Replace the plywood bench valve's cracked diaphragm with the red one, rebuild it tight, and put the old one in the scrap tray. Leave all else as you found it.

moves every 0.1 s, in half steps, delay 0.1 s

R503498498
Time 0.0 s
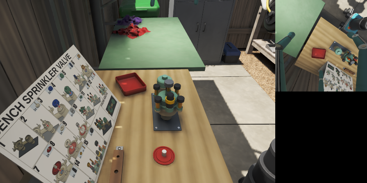C536 R534542463500600500501500400175t500404700i583548700m417548700e619491482

R499502486
R494512469497498500500
R485526445493496501500
R477538424490496500500
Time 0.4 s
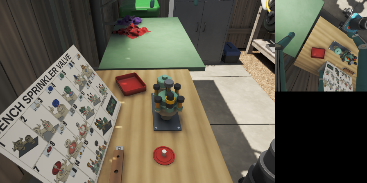C536 R534543460500600499502499400175t500404700i583548700m417548700e618491482

R473548407487494500500
R470552399484494499500
R469554395484494499500
R469554395484494499500
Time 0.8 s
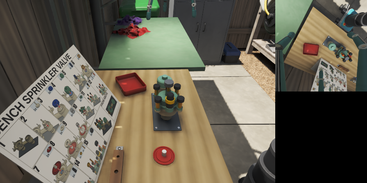C536 R529551444501600492505492400175t500404700i583548700m417548700e612490481

R470552396486494501500
R470550399484494502500
R475544413486494501500e453510498
R480534432488496501500
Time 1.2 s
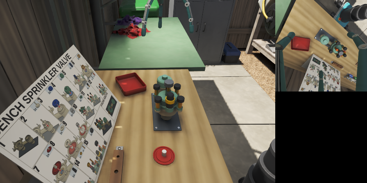C536 R523561426502599484509484402175t500404700i583548700m417548700e603487479

R488522456
R496508475
hold
R502498496498500501500
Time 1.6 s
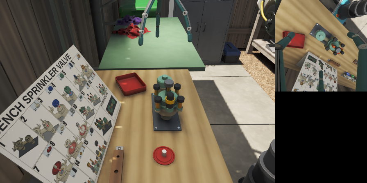C536 R521565419502598480510480403175t500404700i583548700m417548700e597487477

hold
hold
B498505506
B492517521
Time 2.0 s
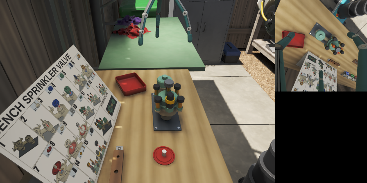C536 R521565419502598479510479403175t500404700i583548700m417548700e597488478

B485531539
B481541550
B481542550
B485534541
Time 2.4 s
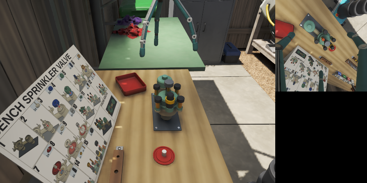C536 R520565394504598480521479405175t500404700i583548700m417548700e590487463

B492517523
hold
hold
hold
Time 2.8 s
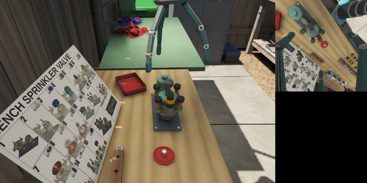C536 R522565379505598481527480406175t500404700i583548700m417548700e587489452

hold
hold
hold
hold
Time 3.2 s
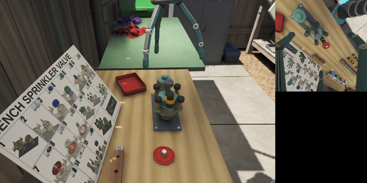C536 R521565382505598480526479406175t500404700i583548700m417548700e587488453

hold
hold
hold
hold
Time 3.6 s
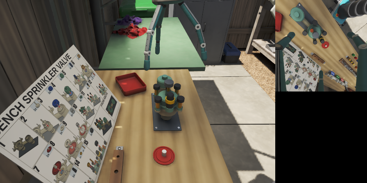C536 R521565380505598480527480406175t500404700i583548700m417548700e587488451

hold
R503516498
R503538498
R504572499
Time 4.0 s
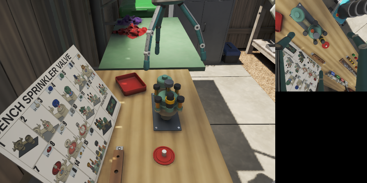C536 R521566381505598480527479406175t500404700i583548700m417548700e587488452

R504596502
R504612502
R504612502
R504594502e475538514
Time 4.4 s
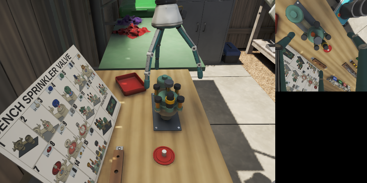C536 R522583381506598480527479406175t500404700i583548700m417548700e583492453

R503570500
R504538499500500500500
hold
R503502498
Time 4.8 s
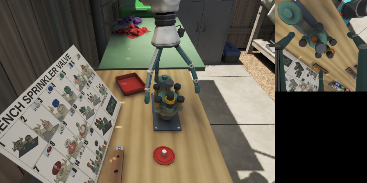C536 R522595382506598480527479406175t500404700i583548700m417548700e580496455

hold
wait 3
R505494496
hold
hold
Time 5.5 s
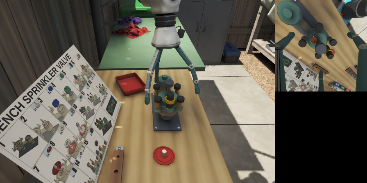C536 R522595381506598480527479406175t500404700i583548700m417548700e579496455

hold
hold
R519498472
R530500451500498500500
R516500449
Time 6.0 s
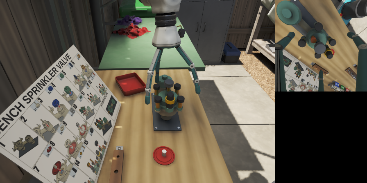C536 R523595381506598480527479406175t500404700i583548700m417548700e579496454

R487498464
R470498480
R466498486
R473496478t500505502
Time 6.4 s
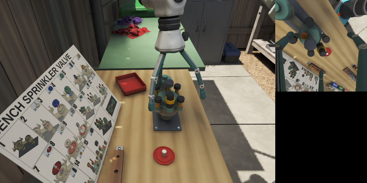C536 R524595374507598481526480406175t500399698i583548700m417548700e575492449

R485496468t500509504
R495496458t500513505
R495496458t500517506
R477496493t500520507
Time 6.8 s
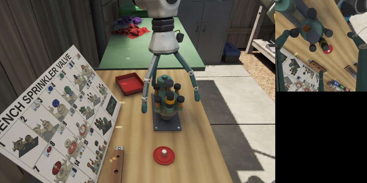C536 R519595370506598481528480406175t500392695i583548700m417548700e570490444

R467496536t500519507e500532526
R495496572t500501500
R546498573t500494498
R576498530t500492497
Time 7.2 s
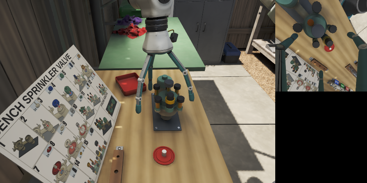C536 R515595374506598481528480406174t500412702i583548700m417548700e571493447

R569496482
R527498459
R487498464
R470498478
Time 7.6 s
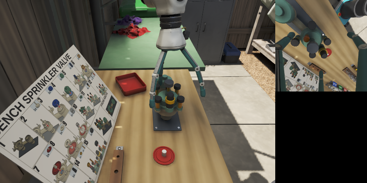C536 R525595376506598480528479406175t500404699i583548700m417548700e578494452

R466498486
R471496479t500504502
R483496468t500509504
R495496458t500513505
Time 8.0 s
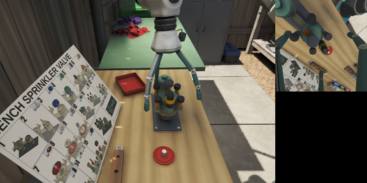C536 R520595373506598481526480406175t500394695i583548700m417548700e573491447

R495496458t500517507
R475496491t500521508e484516502
R466496534t500521508e498532524
R495496572t500502500e537542557
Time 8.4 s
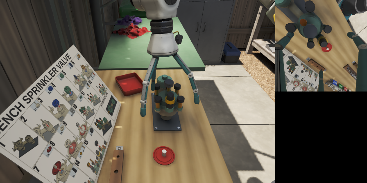C536 R518595368506598481528480406175t500407701i583548700m417548700e569490443

R546498573t500493498e568542574
R576498530t500492497e560524555
R569496482t500495498e528502519
R525498460e490488487
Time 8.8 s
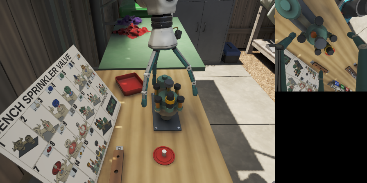C536 R523595379505598479528479406175t500405700i583548700m417548700e578496454

R487498464e474488477
R471498479e471496479
R468496485e476502486
R473496478t500505502
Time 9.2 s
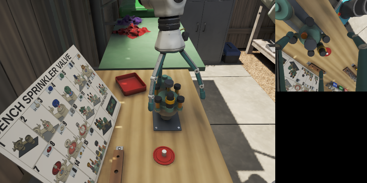C536 R524595374507598481526480406175t500399698i583548700m417548700e575493450

R483496468t500509504
R493496458t500513505
R495496458t500517507
R475496491t500521508
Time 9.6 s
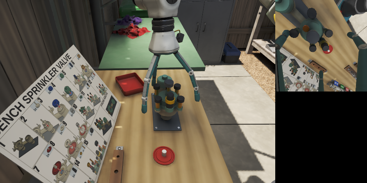C536 R519595371506598481527480406175t500391695i583548700m417548700e570491445

R466496534t500521507
R496496569t500502500
R546498573t500493498
R576498530t500492498e560528557
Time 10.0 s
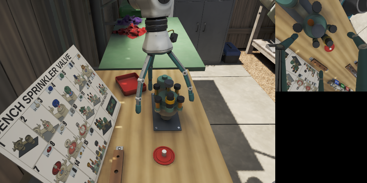C536 R515595374506598481528480406174t500412702i583548700m417548700e571493447

R568496483t500495498
R526498462t500498499
R489498466
R471498479
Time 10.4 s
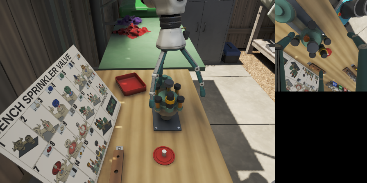C536 R525595376506598480528479406175t500404700i583548700m417548700e578495452

R468496485
R473496478t500505502
R483496468t500509503
R494496456t500512505
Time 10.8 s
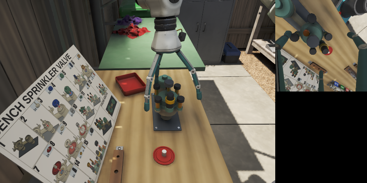C536 R521595374506598481526480406175t500395696i583548700m417548700e573493448

R494496456t500517506
R475496491t500521508
R466494534t500522508
R497496571t500502501e537542557
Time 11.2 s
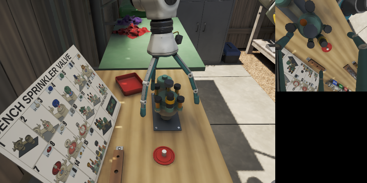C536 R518595368506598481528480406175t500407700i583548700m417548700e569490444

R546498573t500494498e567546577
R576498530t500492497e560530557
R568496483t500495498
R525498460
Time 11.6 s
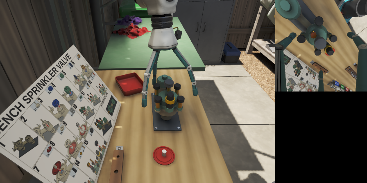C536 R523595379506598479528479406175t500405700i583548700m417548700e578496454

R487500464
R470498478
R468496485
R473496478
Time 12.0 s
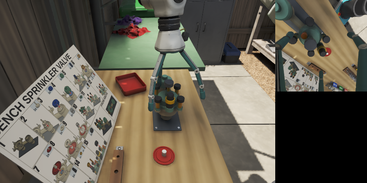C536 R524595374507598481526480406175t500399698i583548700m417548700e575493450

R483496468t500509504
R494494456t500512505
R495494458t500517507
R475496491t500521508
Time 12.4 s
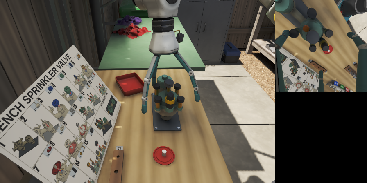C536 R519595371506598481527480406175t500391694i583548700m417548700e570491445

R466496534t500522508
R496496569t500502501e537542557
R542498577t500494498e567546577
R559498553t500492497e563538565
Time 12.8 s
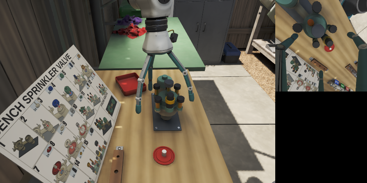C536 R515595374506598481528480406174t500412703i583548700m417548700e571493447

Rt500495498e535522536
hold
hold
hold
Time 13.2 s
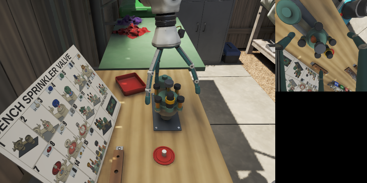C536 R522595381506598480527479406175t500404700i583548700m417548700e579498455

hold
hold
R519498475
R530496457
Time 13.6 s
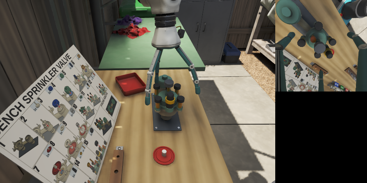C536 R522595381506598480527479406175t500404700i583548700m417548700e579497455

R517496454
R489496466
R471498482
R466498486
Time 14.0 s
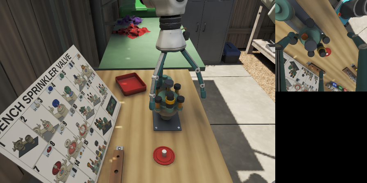C536 R524595375506598481527480406175t500402699i583548700m417548700e576494451

R471496479
R484496467t500509503
R495496458t500512504
R497496460t500515506
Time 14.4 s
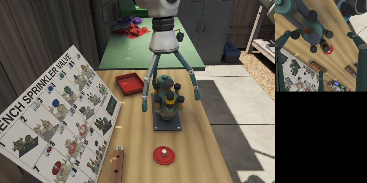C536 R519595373506598481526480406175t500393695i583548700m417548700e572492447

R477494493t500519507
R464496535t500518507
R494496571t500501500e536542556
R546500573t500494498e566546575
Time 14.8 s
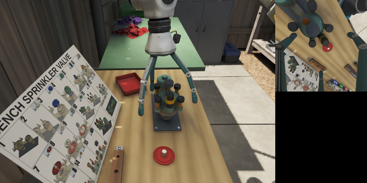C536 R515595372506598481528480406174t500412702i583548700m417548700e571493447

R578498528t500493498e560530557
R569496482t500496499
R527498459
R487500464
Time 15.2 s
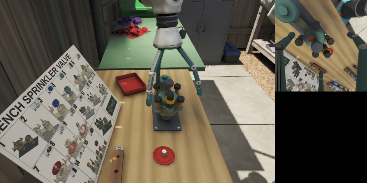C536 R524595378505598479527479406175t500404700i583548700m417548700e578497454

R471498479
R469496486
R475496481
R482496471t500504501
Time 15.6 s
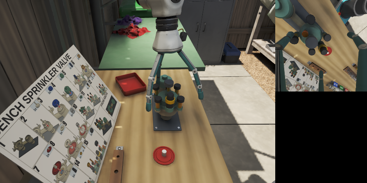C536 R522595374507598481526480406175t500400699i583548700m417548700e574493449

R492498461t500507502
R496496462t500510503
R475496497t500512504
R461498541t500509503
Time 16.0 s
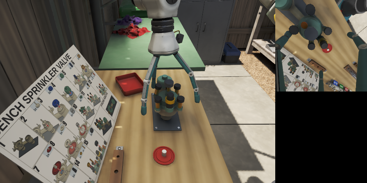C536 R519595369506598481528480406175t500401698i583548700m417548700e570491445

R492498572t500499500e536540556
R543498575t500496499e566546575
R561496549e562538563
hold
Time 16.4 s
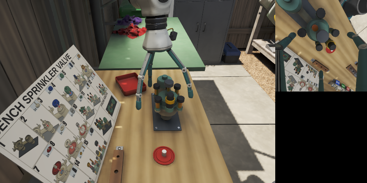C536 R519595379506598480527479406175t500405700i583548700m417548700e578497454

R514498502
hold
hold
hold
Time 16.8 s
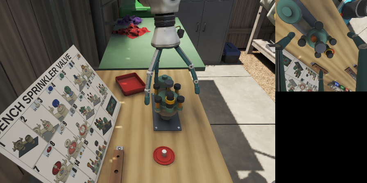C536 R522595381506598480527479406175t500404699i583548700m417548700e579498455

R502498499
R502486499
R503462498501496502500
R508448491501478502500
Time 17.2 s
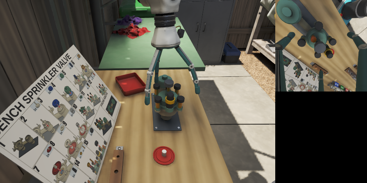C536 R522594381506598480527479406175t500404699i583548700m417548700e579498455

R517450482504452502500
R520468474504428502500
R522488470503416500500
R524504469502412499500
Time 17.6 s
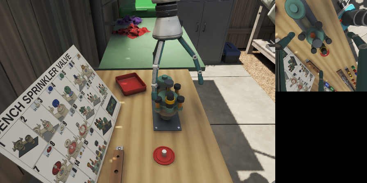C536 R524587379509598483548481414175t500404699i583548700m417548700e578495453

R525518470500412497500
R523530474498422497500e455518484
R518542481498442497500e460524491
R513540487499466498500
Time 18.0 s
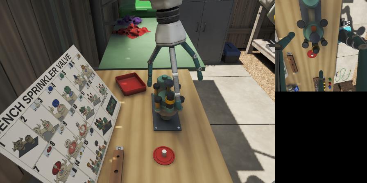C536 R528589375517598491584481449175t500404699i583548700m417548700e571494447

R508526494500484500500
hold
hold
hold
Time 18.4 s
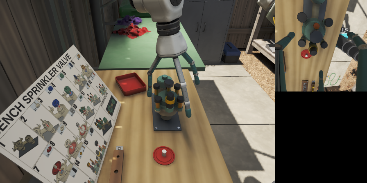C536 R529595373519598493591480463175t500404699i583548700m417548700e567496446

hold
R530498497497500500500
R552498492
R547498482
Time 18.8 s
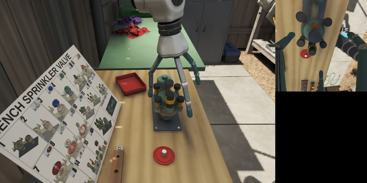C536 R532595373519598492591479463175t500404699i583548700m417548700e567496447

R518496468
R495498461
R491498462
R502496463
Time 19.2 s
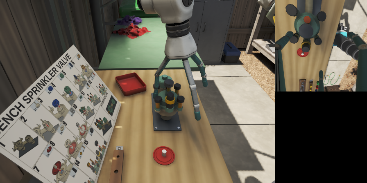C536 R535595370519598492590479462175t500398697i583548700m417548700e568495446

R518496468t500508503
R530496470t500511505
R528496468t500515506
R491496472t500520508
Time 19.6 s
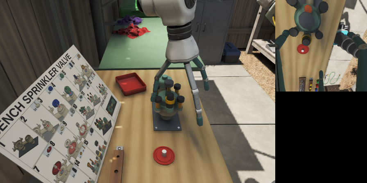C536 R535595364519598492591480463175t500391694i583548700m417548700e565493442

R450498491t500520507e471512482
R443498537t500503501e496530521
R472500578t500494498
R526498576
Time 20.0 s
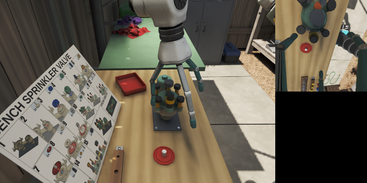C536 R529595365520598492591479463175t500410702i583548700m417548700e562493439

R559498543t500495498
R546498494
R515498468
R495498458
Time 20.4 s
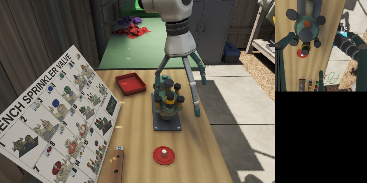C536 R536595372519598491591479463175t500404700i583548700m417548700e570497449

R491498462
R502496463t500505502
R517496467t500509503
R531496468t500511504
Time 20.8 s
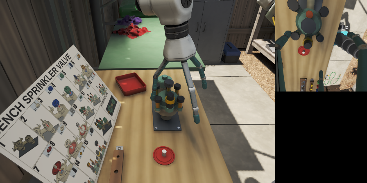C536 R534595367519598492590479462175t500395696i583548700m417548700e566494443

R530496470t500515506
R490496475t500519508
R450496491t500519507e472510484
R441498535t500502500e495528519
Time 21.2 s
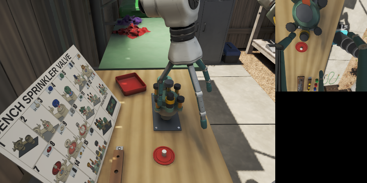C536 R535595362519598492591479464175t500409702i583548700m417548700e564492440

R472500578t500494498
R526498576
R559496543t500496499
R546498494t500498499
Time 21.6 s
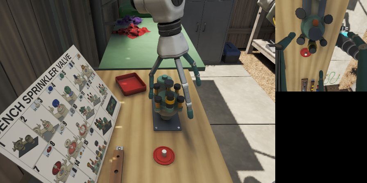C536 R533595373519598491591479463175t500405700i583548700m417548700e569497449

R515498468
R495498458
R491498462
R502496463t500505502
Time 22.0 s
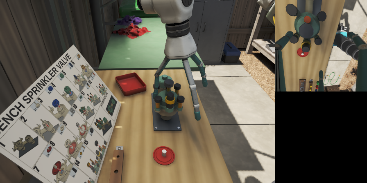C536 R535595370519598492590479462175t500398697i583548700m417548700e568495446

R518496468t500508503
R531496468t500511504
R530496470t500515506
R491496472t500520508
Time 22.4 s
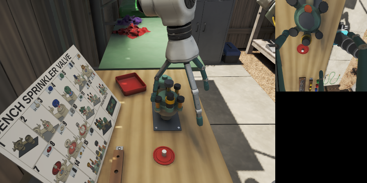C536 R536595364519598492591480464175t500393695i583548700m417548700e565492441

R450498491t500520507e471512482
R441498535t500503501e495528519
R472500578t500494498
R526498576t500492498
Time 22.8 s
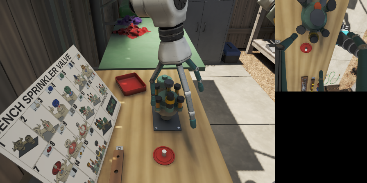C536 R529595367520598492591479463175t500408701i583548700m417548700e564495443

R560498542t500495498
R548498496
R515498468
R494496459
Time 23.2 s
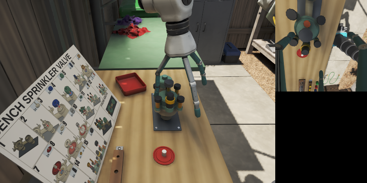C536 R536595372519598491591479463175t500404699i583548700m417548700e570497449

R491498462
R502496463t500505502
R517496467t500508503
R531496468t500511504
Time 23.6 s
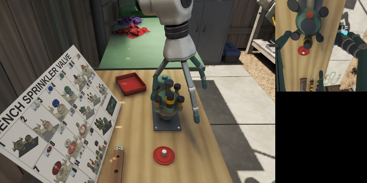C536 R534595367519598492590479462175t500394696i583548700m417548700e566494443

R528496468t500515506
R491496472t500520508e479504486
R451496490t500520508e472510484
R443498537t500503501e496526518
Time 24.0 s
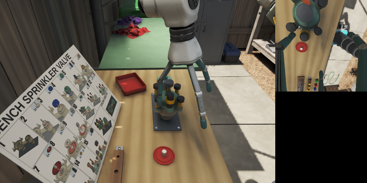C536 R535595362519598492591479464175t500409702i583548700m417548700e564492440

R472500578t500495498e533538558
R526498576t500493497e555538574
R559498543t500495498
R546498494
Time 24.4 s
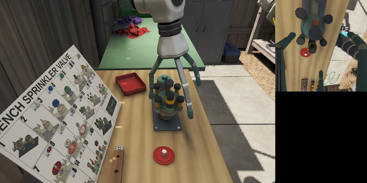C536 R532595373519598491591479463175t500405700i583548700m417548700e567497447

R515498468
R495496458
R491498462
R502496463t500505502
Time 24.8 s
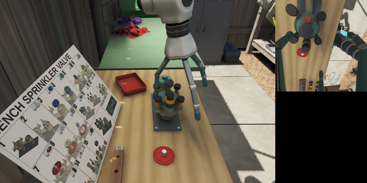C536 R534595369519598492590479462175t500397697i583548700m417548700e567495445

R517496467t500508503
R531496468t500511504
R530496470t500515506
R492496473t500520508
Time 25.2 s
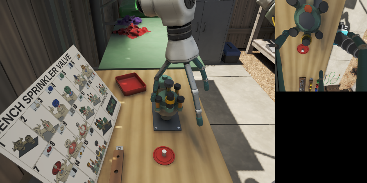C536 R536595364519598492591479464175t500393695i583548700m417548700e565493442

R450496491t500520508
R443498537t500503501e494526515
R466500577t500495498e528542559
R499500577t500493497
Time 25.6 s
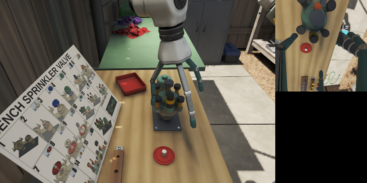C536 R529595365520598492591479463175t500410702i583548700m417548700e562493439

Rt500495498
R504498512
hold
hold
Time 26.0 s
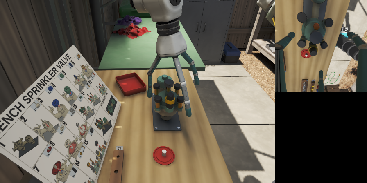C536 R529595374519598491591479463175t500404700i583548700m417548700e567497448

hold
hold
R529498495
R552496492
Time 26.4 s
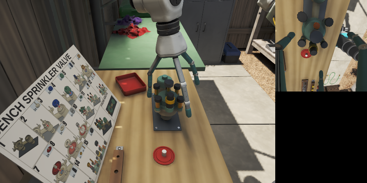C536 R529595373519598492591479463175t500404700i583548700m417548700e567497447

R547496479
R520496467
R495498461
R488498461
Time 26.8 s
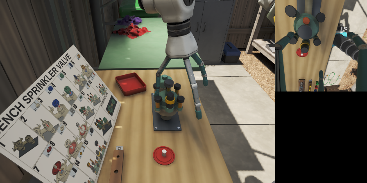C536 R535595370519598492590479462175t500399698i583548700m417548700e567495446

R502496463t500506502
R518496468t500509503
R531496468t500511504
R530496470t500515506
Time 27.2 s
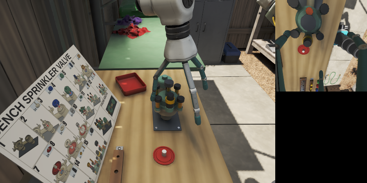C536 R534595365519598492591480463175t500393695i583548700m417548700e565493443

R490496475t500518507
R448498492t500515506e471512482
R440500537t500499500e493528518
R472500578t500494498e531542559
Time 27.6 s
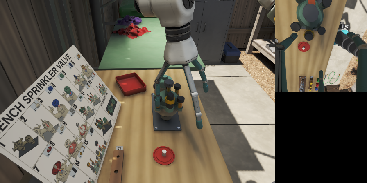C536 R532594362519598492591479464174t500411702i583548700m417548700e562492439

R526498576t500493497
R560496542
R546498494
R515498468
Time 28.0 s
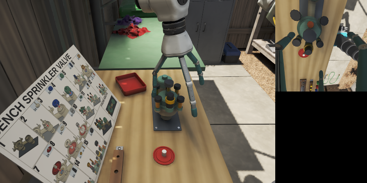C536 R535595373519598491591479463175t500404699i583548700m417548700e569497449

R494498459
R489496460
R502496463t500505502
R518496468t500508504
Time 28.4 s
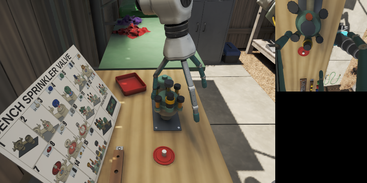C536 R534595368519598492590479462175t500399698i583548700m417548700e566494444

R528498471t500508503
R526498472t500510504
R486498475t500512504
R441498490t500504501e471510482
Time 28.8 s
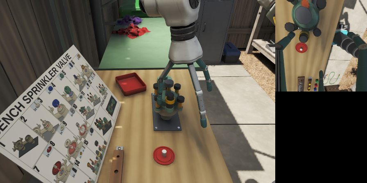C536 R537595363519598492591479463175t500406701i583548700m417548700e565492441

R439498535t500498499e493528518
R468500576t500496499
R499498577t500496499
hold
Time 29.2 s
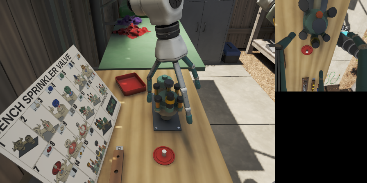C536 R529595371520598491591479463175t500404700i583548700m417548700e566497446

R504498512
hold
hold
hold
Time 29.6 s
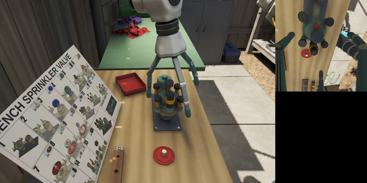C536 R529595373519598492591479463175t500404700i583548700m417548700e567497447

hold
R502480499500492503500
R500464500498478504500
R500460503496456508500
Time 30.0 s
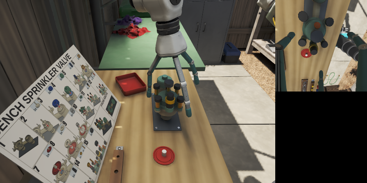C536 R529594373519598492592479465175t500404700i583548700m417548700e567497447

R498472507494438512500
R496488508495424514500
R495498509497418515500
R496502508498416514500e498522514
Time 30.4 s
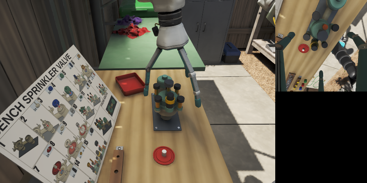C536 R528589375514599496599487508175t500404700i583548700m417548700e568497448

R496504508498414514500e498528517
R495502509499414511500
R495502509500414510500
R495504509502416509500
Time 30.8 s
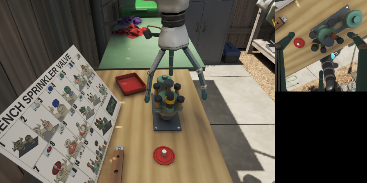C536 R526590377508600500583494556175t500404700i583548700m417548700e568500450

R496504508503414510500
R496504508505414509500
R496502508506414508500
R495504509508416507500e499518508
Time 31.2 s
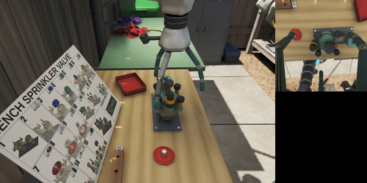C536 R525591379502600504551496586175t500404700i583548700m417548700e568501451

R495504509509416505500e499518508
R496504508511414504500e499520511
R496504508512414503500e500514510
R496504508512414503500
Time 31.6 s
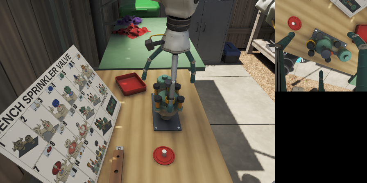C536 R523593381495599509503491600175t500404700i583548700m417548700e568503451

R495504509514416502500
R495504509516418501500
R496504508516422501500
R496504505514434499500
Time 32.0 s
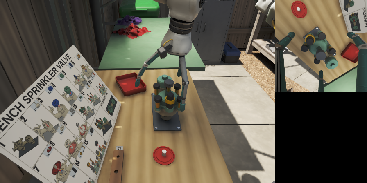C536 R521594383489599513455483588175t500404700i583548700m417548700e567504452

R500504503512450499500
R498502501507472499500
hold
hold
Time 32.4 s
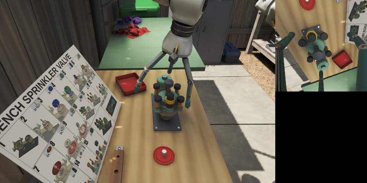C536 R520594384485598516433479571175t500404700i583548700m417548700e567504451

hold
R477498513500500500500
R457500523e501528517
R467500533e511534527
R499500531e523532533
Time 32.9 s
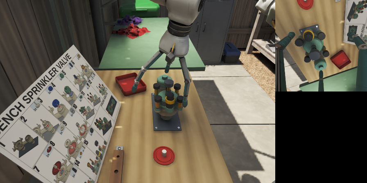C536 R517595386485598515432479570175t500404700i583548700m417548700e567505452

R524496527500500500500e533526535
R530496525
R520496530t500505502
R503498533t500509503
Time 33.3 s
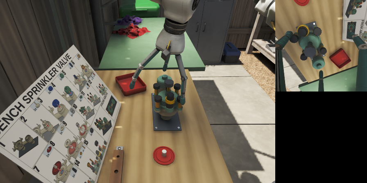C536 R517595390485598515433479572175t500397697i583548700m417548700e570509456

R491498537t500512504
R490498536t500516506
R522496516t500520507
R553498484t500519507
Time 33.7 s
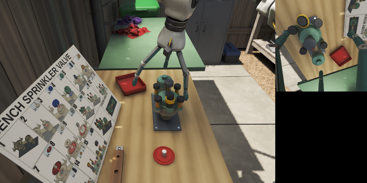C536 R518595396486598515431480570175t500395696i583548700m417548700e574513460

R542498440t500501500
R498496413t500494498
R451496434t500492498
R434498477e466494476
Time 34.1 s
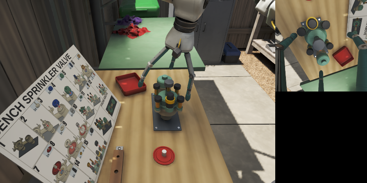C536 R523595390485598515432479570175t500408701i583548700m417548700e571508457

R463498518e504522515
R501498534
R525498532
R528498526t500501500
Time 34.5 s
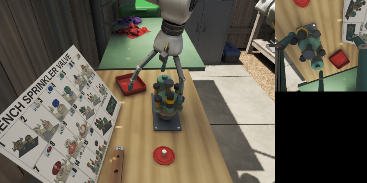C536 R515595389486598515433479571175t500401699i583548700m417548700e569508455

R519498528t500505501
R503496533t500510503
R491498537t500513504
R491498537t500517506
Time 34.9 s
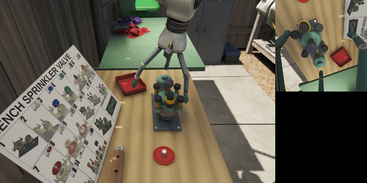C536 R518595393486598515433479571175t500392695i583548700m417548700e572510458

R522496516t500521508
R552496482t500519507
R542496440t500499500
R498494413t500493498e440448443
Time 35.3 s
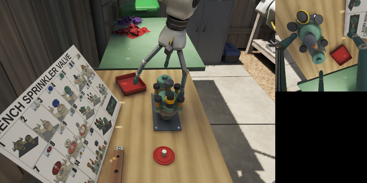C536 R521595397486598515432480570174t500412702i583548700m417548700e576513461

R453498436t500492498e440460445
R437500478t500496499
R463498518
R500496533
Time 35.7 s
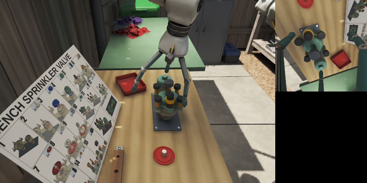C536 R517595386486598516432479570175t500404700i583548700m417548700e567505452

R523498530
R528498526
R520498530t500505502
R503498533t500510503
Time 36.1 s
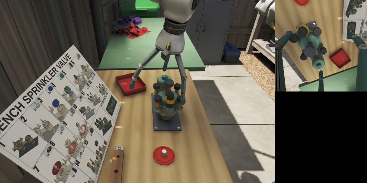C536 R517595390486598515433479572175t500396697i583548700m417548700e571509456

R491500537t500513504
R490498536t500516506
R522496516t500520508
R553496484t500519507
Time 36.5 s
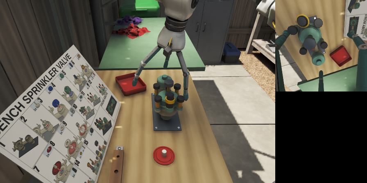C536 R518595396486598515431480570175t500395696i583548700m417548700e574512460

R542498440t500501500
R497496414t500494498e441444440
R451498434t500492498e439458444
R436500479t500495499
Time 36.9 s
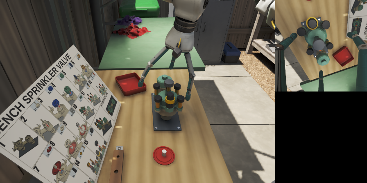C536 R523595390485598515432479570175t500408701i583548700m417548700e572508457

R465498517t500498499
R501496534
R523498530
R528498526
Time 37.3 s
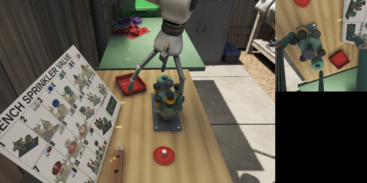C536 R515595389486598515433479571175t500400698i583548700m417548700e570508455

R519498528t500506502
R503496533t500510504
R489498539t500513505
R488498537t500516506
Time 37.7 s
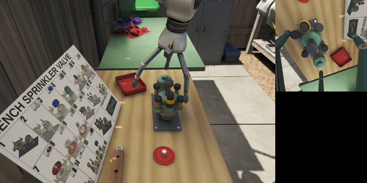C536 R519595393486598515433479571175t500393695i583548700m417548700e572510458

R522498516t500520508
R552498482t500518507
R543496438t500499500
R499494414t500493498e442446441
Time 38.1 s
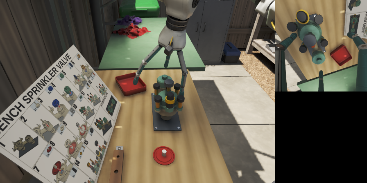C536 R521595397486598515432480570175t500411702i583548700m417548700e576513461

R453496436t500493497
R436500479
R463498518t500499499
R501498534
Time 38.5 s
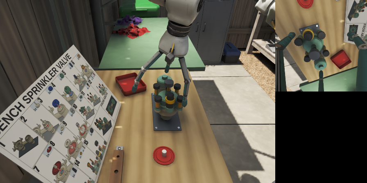C536 R517595386486598516432479570175t500404700i583548700m417548700e567505452

R523498530
R528498526
R519498528
R503498533t500510504
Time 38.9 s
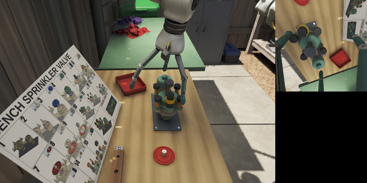C536 R517595390486598515434479572175t500396696i583548700m417548700e571508456

R489498539t500513505
R489498539t500516507
R522498516t500520508
R552498482t500519507
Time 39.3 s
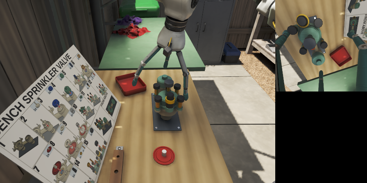C536 R518595396486598515431480570175t500395696i583548700m417548700e575512460

R543496438t500500499e477474477
R503494412t500493497
R478498423t500492497
R480500455
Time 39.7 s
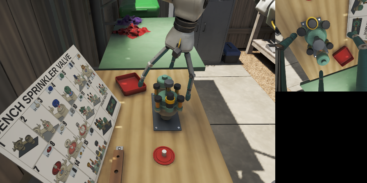C536 R523595390485598515432479570175t500408701i583548700m417548700e572508457

hold
hold
hold
hold
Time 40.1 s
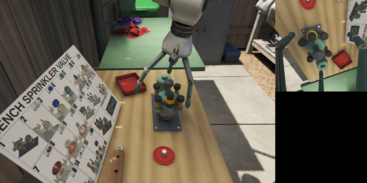C536 R520595385486598515432479570175t500404699i583548700m417548700e567504452

hold
R475496507
R453496518
R465498527
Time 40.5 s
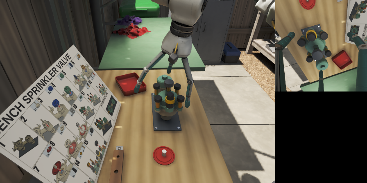C536 R518595386486598515432479570175t500404699i583548700m417548700e567505452

R498498530
R524496527
R530496525
R522498528
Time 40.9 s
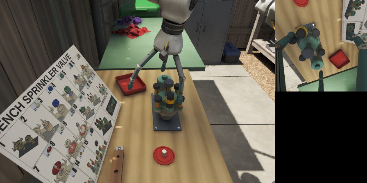C536 R515595389485598515433479571175t500401698i583548700m417548700e569507455

R506498534t500507503
R491498537t500511505
R491496537t500516506
R523496517t500521508
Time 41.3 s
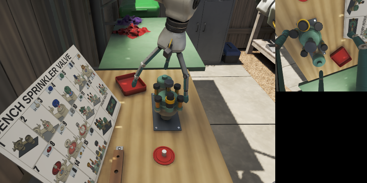C536 R518595394486598515433480571175t500390694i583548700m417548700e573510458

R553496487t500524509e517514515
R539498439t500507502e476478478
R497496414t500495498e439450441
R451496434t500492497e440454443
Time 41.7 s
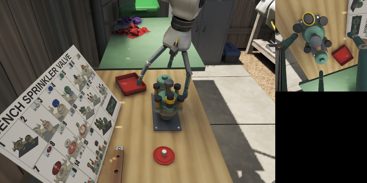C536 R523595392485598515432479570174t500411702i583548700m417548700e571508457

R436498476t500494498
R465498517
R501498534
R523498533
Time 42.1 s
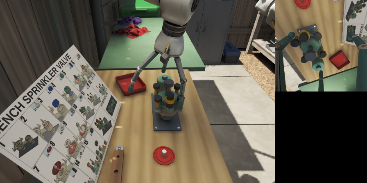C536 R515595387486598516432479570175t500404699i583548700m417548700e567505452

R525498526
R516498523
R508498529
R497500538t500507503
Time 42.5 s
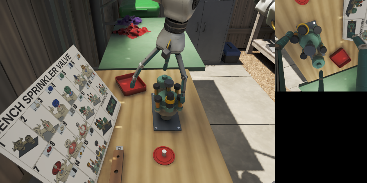C536 R517595391486598515434479572175t500398697i583548700m417548700e571509457

R495500539t500511504
R526500518t500515506
R556498484t500516506
R542498440t500502501
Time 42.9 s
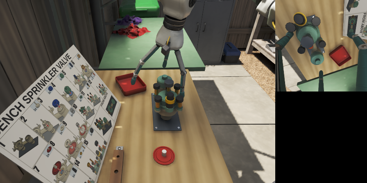C536 R518595397486598514432480571175t500405700i583548700m417548700e575513461

R501496410t500496499e441442440
R476498423t500495498
hold
R497498487
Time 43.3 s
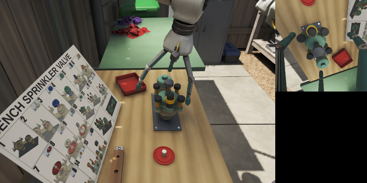C536 R521595386486598516432479570175t500405700i583548700m417548700e568504452

R504496499
hold
R500496500498498501500
R501486502500488500500
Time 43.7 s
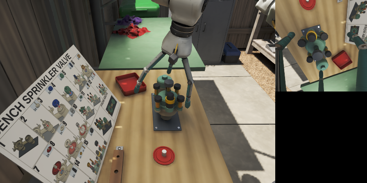C536 R520595384486598515432479570175t500404699i583548700m417548700e567504452

R501478504499476498500
R502478509499456498500
R500486513498438497500
R499492518499424498500
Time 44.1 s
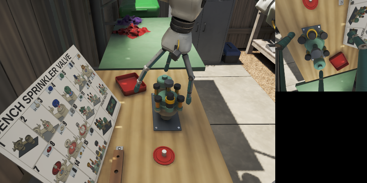C536 R520592385485598513424480562175t500404699i583548700m417548700e569506454

R498496520499420498500
R496498518500420503500
R499502516500424503500e540568545
R500510513501436504500e531568537
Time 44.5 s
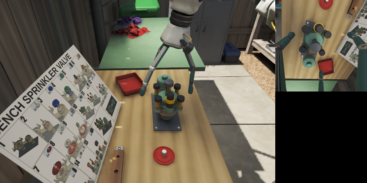C536 R518592388481598502403481516175t500404699i583548700m417548700e578517464

R502518509501452504500e525552526
R501516504e515536516
R503508500501488502500e509518508
hold
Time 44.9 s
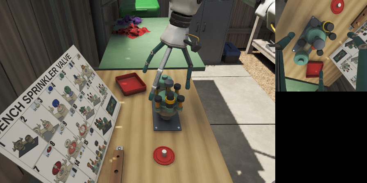C536 R518594390479598497403479491175t500404699i583548700m417548700e580522466

hold
hold
R477498483
R458498475502502499500
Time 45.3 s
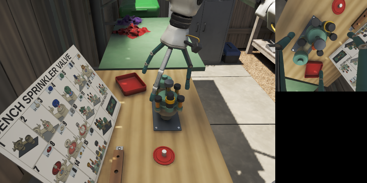C536 R518595390479598497403479489175t500404699i583548700m417548700e580523467

R456498489
R475498514
R493496533
R500496536
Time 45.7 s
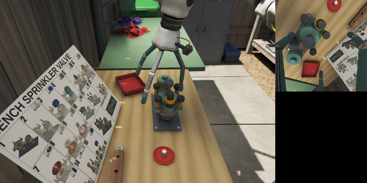C536 R512595388480598498402480490175t500403699i583548700m417548700e576518463

R488496530
R475498520t500508503
R463498514t500511505
R465496514t500516506
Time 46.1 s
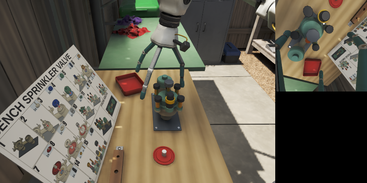C536 R510595393480598498402480491175t500391694i583548700m417548700e578520465

R501496527t500520508
R546496530t500522508
R574496491t500503501
R566494441t500494498e496498498
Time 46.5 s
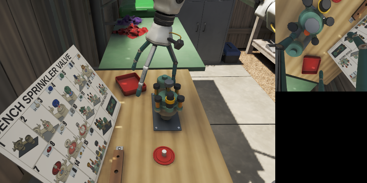C536 R510595398480598498403480490175t500411702i583548700m417548700e581524467

R516496419t500492497e457454470
R473500432e448448462
R463498478
R478498514
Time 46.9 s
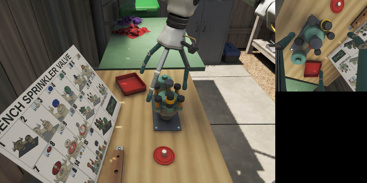C536 R515595388480598499403479490175t500404700i583548700m417548700e577519464

R494498535
R498498537
R486498531
R475498520t500507503
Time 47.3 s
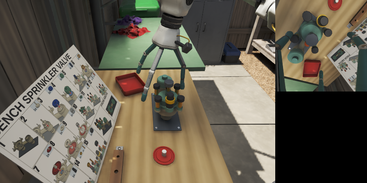C536 R512595391480598498402480491175t500397697i583548700m417548700e578520465

R464496513t500511505
R464496513t500515506
R501496527t500520508
R546496530t500521508
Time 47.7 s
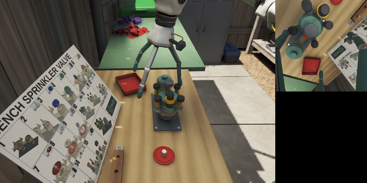C536 R508595395481598498402481490175t500392695i583548700m417548700e578520465

R574498491t500504501
R566496441t500495498
R516496419t500493497e460446471
R471498434t500495498e448446462
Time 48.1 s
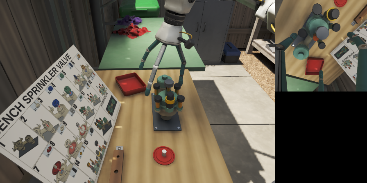C536 R516595395479598498403479490175t500409701i583548700m417548700e582525468

R463498478
R477498516
R493498536
R498498537
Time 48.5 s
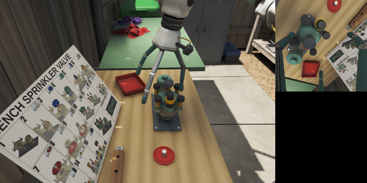C536 R512595388480598499403480490175t500404699i583548700m417548700e576518463

R488498530
R473498518t500508503
R464496513t500511505
R464496513t500515506
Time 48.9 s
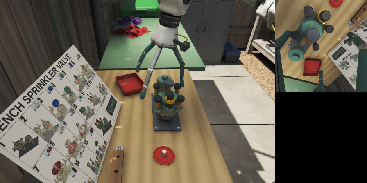C536 R510595394480598498402480491175t500392694i583548700m417548700e578520465

R501496527t500520508
R546496530t500521508
R574498491t500504501
R566494441t500495498
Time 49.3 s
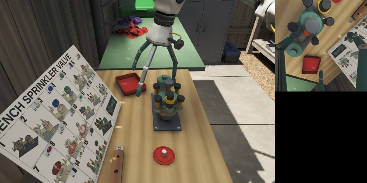C536 R510595398480598498403480490175t500410702i583548700m417548700e581524467

R516496419t500493497e457452470
R471498434t500495498e448448462
R463500478e475482484
R477498516
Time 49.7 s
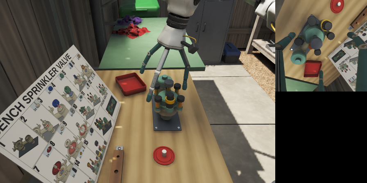C536 R515595388480598499403480490175t500405700i583548700m417548700e577518464

R493498536
R498496537
R486498531
R475498520t500508503
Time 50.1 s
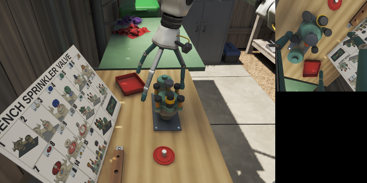C536 R512595392480598498402480492175t500396696i583548700m417548700e579521465

R464498513t500511505
R464496513t500516507
R500496526t500520508
R546496530t500521507
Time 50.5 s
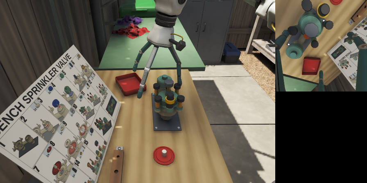C536 R508595395481598498402481490175t500393695i583548700m417548700e578520465

R575496492t500502500
R567494443t500494498
R516498419t500492498e457452470
R473500432e447446460
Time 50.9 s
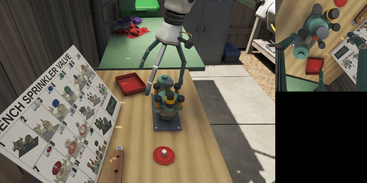C536 R517595393479598498403479490175t500407701i583548700m417548700e580521466

R463500478t500498499
R477496516
R491496535
R497496535
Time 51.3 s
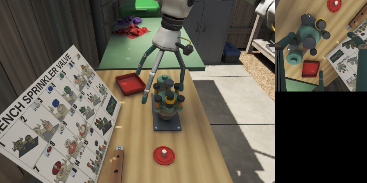C536 R512595388480598499403480490175t500403699i583548700m417548700e576517463

R488498530t500504502
R475498520t500509503
R463498514t500512505
R464496513t500516506
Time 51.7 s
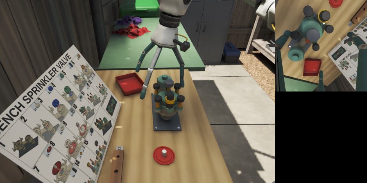C536 R511595393480598498402480491175t500393695i583548700m417548700e579521465

R501496527t500520508
R546496530t500521507
R575496492t500502501
R570496443t500494498
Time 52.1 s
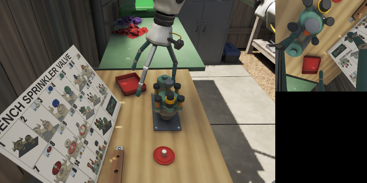C536 R510595398480598498403480490175t500411702i583548700m417548700e581524467

R543498431t500492497
hold
hold
hold
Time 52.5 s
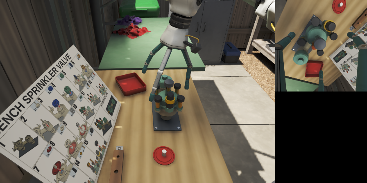C536 R518595390479598499403479490175t500404699i583548700m417548700e580520466

hold
hold
hold
R477496483e480494490
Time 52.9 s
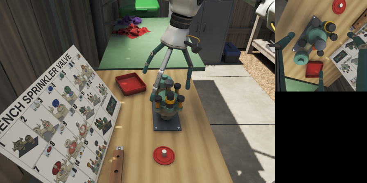C536 R519595390480598498403480490175t500404699i583548700m417548700e580521466

R453496476e464476477
R454498490e476486486
R473498514
R495496532
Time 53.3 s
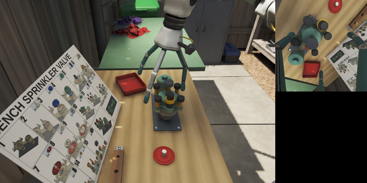C536 R512595388480598498402480490175t500404699i583548700m417548700e576517463

R498496537
R486498531t500504502
R475498520
R464498513t500512505
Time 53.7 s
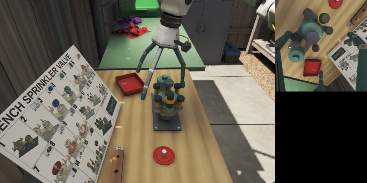C536 R512595392480598498402480492175t500395696i583548700m417548700e579521465

R464496513t500516506
R501496527t500520508
R548496529t500520507
R577498491t500501500
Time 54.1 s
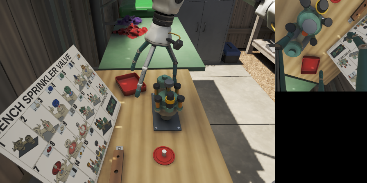C536 R507595396480598498403480489175t500407701i583548700m417548700e578520465

R566496441t500494498
R516498419t500492498
R471498434e448446462
R463498478
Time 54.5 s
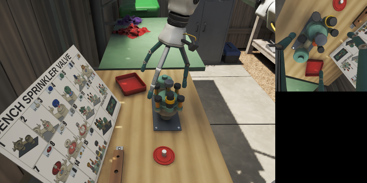C536 R517595391479598498403479490175t500405700i583548700m417548700e580520466

R477498516t500500499
R493498536
R498498537
R488498527t500502501
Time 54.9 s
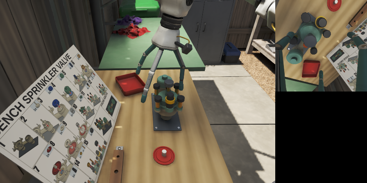C536 R512595390480598498403480491175t500402699i583548700m417548700e577519464

R477498516
R466498511t500507503
R469496512t500510504
R505496526t500513505
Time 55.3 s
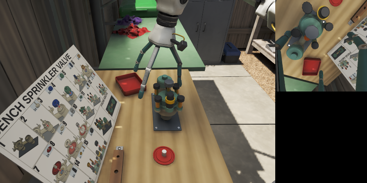C536 R509595394481598498402481490175t500395696i583548700m417548700e578520465

R552498531
R576496494t500499499
R570496446t500496499
R541498433t500496499
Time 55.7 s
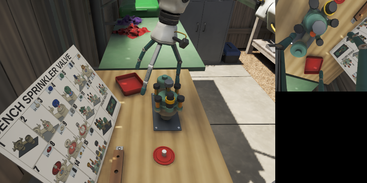C536 R514595398479598498403479490175t500407701i583548700m417548700e583526469

hold
R508498484
hold
hold
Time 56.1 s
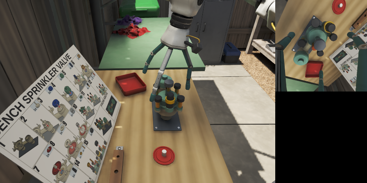C536 R519595389479598499403479490175t500404700i583548700m417548700e580520466

hold
hold
R504476499497506500500t500506500i495497500m505497500
R506456498496514498500t500511500i490495500m510495500
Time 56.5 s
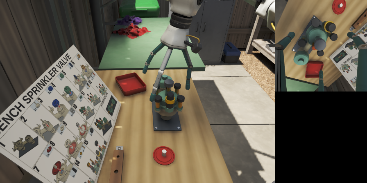C536 R519595390480598498403480490175t500404700i583548700m417548700e580520466

R513442500494536495500t500511500i490494500m510494500e508498504
R520444502491554492500t500510500i491495500m509495500
R521460501491560492500t500510500i491494500m509494500
R520474502491554492500t500510500i491494500m509494500
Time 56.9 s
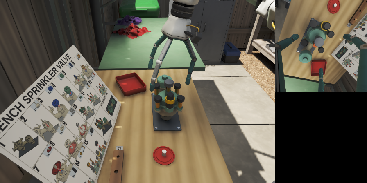C536 R520587390482598498402482508152t500417700i571541700m429541700e581519466

R517484502494546492500t500510500i491495500m509495500
R514488502495542494500t500510500i490495500m510495500
R514492502495542494500t500510500i490495500m510495500
R514494502495542494500t500510500i490494500m510494500
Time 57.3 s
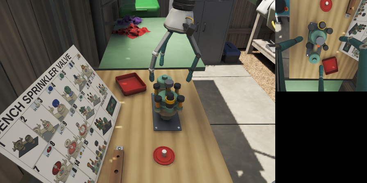C536 R523584391486599499409488540120t500433700i557533700m443533700e582518466

R517494502495542494500t500510500i490494500m510494500
R514494502496540495500t500510500i490494500m510494500
R514494502496540495500t500511500i490494500m510494500
R516496501498540494500t500511500i490494500m510494500
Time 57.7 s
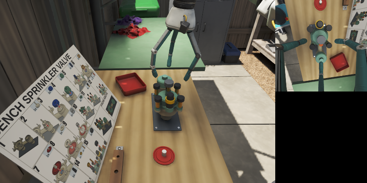C536 R526583392489599499420492559095t500445700i546527700m454526700e582517466

R516496501498542494500t500511500i490494500m510494500
R516498501498542494500t500512500i489494500m511494500e502516506
R514500502498542494500t500513500i489494500m511494500e503518508
R515502503498542494500t500513500i489494500m511494500
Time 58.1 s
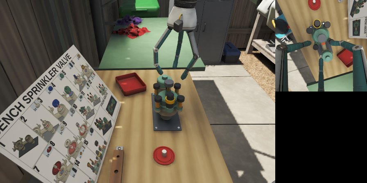C536 R528583392492600499437496577065t500460700i533519700m467519700e583517466

R515502503498542494500t500503499i498499499m502499499
R517506502498544494500t500514496i483490495m517490495
R517522502499552493500t500504500i498498500m502498500
R518540504499558493500t500503501i498499501m502499501
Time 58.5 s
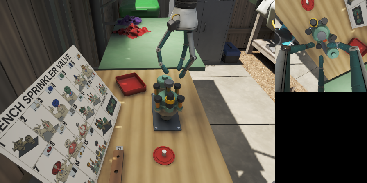C536 R531584393496600499462499592029t500477698i517510697m483510697e583519467

R517552502501546494500t500508498i490494497m510494497
R513558500499528496500t500501500i501501501m499501501
R506556498
R503550498
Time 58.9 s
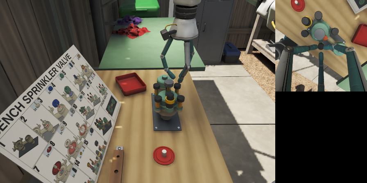C536 R533592394500600500485500599019t500482698i512507697m488507697e583521467

R502532499
hold
hold
hold
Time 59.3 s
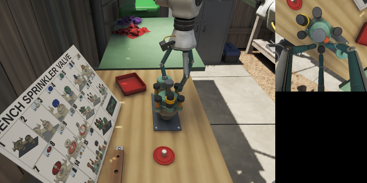C536 R533599394500600500486500599034t500477699i520512700m480512700e583523468

Rt500502500i497498500m503498500
Rt500505500i495497500m505497500
Ri495497500m505497500
Rt500505500i496498500m504498500
Rt500503499i495497498m505497498
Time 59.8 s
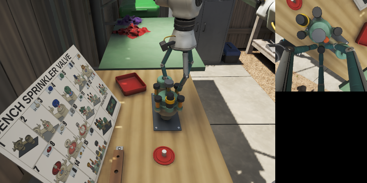C536 R533599394500600500486500599024t500481699i516509700m484509700e583523468

Rt500507498i490494496m510494496
Ri489494496m511494496
R502496496t500507498
R502494496
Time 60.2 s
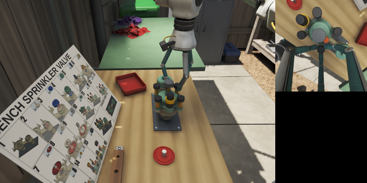C536 R533599394500600500486500599021t500483699i514508699m486508699e583523468

R500492497i491495497
hold
R502494499
R503494498
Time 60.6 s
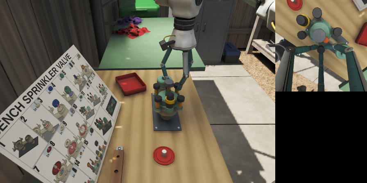C536 R533598394500600500486500599021t500483699i514508699m486508699e583522467

R503494498
R503490498
R503472498
R503448498
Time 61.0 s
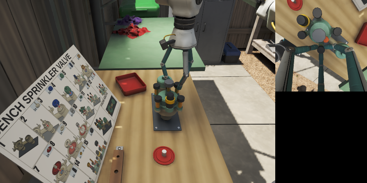C536 R533598394500600500486500599021t500483699i514508699m486508699e583522467

R503416498
R499394498e506474495
R479396499e495466486
R452416500
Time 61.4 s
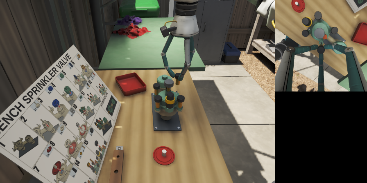C536 R533586394500600499486501599021t500483699i514508699m486508699e584518467

R418464503
R396504503
R385536505
R385548505
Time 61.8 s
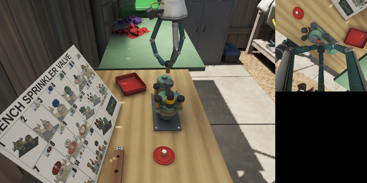C536 R521577394501600499486501599021t500483699i514508699m486508699e579510462

R397560504
R414572503
R441584503e459522483
R464590503e465534491
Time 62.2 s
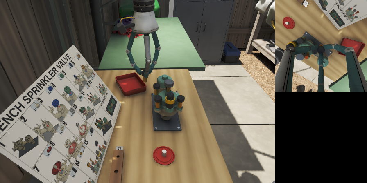C536 R503587395501600500486501599021t500483699i514508699m486508699e569507454

R483592501
R494590499
R500590500
R502588499
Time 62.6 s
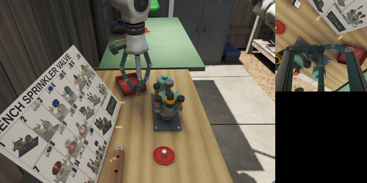C536 R497603396501600500486500599021t500483699i514508699m486508699e563512453

R502580499
R503568498
R503548498
R504530499
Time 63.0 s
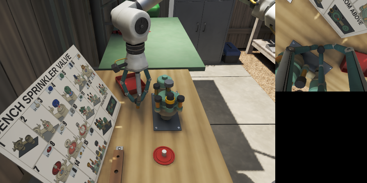C536 R497618396500600500486500599021t500483699i514508699m486508699e560515452

R502514499
R502508499m509494497
hold
hold
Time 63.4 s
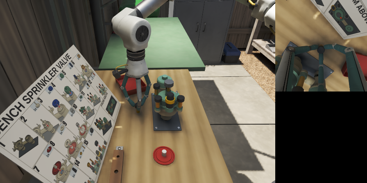C536 R497622396500600500486500599021t500483699i514508699m486508699e559517451

hold
hold
Rt500504499i495498499m505497499
Rt500501500i500500501m500500501
Rt500499500i501500500m499500500
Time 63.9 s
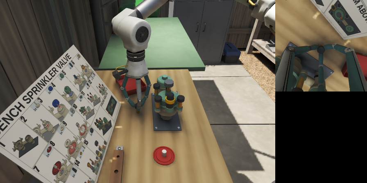C536 R497623396500600500486500599021t500483699i514509700m485508700e559517451

Rt500498500i501500499m499501499
R503498498t500497500i502501499m498501499
Rt500497500i502501500
Rt500497500i504502500m497502500
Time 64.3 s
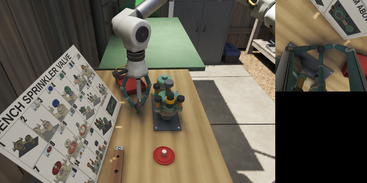C536 R497623396500600500486500599026t500480699i517509699m483509699e559517451

Rm497502500
Rt500499500
Rt500499500i501501500
R503484500
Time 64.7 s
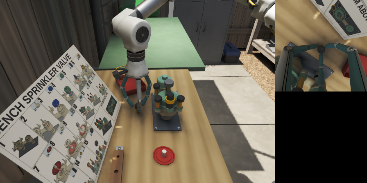C536 R497623396500600500486500599033t500477699i520511699m480511699e559517451

R504462499e508502507
R503430498
R503400498
R502378496
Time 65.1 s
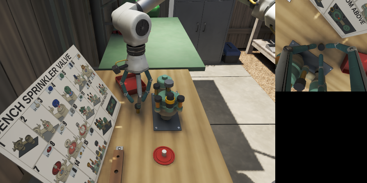C536 R497616396500600499486501599034t500477699i520512699m480511699e560516452

R505366496
R515366491
R532372480502498499500e526470505
R559394465502496499500
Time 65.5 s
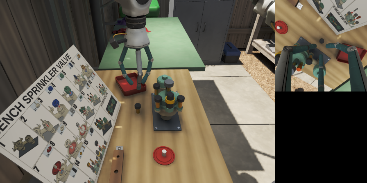C536 R499591395500600499486501599034t500477699i520512699m480511699e566508453

R586422451502494499500
R603448440502492499500
R614468435500490500500
R612486436500490500500
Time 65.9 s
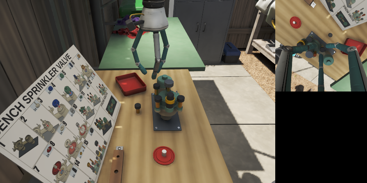C536 R512581387500600500482500598034t500477699i520512699m480511699e570505454

R606506441500492500500
R588528450502494499500
R565550463
R540564477499496498500e488524504
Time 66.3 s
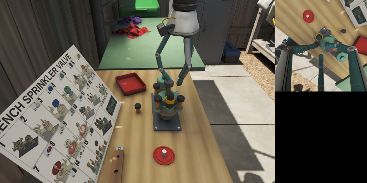C536 R529583378499600501478499597034t500477699i520512699m480511699e573502454

R520568487499498498500e486530508
R511564494
R505558496
R503544498
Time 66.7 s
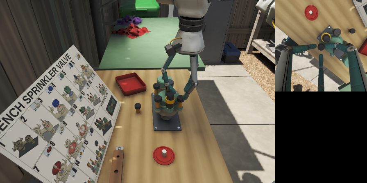C536 R533594376500600501477499597034t500477699i520512699m480511699e570505454

hold
hold
hold
hold
Rt500504500i496498500m504498500
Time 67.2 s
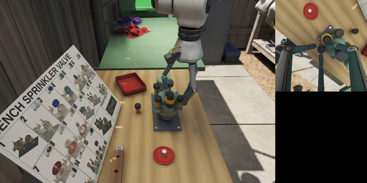C536 R533599376500600501477500597034t500477699i520512699m480511699e569506454

hold
Rt500504500i496498500m504498500
Rt500501500i500500501m501500500
Rt500504499i495497499m505497499
Rt500502500i498499500m501499500
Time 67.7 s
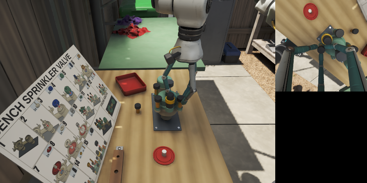C536 R533599376500600500477500597024t500482699i516509700m484509699e569506454

Ri497498499m503498499
Rt500506498i492495497m508496497
Rt500508497i490494496m510495496
Rm509495497
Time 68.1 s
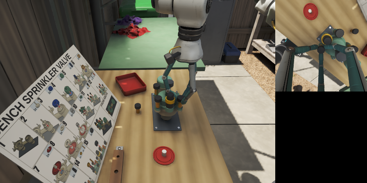C536 R533599376500600500477500597021t500483699i515508699m485508699e569506454

Rt500506498
R503496498
R503494498
hold
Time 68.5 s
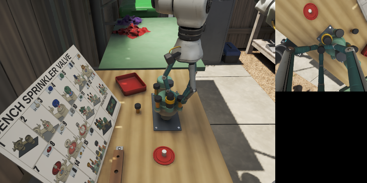C536 R533599376500600500477500597021t500484698i515508699m486508699e569506454

R502494499
R502494499
R502494499
R503494498
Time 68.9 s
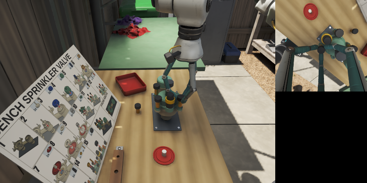C536 R533598376500600500477500597021t500484698i515508699m486508699e569506454

R503480498
R503458498
R502430493
R502408486
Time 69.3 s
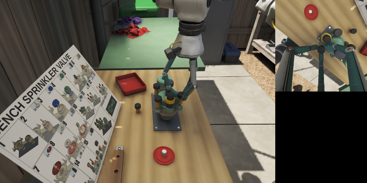C536 R533594376500600500477500597021t500484698i515508699m486508699e570505454

R496428462
R488484433e459466451
R486546417
R487584424
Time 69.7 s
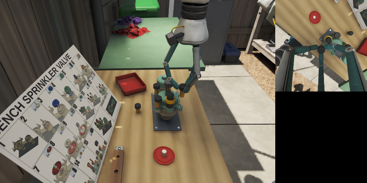C536 R531587367500600501477499597021t500484698i515508699m486508699e565497446

R492598448
R499598473
R501598489
R502596496e465540494
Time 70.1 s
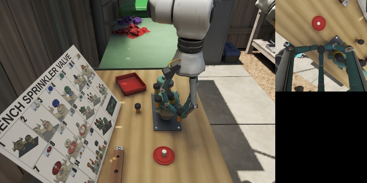C536 R530602360500600501477499597021t500484698i515508699m486508699e557497438

R503590500
R502582499
R502564499i490496497m509494497
R503542498
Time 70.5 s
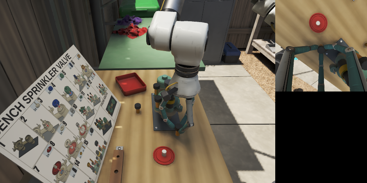C536 R530618360500600501477499597021t500484698i514508699m486508699e551503436

R502522499
R502510499
R502506499
hold
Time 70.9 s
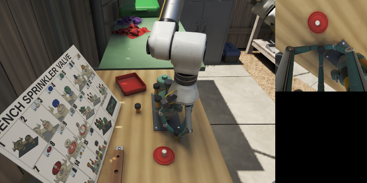C536 R530623360500600500477500597021t500484698i514509699m485508699e549505434

hold
hold
Rt500503500i496497499m505498499
Rt500499500i499500500m500500501
Ri501501500m499500500
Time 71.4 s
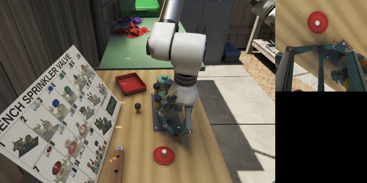C536 R530623360500600500477499597022t500483699i515509699m485509699e548505434

Rt500499500i501501500m499501500
Rt500498500i502501500m498501499
Rt500497500i502501500m498501500
Rt500496500i504502500m497502500
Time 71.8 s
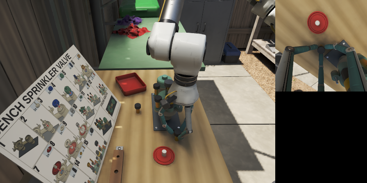C536 R530623360500600500477499597026t500481699i516510699m483509699e548505434

Rt500497500i504502500m497502500
Rt500497500
hold
R503486498i501500500
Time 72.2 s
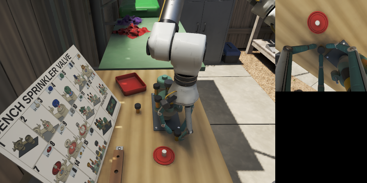C536 R530623360500600500477500597034t500477699i520512699m480511699e548505434

R504462499
R503428498t500500501
R503398498m499501501
R503376498e549468530
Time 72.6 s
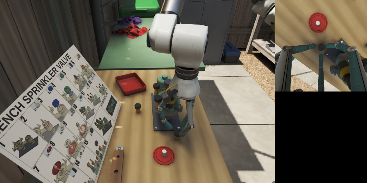C536 R530616360500600500477500597035t500476699i521512699m480512699e551503435

R503364498e550468529
R496368505500506500500e549474530
R485380517500516500500e546480527
R472408529500528500500
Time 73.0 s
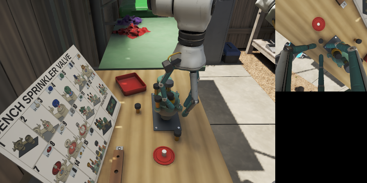C536 R529594361499600500478500598036t500476700i521512699m478512700e559497440

R462442539500538500500
R457472546500544500500
R454492548500546500500
R456508547502546499500
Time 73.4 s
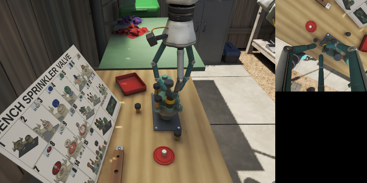C536 R523584367500600500500500600036t500476700i521512699m478512700e565496444

R456522547500544500500
R464538538501536502500
R478552524501524502500
R492560509e485526507
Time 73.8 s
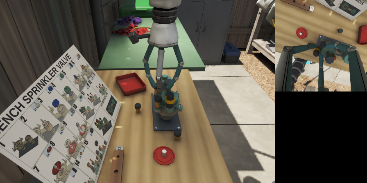C536 R515590376500600500526500597036t500476700i521512699m478512700e565499447

R498558501
R502544499
R503524498
hold
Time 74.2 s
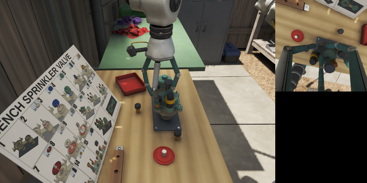C536 R514598376500600500528500596036t500476700i521512699m478512700e563501447

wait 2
R502498499
Rt500506500i496497500m505497500
hold
Rt500506500i496498500m505497500
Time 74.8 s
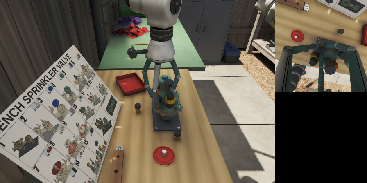C536 R514599376500600500527500596030t500480700i519511699m481511700e563501447

Rt500503500i496498500m504498500
Rt500505499i495497499m506497498
Rt500508497i491495497m510494496
Rt500506498i494496498m508495497
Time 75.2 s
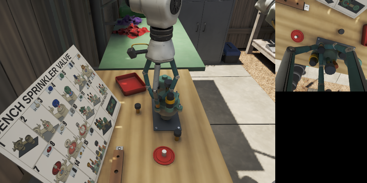C536 R514599376500600500527500596022t500484700i516509699m485509700e563501447

R503494498i493496497
hold
R503492498
Rt500506498
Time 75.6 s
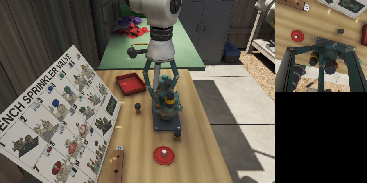C536 R514599376500600500527500596021t500484699i515508699m485509699e563501447

R502494499
R502494499i492496498
Rm508495497
R503482498
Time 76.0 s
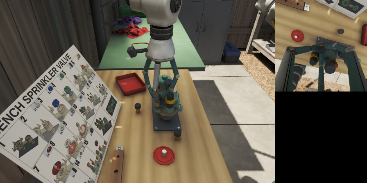C536 R514598376500600500527500596021t500484699i515509699m485509699e563501447

R502462496m508494497
R486454485t500506498i491496497
R461462467i491495497m509494497
R439494451
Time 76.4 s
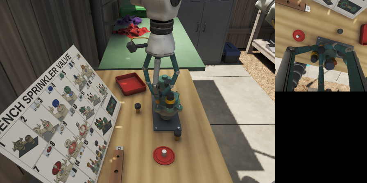C536 R514593376500600500527500596021t500484699i515509699m485508699e564500446

R430536443t500507498
R441568450
R455588462e438538459
R472592476e451542472
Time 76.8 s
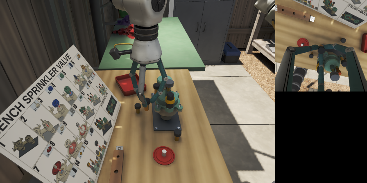C536 R503597367500600501527499596020t500484699i515509699m485508699e554498435

R485594487e459544483
R495586494
R500576497
R503558498
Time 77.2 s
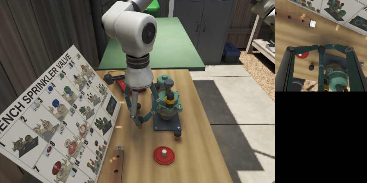C536 R499615364500600500527499596020t500484699i515509699m485508699e545505430

R503538498
R503520498
R503510498
R502506499
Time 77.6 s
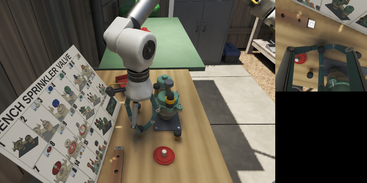C536 R499622364500600500527500596020t500484699i515509699m485508699e544507429

hold
hold
hold
Rt500505499i493496498m508496498
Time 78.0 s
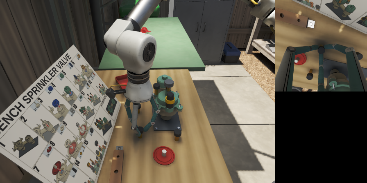C536 R499623364500600500527500596020t500484699i515509699m485508699e543507429

Rt500502499i498499499m503499499
Rt500499500i501500500m499500500
Rt500499500i501501500m499500500
Rt500498500i501501500m498501500
Rt500498500i502501500m498501500
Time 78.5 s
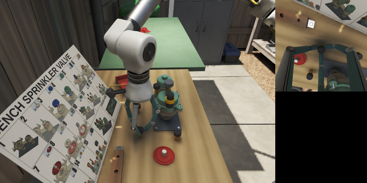C536 R499623364500600500527500596024t500483699i516510699m484509700e543507429

Rt500496500i504502500m497502500
Rt500496500i503501500m497502500
Rt500497500
Rt500498500
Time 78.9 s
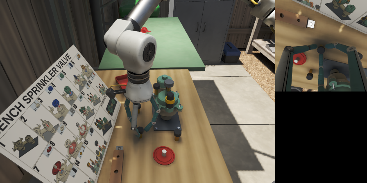C536 R499623364500600500527500596031t500479699i519511699m481511700e543507429

R503494498
R503474498i500501500
R503448498
R502414499
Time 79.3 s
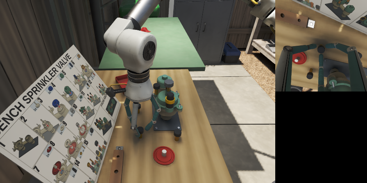C536 R499621364500600500527500596033t500477699i520511699m480512700e544507429

R504388499
R505372504e538466523
R513368513
R524380537500498500500
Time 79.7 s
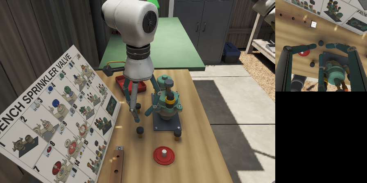C536 R499603364499600500527500596034t500477699i520512699m480512700e549500431

R536396563500494500500
R550424588502492499500
R560448603502490499500
R562468609502490499500
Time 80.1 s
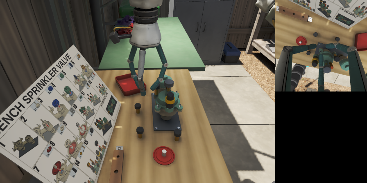C536 R506585378499600500524500597034t500477699i520512699m480512700e564498445

R559484606502490499500
R547512580502492499500e558564571
R531540549
R514560522
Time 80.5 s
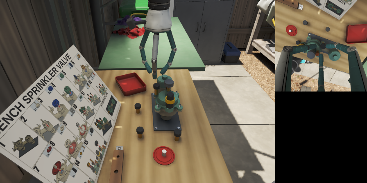C536 R514585393499600499519501598034t500477699i520512699m480512700e574505457

R505562506502498499500
R504558499
R503550498
R503534498
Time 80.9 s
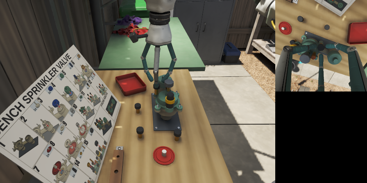C536 R515596395500600500518500598034t500477699i520512699m480512700e575511460

hold
hold
hold
Rt500502500i498498500m503498500
Rt500504500i496497500m505497500
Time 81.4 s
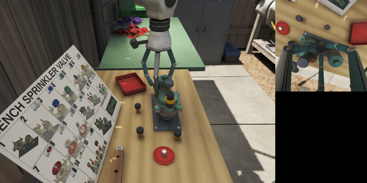C536 R515599395500600500518500598034t500477699i520512699m480512700e574512460

hold
Rt500504500i496498500m504498500
Rt500501500i499499500m502499499
Rt500504499i494496498m507496498
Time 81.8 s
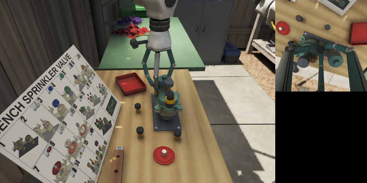C536 R515599395500600500518500598024t500481699i516509699m485509700e574512460

Rt500506498i491495497m509495497
R502496499t500507498i491495497m509495497
R502494499
Ri491495497
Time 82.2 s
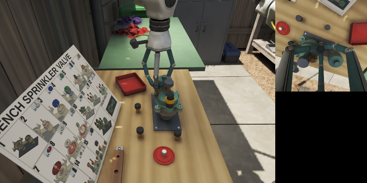C536 R515599395500600500518500598021t500482699i515508699m487508699e574512460

R503492498
Rt500507498m509495497
Ri491494497
R500494497
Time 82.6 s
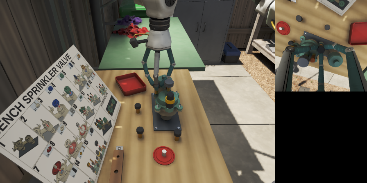C536 R515598395500600500518500598021t500482699i515509699m487508699e574512460

R500490497i490494497m509494497
R500476497
R499462496
R481470485
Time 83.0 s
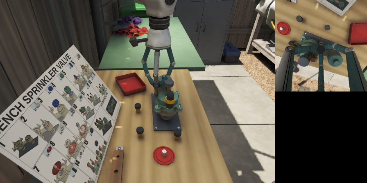C536 R515596395500600500518500598020t500482699i514508699m486507699e575511459

R459492473
R439528461e439484454
R430556456e427496448
R429572454
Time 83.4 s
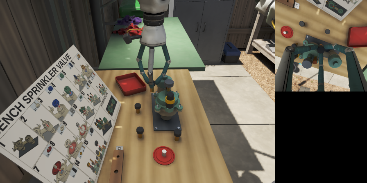C536 R509595391500600500518500598020t500482699i514508699m486507699e569507454

R434580457
R446582463
R461584472
R477576483i491493496m510496497
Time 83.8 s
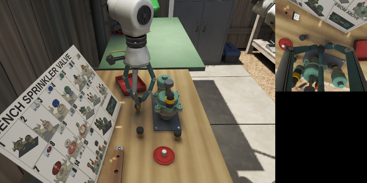C536 R497609384501600500518499598020t500482699i514508699m486507699e556507444

R488564491
R498544497
R502526499
R503512498
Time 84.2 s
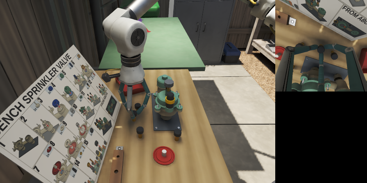C536 R494621382500600500518500598020t500482699i515508699m487508699e550511440

R503506498m508494497
R503504498
hold
hold
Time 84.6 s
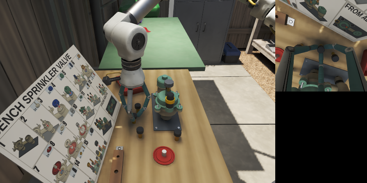C536 R494623382500600500518500598020t500482699i514508699m487507699e550512440

hold
Rt500504499i495497499m504498499
R502498499t500499500i500500501m500500501
Ri501500500m499500500
Rt500498500i501501500m499501500
Rt500498500i502501499m498501499
Rt500497500i502501500m498501500
Rt500492500i508504500m491505500
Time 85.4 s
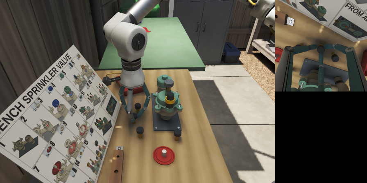C536 R494623382500600500518500598025t500480699i516509699m485509699e550512440

Rt500487500i512507500m487508500
Rt500483500i515509500m484510500
Rt500483500i515509500m484509500
Rt500486500i513508500m487508500
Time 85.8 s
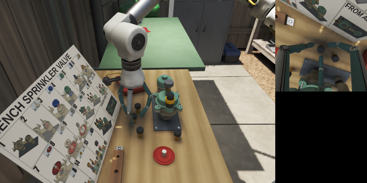C536 R494623382500600500518500598060t500462699i531518699m469518699e550512440

hold
hold
hold
R502486499
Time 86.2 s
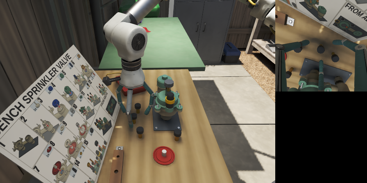C536 R494623382500600500518500598083t500451699i541524699m459524699e550512440

R503464498
R503432498e519484511
R503402498e525476513
R503380498e530468512
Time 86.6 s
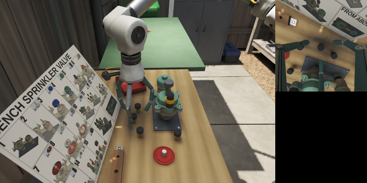C536 R494614382500600500518500598083t500451699i541524699m459524699e552509441

R502370499e529464508
R506366498502502499500e529462505
R509366498502506499500
R528380501502522499500
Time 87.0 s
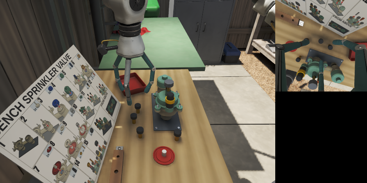C536 R494595382500600500518500598083t500451699i541524699m459524699e556504442

R555404503500546500500
R582440507500566500500
R599478510500580500500
R603506509500584497500e557508547
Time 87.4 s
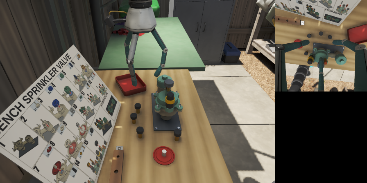C536 R505579383499600500550500587083t500451699i541524699m459524699e567496447

R603524509500586497500e552518548
R592536507500578497500
R573550506502560499500
R548560503500538500500
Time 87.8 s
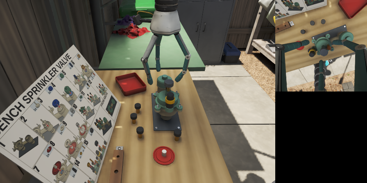C536 R519584385500600500581500559083t500451699i541524699m459524699e574498453

R523566500500520500500
R509564498
R503564498
R503560498
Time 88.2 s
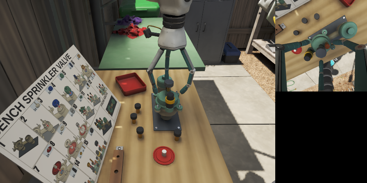C536 R524595385500600500588500548083t500451699i541524699m459524699e575501455

R502554499
R503540498
R503522498
R503508498
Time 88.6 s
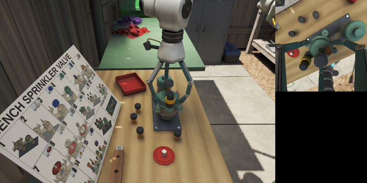C536 R524605385500600500588500548083t500451699i541524699m459524699e572503454

hold
hold
hold
Rt500505500i496498500m504497500
hold
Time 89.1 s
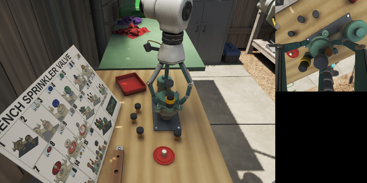C536 R524605385500600500588500548083t500452699i541524699m459524699e572503454

Rt500505500i496497500m504497500
Rt500505500i496497500m504498500
Rt500505500i496498500m504498500
Rt500505500i496498500m504498500
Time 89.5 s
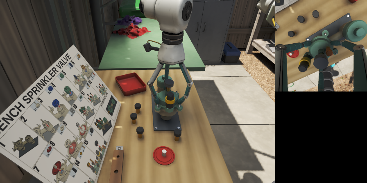C536 R524605385500600500588500548069t500459699i535520699m464521700e572503454

Rt500501500i499500500m501499500
Rt500505500i492496499m508495499
Rt500511498i486492497m515491497
Rt500515497i482489496m519489496
R502494499
R503488498t500513498
R503472498m519488496
R503452498e515500509
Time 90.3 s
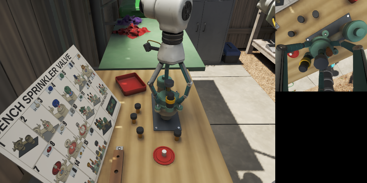C536 R524605385500600500588500548067t500461699i534519699m465521700e572503454

R502426506e527500515
R502400519e538504523
R501400547e554518537
R501424583i482491497m518488496e563550555
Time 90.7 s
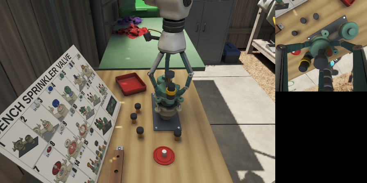C536 R524595387500600500588500548067t500461699i534519699m465521700e576502456

R503462614
R501494631
R501512636
R500520634
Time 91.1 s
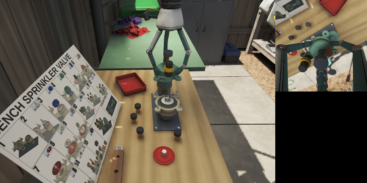C536 R523585404500600499588501548067t500461699i533520699m464521700e587514467

R501522631
R500522627e515700516
R500524621e518658504
R501524613e528592501
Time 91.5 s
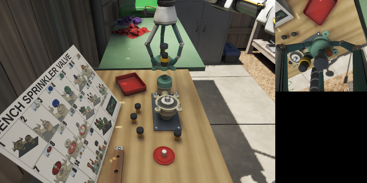C536 R523589427499600499588501548067t500461699i533520699m464521700e593545474

R507526606e541548504
R505538595e545530506
R504558583e544528504
R502578562e544522504
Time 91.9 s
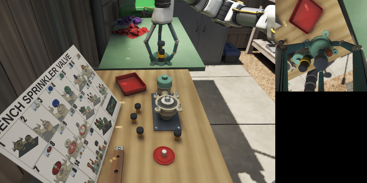C536 R523595445500600499588500548067t500461699i533520699m464521700e599558474

R502588539e537522502
R503592518
R502592506
R502584499
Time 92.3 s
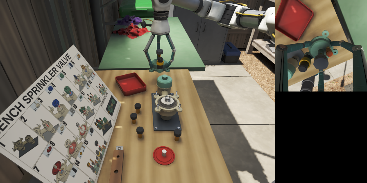C536 R523610454500600500588500548067t500461699i533520699m464521700e606562475

R502574499
R503554498
R503534498
R503516498
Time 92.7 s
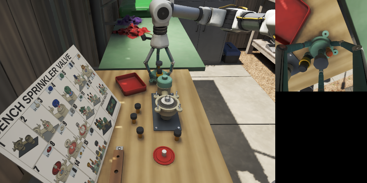C536 R523624455500600500588500548066t500461699i533520699m464521700e609566474

R502508496
hold
hold
R502496499
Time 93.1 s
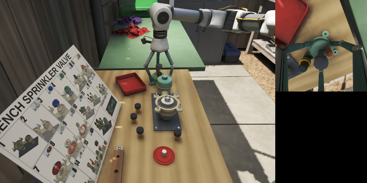C536 R523627454500600500588500548066t500461699i533520699m464521699e609567474

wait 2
Rt500508499i490494498m511493498
Rt500501500i498499500m502499500
Rt500499500i501500500m499500500
R503498498t500499500i501501500m499501500
Rt500498500i502501500m499501500
Rt500498500i502501500m498501500
Rt500496500i503502500m497501500
Rt500497500i503502500m498501500
hold
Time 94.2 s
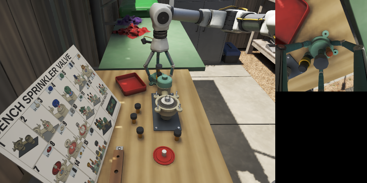C536 R523627454500600500588500548076t500456699i537522699m460523700e609567474

hold
R502488499i501500500
R502468499
R500440497
R502410493
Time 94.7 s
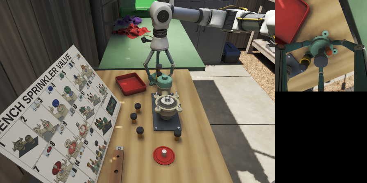C536 R523623454500600500588500548078t500455699i539523699m460523700e608566474

R504392482
R504386459
R503398432
R504422404
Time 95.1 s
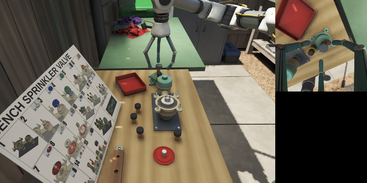C536 R523605449500600500588500548078t500455699i539523699m460523700e603560475

R505448385
R504466375
R503474371
R505476369
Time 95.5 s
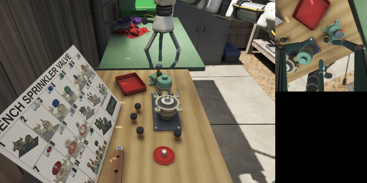C536 R523597429500600501588500548078t500455699i539523699m460523700e595547474

R505476369
R505476369e438412472
R505478369
R505478369
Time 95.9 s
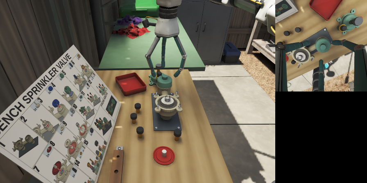C536 R523594410500600501588499548078t500455699i539523699m460523700e587534471

R504486378
R503508394
R504530421
R503544452
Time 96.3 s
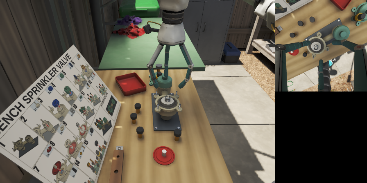C536 R524594389500600501588499548078t500455699i539523699m460523700e575518463

R503542478
R504526492
R503512498
hold
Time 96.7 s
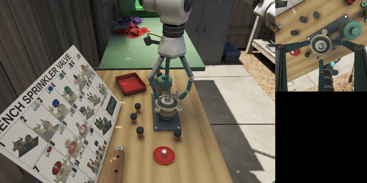C536 R524600385500600500588500548078t500455699i539523699m460523700e570516459

hold
hold
R502508499500498500500t500504500i496498500m504498500
R500520497t500510500i491495500m509495500e496520505
R500526497t500512500i490494500m510494500e496520505
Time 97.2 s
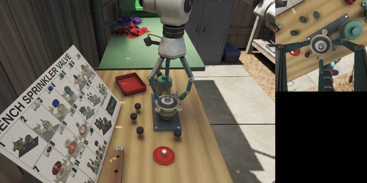C536 R524601385500600500588500548073t500458699i537522699m462522700e570517460

R500524497t500512500i490494500m511494500
R502514499t500511500i490494500m511494500
R502506499t500511500i490494500m511494500
Rt500511500i490494500m511494500
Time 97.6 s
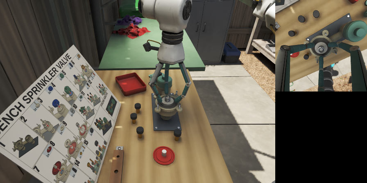C536 R524605385500600500587500549045t500472699i526515700m475515700e569519460

Rt500511500i490494500m510494500
Rt500503499i495497498m505497498
R503498498t500500501i499499500m502499500
Rt500502500i497499499m503498499
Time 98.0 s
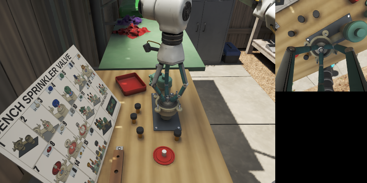C536 R524606385500600500587500549020t500483699i514508699m486508699e569519460

Rt500507499i491495498m509495498
R502494499t500507498m509494497
R502486499t500507498m509495497
R502468496
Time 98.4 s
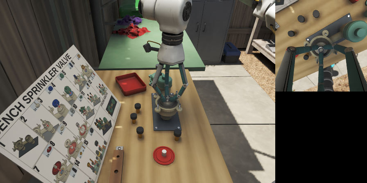C536 R524606385500600500587500549017t500485699i513507699m487507699e569519460

R500450490t500506498
R487444464i492495497
R474452434
R462484408
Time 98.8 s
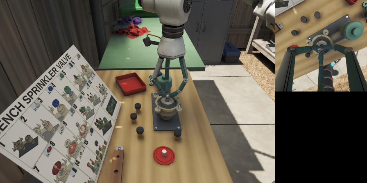C536 R523599384500600500587500549017t500485699i513508699m487507699e569516458

R455518393e415464414
R454542389e410480407
R454552389e412494406
R454552389e417502403
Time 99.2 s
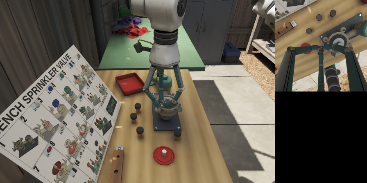C536 R516600367501600501587499549017t500485699i513507699m487507699e555507443

R455552390
R455554390
R455556393
R460564407e439546415
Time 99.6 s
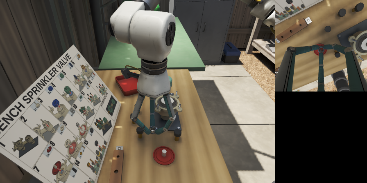C536 R506610346501600501587499549017t500485699i513507699m487507699e538508419

R468570423e444584445
R482568453e460588478
R491546479
R498520494
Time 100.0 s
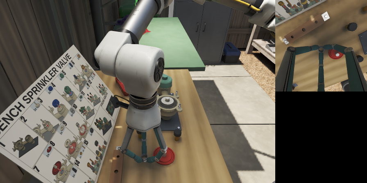C536 R501623334501600501587499549017t500485699i513507699m487507699e530520411

hold
R504498499498500501500
hold
hold
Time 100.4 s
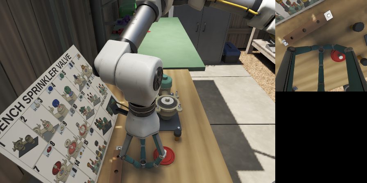C536 R501624334500600500587500549017t500485699i513507699m487507699e530520412

Rm510496497
hold
R501498507
R497500522
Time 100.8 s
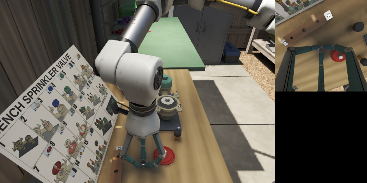C536 R501624334500600500587500549017t500485699i513507699m488508699e530520412

R494504538501500502500
R494512545
R495516539
R498520524
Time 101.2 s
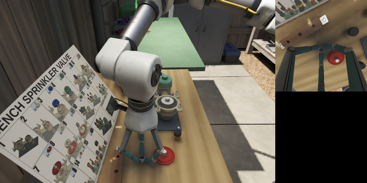C536 R500625339500600500587500549017t500485699i513507699m488508699e532520416

R500518510
R503514500
hold
R503502498
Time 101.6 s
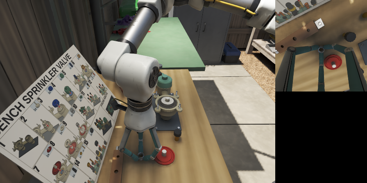C536 R499629342500600500587500549017t500485699i513507699m488508699e532522418

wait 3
Rt500504499i493496498m506496498
Rt500501499i498499499m502499499
Rt500499500i501500500m500501500
Rt500499500i501501500m499501500
Rt500498500i502501500m498501500
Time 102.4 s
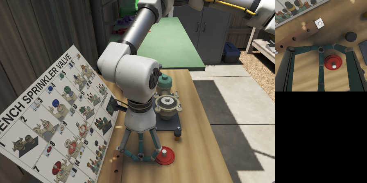C536 R499629342500600500587500549020t500484699i515508699m487508699e532522418

Rt500498500i502501500m498501500
Rt500495500i505503500m495503500
Rt500489500i509505500m490505500
Rt500487500i511507500m488507500
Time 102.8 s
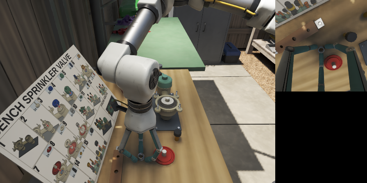C536 R499629342500600500587500549028t500479699i518510699m483511699e532522418

Rm491505500
hold
Rt500499500
R502492499
R502472499
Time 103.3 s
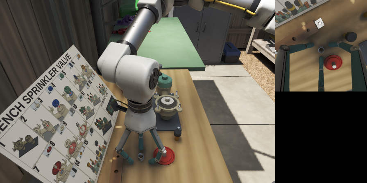C536 R499629342500600500587500549052t500468699i528516699m472516699e532522418

R502446499
R503410498
R504384502
R515372519e534452534
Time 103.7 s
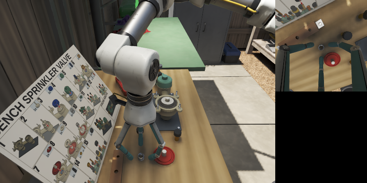C536 R499622342499600500587501549052t500468699i528516699m472517699e534518419

R527380542e544460554
R544410572e557476580
R559442596e567496600
R567470613e580504610
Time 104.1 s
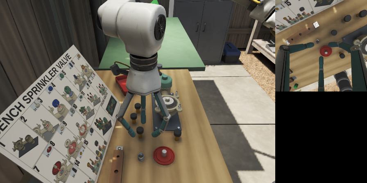C536 R502602348499600500587501549052t500468699i528516699m472517699e541510427

R572484619e590508610
R572490619502500499500
R571496614
R563514601
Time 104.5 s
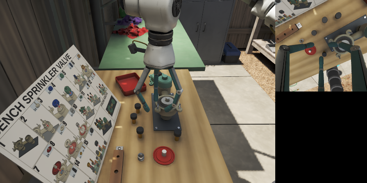C536 R514598369499600500587501549052t500468699i528516699m472517699e556511446

R551534582
R535548551
R518550527
R508536507
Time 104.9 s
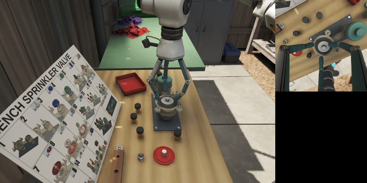C536 R523604385499600500587501549052t500468699i528516699m472517699e569520460

R504518499502502499500
hold
hold
hold
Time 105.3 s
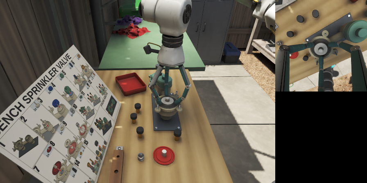C536 R524607385500600500588500548052t500468699i528516699m472517699e569521460

hold
R500502497
R502506496
R502508496
hold
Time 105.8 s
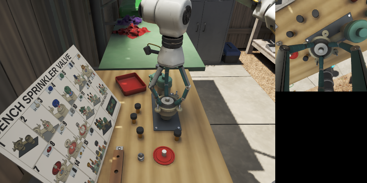C536 R524608385500600500588500548052t500468699i528516699m472517699e569521460

R502498499
hold
Rm499500501
hold
R503498498
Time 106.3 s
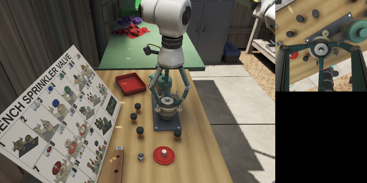C536 R524608385500600500588500548052t500468699i528516699m472517699e569521460

Rm499499500
Rt500502500i498499500m502498500
Rt500504500i496498500m504497500
Rt500504500i496498500
Rt500504500i496498500m504497500
Rt500504500i496498500m504498500
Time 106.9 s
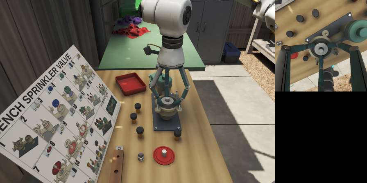C536 R524608385500600500588500548044t500472699i525514699m476514699e569521460

Rt500504500i496497500m504498500
Rt500499500i501500500
Rt500501500i498499500m502499500
Rt500506499i493495498m507496498
Rt500511497i487492496m512493496
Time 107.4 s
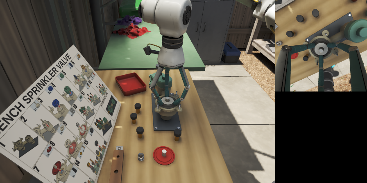C536 R524608385500600500588500548042t500473700i524514700m476514700e569521460

R502498499t500512496i485491495m515491495
R503494498t500511497m514492496
R503486498
R503468498
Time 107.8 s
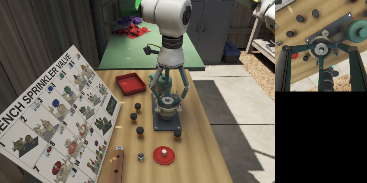C536 R524608385500600500588500548039t500475699i523513699m478514699e569520460

R501450494500498500500m513491496
R498436474500494500500
R494436449500488500500
R487464419500480500500
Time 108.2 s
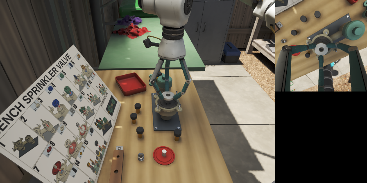C536 R523600383500600500587500550039t500475699i523513699m478513699e569518459

R483500397500474500500e427460425
R481528381500472500500e413472413
R480540376500470500500
R482546379498472501500
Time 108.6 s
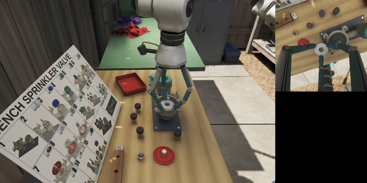C536 R520600366500600501579499562039t500475699i523513699m477513699e557509447

R484554388498472501500
R487570409498478501500e434520422
R490582432498484501500
R495580461497490500500
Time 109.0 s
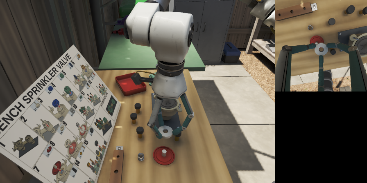C536 R517610348500600501568499573039t500475699i523513699m477513699e543508429

R501564482
R504538495498498501500
R503518498
R502504499
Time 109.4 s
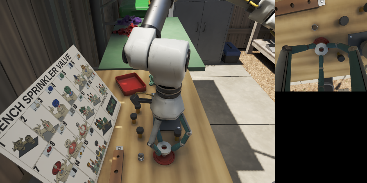C536 R517621344501600500566499575039t500475699i523513699m477513699e538512423

Ri485493496
hold
hold
hold
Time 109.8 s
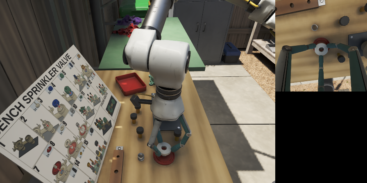C536 R517621344500600500566500575039t500475699i522514699m477513699e538513423

hold
R504498499i486491496m514492496
R506502498
R504506499
R503510498
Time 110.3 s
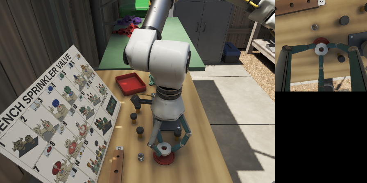C536 R517622344500600500566500575039t500475699i522514699m478513699e538513423

R502512499
R503512498
R504512499
R503512498
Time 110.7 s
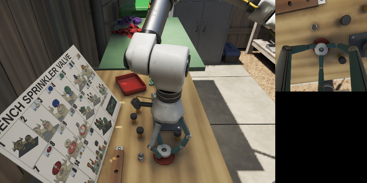C536 R517624344500600500566500575039t500475699i522514699m478513699e537513422

R502512499
R502512499
R502512499
R502512499e496516505
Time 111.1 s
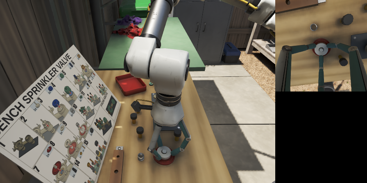C536 R517627344500600500566500575039t500475699i522514699m478513699e536515421

R502512499
R502510499
hold
R503498498
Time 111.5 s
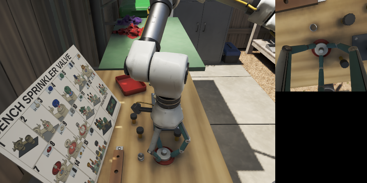C536 R517628344500600500566500575039t500475699i522514699m478513699e536516421

hold
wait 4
Rt500507498i490494497m510494497
Rt500502499i497498499m503498499
Rt500499500i501500500m499500500
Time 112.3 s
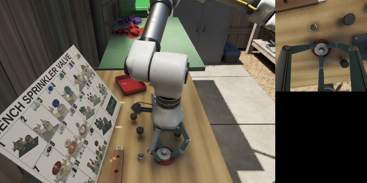C536 R517628344500600500566500575039t500475699i523514699m478513699e536516421

Rt500499500i501501500m499501500
Rt500498500i501501500m498501500
Rt500498500i502501500m498501500
Rt500497500i503502500m497502500
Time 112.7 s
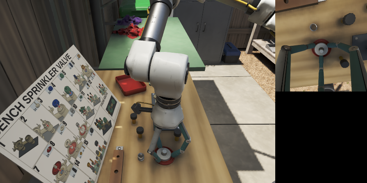C536 R517628344500600500566500575043t500473699i524514699m476514699e536516421

Ri503502500m497502500
Rt500499500i503502500
Rm498501500
R503492500
R503474500
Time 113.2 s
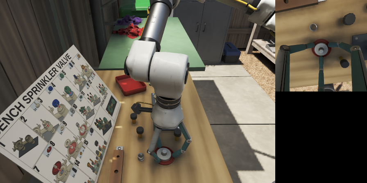C536 R517628344500600500566500575050t500470699i527516699m473516699e536516421

R503448498m501500500
R503414498t500499500m500499500
R504390502i500499500e531462527
R506384521500506500500t500498501
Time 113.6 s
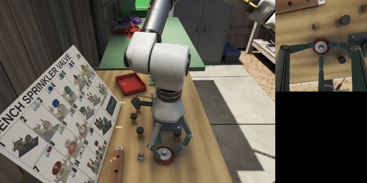C536 R517621344500600500566500575051t500470699i528517699m472516699e538512423

R512394544500512500500
R516424579500520500500
R521454605500526500500e574512602
R524476623500530500500e584528612
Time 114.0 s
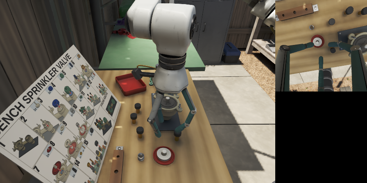C536 R518603351500600500570501571052t500468700i528516699m472516699e546506432

R525482627502532499500e589542611
R526482624502532499500e591548601
R524486613502530499500e587558592
R516500586501522502500e567552567
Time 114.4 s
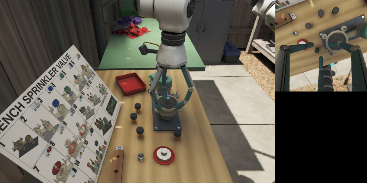C536 R522600373500600499582501557052t500468700i528516699m472516699e561512451

R513514556503514500500
R507514525
R503506508
hold
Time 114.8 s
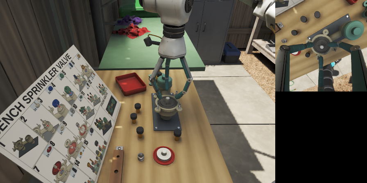C536 R524601385500600500588501548052t500468700i528516699m472516699e570519460

hold
R500512497t500504500i498499501m502499501
R500526497t500509500i493496501m507496501
R502532499t500512500i490494500m510495500
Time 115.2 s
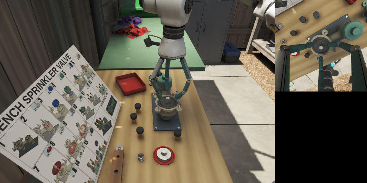C536 R524602385500600500588500548051t500469700i528516699m472515699e570519460

R503528498t500512500i489494500m511494500
R503518498500500500500t500513500i489494500m511494500
Rt500506500i490495500m510494500
Rt500505500i495497500m505497500
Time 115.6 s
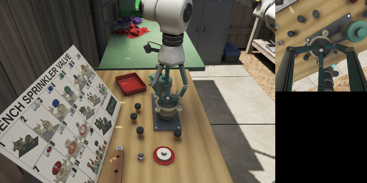C536 R524607385500600500588500548020t500485700i515509700m485509700e569520460

Rt500504499i497498499m503498499
Rt500508497i492496496m508496496
Ri491495496m509495496
R502494499
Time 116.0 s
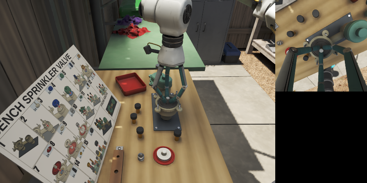C536 R524607385500600500588500548010t500490699i510506699m490506699e569520460

R503486498
R502466499
R500444503
R489420521500496500500
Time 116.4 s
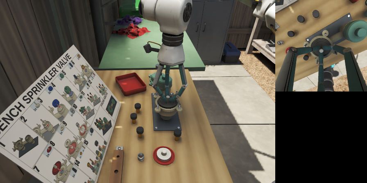C536 R524604385500600500588500548010t500490699i510506699m490506699e570519460

R474412545500492500500
R455434576500486500500e531526524
R442466598500484500500
R435498611502480499500
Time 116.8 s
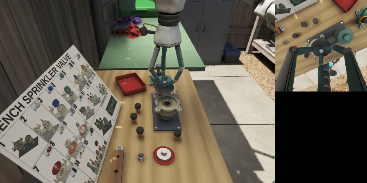C536 R519592392500600500586500552010t500490699i510506699m490506699e574519462

R433512616502480499500
R433516616503480500500
R433518616501480502500i491496497m509496497
R433518616501480502500
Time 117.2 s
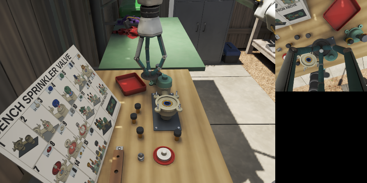C536 R508593411501600500579500561010t500490699i510506699m490506699e578525466

R434520614501480502500
R435530609501480502500e492514499
R440544599501482502500e488516497
R454568578501486502500
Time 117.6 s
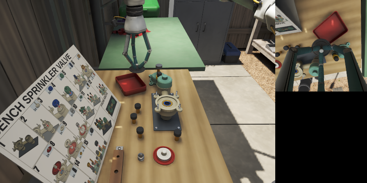C536 R495597431501600499571500570010t500490699i510507699m490506699e578527466

R469584555502490503500
R485584529
R494570512
R501542502
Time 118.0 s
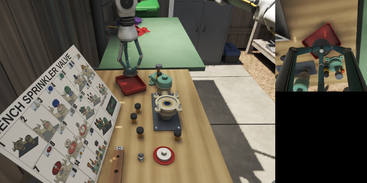C536 R489611443500600500566500575010t500490699i510507699m490506699e575529466

hold
R503502498t500505499m510497497
hold
hold
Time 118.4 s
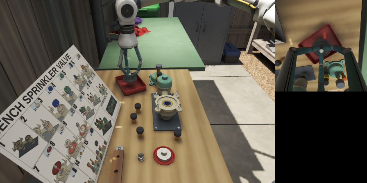C536 R488617443500600500566500575010t500490699i510507699m490506699e575531466

R502514496
R504530495
R504544495
R504544495
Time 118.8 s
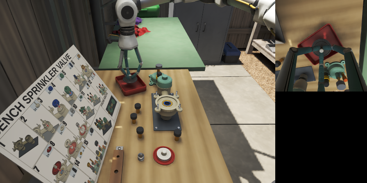C536 R488620443500600500566500575010t500490699i510507699m490507699e574531465

R505536496
R503522498
hold
hold
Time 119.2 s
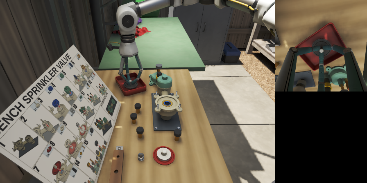C536 R488626443500600500566500575010t500490699i510507699m490507699e573532465

hold
hold
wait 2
R504496499
hold
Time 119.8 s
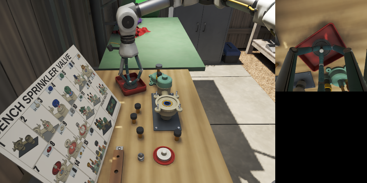C536 R488626443500600500566500575010t500490699i510507699m490507699e573532465

Ri491497496m509496496
hold
hold
Rt500502499i495498499m505498499
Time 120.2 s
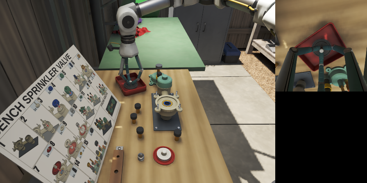C536 R488626443500600500566500575010t500490699i510507699m490507699e573532465

Rt500499500i500500501m500500501
Ri501500500m499500500
Rt500498500i501500500m499501500
Rt500498500i502501500m498501500
Rt500497500i502501500m498502500
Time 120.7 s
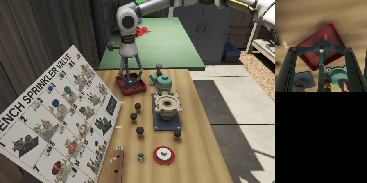C536 R488626443500600500566500575013t500489699i512508699m489507700e573532465

Rt500491500i507504500m493504500
Rt500486500i511506500m489506500
Rt500488500i510505500m490505500
hold
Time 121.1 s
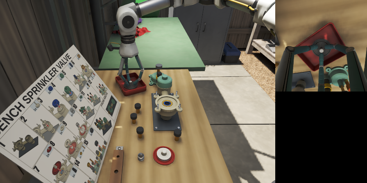C536 R488626443500600500566500575031t500479699i518512700m482512700e573532465

hold
hold
R503484498
R503460498
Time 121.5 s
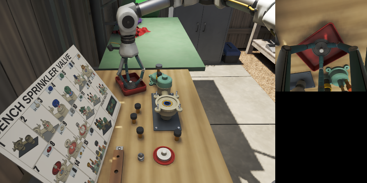C536 R488626443500600500566500575043t500472699i524514700m476514700e573532465

R504426495
R504394489
R511382469500502500500
R521390438502506499500
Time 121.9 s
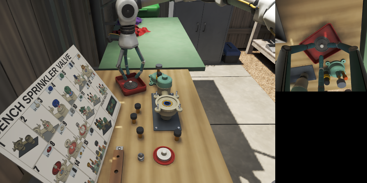C536 R489614442499600500566501575043t500472699i524514700m476514700e575530466

R529416407500510497500
R536448383500512497500
R539472371499512498500
R541486364500512500500
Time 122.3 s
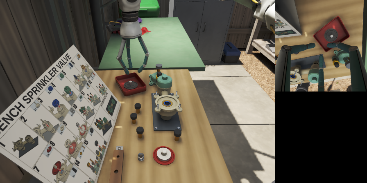C536 R493601426500600501570500571043t500472699i524514700m476514700e575524464

R543490363500514500500
R543490363500514500500e464472470
R543490363499514498500
R541490364497514500500
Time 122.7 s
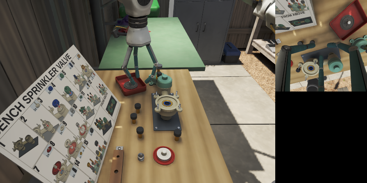C536 R501599400500600501576499565043t500472699i524514700m476514700e568516458

R541490364497514500500
R541490364497514500500
R543490363499514498500e448460436
R543490363500514500500e446460428
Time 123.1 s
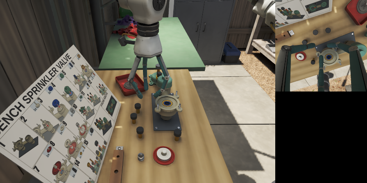C536 R507598380500600501581500559043t500472699i524514700m476514700e561509450

R541494364500514500500e446462420
R541498367498512501500e448466416
R538518377497512500500
R533548396497510500500
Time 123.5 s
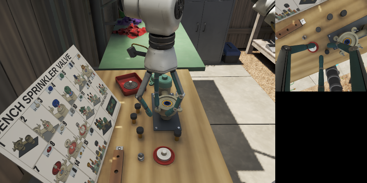C536 R514597357500600501585500552043t500472699i524514700m476514700e552501435

R524576426
R515598458
R508598481498502501500e464540477
R506586495e471542489
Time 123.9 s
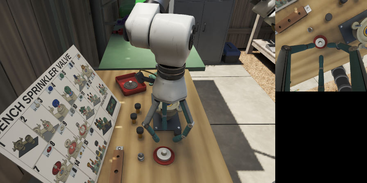C536 R517611345500600501587499549043t500472699i524514700m476514700e543501422

R504560499
R503530500500500500500
hold
hold
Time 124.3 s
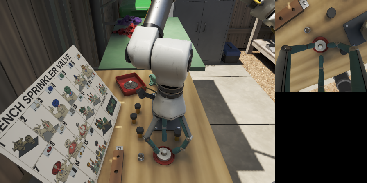C536 R518621345500600500588500548043t500472699i524514700m476514700e539506420

R503498498
hold
R502504496t500505500i495497500m505497500
R500516497t500511500i490494500m510494500
R500524497t500511500i490494500m511493500
R500526497t500511500i489494500m511493500
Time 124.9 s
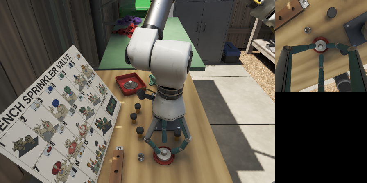C536 R517623345500600501587499548027t500480699i517510700m483510700e538507419

R500520497498500501500t500503500i496497499m504497499
Rt500507498i491494497m509495497
Rt500501499i498499499m502499499
Rt500504499i494496498m506497498
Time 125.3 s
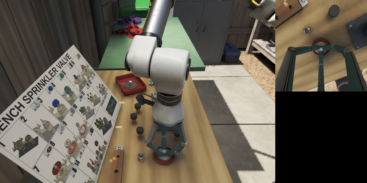C536 R517626344500600500587500548011t500488699i510506699m490505699e537508419

R502496499
R502492499t500504499m507496498
R502480499t500504499
R503460498i494497498
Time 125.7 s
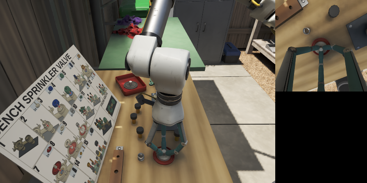C536 R517626344500600500587500548010t500488699i510506699m491505699e537508419

R503434498i493497498
R503406498t500505499e528470524
R504388505i493496498e537466535
R506378518e546466546
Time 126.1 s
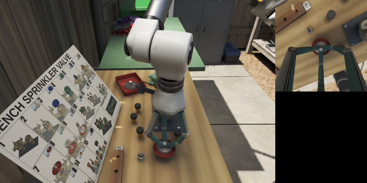C536 R517614344500600500588500548010t500488699i510506699m491505699e541504421

R510390545t500505498m507496497e556474563
R515412575m508496497e565492584
R520444601i493495497e570514600
R522468617e576530608
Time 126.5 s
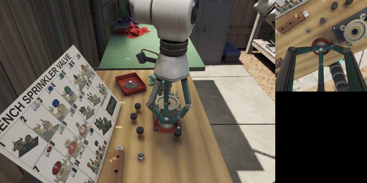C536 R519596355500600499588501548010t500488699i510506699m491505699e553500435

R523484621i492495497e579544608
R524492623e581558604
R520506611t500506498m508496497
R518528592
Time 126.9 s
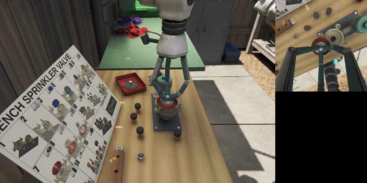C536 R522594377500600499587501548010t500488699i510506699m491505699e567508453

R513544563
R507550532
R506540511
R503522500
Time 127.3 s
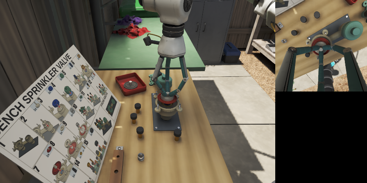C536 R524601385500600499587500548010t500488699i510506699m491505699e571514459

hold
hold
R503498498
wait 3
R503498498
R505500496
R505504496
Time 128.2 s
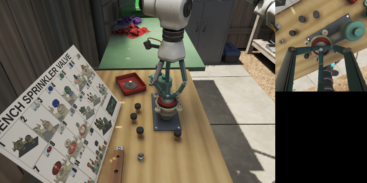C536 R524603385500600500587500548010t500488699i510506699m491505699e571515459

R505508496
R503510498
R503512498
R502512499
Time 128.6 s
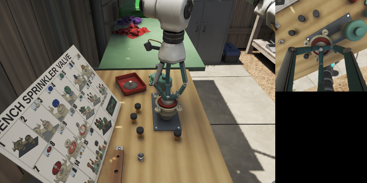C536 R524605385500600500587500548010t500488699i510506699m491505699e570515459

R502510499
R503498498
R502496499
hold
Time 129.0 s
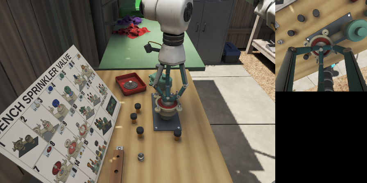C536 R524606385500600500587500548010t500488699i510506699m491505699e570515459

hold
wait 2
Rt500504499
Rt500502500i496498499m504498499
Rt500500499i500501500m500501500
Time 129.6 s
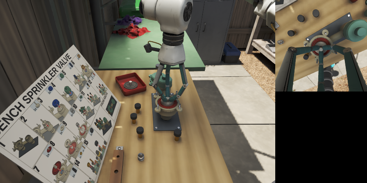C536 R524606385500600500587500548010t500488699i510506699m491505699e570515459

Rt500499500i501501500m499501500
Rt500499500i502501500m499501500
Rt500498500m498501500
Rt500497500i503501500m497501500
Rt500491500i508504500m491505500
Rt500486500i512507500m487508500
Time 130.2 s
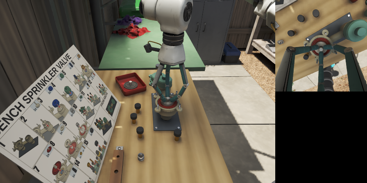C536 R524606385500600500587500548018t500484699i513508699m487507699e570515459

Rt500486500i513508500m486508500
hold
hold
Rm499501500
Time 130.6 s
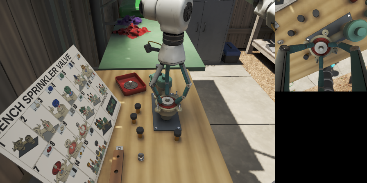C536 R524606385500600500587500548051t500468699i527516699m472516699e570515459

R502486496
R501464494
R491444479
R478434456
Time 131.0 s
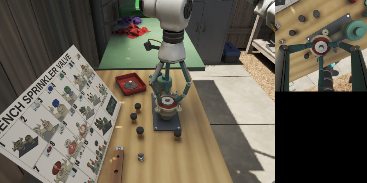C536 R524603385500600500587500548052t500468699i528516699m472516699e570515459

R460452429
R449482408503502500500
R440510397e415462407
R439526393e412480403
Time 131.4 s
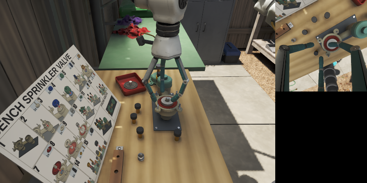C536 R517596373500600501588500548052t500468699i528516699m472516699e563505449

R439530393
R441534394
R444542402
R450556412
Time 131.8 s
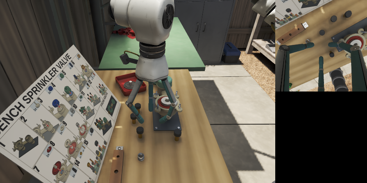C536 R506602355500600502588499548052t500468699i528516699m472516699e548501430

R460572429
R474586450e452548451
R485584471
R495572486
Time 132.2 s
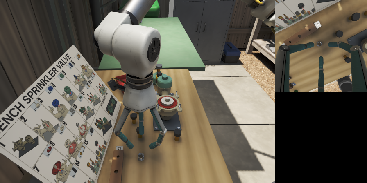C536 R499615343500600501588499548052t500468699i528516699m472516699e538505416

R499546496
R503522498498500501500
R504506499
hold
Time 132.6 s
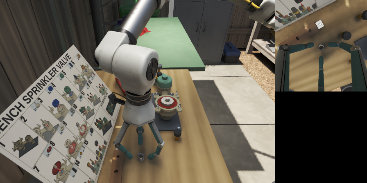C536 R499623342500600501588500548052t500468699i528516699m472516699e534510413

hold
R502500499
R502510499t500505500i495497500m505497500
R503522500t500511500i490494500m510494500
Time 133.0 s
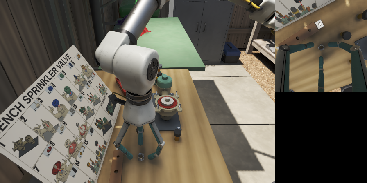C536 R499623342500600500588500548051t500468699i528516699m472516699e534510414

R503528500t500511500i490494500m510494500
R503526500500498500500t500511500i490494500m510494500
R503516500t500501500i498498499m502499499
R503508498t500505499i492495498m508496498
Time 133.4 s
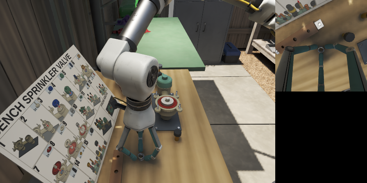C536 R499628343500600500588500548022t500482699i515509699m485509699e533513413

Rt500503500i497498500m503498500
R503498498t500503501
R502494499t500500499i499500500m501499500
R502488499t500504498i493496497m507496497
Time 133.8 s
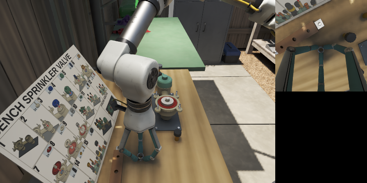C536 R499629343500600500587500548019t500484700i513508699m487508699e533513413

R502470499
R503448498t500506499i492496497m508496497e512484516
R506420501i493496498e520474522
R508398507e528466529
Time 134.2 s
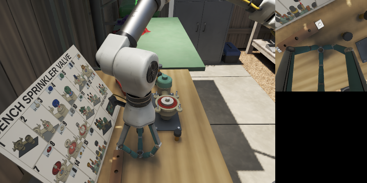C536 R499621343500600500588500548017t500484699i512507699m488507699e535510415

R517388522
R529394544
R544416570
R555440587
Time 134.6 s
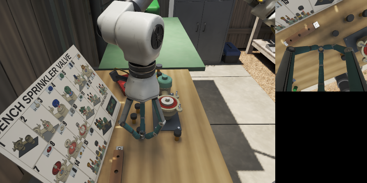C536 R503604349499600500587500548017t500484699i512507699m488507699e543502424

R562462599e572504606
R565472604e575522609
R567478605
R565480604
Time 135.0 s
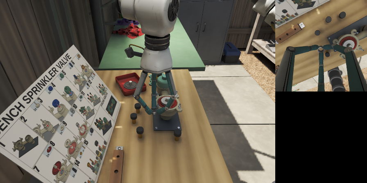C536 R512599365499600500587501548017t500484699i512507699m488507699e553503437

R563486601
R558496591
R543516565
R525530536
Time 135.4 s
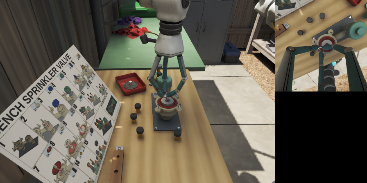C536 R522597382499600500588501548017t500484699i512507699m488507699e568510455

R511526511
R503514500
hold
hold
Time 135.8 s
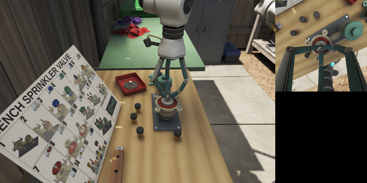C536 R524601385500600500587500548017t500484699i512507699m488507699e571513459

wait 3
R502498499
hold
hold
R503498498
R505500496
R505502496
R506506498
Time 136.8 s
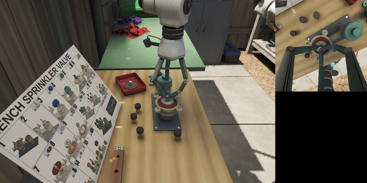C536 R524602385500600500588500548017t500484699i512507699m488507699e571513459

R504510499t500504499i492496497
R503512498
R502512499
R502512499
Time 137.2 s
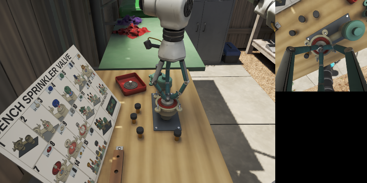C536 R524603385500600500588500548017t500484699i512507699m488507699e570514459

R502512499
R503512498
R503508498
hold
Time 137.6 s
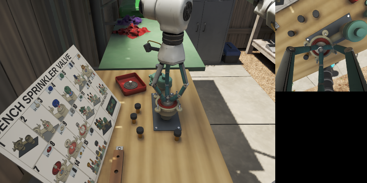C536 R524606385500600500587500548017t500484699i512507699m488507699e570514458

R502498499
hold
hold
R503498498
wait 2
Ri493496498m506497498
Rt500502499i497498499m503499499
Rt500499500i501500500m500501500
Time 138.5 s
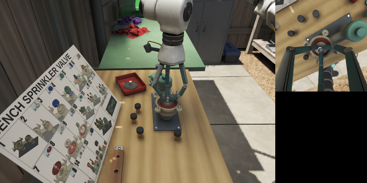C536 R524606385500600500587500548017t500484699i512507699m488507698e570514458

Rt500499500i501501500m499500500
Rt500498500i501501500m499501500
Rt500498500i502501500m498501500
Rt500496500i503502500m497502500
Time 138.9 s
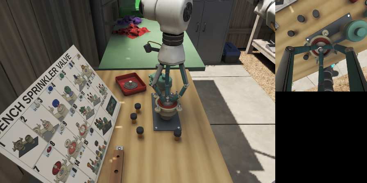C536 R524606385500600500587500548021t500482699i514508699m486508699e570514458

Ri504503500m496502500
Rt500497500i504502500m496502500
Rm497502501
Ri502501501m498501501
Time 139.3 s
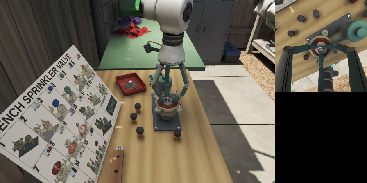C536 R524606385500600500587500548031t500478699i519511699m481511699e570514458

R502480499
R502456499
R503438498t500500501
R503436498
R503452498
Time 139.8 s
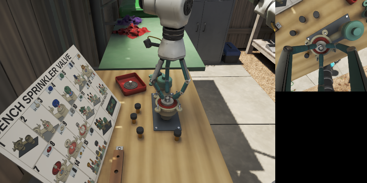C536 R524601385500600500588500548033t500477699i520511700m480512700e571513459

R502472499
hold
hold
hold
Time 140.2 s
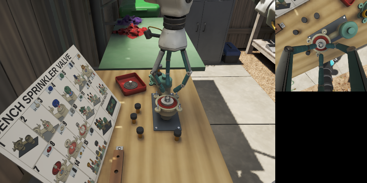C536 R524595385500600500587500548033t500477700i520511700m480512700e572511459

R502478509t500497500i502502500m497501500
R502462526t500491500i507504500m492504500
R502468564t500486500i512507500m488507500
R502492600500502500500t500484500i514508500m486508500
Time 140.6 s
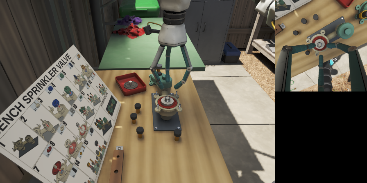C536 R524591388500600500588500548045t500471700i525514700m475514700e574511460

R501516626t500484500i515509500m485509500
R501524636500502500500t500485500i514508500m486508500
R503526637
R503526637
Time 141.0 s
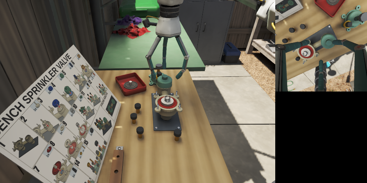C536 R523593409500600499588501547087t500450700i543525700m457525700e586527470

R503528637m499501500e560640522
R501528636
R501530636503502500500
R503534632e551578501
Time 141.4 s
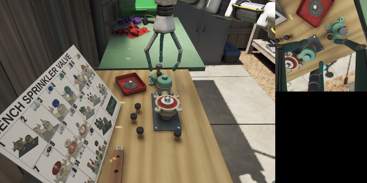C536 R523598433500600498588501548092t500448700i545526700m455526700e596551474

R501554613e548552500
R501574590e544528501
R502578554
R502568529
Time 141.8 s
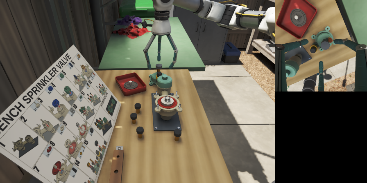C536 R523609452500600499588501547092t500448700i545526700m455526700e605562475

R502542509
hold
hold
hold
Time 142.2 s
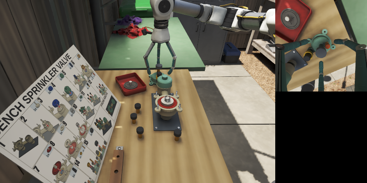C536 R523616454500600499588501547092t500448700i545526700m455526700e608565474

hold
R503514498t500504500i496498500m504497500
R500530497502500499500
R502540499t500505500i496497500m504498500
R500538500t500505500i496497500m504498500
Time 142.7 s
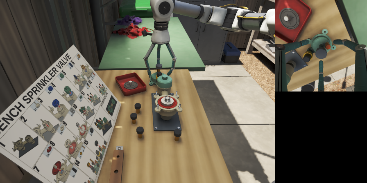C536 R523619454500600500588500547085t500451700i542525700m458524700e608565474

R502534499t500505500i496497500m504498500
R503528498t500505500i496498500m504497500
R503518498t500505500i495498500m504497500
Rt500505500i495498500m505497500
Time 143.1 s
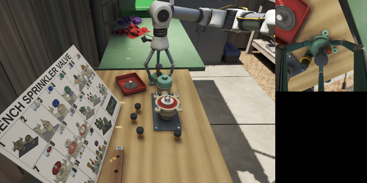C536 R523626454500600500588500547073t500458700i537521700m463521700e609567474

Rt500506500i495497500m505498500
Rt500503499i497498499m503499499
Rt500508498i490494498m510495498
Rt500513497i483490496m516491496
R502492499t500515497i481489496m519489496
R502482499
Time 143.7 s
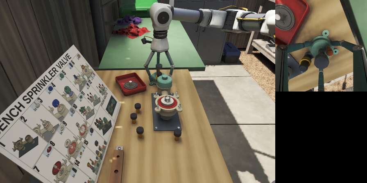C536 R523626454500600500588500547067t500461699i535521700m465520699e609567474

R502462499i481488496
R503436498
R502404496
R502378496
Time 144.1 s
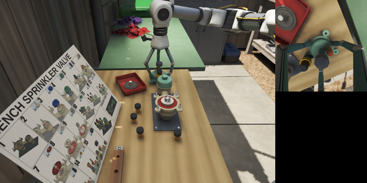C536 R523622454500600500588500547067t500461699i535521699m466519699e608566474

R501362494
R503360488
R503372462
R503392432
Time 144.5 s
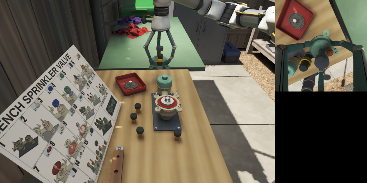C536 R523598453500600500588500547067t500461699i535521699m466519699e602557475

R503430396
R504466375m519491497
R505496362
R505508360
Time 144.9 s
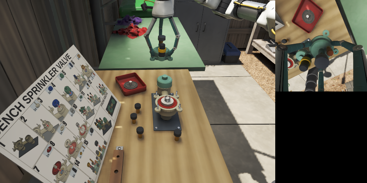C536 R523587439500600501588500547067t500461699i535521699m466519699e597548475

R504512358
R504512358497498500500e444430477
R502512356e438424469
R504514358e431426460
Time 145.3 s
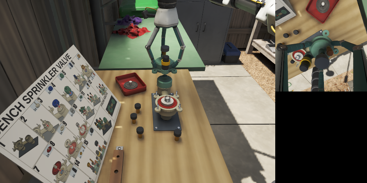C536 R523589415500600502588499547067t500462699i535521699m466520700e588534472

R502516362e429428454
R505522372i481490496m518490496
R503534406
R501542443
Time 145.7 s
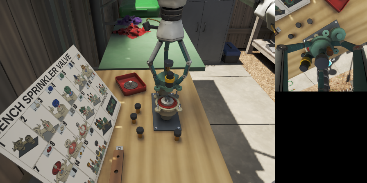C536 R524592392501600501588499548067t500462699i535521699m466520700e575520463

R502534476
hold
hold
hold
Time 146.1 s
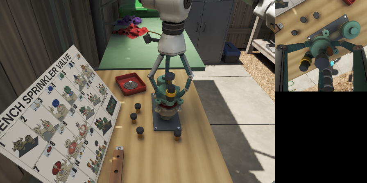C536 R524598385501600500588499548067t500462699i535521699m466520700e570517460

hold
hold
R500498497500498503500t500513498i481488496m519491495
R502500496
R502504496
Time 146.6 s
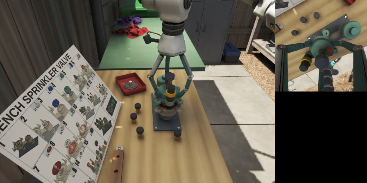C536 R524599385500600500588500548067t500462699i535521699m466520700e570517460

R503508498500498500500
R502510499
R502512499
R502512499
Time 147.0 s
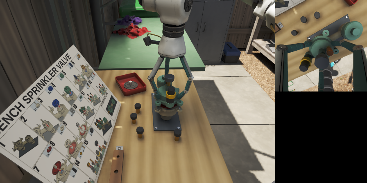C536 R524601385500600500587500549066t500462699i535521699m466520699e570518460

R503512498
R503510498
R503510498
R502510499
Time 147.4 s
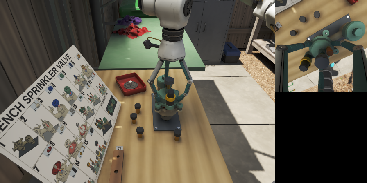C536 R524603385500600500587500549067t500462699i535521699m466520699e570518460

R502510499
R502510499
R503506498
hold
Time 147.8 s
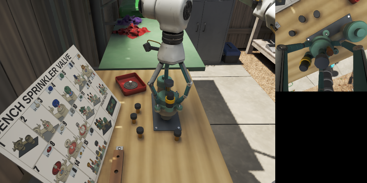C536 R523605385500600500587500549066t500462699i535521699m466520699e569519460

R503502498
hold
hold
R502496499
hold
hold
hold
Ri481490496m519492496
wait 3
Rt500510499i485491497m516494497
Rt500504499i494497499m506498499
Rt500499500i501500500m499500500
Rt500499500i501501500m499500500
Rt500498500i501501500m499501500
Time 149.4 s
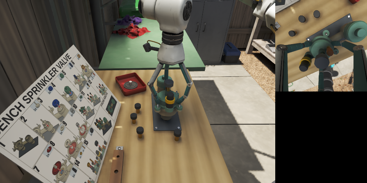C536 R523605385500600500587500549070t500460699i536522699m464521699e569519460

Rt500498500i502501500m499501500
Rt500497500i503501500m497502500
Ri502501500
Rt500497500i501500500
hold
R503496498
R503482498
R503462498
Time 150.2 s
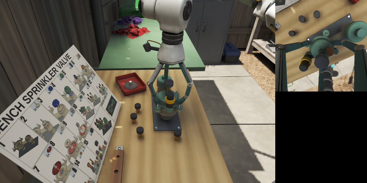C536 R523605385500600500587500549078t500455699i539523699m461523699e569519460

R503428498
R502402496500502500500
R506386485500512500500
R510388470500526500500e501460484
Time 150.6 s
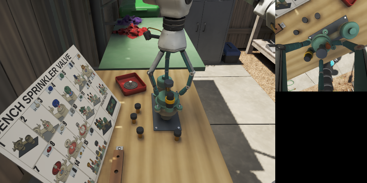C536 R524593385500600500587500548078t500455699i539523699m461523699e571516460

R517420447500548500500
R521462426500566500500
R524506413500578500500
R524536410500580500500
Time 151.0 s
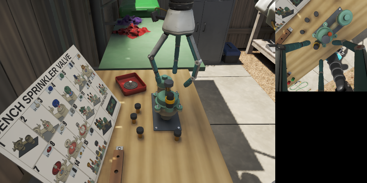C536 R526581374499600500599501515078t500455699i539523699m461523699e567504452

R523562419500574500500e455472449
R520580434499562498500e453492456
R516594455497544500500e457512468
R510600474498526501500e461522479
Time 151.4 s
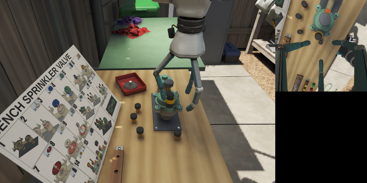C536 R529592363500600501598500480078t500455699i539523699m461523699e561500444

R506602488e466532489
R504598495
R502586499
R502566499
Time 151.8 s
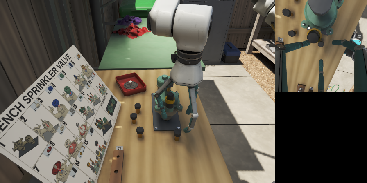C536 R530610360500600501596501472078t500455699i539523699m461523699e554503439

R503540498
R503518498
hold
hold
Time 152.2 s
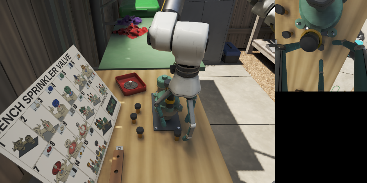C536 R530617360499600500596501472078t500455699i539523699m461523699e551506438

hold
R502510499t500505500i496497500m504498500
R500524497499500498500t500510500i491494500m509495500
R500532497t500512500i490494500m510494500
R500528497t500511500i490494500m510494500
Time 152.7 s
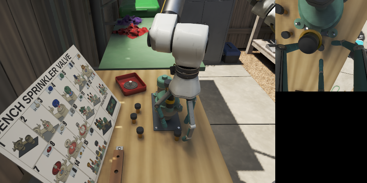C536 R530619360499600500596501472068t500460699i535520700m465520699e550506437

R502516499t500511500i490494500m510494500
R503506498t500511500i490494500m510494500
Rt500511500i490494500m510494500
Rt500501500i498499499m501499500
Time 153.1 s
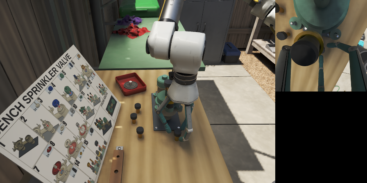C536 R530623360500600500596500472037t500476699i522513700m478513699e549508436

Rt500505499i492496498m507496498
Rt500504500i496498500m503498500
Rt500503501i498499501m503499501
Rt500499500i499499500m501500500
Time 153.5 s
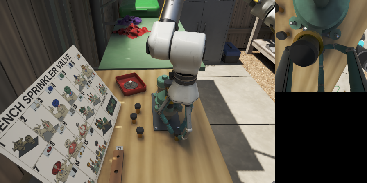C536 R530623360500600500596500472023t500482699i515509699m484509698e549508436

R502496499t500504498i493496497m507496497
R502488499t500506497i491495496m509495496
R502470499m508496497
R503448498t500507498i491495497m509495497e519490515
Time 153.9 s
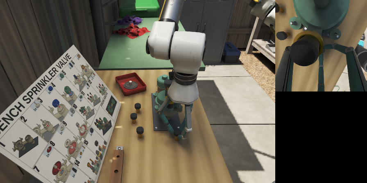C536 R530622360500600500596500472021t500483698i514508699m485508698e549508436

R503420498e530482522
R503396498e537476525
R502380499e542472525
R503372498502500499500e542468521
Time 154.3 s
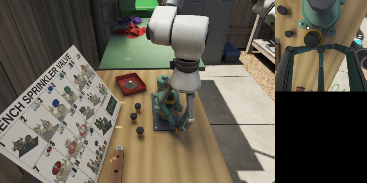C536 R530608360500600500596500472021t500483698i514508698m485508698e555503440

R503372498e539468515
R502380503e538472516
R510420533e545500541
R516468566
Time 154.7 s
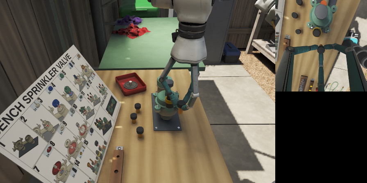C536 R530589360500600500596500472021t500483698i514508698m485508698e560498442

R519516584
R517540581
R513550553
R508546524
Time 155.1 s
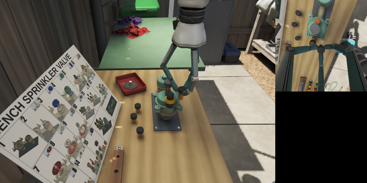C536 R532588373500600500596500472021t500483698i514508698m485508698e568504453

R505530504
hold
R502502496
hold
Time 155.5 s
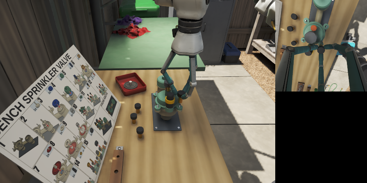C536 R533595376501600500596499472021t500483698i514508698m485508698e569508455

Rt500506499m509496497
hold
R502498496
R502500496500500503500
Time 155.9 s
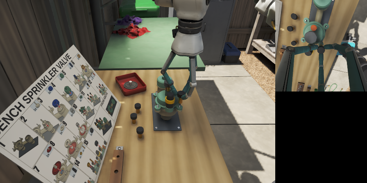C536 R533595376501600500596500472021t500483699i514508699m486509698e569508455

R502504496
R502508499
R502512499
R502512499
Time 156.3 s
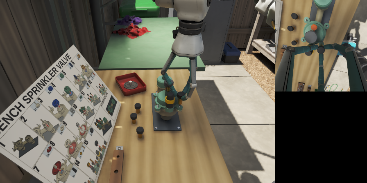C536 R533596376499600500596501472021t500483699i514508699m486509698e569508455

R503512498
R503512498
R503512498e498518507
R502510499
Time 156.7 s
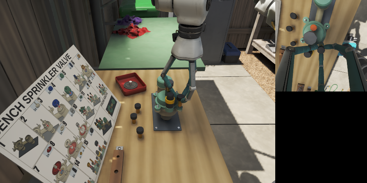C536 R533598376499600500596501472021t500483699i514508699m486509698e569508455

R502506499
R502498499
hold
hold
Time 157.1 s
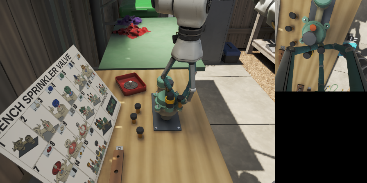C536 R533599376500600500596500472020t500484699i514508699m486509698e568510455

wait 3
R502476499t500505499i492496498m507496498
R500452497t500502499i497499499m503499499
R496418495500504500500t500499500i501500500m500500499
R487402493500508500500t500497500i502501500m499501500
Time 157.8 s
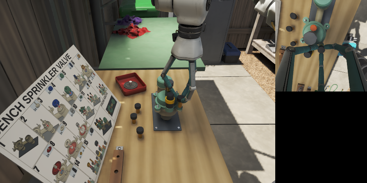C536 R532596376500600500596500472019t500485698i514508699m486509699e569509455

R459424483500520500500t500491501i508504501m492504501
R432458474500530500500t500487501i512507501m488506502
R414490468502538499500t500487501i511507501m488506501e452472448
R406506467502542499500e446482446
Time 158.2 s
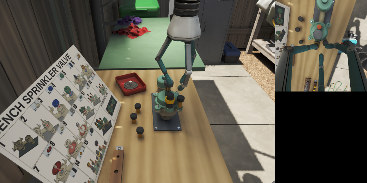C536 R527583374499600500593500463035t500476699i520512699m480512699e568502451

R405516465500544500500i503502500
R406524467498544501500
R414544468498540501500i501500500
R426564474498534501500
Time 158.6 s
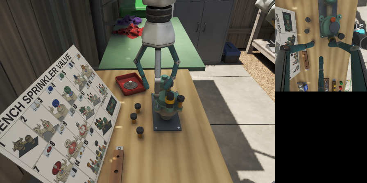C536 R510586368501600500581500441051t500468700i528516700m472516699e559498440

R448584482501524502500e453528468
R470596488500514503500e460538481
R488600494500506503500e467542490
R499598496e472544496
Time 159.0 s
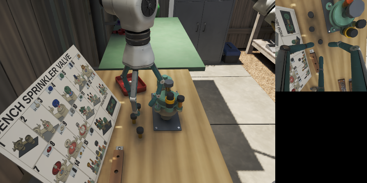C536 R499601364501600500569500428052t500468700i528516700m472516699e549503432

R502584499e478536497
R504566499e483528498
R504538499e489520499
R503516498
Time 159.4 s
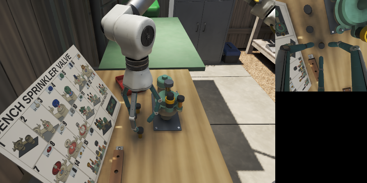C536 R499615364501600500569500428052t500468700i528516700m472516699e546507431

hold
hold
hold
R503510498t500503500i497499500m502499500
R503522498t500509500i493496500m507496500
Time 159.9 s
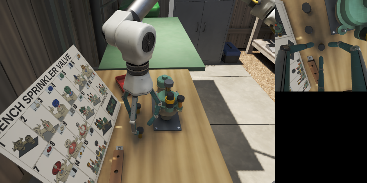C536 R499617364500600500569500428051t500468700i528516700m472516699e545508431

R505532496t500512500i489494500m510494500
R503528498t500512500i490494500m510494500
R503518498t500505500i495497500m504498500
Rt500503500i496498500m504498500
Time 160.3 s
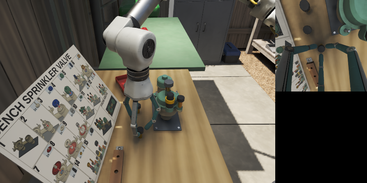C536 R499622364500600500569500428028t500481700i518510700m482511699e544509430

Rt500504499i496497499m504498499
Rt500508497i491494496m509495497
R502494499
R502486499i491495497m508495497
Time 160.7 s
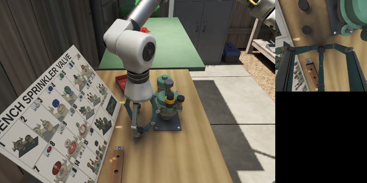C536 R499623364500600500569500428021t500484699i515509699m485509699e543510430

R503464498
R503440498m509495497
R503406498e525470513
R506380501e533464517
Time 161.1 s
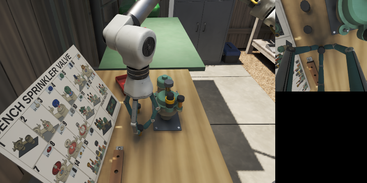C536 R499618364500600500569500428021t500484699i514509699m485509699e545508431

R517370509i491494497e544462527
R536376523t500507499i490494497m510495497e553466540
R564410544e566484563
R585450561e573508580
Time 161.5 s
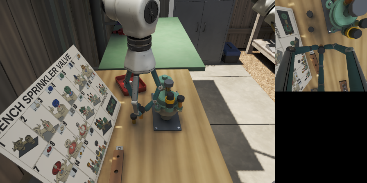C536 R501598365500600500569500428021t500484699i514509699m485509699e552501435

R580492557
R557514541502500499500
R530516520
R512510506
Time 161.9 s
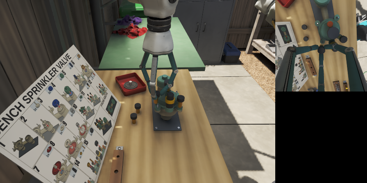C536 R513593375499600499569500428020t500485699i514509699m485509699e563502447

hold
hold
hold
hold
R502498499
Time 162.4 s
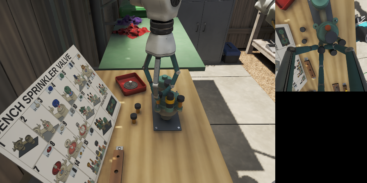C536 R515595376500600500569500428020t500485699i514509699m485509699e563503448

R500502500
R500506500
R502510499
R502512499
R503512498
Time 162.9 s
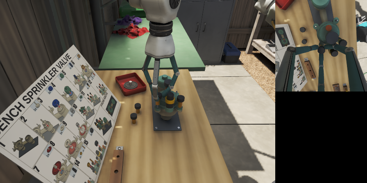C536 R514596376500600500569500428020t500485699i514509699m485509699e563503448

R502512499
R503512498
R503512498
R503508498
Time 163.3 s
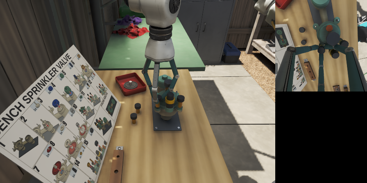C536 R514599376500600500569500428020t500485699i514509699m485509699e562504448

Ri489495496
R502498499
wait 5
R503476498t500504498i493497498m507497498
R503448498t500501500i498499500m502499500
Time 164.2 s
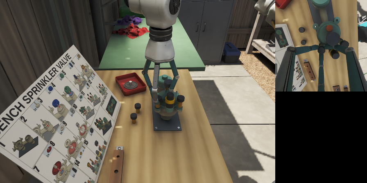C536 R514599376500600500569500428020t500485699i514509699m485509699e562504448

R503410498t500499500i501500500m500500499
R499392498t500498501i501501500m499501500
R478426504500498500500t500491500i507504500m492504500e508486497
R452478510500494500500t500487500i511506500m488506501e487506493
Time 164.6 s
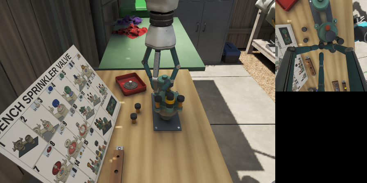C536 R514587377500600500569500428021t500484699i514509699m485509699e565500448

R429536517500490500500t500486500i512506500m488506500e466526489
R421570519500488500500m493504500e456536486
R425592518501488502500
R437602513501490502500
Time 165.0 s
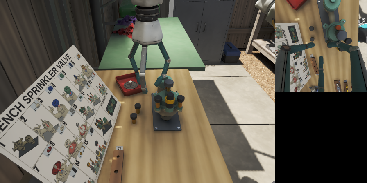C536 R504589379501600500572500431051t500468700i527516699m472516699e561502445

R455606510
R471604508500496503500
R485590504
R496570501e480538500
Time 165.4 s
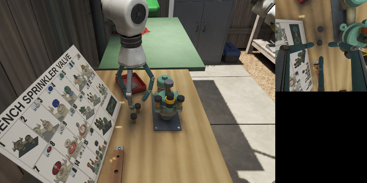C536 R494609381500600500576500435052t500468700i528516699m472516699e552509441

R499542498e490524503
Re495516504
hold
hold
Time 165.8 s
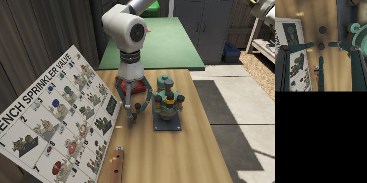C536 R493617381500600500576500435052t500468700i528516699m472516699e551511441

hold
R504510499t500506500i495497500m504497500
R504524499500498500500t500512500i490494500m509495500
R504532499t500512500i490494500m510494500
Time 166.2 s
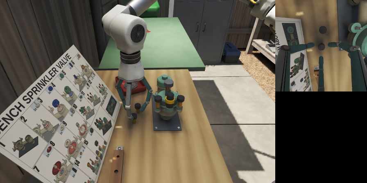C536 R493619381500600500576500435041t500474700i523514699m476514699e551512441

R503528498t500506500i491494500m510494500
R503516498t500505500i496498500m504498500
Ri497498500m504498500
Rt500504499i496498499m504498499
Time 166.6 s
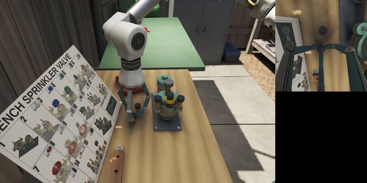C536 R493623381500600500577500436024t500482700i516509700m484509699e550513441

Rt500506498i492495497m507496498
R502494499
R502488499t500506498i492495497m507495497
R503468500t500506498m508495497
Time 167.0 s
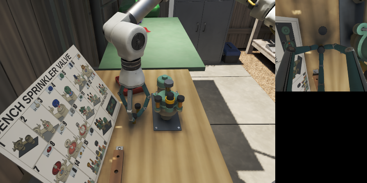C536 R493622381500600500577500436021t500483699i514508699m485509699e550513441

R508446501
R519420508
R535402516e547482537
R556400530
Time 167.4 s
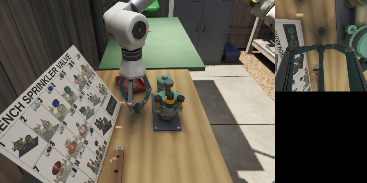C536 R495613382499600500576500436021t500483699i514508699m485509699e552510442

R576406542t500507498i491495497
R586418549m509495497
R586430549t500508498i490494497m510494497
R571458539
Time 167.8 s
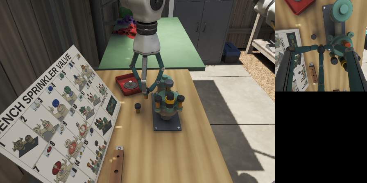C536 R507598390499600500576501436021t500484699i514508699m486509699e565509453

R551484526
R528500514
hold
hold
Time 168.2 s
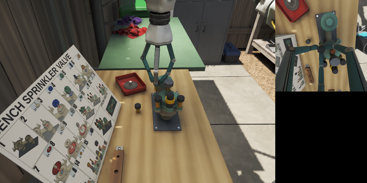C536 R515595395499600500577500436020t500484699i514508699m486509699e574512460

R503498498502500499500
hold
hold
R500498497
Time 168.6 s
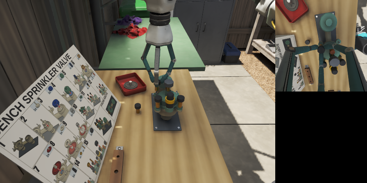C536 R515595395500600500577500436020t500484699i514508699m486509699e574512460

R499500496
R499504496
R500508497
R502510499
R502510499500500500500
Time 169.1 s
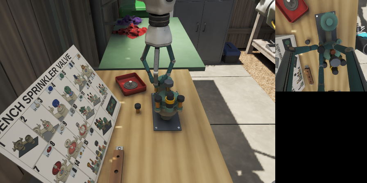C536 R515596394500600500577500436020t500484699i514508699m486509699e574512460

R503512498
R503512498
R503512498e499516506
R502510499
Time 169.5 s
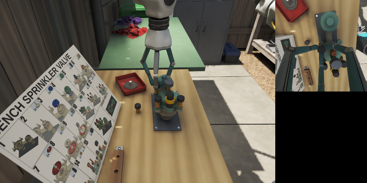C536 R515598394500600500577500436020t500484699i514508699m486509699e573512460

hold
R502496499
hold
hold
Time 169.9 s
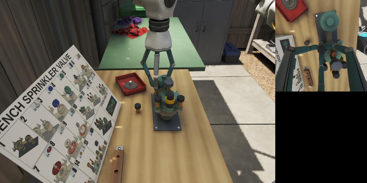C536 R515599394500600500577500436020t500484699i514508699m486509699e573513460

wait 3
Rt500505499i493496498m507496498
Rt500501500i498499500m502499500
Rt500499500i501500500m499500500
Rt500499500i501501500m499501500
Rt500498500i502501500m498501500
Rt500497500i502501500m498501500
Rt500493500i505503500m494503500
Rt500489500i510505500m490505500
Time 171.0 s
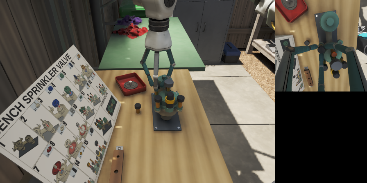C536 R515599395500600500577500436026t500481700i517510700m483510700e573513460

Rt500489500i510505500m490505500
hold
hold
hold
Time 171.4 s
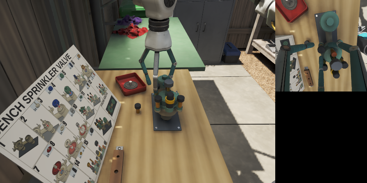C536 R515599395500600500577500436051t500468700i528515700m473516700e573513460

R502492499
R499472498500498500500
R489454499500492500500
R464448500500480500500
R440462501500468500500
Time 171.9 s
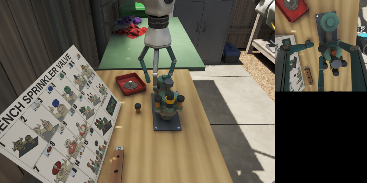C536 R514595395500600500577500437052t500468700i528516700m472516700e573512460

R421492503500462500500
R423524502500460500500
R441560503500468500500
R463584501500480503500
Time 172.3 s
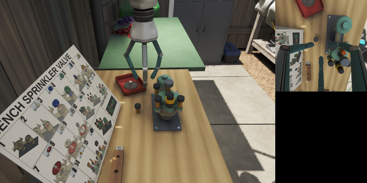C536 R502593395501600500589499454052t500467700i528516700m472516700e567508454

R484598502500490503500e474540500
R496598501
R502584499
R503562498
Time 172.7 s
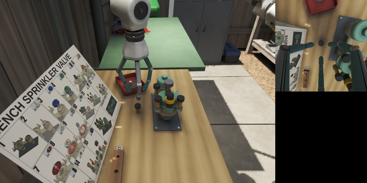C536 R497608396501600500593499462052t500467700i528516700m472516700e562513452

R503534498
hold
hold
hold
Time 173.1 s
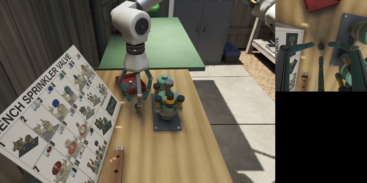C536 R497617396500600500593500462052t500467700i528516700m472516700e560515452

R502510499t500501500i498499500m501499500
R503522500t500507500i493497500m506496500
R503530500t500512500i489494500m511494500
R502526499t500512500i489494500m511494500
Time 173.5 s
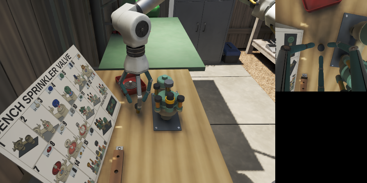C536 R497620396500600500593500462043t500472700i524514700m476514700e560516452

R503518498t500503499i496498499m503498499
Rt500507498i491495497m508495497
Rt500501500i499499500m501500500
Rt500504499i495497499m505497499
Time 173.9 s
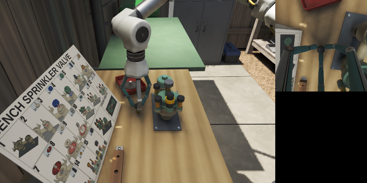C536 R497623396500600500593500462022t500482699i514508699m485509698e559517451

R502492499t500507498i490494497m510495497
R502486499
R502468499m509495497
R503446498
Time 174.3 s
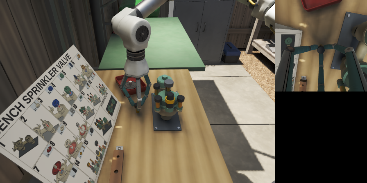C536 R497622396500600500593500462021t500483698i514508699m486508699e559516451

R503416498e520484510
R503392498e525476509
R503376498e526472508
R503370498e522470503
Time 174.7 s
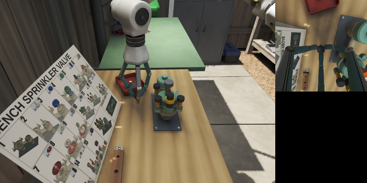C536 R497608396500600500593500462021t500483698i514508699m486508699e562513452

R506368498
R515370496
R539384495
R569402494
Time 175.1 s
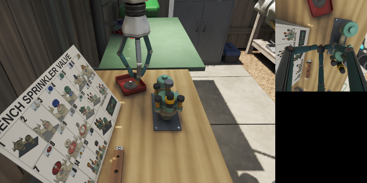C536 R498586396500600500593500462021t500483698i514508699m486508699e566507453

R599438494e553512540
R618470495e558532549
R622502494e555548551
R616520493e550556548
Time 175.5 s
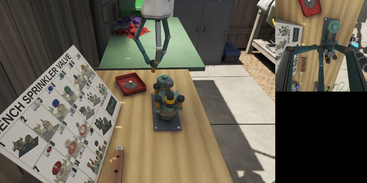C536 R514576395499600500592501462021t500483698i514508699m486508699e575506458

R601538493
R578552493
R552564495
R532568495
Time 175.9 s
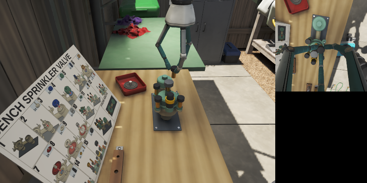C536 R531583394499600500593501462021t500483698i514508699m486508699e582515465

R518562497
R510552497
R503532498
hold
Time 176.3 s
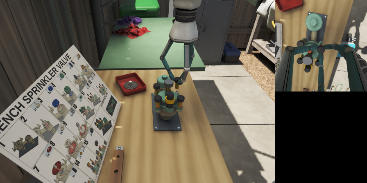C536 R534594394500600500593500462021t500483698i514508699m486508699e583520467

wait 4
R502498496
R502502496
R502506496
R500510497i490495496m508494497
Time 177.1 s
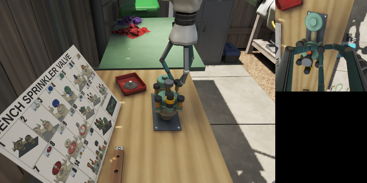C536 R533595394500600500593500462021t500483698i514508699m486508699e583521467

R502510499
R502512499
R503512498
R503512498501500502500
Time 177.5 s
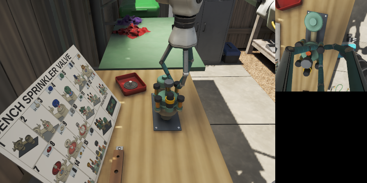C536 R533598394500600500593500462020t500482698i513508699m485507699e583521467

R503510498
R502506499
R500502497
hold
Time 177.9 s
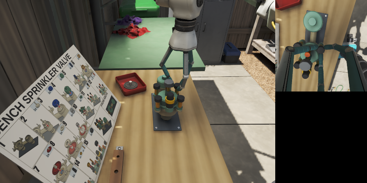C536 R533599394500600501593501462020t500483698i513509699m485508698e582521467

R502498499i491493497m509496498
hold
hold
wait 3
R500474497t500504499i494496498m506497498
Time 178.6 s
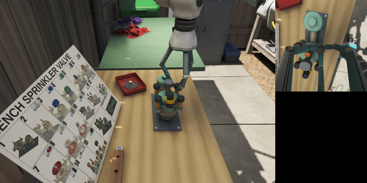C536 R533599394500600500593501462021t500483698i514508699m485508699e583522467

R500446497t500501500i499499500m502499500
R499412496500506500500t500499500i501500500m499500500
R499396493498514501500t500497500i502501500m498501500
R499422488496526501500t500491501i509505501m492505501
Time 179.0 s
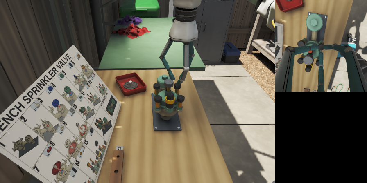C536 R533588394499600500591501459022t500482698i514508699m485508699e584517466

R497460487496536501500t500486501i513507501m488507501
R496492485494544499500t500483501i516509500m485509500
R495502486493546501500t500482500i516509500m484509500
R493504485493546501500t500483500i515509500m485509500e499518506
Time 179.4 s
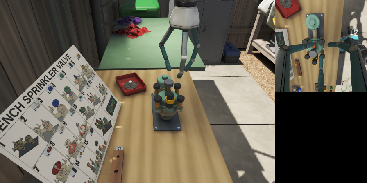C536 R532583392499600498581499442055t500465699i529517699m471516700e584515466

R495504486493546501500t500483500i515509500m485509500e502516506
R493506485493546501500t500483500i515509500m485509500e501514504
R493506485493546501500t500483500i515509500m485509500e504512505
R495504486492544499500t500483500i515509500m485509500
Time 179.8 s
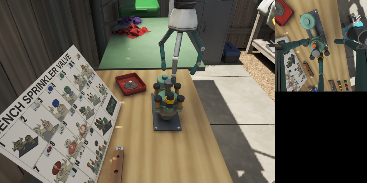C536 R530584390498600494562497422101t500442700i549528700m451528700e584515466

R495504486492544499500t500484500i515508500m485509500
R495504486493544498500t500484500i515508500m485509500
R495506484493546498500t500484500i515508500m485509500
R495506484493546498500t500484500i515509500m486508500
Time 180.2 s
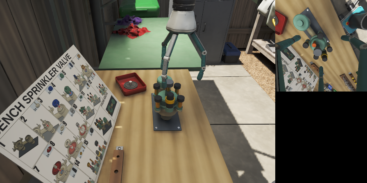C536 R529585387497599490540492408147t500419700i569539700m431540700e584516466

R493506485492546496500t500487500i512507500m488507500
R495504486492544496500t500493500
R495504486492544496500i502501500m497501500
R495508486492544496500
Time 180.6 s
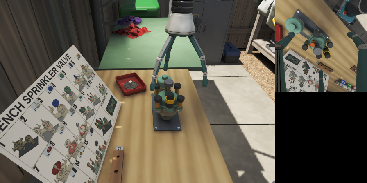C536 R527587384496599486510487401175t500404700i583548700m416548700e583515466

R495512486492544496500e501520507
R493514485491544495500
R493516485491544495500
R495528486492540496500
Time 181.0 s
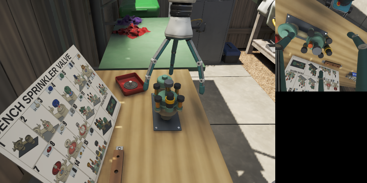C536 R526589382495598483486482402175t500404700i583548700m416548700e583516466

R499538488493532498500
R501532492496520498500
hold
hold
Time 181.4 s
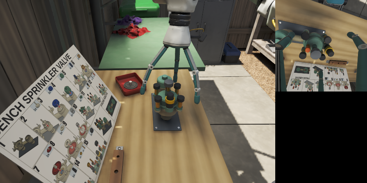C536 R525595381494598481469479407175t500404700i583548700m416548700e583517466

hold
R502498499
R499498496
R484498477
R474498457
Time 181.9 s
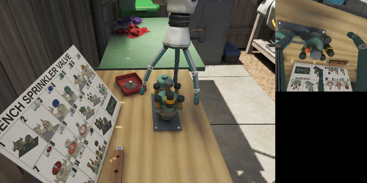C536 R525595380494598480469479407175t500404700i583548700m416548700e582517466

R488498456
R514498466
R534496481
R537496486
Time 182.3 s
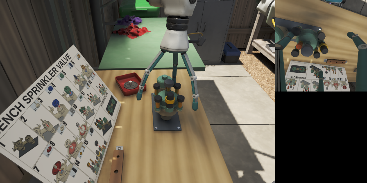C536 R523595374493598481469480407175t500402699i583548700m416548700e577510461

R531496478t500504501
R519496465t500508503
R508496455t500511504
R510496457t500515506e483490488
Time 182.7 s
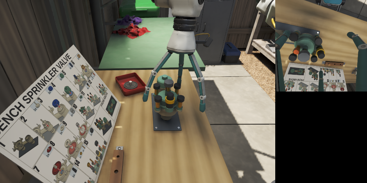C536 R528595371494598481469480407175t500391694i583548700m416548700e576507459

R528494491t500520508
R541494534t500521508
R513498569t500504501
R465498573t500495498
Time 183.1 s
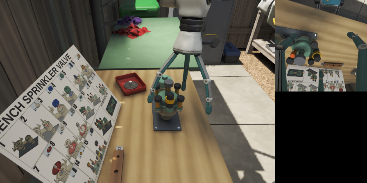C536 R532595372493598481468480407175t500412702i583548700m416548700e578509461

R431500531t500492497
R433500486
R475498461
R513496465
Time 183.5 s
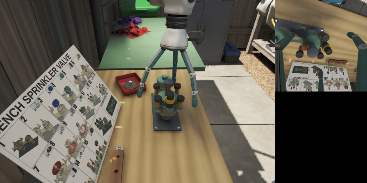C536 R522595376494598481469480407175t500404699i583548700m416548700e578510461

R534496479
R537498486e511522514
R531496478t500504502e502510506
R520496467t500508503
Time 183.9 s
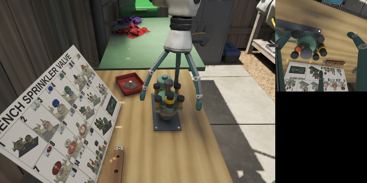C536 R526595374493598481470480407175t500396697i583548700m416548700e578510461

R508496455t500511504
R510496457t500516506
R530494490t500521508
R543494532t500522508
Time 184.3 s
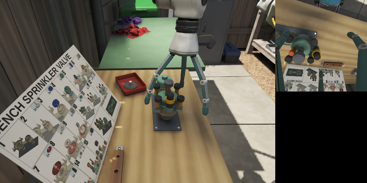C536 R529595369494598481468480407175t500398697i583548700m416548700e575506458

R513498569t500505502
R465498573t500494498
R429500532t500492497
R435500485t500494498
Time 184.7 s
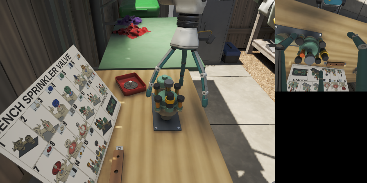C536 R528595378493598480469479407175t500408701i583548700m416548700e583516466

R475498461e465466471
R513496465
R534496479
R536498485
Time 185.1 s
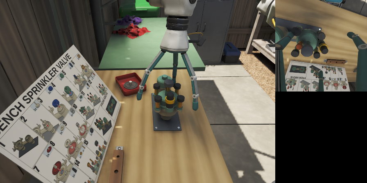C536 R524595374493598481470480407175t500400698i583548700m416548700e578510461

R531496478t500504501
R520496467t500508503
R510496457t500512504
R510496457t500515506
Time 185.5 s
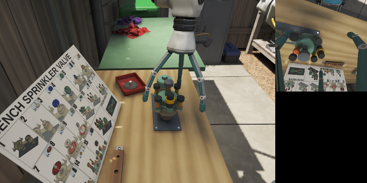C536 R528595372494598481470480407175t500392695i583548700m416548700e577509460

R530494490t500520508
R542494531t500522508
R512498567t500505502
R464498574t500495498
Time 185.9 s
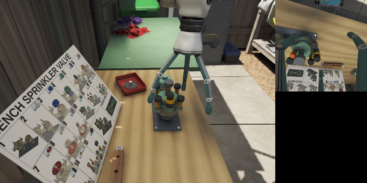C536 R532595373493598481469479407174t500412702i583548700m416548700e582512464

R429500532t500492497e488516501
R435500485e460470471
R475498461
R515496463t500499500
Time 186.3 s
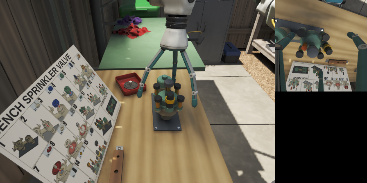C536 R522595377494598480469479407175t500404700i583548700m416548700e579513463

R534496479
R537496486
R531496478
R520496467t500508503
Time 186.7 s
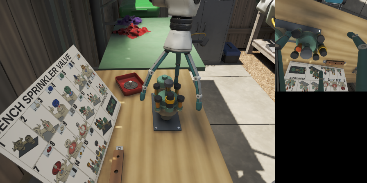C536 R526595374493598481470480407175t500396697i583548700m416548700e578510461

R510496457t500511504
R510496457t500515506
R530494490t500520508
R542494531t500522508
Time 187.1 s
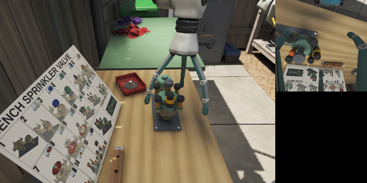C536 R529595369494598481468480407175t500397697i583548700m416548700e576506458

R512498567t500506502
R465498573t500495498
R429500532t500492497e488516501
R435500485t500494498e460472471
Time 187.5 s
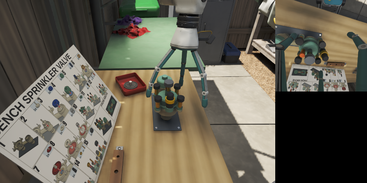C536 R528595378493598480469479407175t500408701i583548700m416548700e583515465

R475498461e465466471
R514496466e491482489
R534496479
R537498486
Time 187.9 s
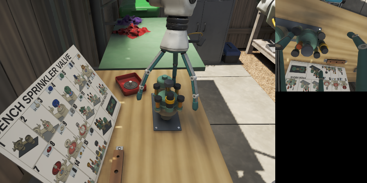C536 R523595374493598481469480407175t500402699i583548700m416548700e577509461

R530496477
R517496467t500508503
R508496455t500511504
R510496457t500515506
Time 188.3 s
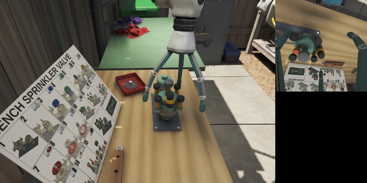C536 R527595372494598481470480407175t500392695i583548700m416548700e577508460

R530494490t500521508
R543494532t500522508
R513498569t500507502e561594569
R468498576t500495498
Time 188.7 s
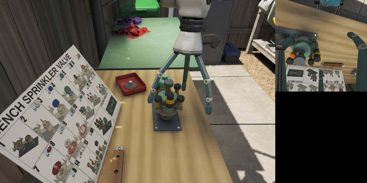C536 R532595374493598481469479407174t500412702i583548700m416548700e582512464

R448500553t500492497
R464500525
Rt500497499
hold
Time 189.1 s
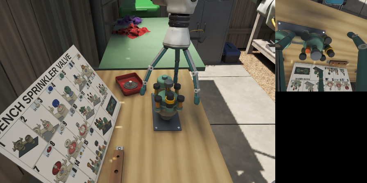C536 R525595381494598480469479407175t500404699i583548700m416548700e583516466

hold
hold
hold
R483496475
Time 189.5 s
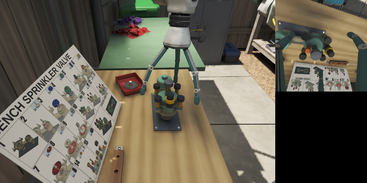C536 R525595381494598480469479407175t500404699i583548700m416548700e583516466

R468496456
R482496451
R512498463
R535496480
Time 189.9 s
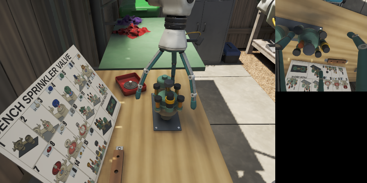C536 R522595375494598481469480407175t500404699i583548700m416548700e578509460

R537496486
R531496478
R520496467t500508503
R508496455t500511505
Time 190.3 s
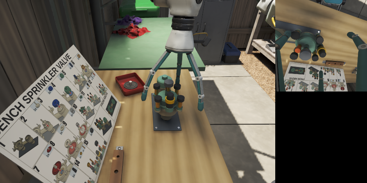C536 R527595373493598481470480407175t500394695i583548700m416548700e578508460

R510496457t500516507e485490487
R530494490t500521508e518530524
R542494531t500525509e556576563
R512498567t500510503
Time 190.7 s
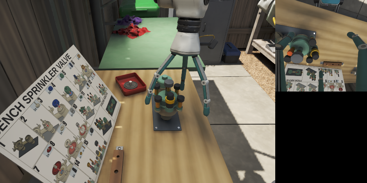C536 R530595369493598481468480407175t500408701i583548700m416548700e576504457

R464498574t500496499
R430500534t500491497
R432500487
R472498461
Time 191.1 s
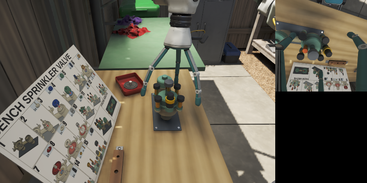C536 R524595379494598480469479407175t500405700i583548700m416548700e582514465

R507496464
R529496482
R529496495
R532498495
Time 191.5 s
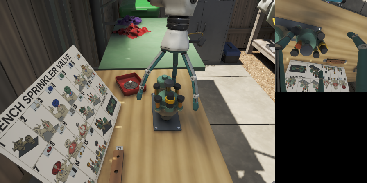C536 R523595374493598481470480407175t500403699i583548700m416548700e577508460

R531498488
R525496480t500505502
R518496474t500508503
R505496471t500510504
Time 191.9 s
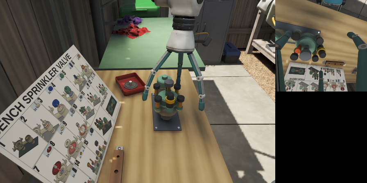C536 R527595373494598481470480407175t500395696i583548700m416548700e578507460

R498496468t500513505
R499496463t500517507
R506494462t500521508
R527494489t500527510e520528525
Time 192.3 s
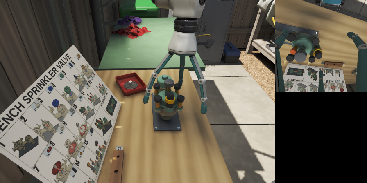C536 R528595370494598482469481407175t500388693i583548700m416548700e576504457

R537494525t500528510e551570559
R510500565t500503501
R467498581t500491497
R452500562t500488496
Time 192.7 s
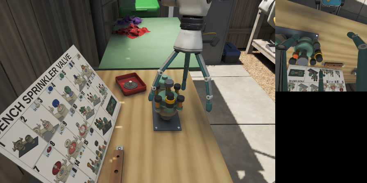C536 R531595374493598480469479407173t500414703i583548700m416548700e581510462

Rt500492497
Rt500497499
hold
R502496496
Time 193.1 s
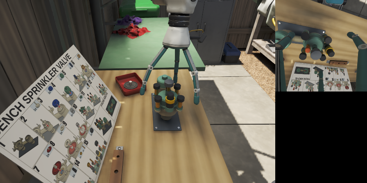C536 R525595381494598480469479407175t500403700i583548700m416548700e583515466

R500494497501498502500
R500478497501490502500
R502464499505476504500
R502464499509452505500
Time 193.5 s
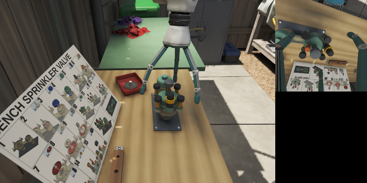C536 R525593381494598481472480406175t500404700i583548700m416548700e583515465

R503474498512432506500
R503490498515418506500
R503498498514412505500e477492487
R503502500514410505500
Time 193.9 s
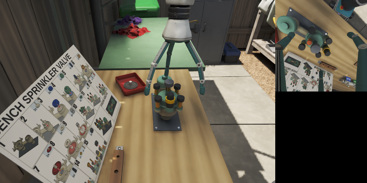C536 R525590381497599486511486402175t500404700i583548700m416548700e581510463

R503504500512408503500
R503504500511408501500
R504504499512408499500
R502504499509408498500e475498484
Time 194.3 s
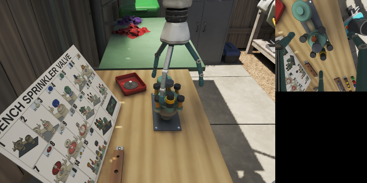C536 R526591382502600493561493421175t500404700i583548700m416548700e577507459

R502504499508408497500
R503506500506410495500
R503504500508410494500e473502485
R504504499507410492500
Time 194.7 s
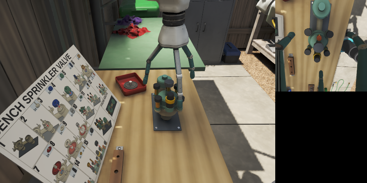C536 R526592383507600500595494470175t500404700i583548700m416548700e571505455

R503504498505408491500
R504506499503408488500
R503506500502410486500
R503504500501412484500e476508486
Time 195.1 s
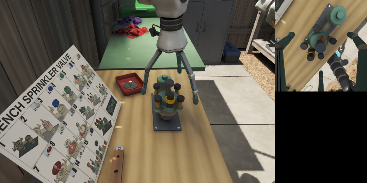C536 R527593383511599507598488517175t500404700i583548700m416548700e567505452

R502504499499416486500
R503506498499428486500
R503506498500446490500
R503502498499468493500
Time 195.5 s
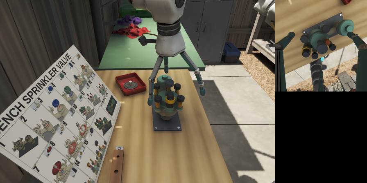C536 R527594384515598513578480560175t500404700i583548700m416548700e563505449

hold
R503498500
hold
hold
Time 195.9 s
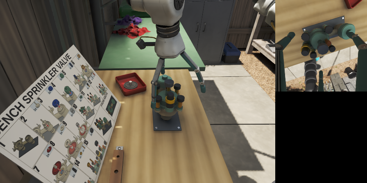C536 R527595384516598514571479567175t500404700i583548700m416548700e561505448

R530498510501500502500
R553498522
R542498531
R510496533e526526533
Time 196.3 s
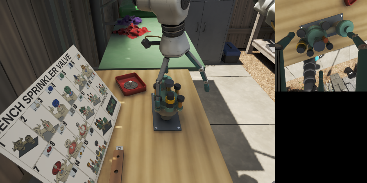C536 R532595386515598515571479567175t500404700i583548700m416548700e564506450

R482498529e512524521
R477498526501500502500
R488498530
R503498533t500509503
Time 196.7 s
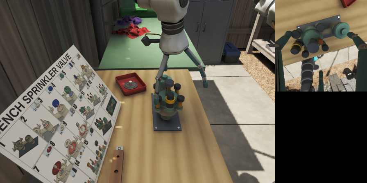C536 R530595391514598514570480569175t500395696i583548700m416548700e567509455

R517498538t500512504
R515498536t500517506
R483496518t500521508
R451496485t500520507
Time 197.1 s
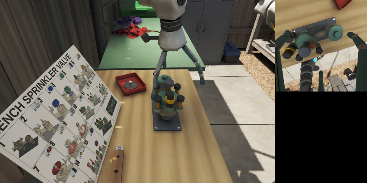C536 R530595397514598514572480567175t500407700i583548700m416548700e571512459

R458496439t500501501
R501500410t500493498e448468446
R551498432
R570496479t500496498
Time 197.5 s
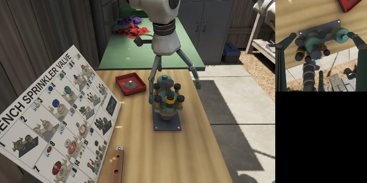C536 R528595386515598515571479567175t500405700i583548700m416548700e563506449

R542496518t500498499
R507498532
R483498531
R478498527
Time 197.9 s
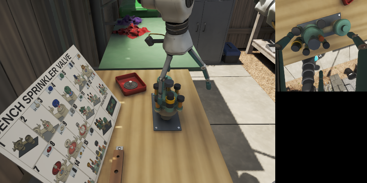C536 R532595389514598514571480568175t500401698i583548700m416548700e567508453

R488498530t500505502
R503498533t500509504
R515498536t500512505
R515498536t500516506
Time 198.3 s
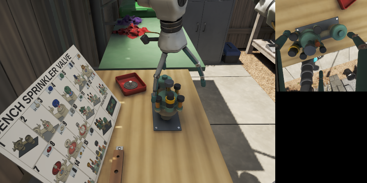C536 R530595393514598514571480568175t500392695i583548700m416548700e569510456

R483498518t500520507
R452498487t500520507e463484468
R458498439t500501500e443466446
R501498410t500494498e448468446
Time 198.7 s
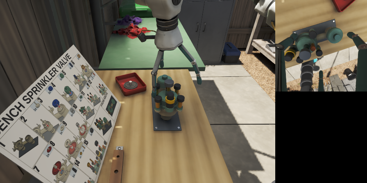C536 R526595396514598514572480567174t500412702i583548700m416548700e569510457

R551496432t500492498
R570494479
R542498518
R507500532
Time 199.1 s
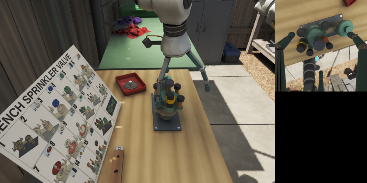C536 R532595386514598515571479567175t500404700i583548700m416548700e564506450

R483500531
R478498527t500501500
R489498531
R503498533t500508503
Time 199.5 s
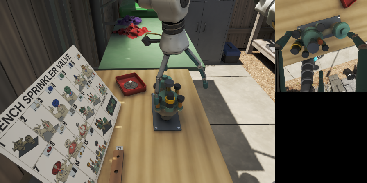C536 R530595390514598514570480569175t500396697i583548700m416548700e567509454

R517498538t500512504
R515498536t500516506
R483496518t500520507
R451496485t500519506e460486468
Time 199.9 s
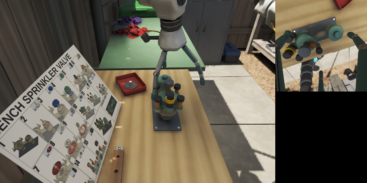C536 R530595397514598514572480567175t500402699i583548700m416548700e571512458

R458496439t500501500
R501498410t500494499
R553498434t500493498
R570496479t500496499
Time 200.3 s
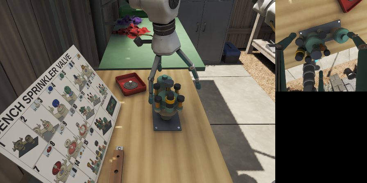C536 R526595388515598515571479567175t500406700i583548700m416548700e564507451

R543498517
R507498532
R483498531
R478498527
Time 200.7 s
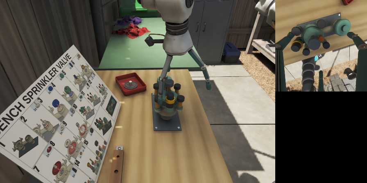C536 R532595389514598514571480568175t500402699i583548700m416548700e567507453

R488498530
R503498533t500508503
R517498538t500511504e527532532
R515498536t500516506
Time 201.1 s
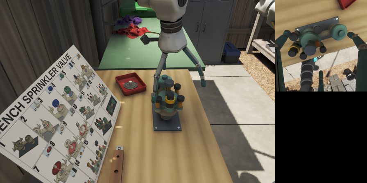C536 R530595393514598514571480568175t500391695i583548700m416548700e569509455

R482498519t500521508
R450496488t500522508
R459496441t500503501
R501498410t500494498
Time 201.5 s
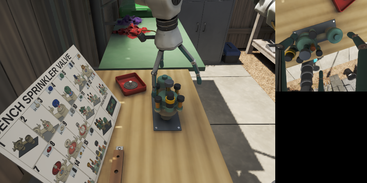C536 R525595396514598514572480567174t500412702i583548700m416548700e569511457

R551498432t500492497e484486479
R570496479e519510518
R543498517t500498499e531528537
R507498532
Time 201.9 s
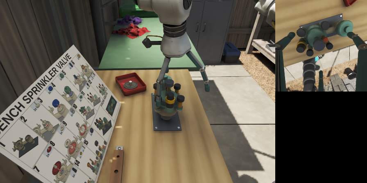C536 R532595386514598515571479567175t500404699i583548700m416548700e564506450

R483498531
R478498527
R488498530t500504502
R503498533t500508504
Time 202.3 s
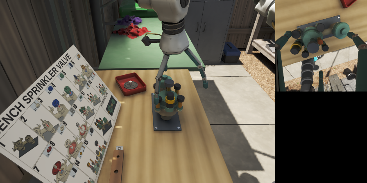C536 R530595390514598514570480569175t500396696i583548700m416548700e567509454

R517498538t500512505
R515498536t500516506
R482498516t500521508
R451496485t500520507
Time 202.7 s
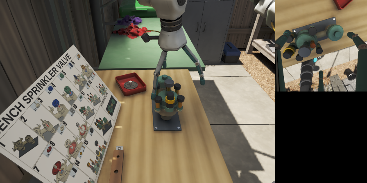C536 R530595397514598514572480567175t500407701i583548700m416548700e571512458

R459496441t500502501e443466446
R497498411t500494498e447466445
R525498425t500492497e467480465
R524496456
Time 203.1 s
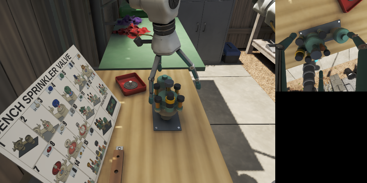C536 R526595388515598515571479567175t500407701i583548700m416548700e564507451

hold
hold
hold
hold
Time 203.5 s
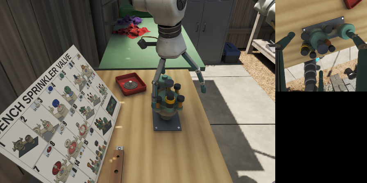C536 R527595384514598515571480567175t500404699i583548700m416548700e562505448

hold
R527496509
R548496519
R538496529
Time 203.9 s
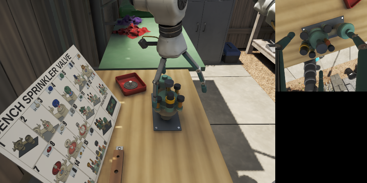C536 R529595385514598515571480567175t500404699i583548700m416548700e562505449

R506496531
R482498526
R477498526
R489498529
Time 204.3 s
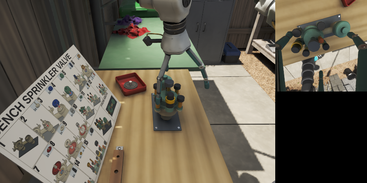C536 R531595389514598514570480568175t500399698i583548700m416548700e567508453

R505498532t500507503
R517498535t500510504
R515498536t500515506
R482498516t500519507e496510501
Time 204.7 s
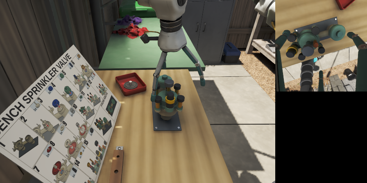C536 R530595395514598514571480567175t500392695i583548700m416548700e570510456

R452498487t500519507e461490469
R458498439t500502501
R500498412t500494498
R551496432
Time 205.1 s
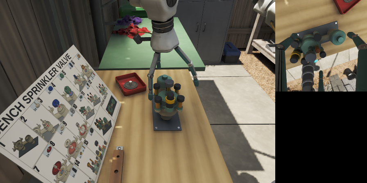C536 R524595392515598515571479567175t500410702i583548700m416548700e566509453

R571496478t500496498
R543498517
R506498534
R482498532
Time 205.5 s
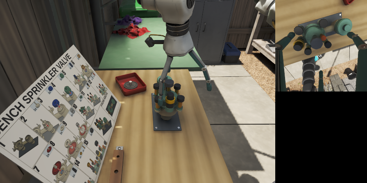C536 R532595388514598514571480567175t500403699i583548700m416548700e567507453

R478498527
R489498529t500504502
R505498532t500507503
R517498538t500510504
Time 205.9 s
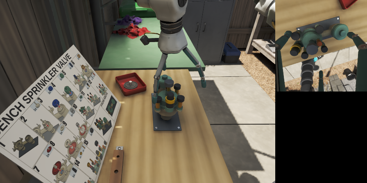C536 R529595392514598514570480568175t500395696i583548700m416548700e568508454

R514498537t500514506e525530529
R481498518t500519507e496508501
R450498488t500522508e460486468
R459498441t500508502
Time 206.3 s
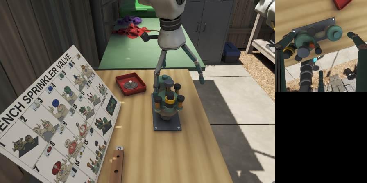C536 R529595397514598514572480567175t500408701i583548700m416548700e571512458

R503498412t500496499
R551498432t500492498
R570496476t500494498
R547498514
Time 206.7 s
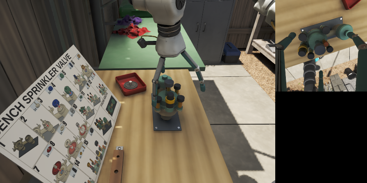C536 R529595385514598515571479567175t500405700i583548700m416548700e563505449

R513498530t500499499
R487498525
R478498514
R478498514
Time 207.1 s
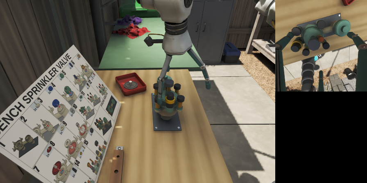C536 R532595389514598514570480568175t500402698i583548700m416548700e567507453

R482498519t500503502
R493498523t500505502e509520515
R501498524t500507503
R512498521t500509503
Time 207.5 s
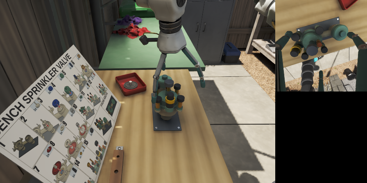C536 R529595392514598514571480568175t500397697i583548700m416548700e568509455

R520498520t500512504
R523498523t500513505
R518498527t500517506
R485498514t500520507
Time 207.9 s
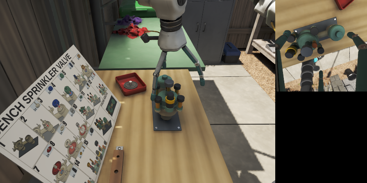C536 R530595395514598514572481567175t500395696i583548700m416548700e570511457

R455498487
R461498439t500496499
R494498408t500492498
R520496418t500492498e463476458
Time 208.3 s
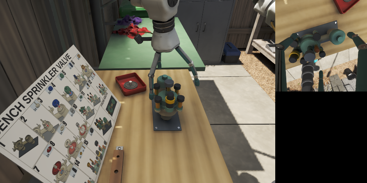C536 R525595392515598514571479567175t500409701i583548700m416548700e567508454

R520496454
hold
hold
hold
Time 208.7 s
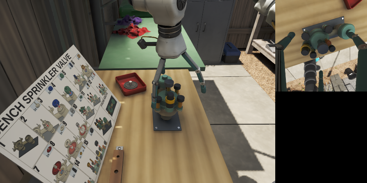C536 R527595384514598515571479567175t500404700i583548700m416548700e562505448

hold
hold
R503488500500512500500
R502480503498524501500
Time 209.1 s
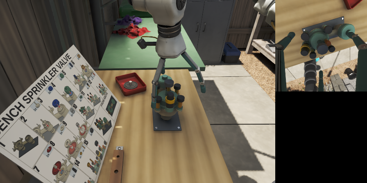C536 R527595384514598515571480567175t500404700i583548700m416548700e562505448

R505480509498546501500
R505490514498562504500
R506500518500574503500
R506504518498580501500e531530537
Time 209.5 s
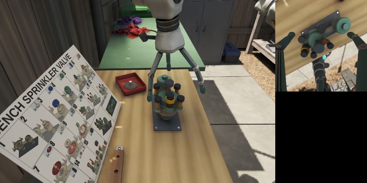C536 R528593386516598509587481545175t500404700i583548700m416548700e565505451

R508504517499580498500e528534536
R507506515499576498500
R505506514500562497500
R505506509500546497500
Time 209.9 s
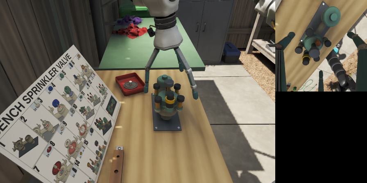C536 R529594388519598500598481501175t500404700i583548700m416548700e570510456

R504504505500526497500
hold
R503498498
hold
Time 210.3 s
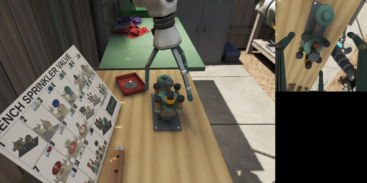C536 R529595389520598497597479486175t500404700i583548700m416548700e572511458

R503498498501500502500
hold
hold
R528496484500500500500
R550496474
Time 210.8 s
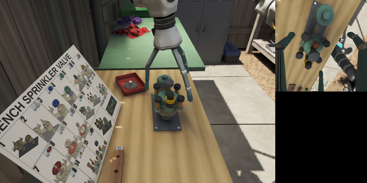C536 R529595389520598497597480485175t500404700i583548700m416548700e572511458

R551496488
R534496514
R515498532
R510500535500502497500t500501500
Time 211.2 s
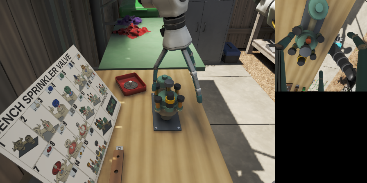C536 R536594388519598497597480486175t500402699i583548700m416548700e576514461

R518500529
R530498520t500508502
R541498511t500512504
R540496509t500516506
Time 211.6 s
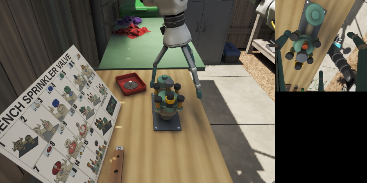C536 R538595393520598497597480485175t500392695i583548700m416548700e580518465

R504496525t500520507e515534516
R459496532t500517506
R429498497t500499500
R436498446t500493498
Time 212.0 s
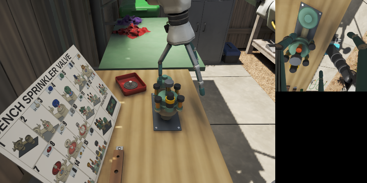C536 R537595397521598497597479484174t500412702i583548700m416548700e579519465

R483498419501498502500t500493498
R527498434
R543498477
R532496515
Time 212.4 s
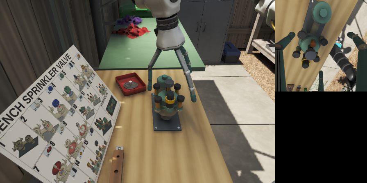C536 R533595387521598498597479485175t500404700i583548700m416548700e572511458

R516498533
R510498535
R518498529
R530498520t500508503
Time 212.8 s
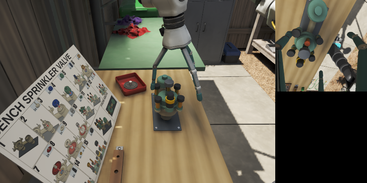C536 R536595391520598497597480487175t500396697i583548700m416548700e578516463

R541498511t500511504
R541498511t500516506
R505496526t500519507
R462496532t500519507e497516502
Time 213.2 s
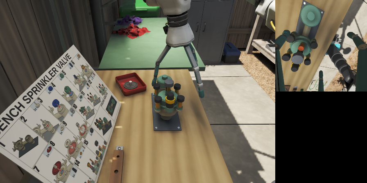C536 R540595394520598497597480484175t500394696i583548700m416548700e581519466

R431496496t500502501
R437500445t500495498
R481498421t500493498
R527498434t500495498
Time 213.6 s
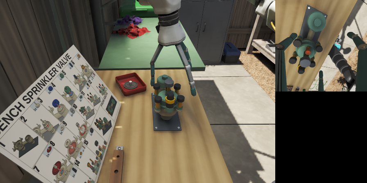C536 R531595392521598497597479485175t500407701i583548700m416548700e573512459

R541496478
R532496515
R516498533
R511500534
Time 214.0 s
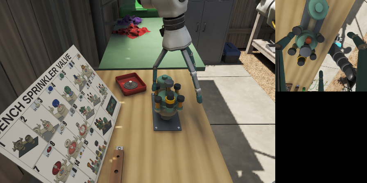C536 R536595388520598497597480486175t500402699i583548700m416548700e575513461

R519498528t500504502
R530498520t500508503
R540498512t500512505
R540498512t500516506
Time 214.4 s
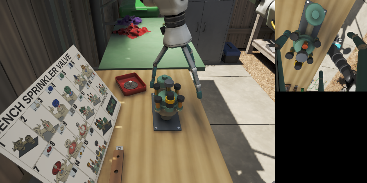C536 R537595393520598497597480486175t500393695i583548700m416548700e579516464

R505496526t500520508
R462496532t500519507e497514502
R431498496t500502500
R437500445t500494498
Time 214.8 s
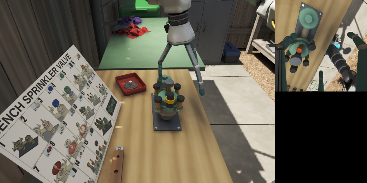C536 R538595397520598497597480485175t500411702i583548700m416548700e581520466

R483498419t500492497
R528496432
R543496477
R532496515
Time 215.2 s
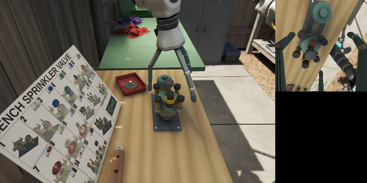C536 R533595387521598498597479485175t500404700i583548700m416548700e572510458

R514498535
R510500535
R518500529
R530498520t500508503
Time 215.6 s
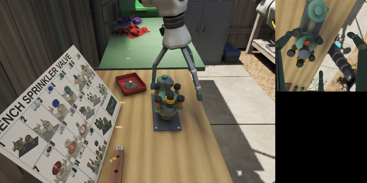C536 R536595391520598497597480487175t500396696i583548700m416548700e578515463

R541498511t500511505
R540498512t500515506
R505496526t500519508e516534518
R462496532t500520507
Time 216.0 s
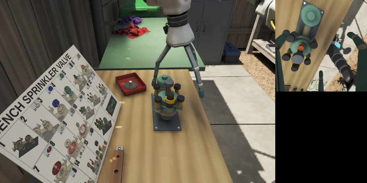C536 R540595394520598497597480485175t500393696i583548700m416548700e581518466

R431498496t500503501
R437498445t500495498
R484498421t500493497
R527498434t500495498
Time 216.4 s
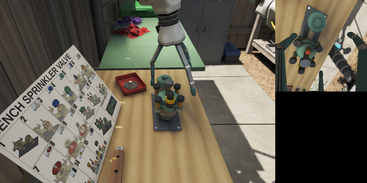C536 R532595394521598497597479485175t500409701i583548700m416548700e576514462

R543498477
R532496515
R516498533
R510500535
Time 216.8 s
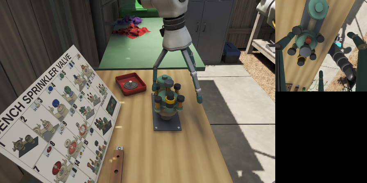C536 R536595387520598497597480485175t500403699i583548700m416548700e574511460

R518498529t500504502
R530498520t500508503
R541498511t500512504e524534522
R541498511t500516506e524540522
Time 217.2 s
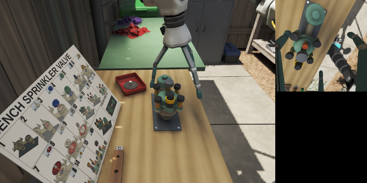C536 R537595393520598497597480486175t500393695i583548700m416548700e579516464

R505496526t500520508e514534515
R462496532t500520507
R431496496t500502501
R432498449t500494498
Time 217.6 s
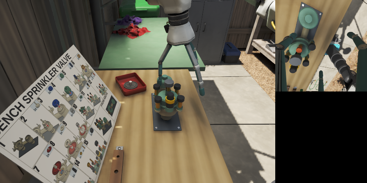C536 R538595397520598497597480485175t500411702i583548700m416548700e581520466

R457498435t500492497
R481498456
hold
hold
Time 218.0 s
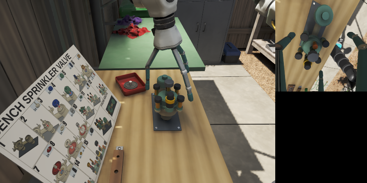C536 R529595389521598498597479485175t500404699i583548700m416548700e572510458

hold
hold
hold
R527496482
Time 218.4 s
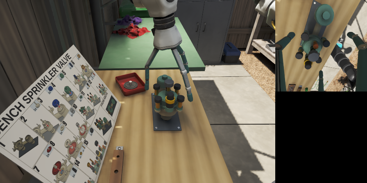C536 R529595389520598497597479485175t500404699i583548700m416548700e572511458

R548496473
R547496486
R531498511
R516498531
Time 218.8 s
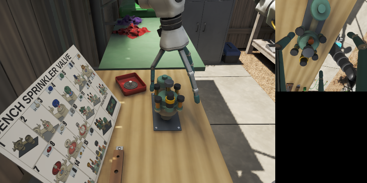C536 R534595387520598497597480485175t500404699i583548700m416548700e573510459

R510500533
R518498527
R529498518t500507503
R541498511t500510505
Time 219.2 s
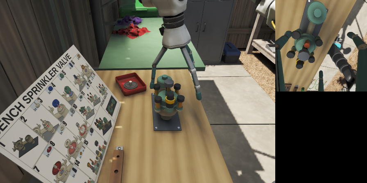C536 R536595391520598497597480487175t500396696i583548700m416548700e577515463

R540498512t500515506
R506496528t500520508e516536518
R463496534t500523509
R432496494t500508503
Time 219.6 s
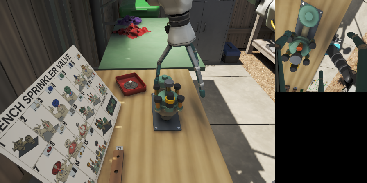C536 R540595395520598497597480484175t500403700i583548700m416548700e581519466

R437498445t500496498
R483498419t500492497
R527498434
R541498478
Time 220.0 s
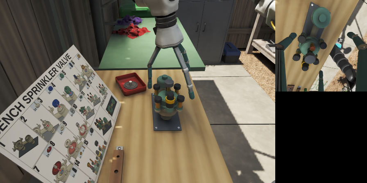C536 R531595390521598498597479485175t500406701i583548700m416548700e573511459

R531498517
R514498535
R511500534
R518498527t500503501
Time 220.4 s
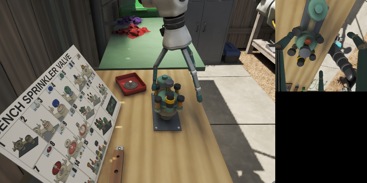C536 R535595389520598497597480486175t500401699i583548700m416548700e575512461

R531498517t500507502
R541498511t500510504
R540498512t500514505
R506496528t500519507e516534518
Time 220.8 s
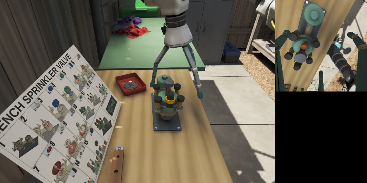C536 R538595393519598497597480486175t500390694i583548700m416548700e581518465

R464496535t500523508e498514504
R435496495t500514505e461472472
R437498445t500497500
R480498419t500492498
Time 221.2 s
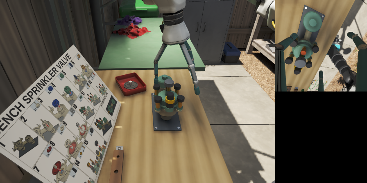C536 R535595397520598497597479485174t500413702i583548700m416548700e579518465

R524498430t500492497
R543498474
R533498510
R512498526
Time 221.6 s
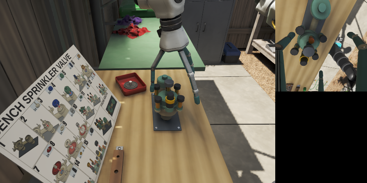C536 R535595386521598498597479485175t500404700i583548700m416548700e573510458

R501498527
R501498527
R506498528
R514500527
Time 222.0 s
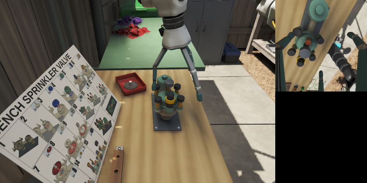C536 R535595389520598496597480488175t500404699i583548700m416548700e576513461

R522500521
R527498509t500507503
R530498500t500510504
R536496497t500513505
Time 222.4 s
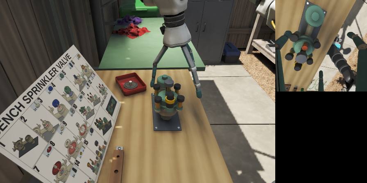C536 R537595393520598497597480486175t500395696i583548700m416548700e579516464

R535496503t500516506
R507496522t500521508
R468496527t500522508
R432498494t500503501e461470472
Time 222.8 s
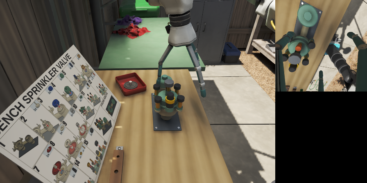C536 R541595395520598497597480484175t500407701i583548700m416548700e582519466

R428500450t500493498e431442444
R451500437t500491497e438450449
R477498457
hold
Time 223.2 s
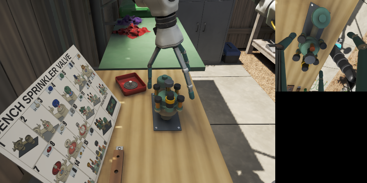C536 R530595391521598498597479485175t500406701i583548700m416548700e573511459

hold
hold
hold
hold
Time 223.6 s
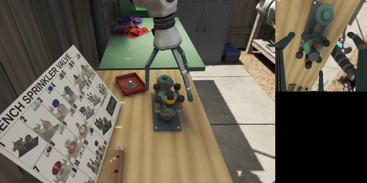C536 R529595389521598497597479485175t500404700i583548700m416548700e572510458

R502478496498490501500
R501462494495478504500
R498460491491454507500
R497470487487434510500
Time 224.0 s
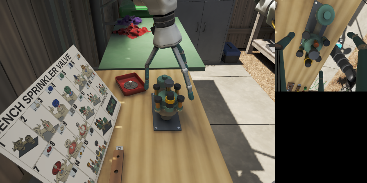C536 R529592389520598497597480490175t500404700i583548700m416548700e572509458

R496484485486420511500
R495494484487416513500e502516509
R496498485487414513500e499522508
R496500485487412513500e500522510
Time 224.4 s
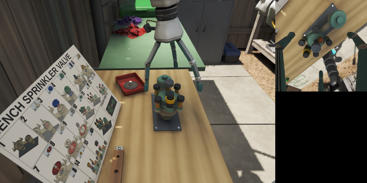C536 R527589387515599497594487533175t500404700i583548700m416548700e572509458

R495500486490412513500e499520508
R493500485490412513500
R495500484491412515500
R496500485493412513500
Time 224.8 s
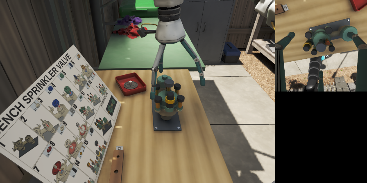C536 R526589385510599496565496576175t500404700i583548700m416548700e571512459

R496500485494412515500
R495500486495412514500
R493500485497412515500
R496500485498412514500e499518506
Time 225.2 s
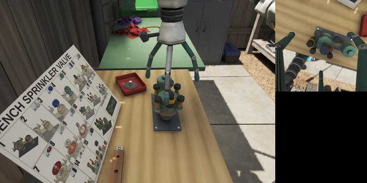C536 R524590382503600496518504598175t500404700i583548700m416548700e571513459

R496502485500412513500
R495502486501412514500
R493500485501412514500
R495500484504412515500
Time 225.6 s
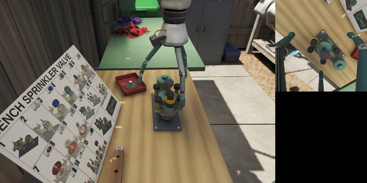C536 R522591380498600495466504594175t500404700i583548700m416548700e571514459

R496500485505412514500
R496500485507412515500e499516506
R495500486507412515500
R496500485507412515500
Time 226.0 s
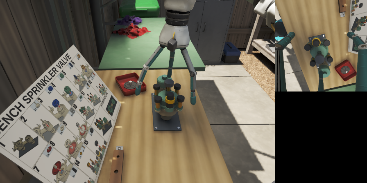C536 R521591378492600495423497564175t500404700i583548700m416548700e570514459

R495502486509412515500
R495500484511412514500
R493500485514414515500
R496502485514418515500
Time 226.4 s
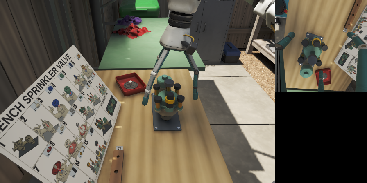C536 R519592376486599494402487516175t500404700i583548700m416548700e570515459

R497512487511432511500e498518507
R498520491507448509500e501520507
R499518496505470506500e502520509
hold
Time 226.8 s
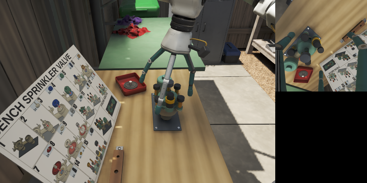C536 R518593374481598494406480473175t500404700i583548700m416548700e568516458

hold
R503498498
hold
R499498498
R476498498
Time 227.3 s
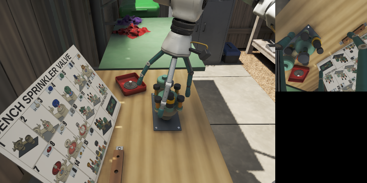C536 R517595374480598493408479468175t500404700i583548700m416548700e568517458

R454498496
R459500483499500498500
R485498468
R509498463500500500500
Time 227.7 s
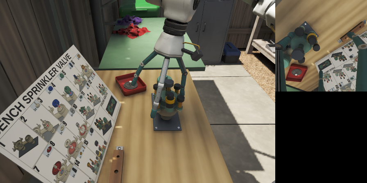C536 R512595373481598493408480468175t500404700i583548700m416548700e566515456

R513496462
R502494463t500505502
R486494465t500508503
R473496468t500511504
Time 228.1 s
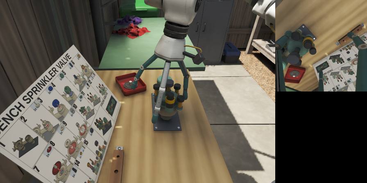C536 R513595368481598494408480466175t500396696i583548700m416548700e562512452

R474496470t500515506
R512496473t500519507e495500496
R555496490t500517506e516510518
R567496534t500500499
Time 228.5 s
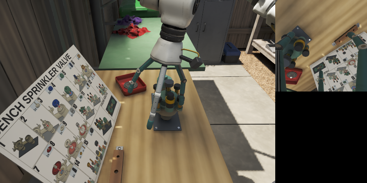C536 R510595363481598494407480468175t500407701i583548700m416548700e559509448

R537494577t500494498
R483498576t500493498
R450500544
R458500497
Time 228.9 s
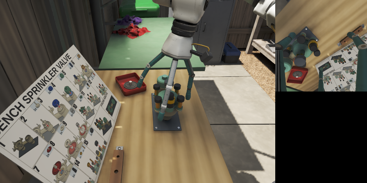C536 R515595373480598493408479468175t500404700i583548700m416548700e567516457

R485498468
R509496460
R513496462
R502494463e483494485
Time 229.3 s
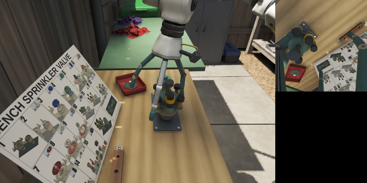C536 R512595371481598494408480466175t500400698i583548700m416548700e564513454

R486496465t500508503e481498485
R473496468t500511504e478498482
R474496470t500515505
R512494473t500519507
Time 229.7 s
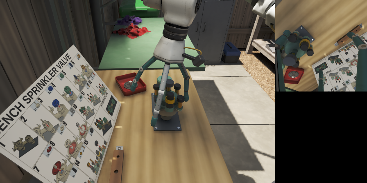C536 R512595365481598494408480467175t500392695i583548700m416548700e560511450

R555496490t500518506
R567496534t500501501
R537496577t500494498
R483498576t500493498e550550558
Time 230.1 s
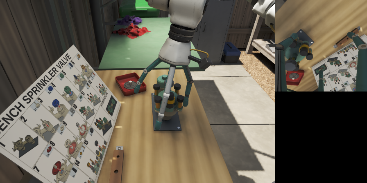C536 R516595364480598494408479468175t500411702i583548700m416548700e562510451

R450500544e513528520
R458500497e483500488
R485498468e476488478
R508496458
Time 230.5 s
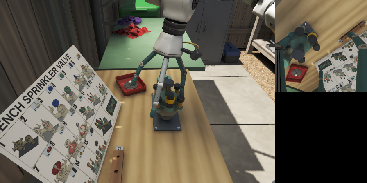C536 R511595373481598493408480468175t500404700i583548700m416548700e566515456

R513494462
R502494463
R486496465t500508503
R473496468t500511504
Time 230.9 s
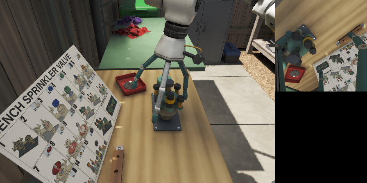C536 R513595368481598494408480466175t500396697i583548700m416548700e562512452

R475496468t500515506
R512494473t500519507
R554496488t500518506
R564498534t500501500e548530552
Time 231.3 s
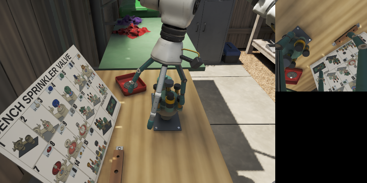C536 R510595363481598494407480468175t500407701i583548700m416548700e559509448

R539496576t500494498e569556576
R485498575t500493498e547556557
R450500544e513526520
R458498497
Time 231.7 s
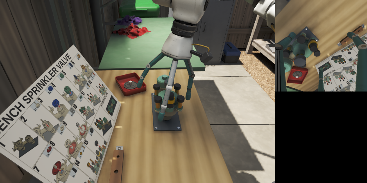C536 R517595372480598493408479468175t500405700i583548700m416548700e567515457

R484498469
R509496460
R513496462
R502496463
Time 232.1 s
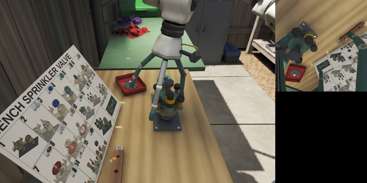C536 R512595371481598494408480466175t500400698i583548700m416548700e564513454

R486496465t500508503
R473496468t500511504
R474494470t500515506
R512494473t500519507
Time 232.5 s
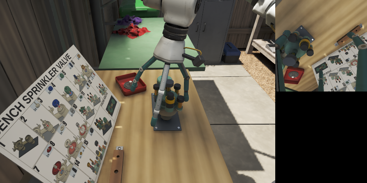C536 R512595365482598494408480467175t500392695i583548700m416548700e560510450

R555496490t500518506e516510518
R567498534t500501500
R537496577t500494498
R483498576t500493498
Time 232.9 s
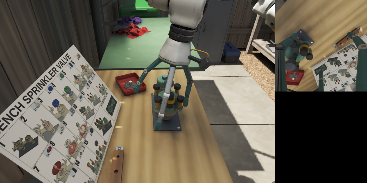C536 R517595364481598494408479468175t500411702i583548700m416548700e561511451

R450500544t500496499
R459500496
R485498468
R509496460
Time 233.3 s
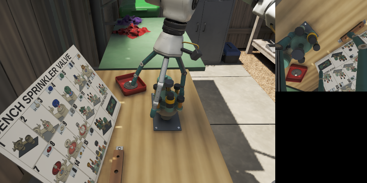C536 R511595373481598493408480468175t500404700i583548700m416548700e565514455

R512494460
R501494462
R484496467t500508503
R474496470t500511504
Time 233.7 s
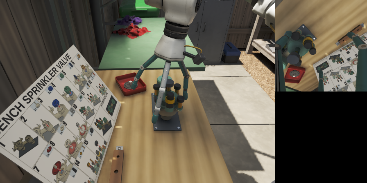C536 R513595368481598494408480466175t500396697i583548700m416548700e562511452

R475496471t500515505e481502485
R512494473t500519507
R554498488t500518506
R565498535t500501501
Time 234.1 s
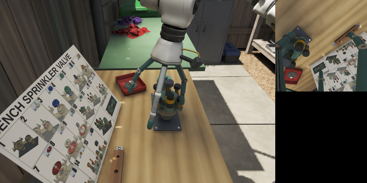C536 R511595362481598494407480468175t500409701i583548700m416548700e559509448

R543496575t500494498
R513498576t500493498
hold
hold
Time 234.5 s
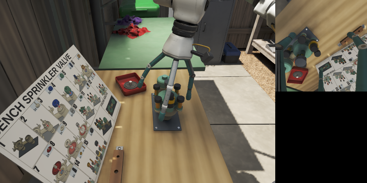C536 R518595372480598493408479468175t500405700i583548700m416548700e568515457

hold
hold
hold
hold
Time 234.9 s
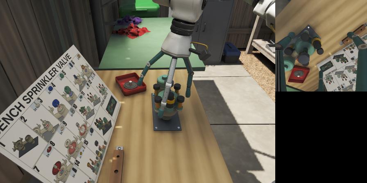C536 R518595373481598493408480468175t500404700i583548700m416548700e569515458

R473496501
R449496499e483504491
R455496487
R482498471
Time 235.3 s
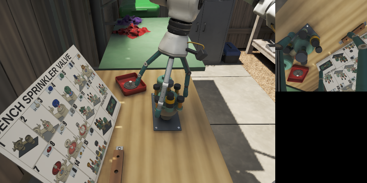C536 R514595373481598493408480468175t500404700i583548700m416548700e567515457

R507496464
R513496462
R502494463
R486494465t500507503
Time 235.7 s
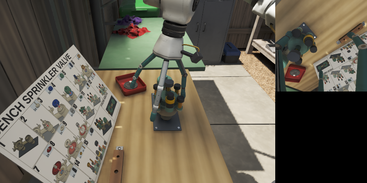C536 R512595370481598494408480466175t500398697i583548700m416548700e563512453

R473494468t500511504
R475496468t500516506
R514496472t500521508
R553496487t500523508
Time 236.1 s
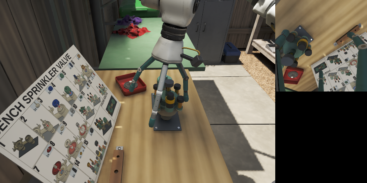C536 R510595363481598494407480468175t500398697i583548700m416548700e559509448

R563498535t500504501e549532553
R537494577t500494498e569558576
R484498578t500492498
R452500545t500495498
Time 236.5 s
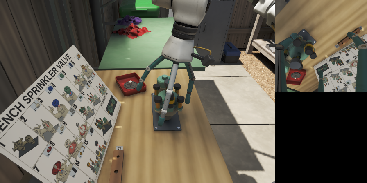C536 R517595370480598493408479468175t500407701i583548700m416548700e567515457

R458498497t500498499
R485498468
R508496458
R513496462
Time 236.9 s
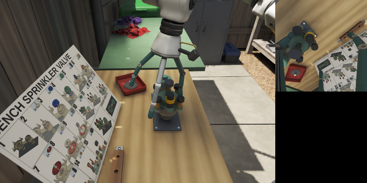C536 R511595372481598493408480468175t500404699i583548700m416548700e565514455

R502496463
R487496467t500508503
R473496468t500511505
R475496468t500516506
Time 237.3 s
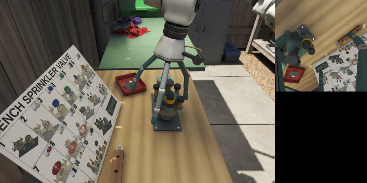C536 R512595367481598494408480466175t500392694i583548700m416548700e561510450

R512496470t500521508e494500495
R553496484t500525509e515508516
R561498533t500511504e549536556
R537494577t500496499
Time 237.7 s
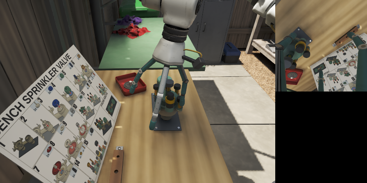C536 R513595362481598494407480468175t500411702i583548700m416548700e559509448

R486498579t500491497
R452500545
R456500502
R481498472
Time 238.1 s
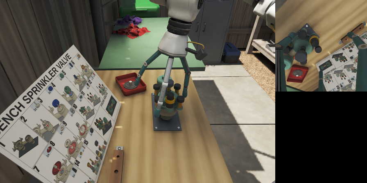C536 R514595374481598493408479468175t500405700i583548700m416548700e567516458

R507496467
R516496472
R516496472
R514496469
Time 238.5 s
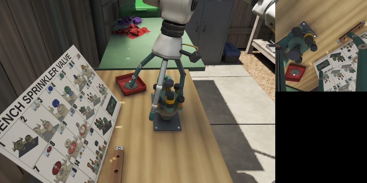C536 R511595371481598494408480466175t500404700i583548700m416548700e564513454

R507494464
R501494462t500501501
R488494471t500506503
R477496483t500511504
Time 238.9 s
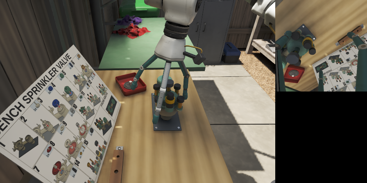C536 R513595367481598494409480465175t500395696i583548700m416548700e562510451

R472498484t500514505
R477498480t500517506
R511498479t500520507e497504500
R552500492t500513504e516508518
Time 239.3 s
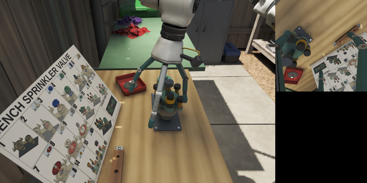C536 R510595363481598494407480468175t500401698i583548700m416548700e559509448

R564496537t500497499e547536554
R544494577t500492498
R520498575
R506500544t500497499
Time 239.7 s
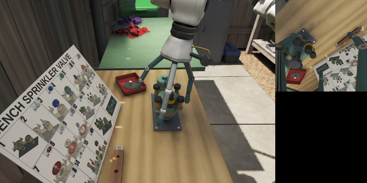C536 R517595370480598493408479468175t500405700i583548700m416548700e568515457

hold
R502498496
hold
hold
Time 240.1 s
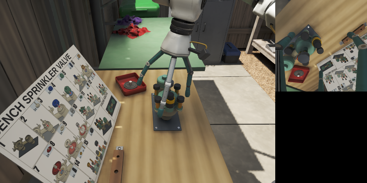C536 R517595374481598493408479468175t500404700i583548700m416548700e569516458

hold
R502480499
R502458499
R503428498
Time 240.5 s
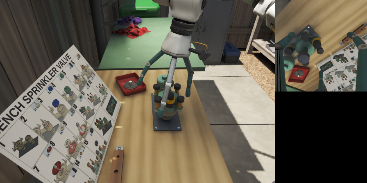C536 R518595374481598493408480468175t500404700i583548700m416548700e569516458

R509408498500500497500
R518394497504500492500
R530392497506500485500
R543400497508500478500e498462481
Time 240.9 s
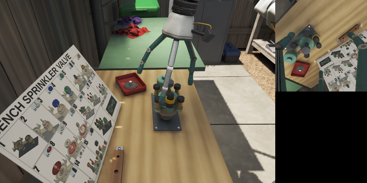C536 R519578374483598494407482468175t500404700i583548700m416548700e571509456

R552412495509500475500e494468479
R549432495507500477500
R539452495508500481500
R523472497
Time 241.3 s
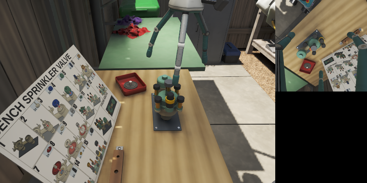C536 R527566374495600498406495467175t500404700i583548700m416548700e570504453

R513486497502500493500
hold
hold
hold
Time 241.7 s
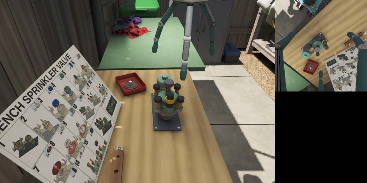C536 R530562374501600500406501467175t500404700i583548700m416548700e569502452

hold
hold
hold
hold
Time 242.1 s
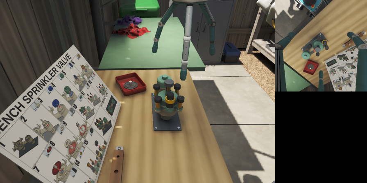C536 R530562374501600500406501467175t500404700i583548700m416548700e569502452

hold
hold
hold
hold
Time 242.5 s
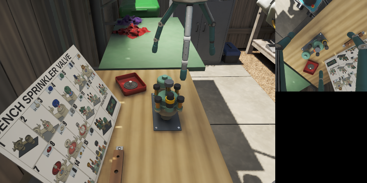C536 R530562374501600500406501467175t500404700i583548700m416548700e569502452

done
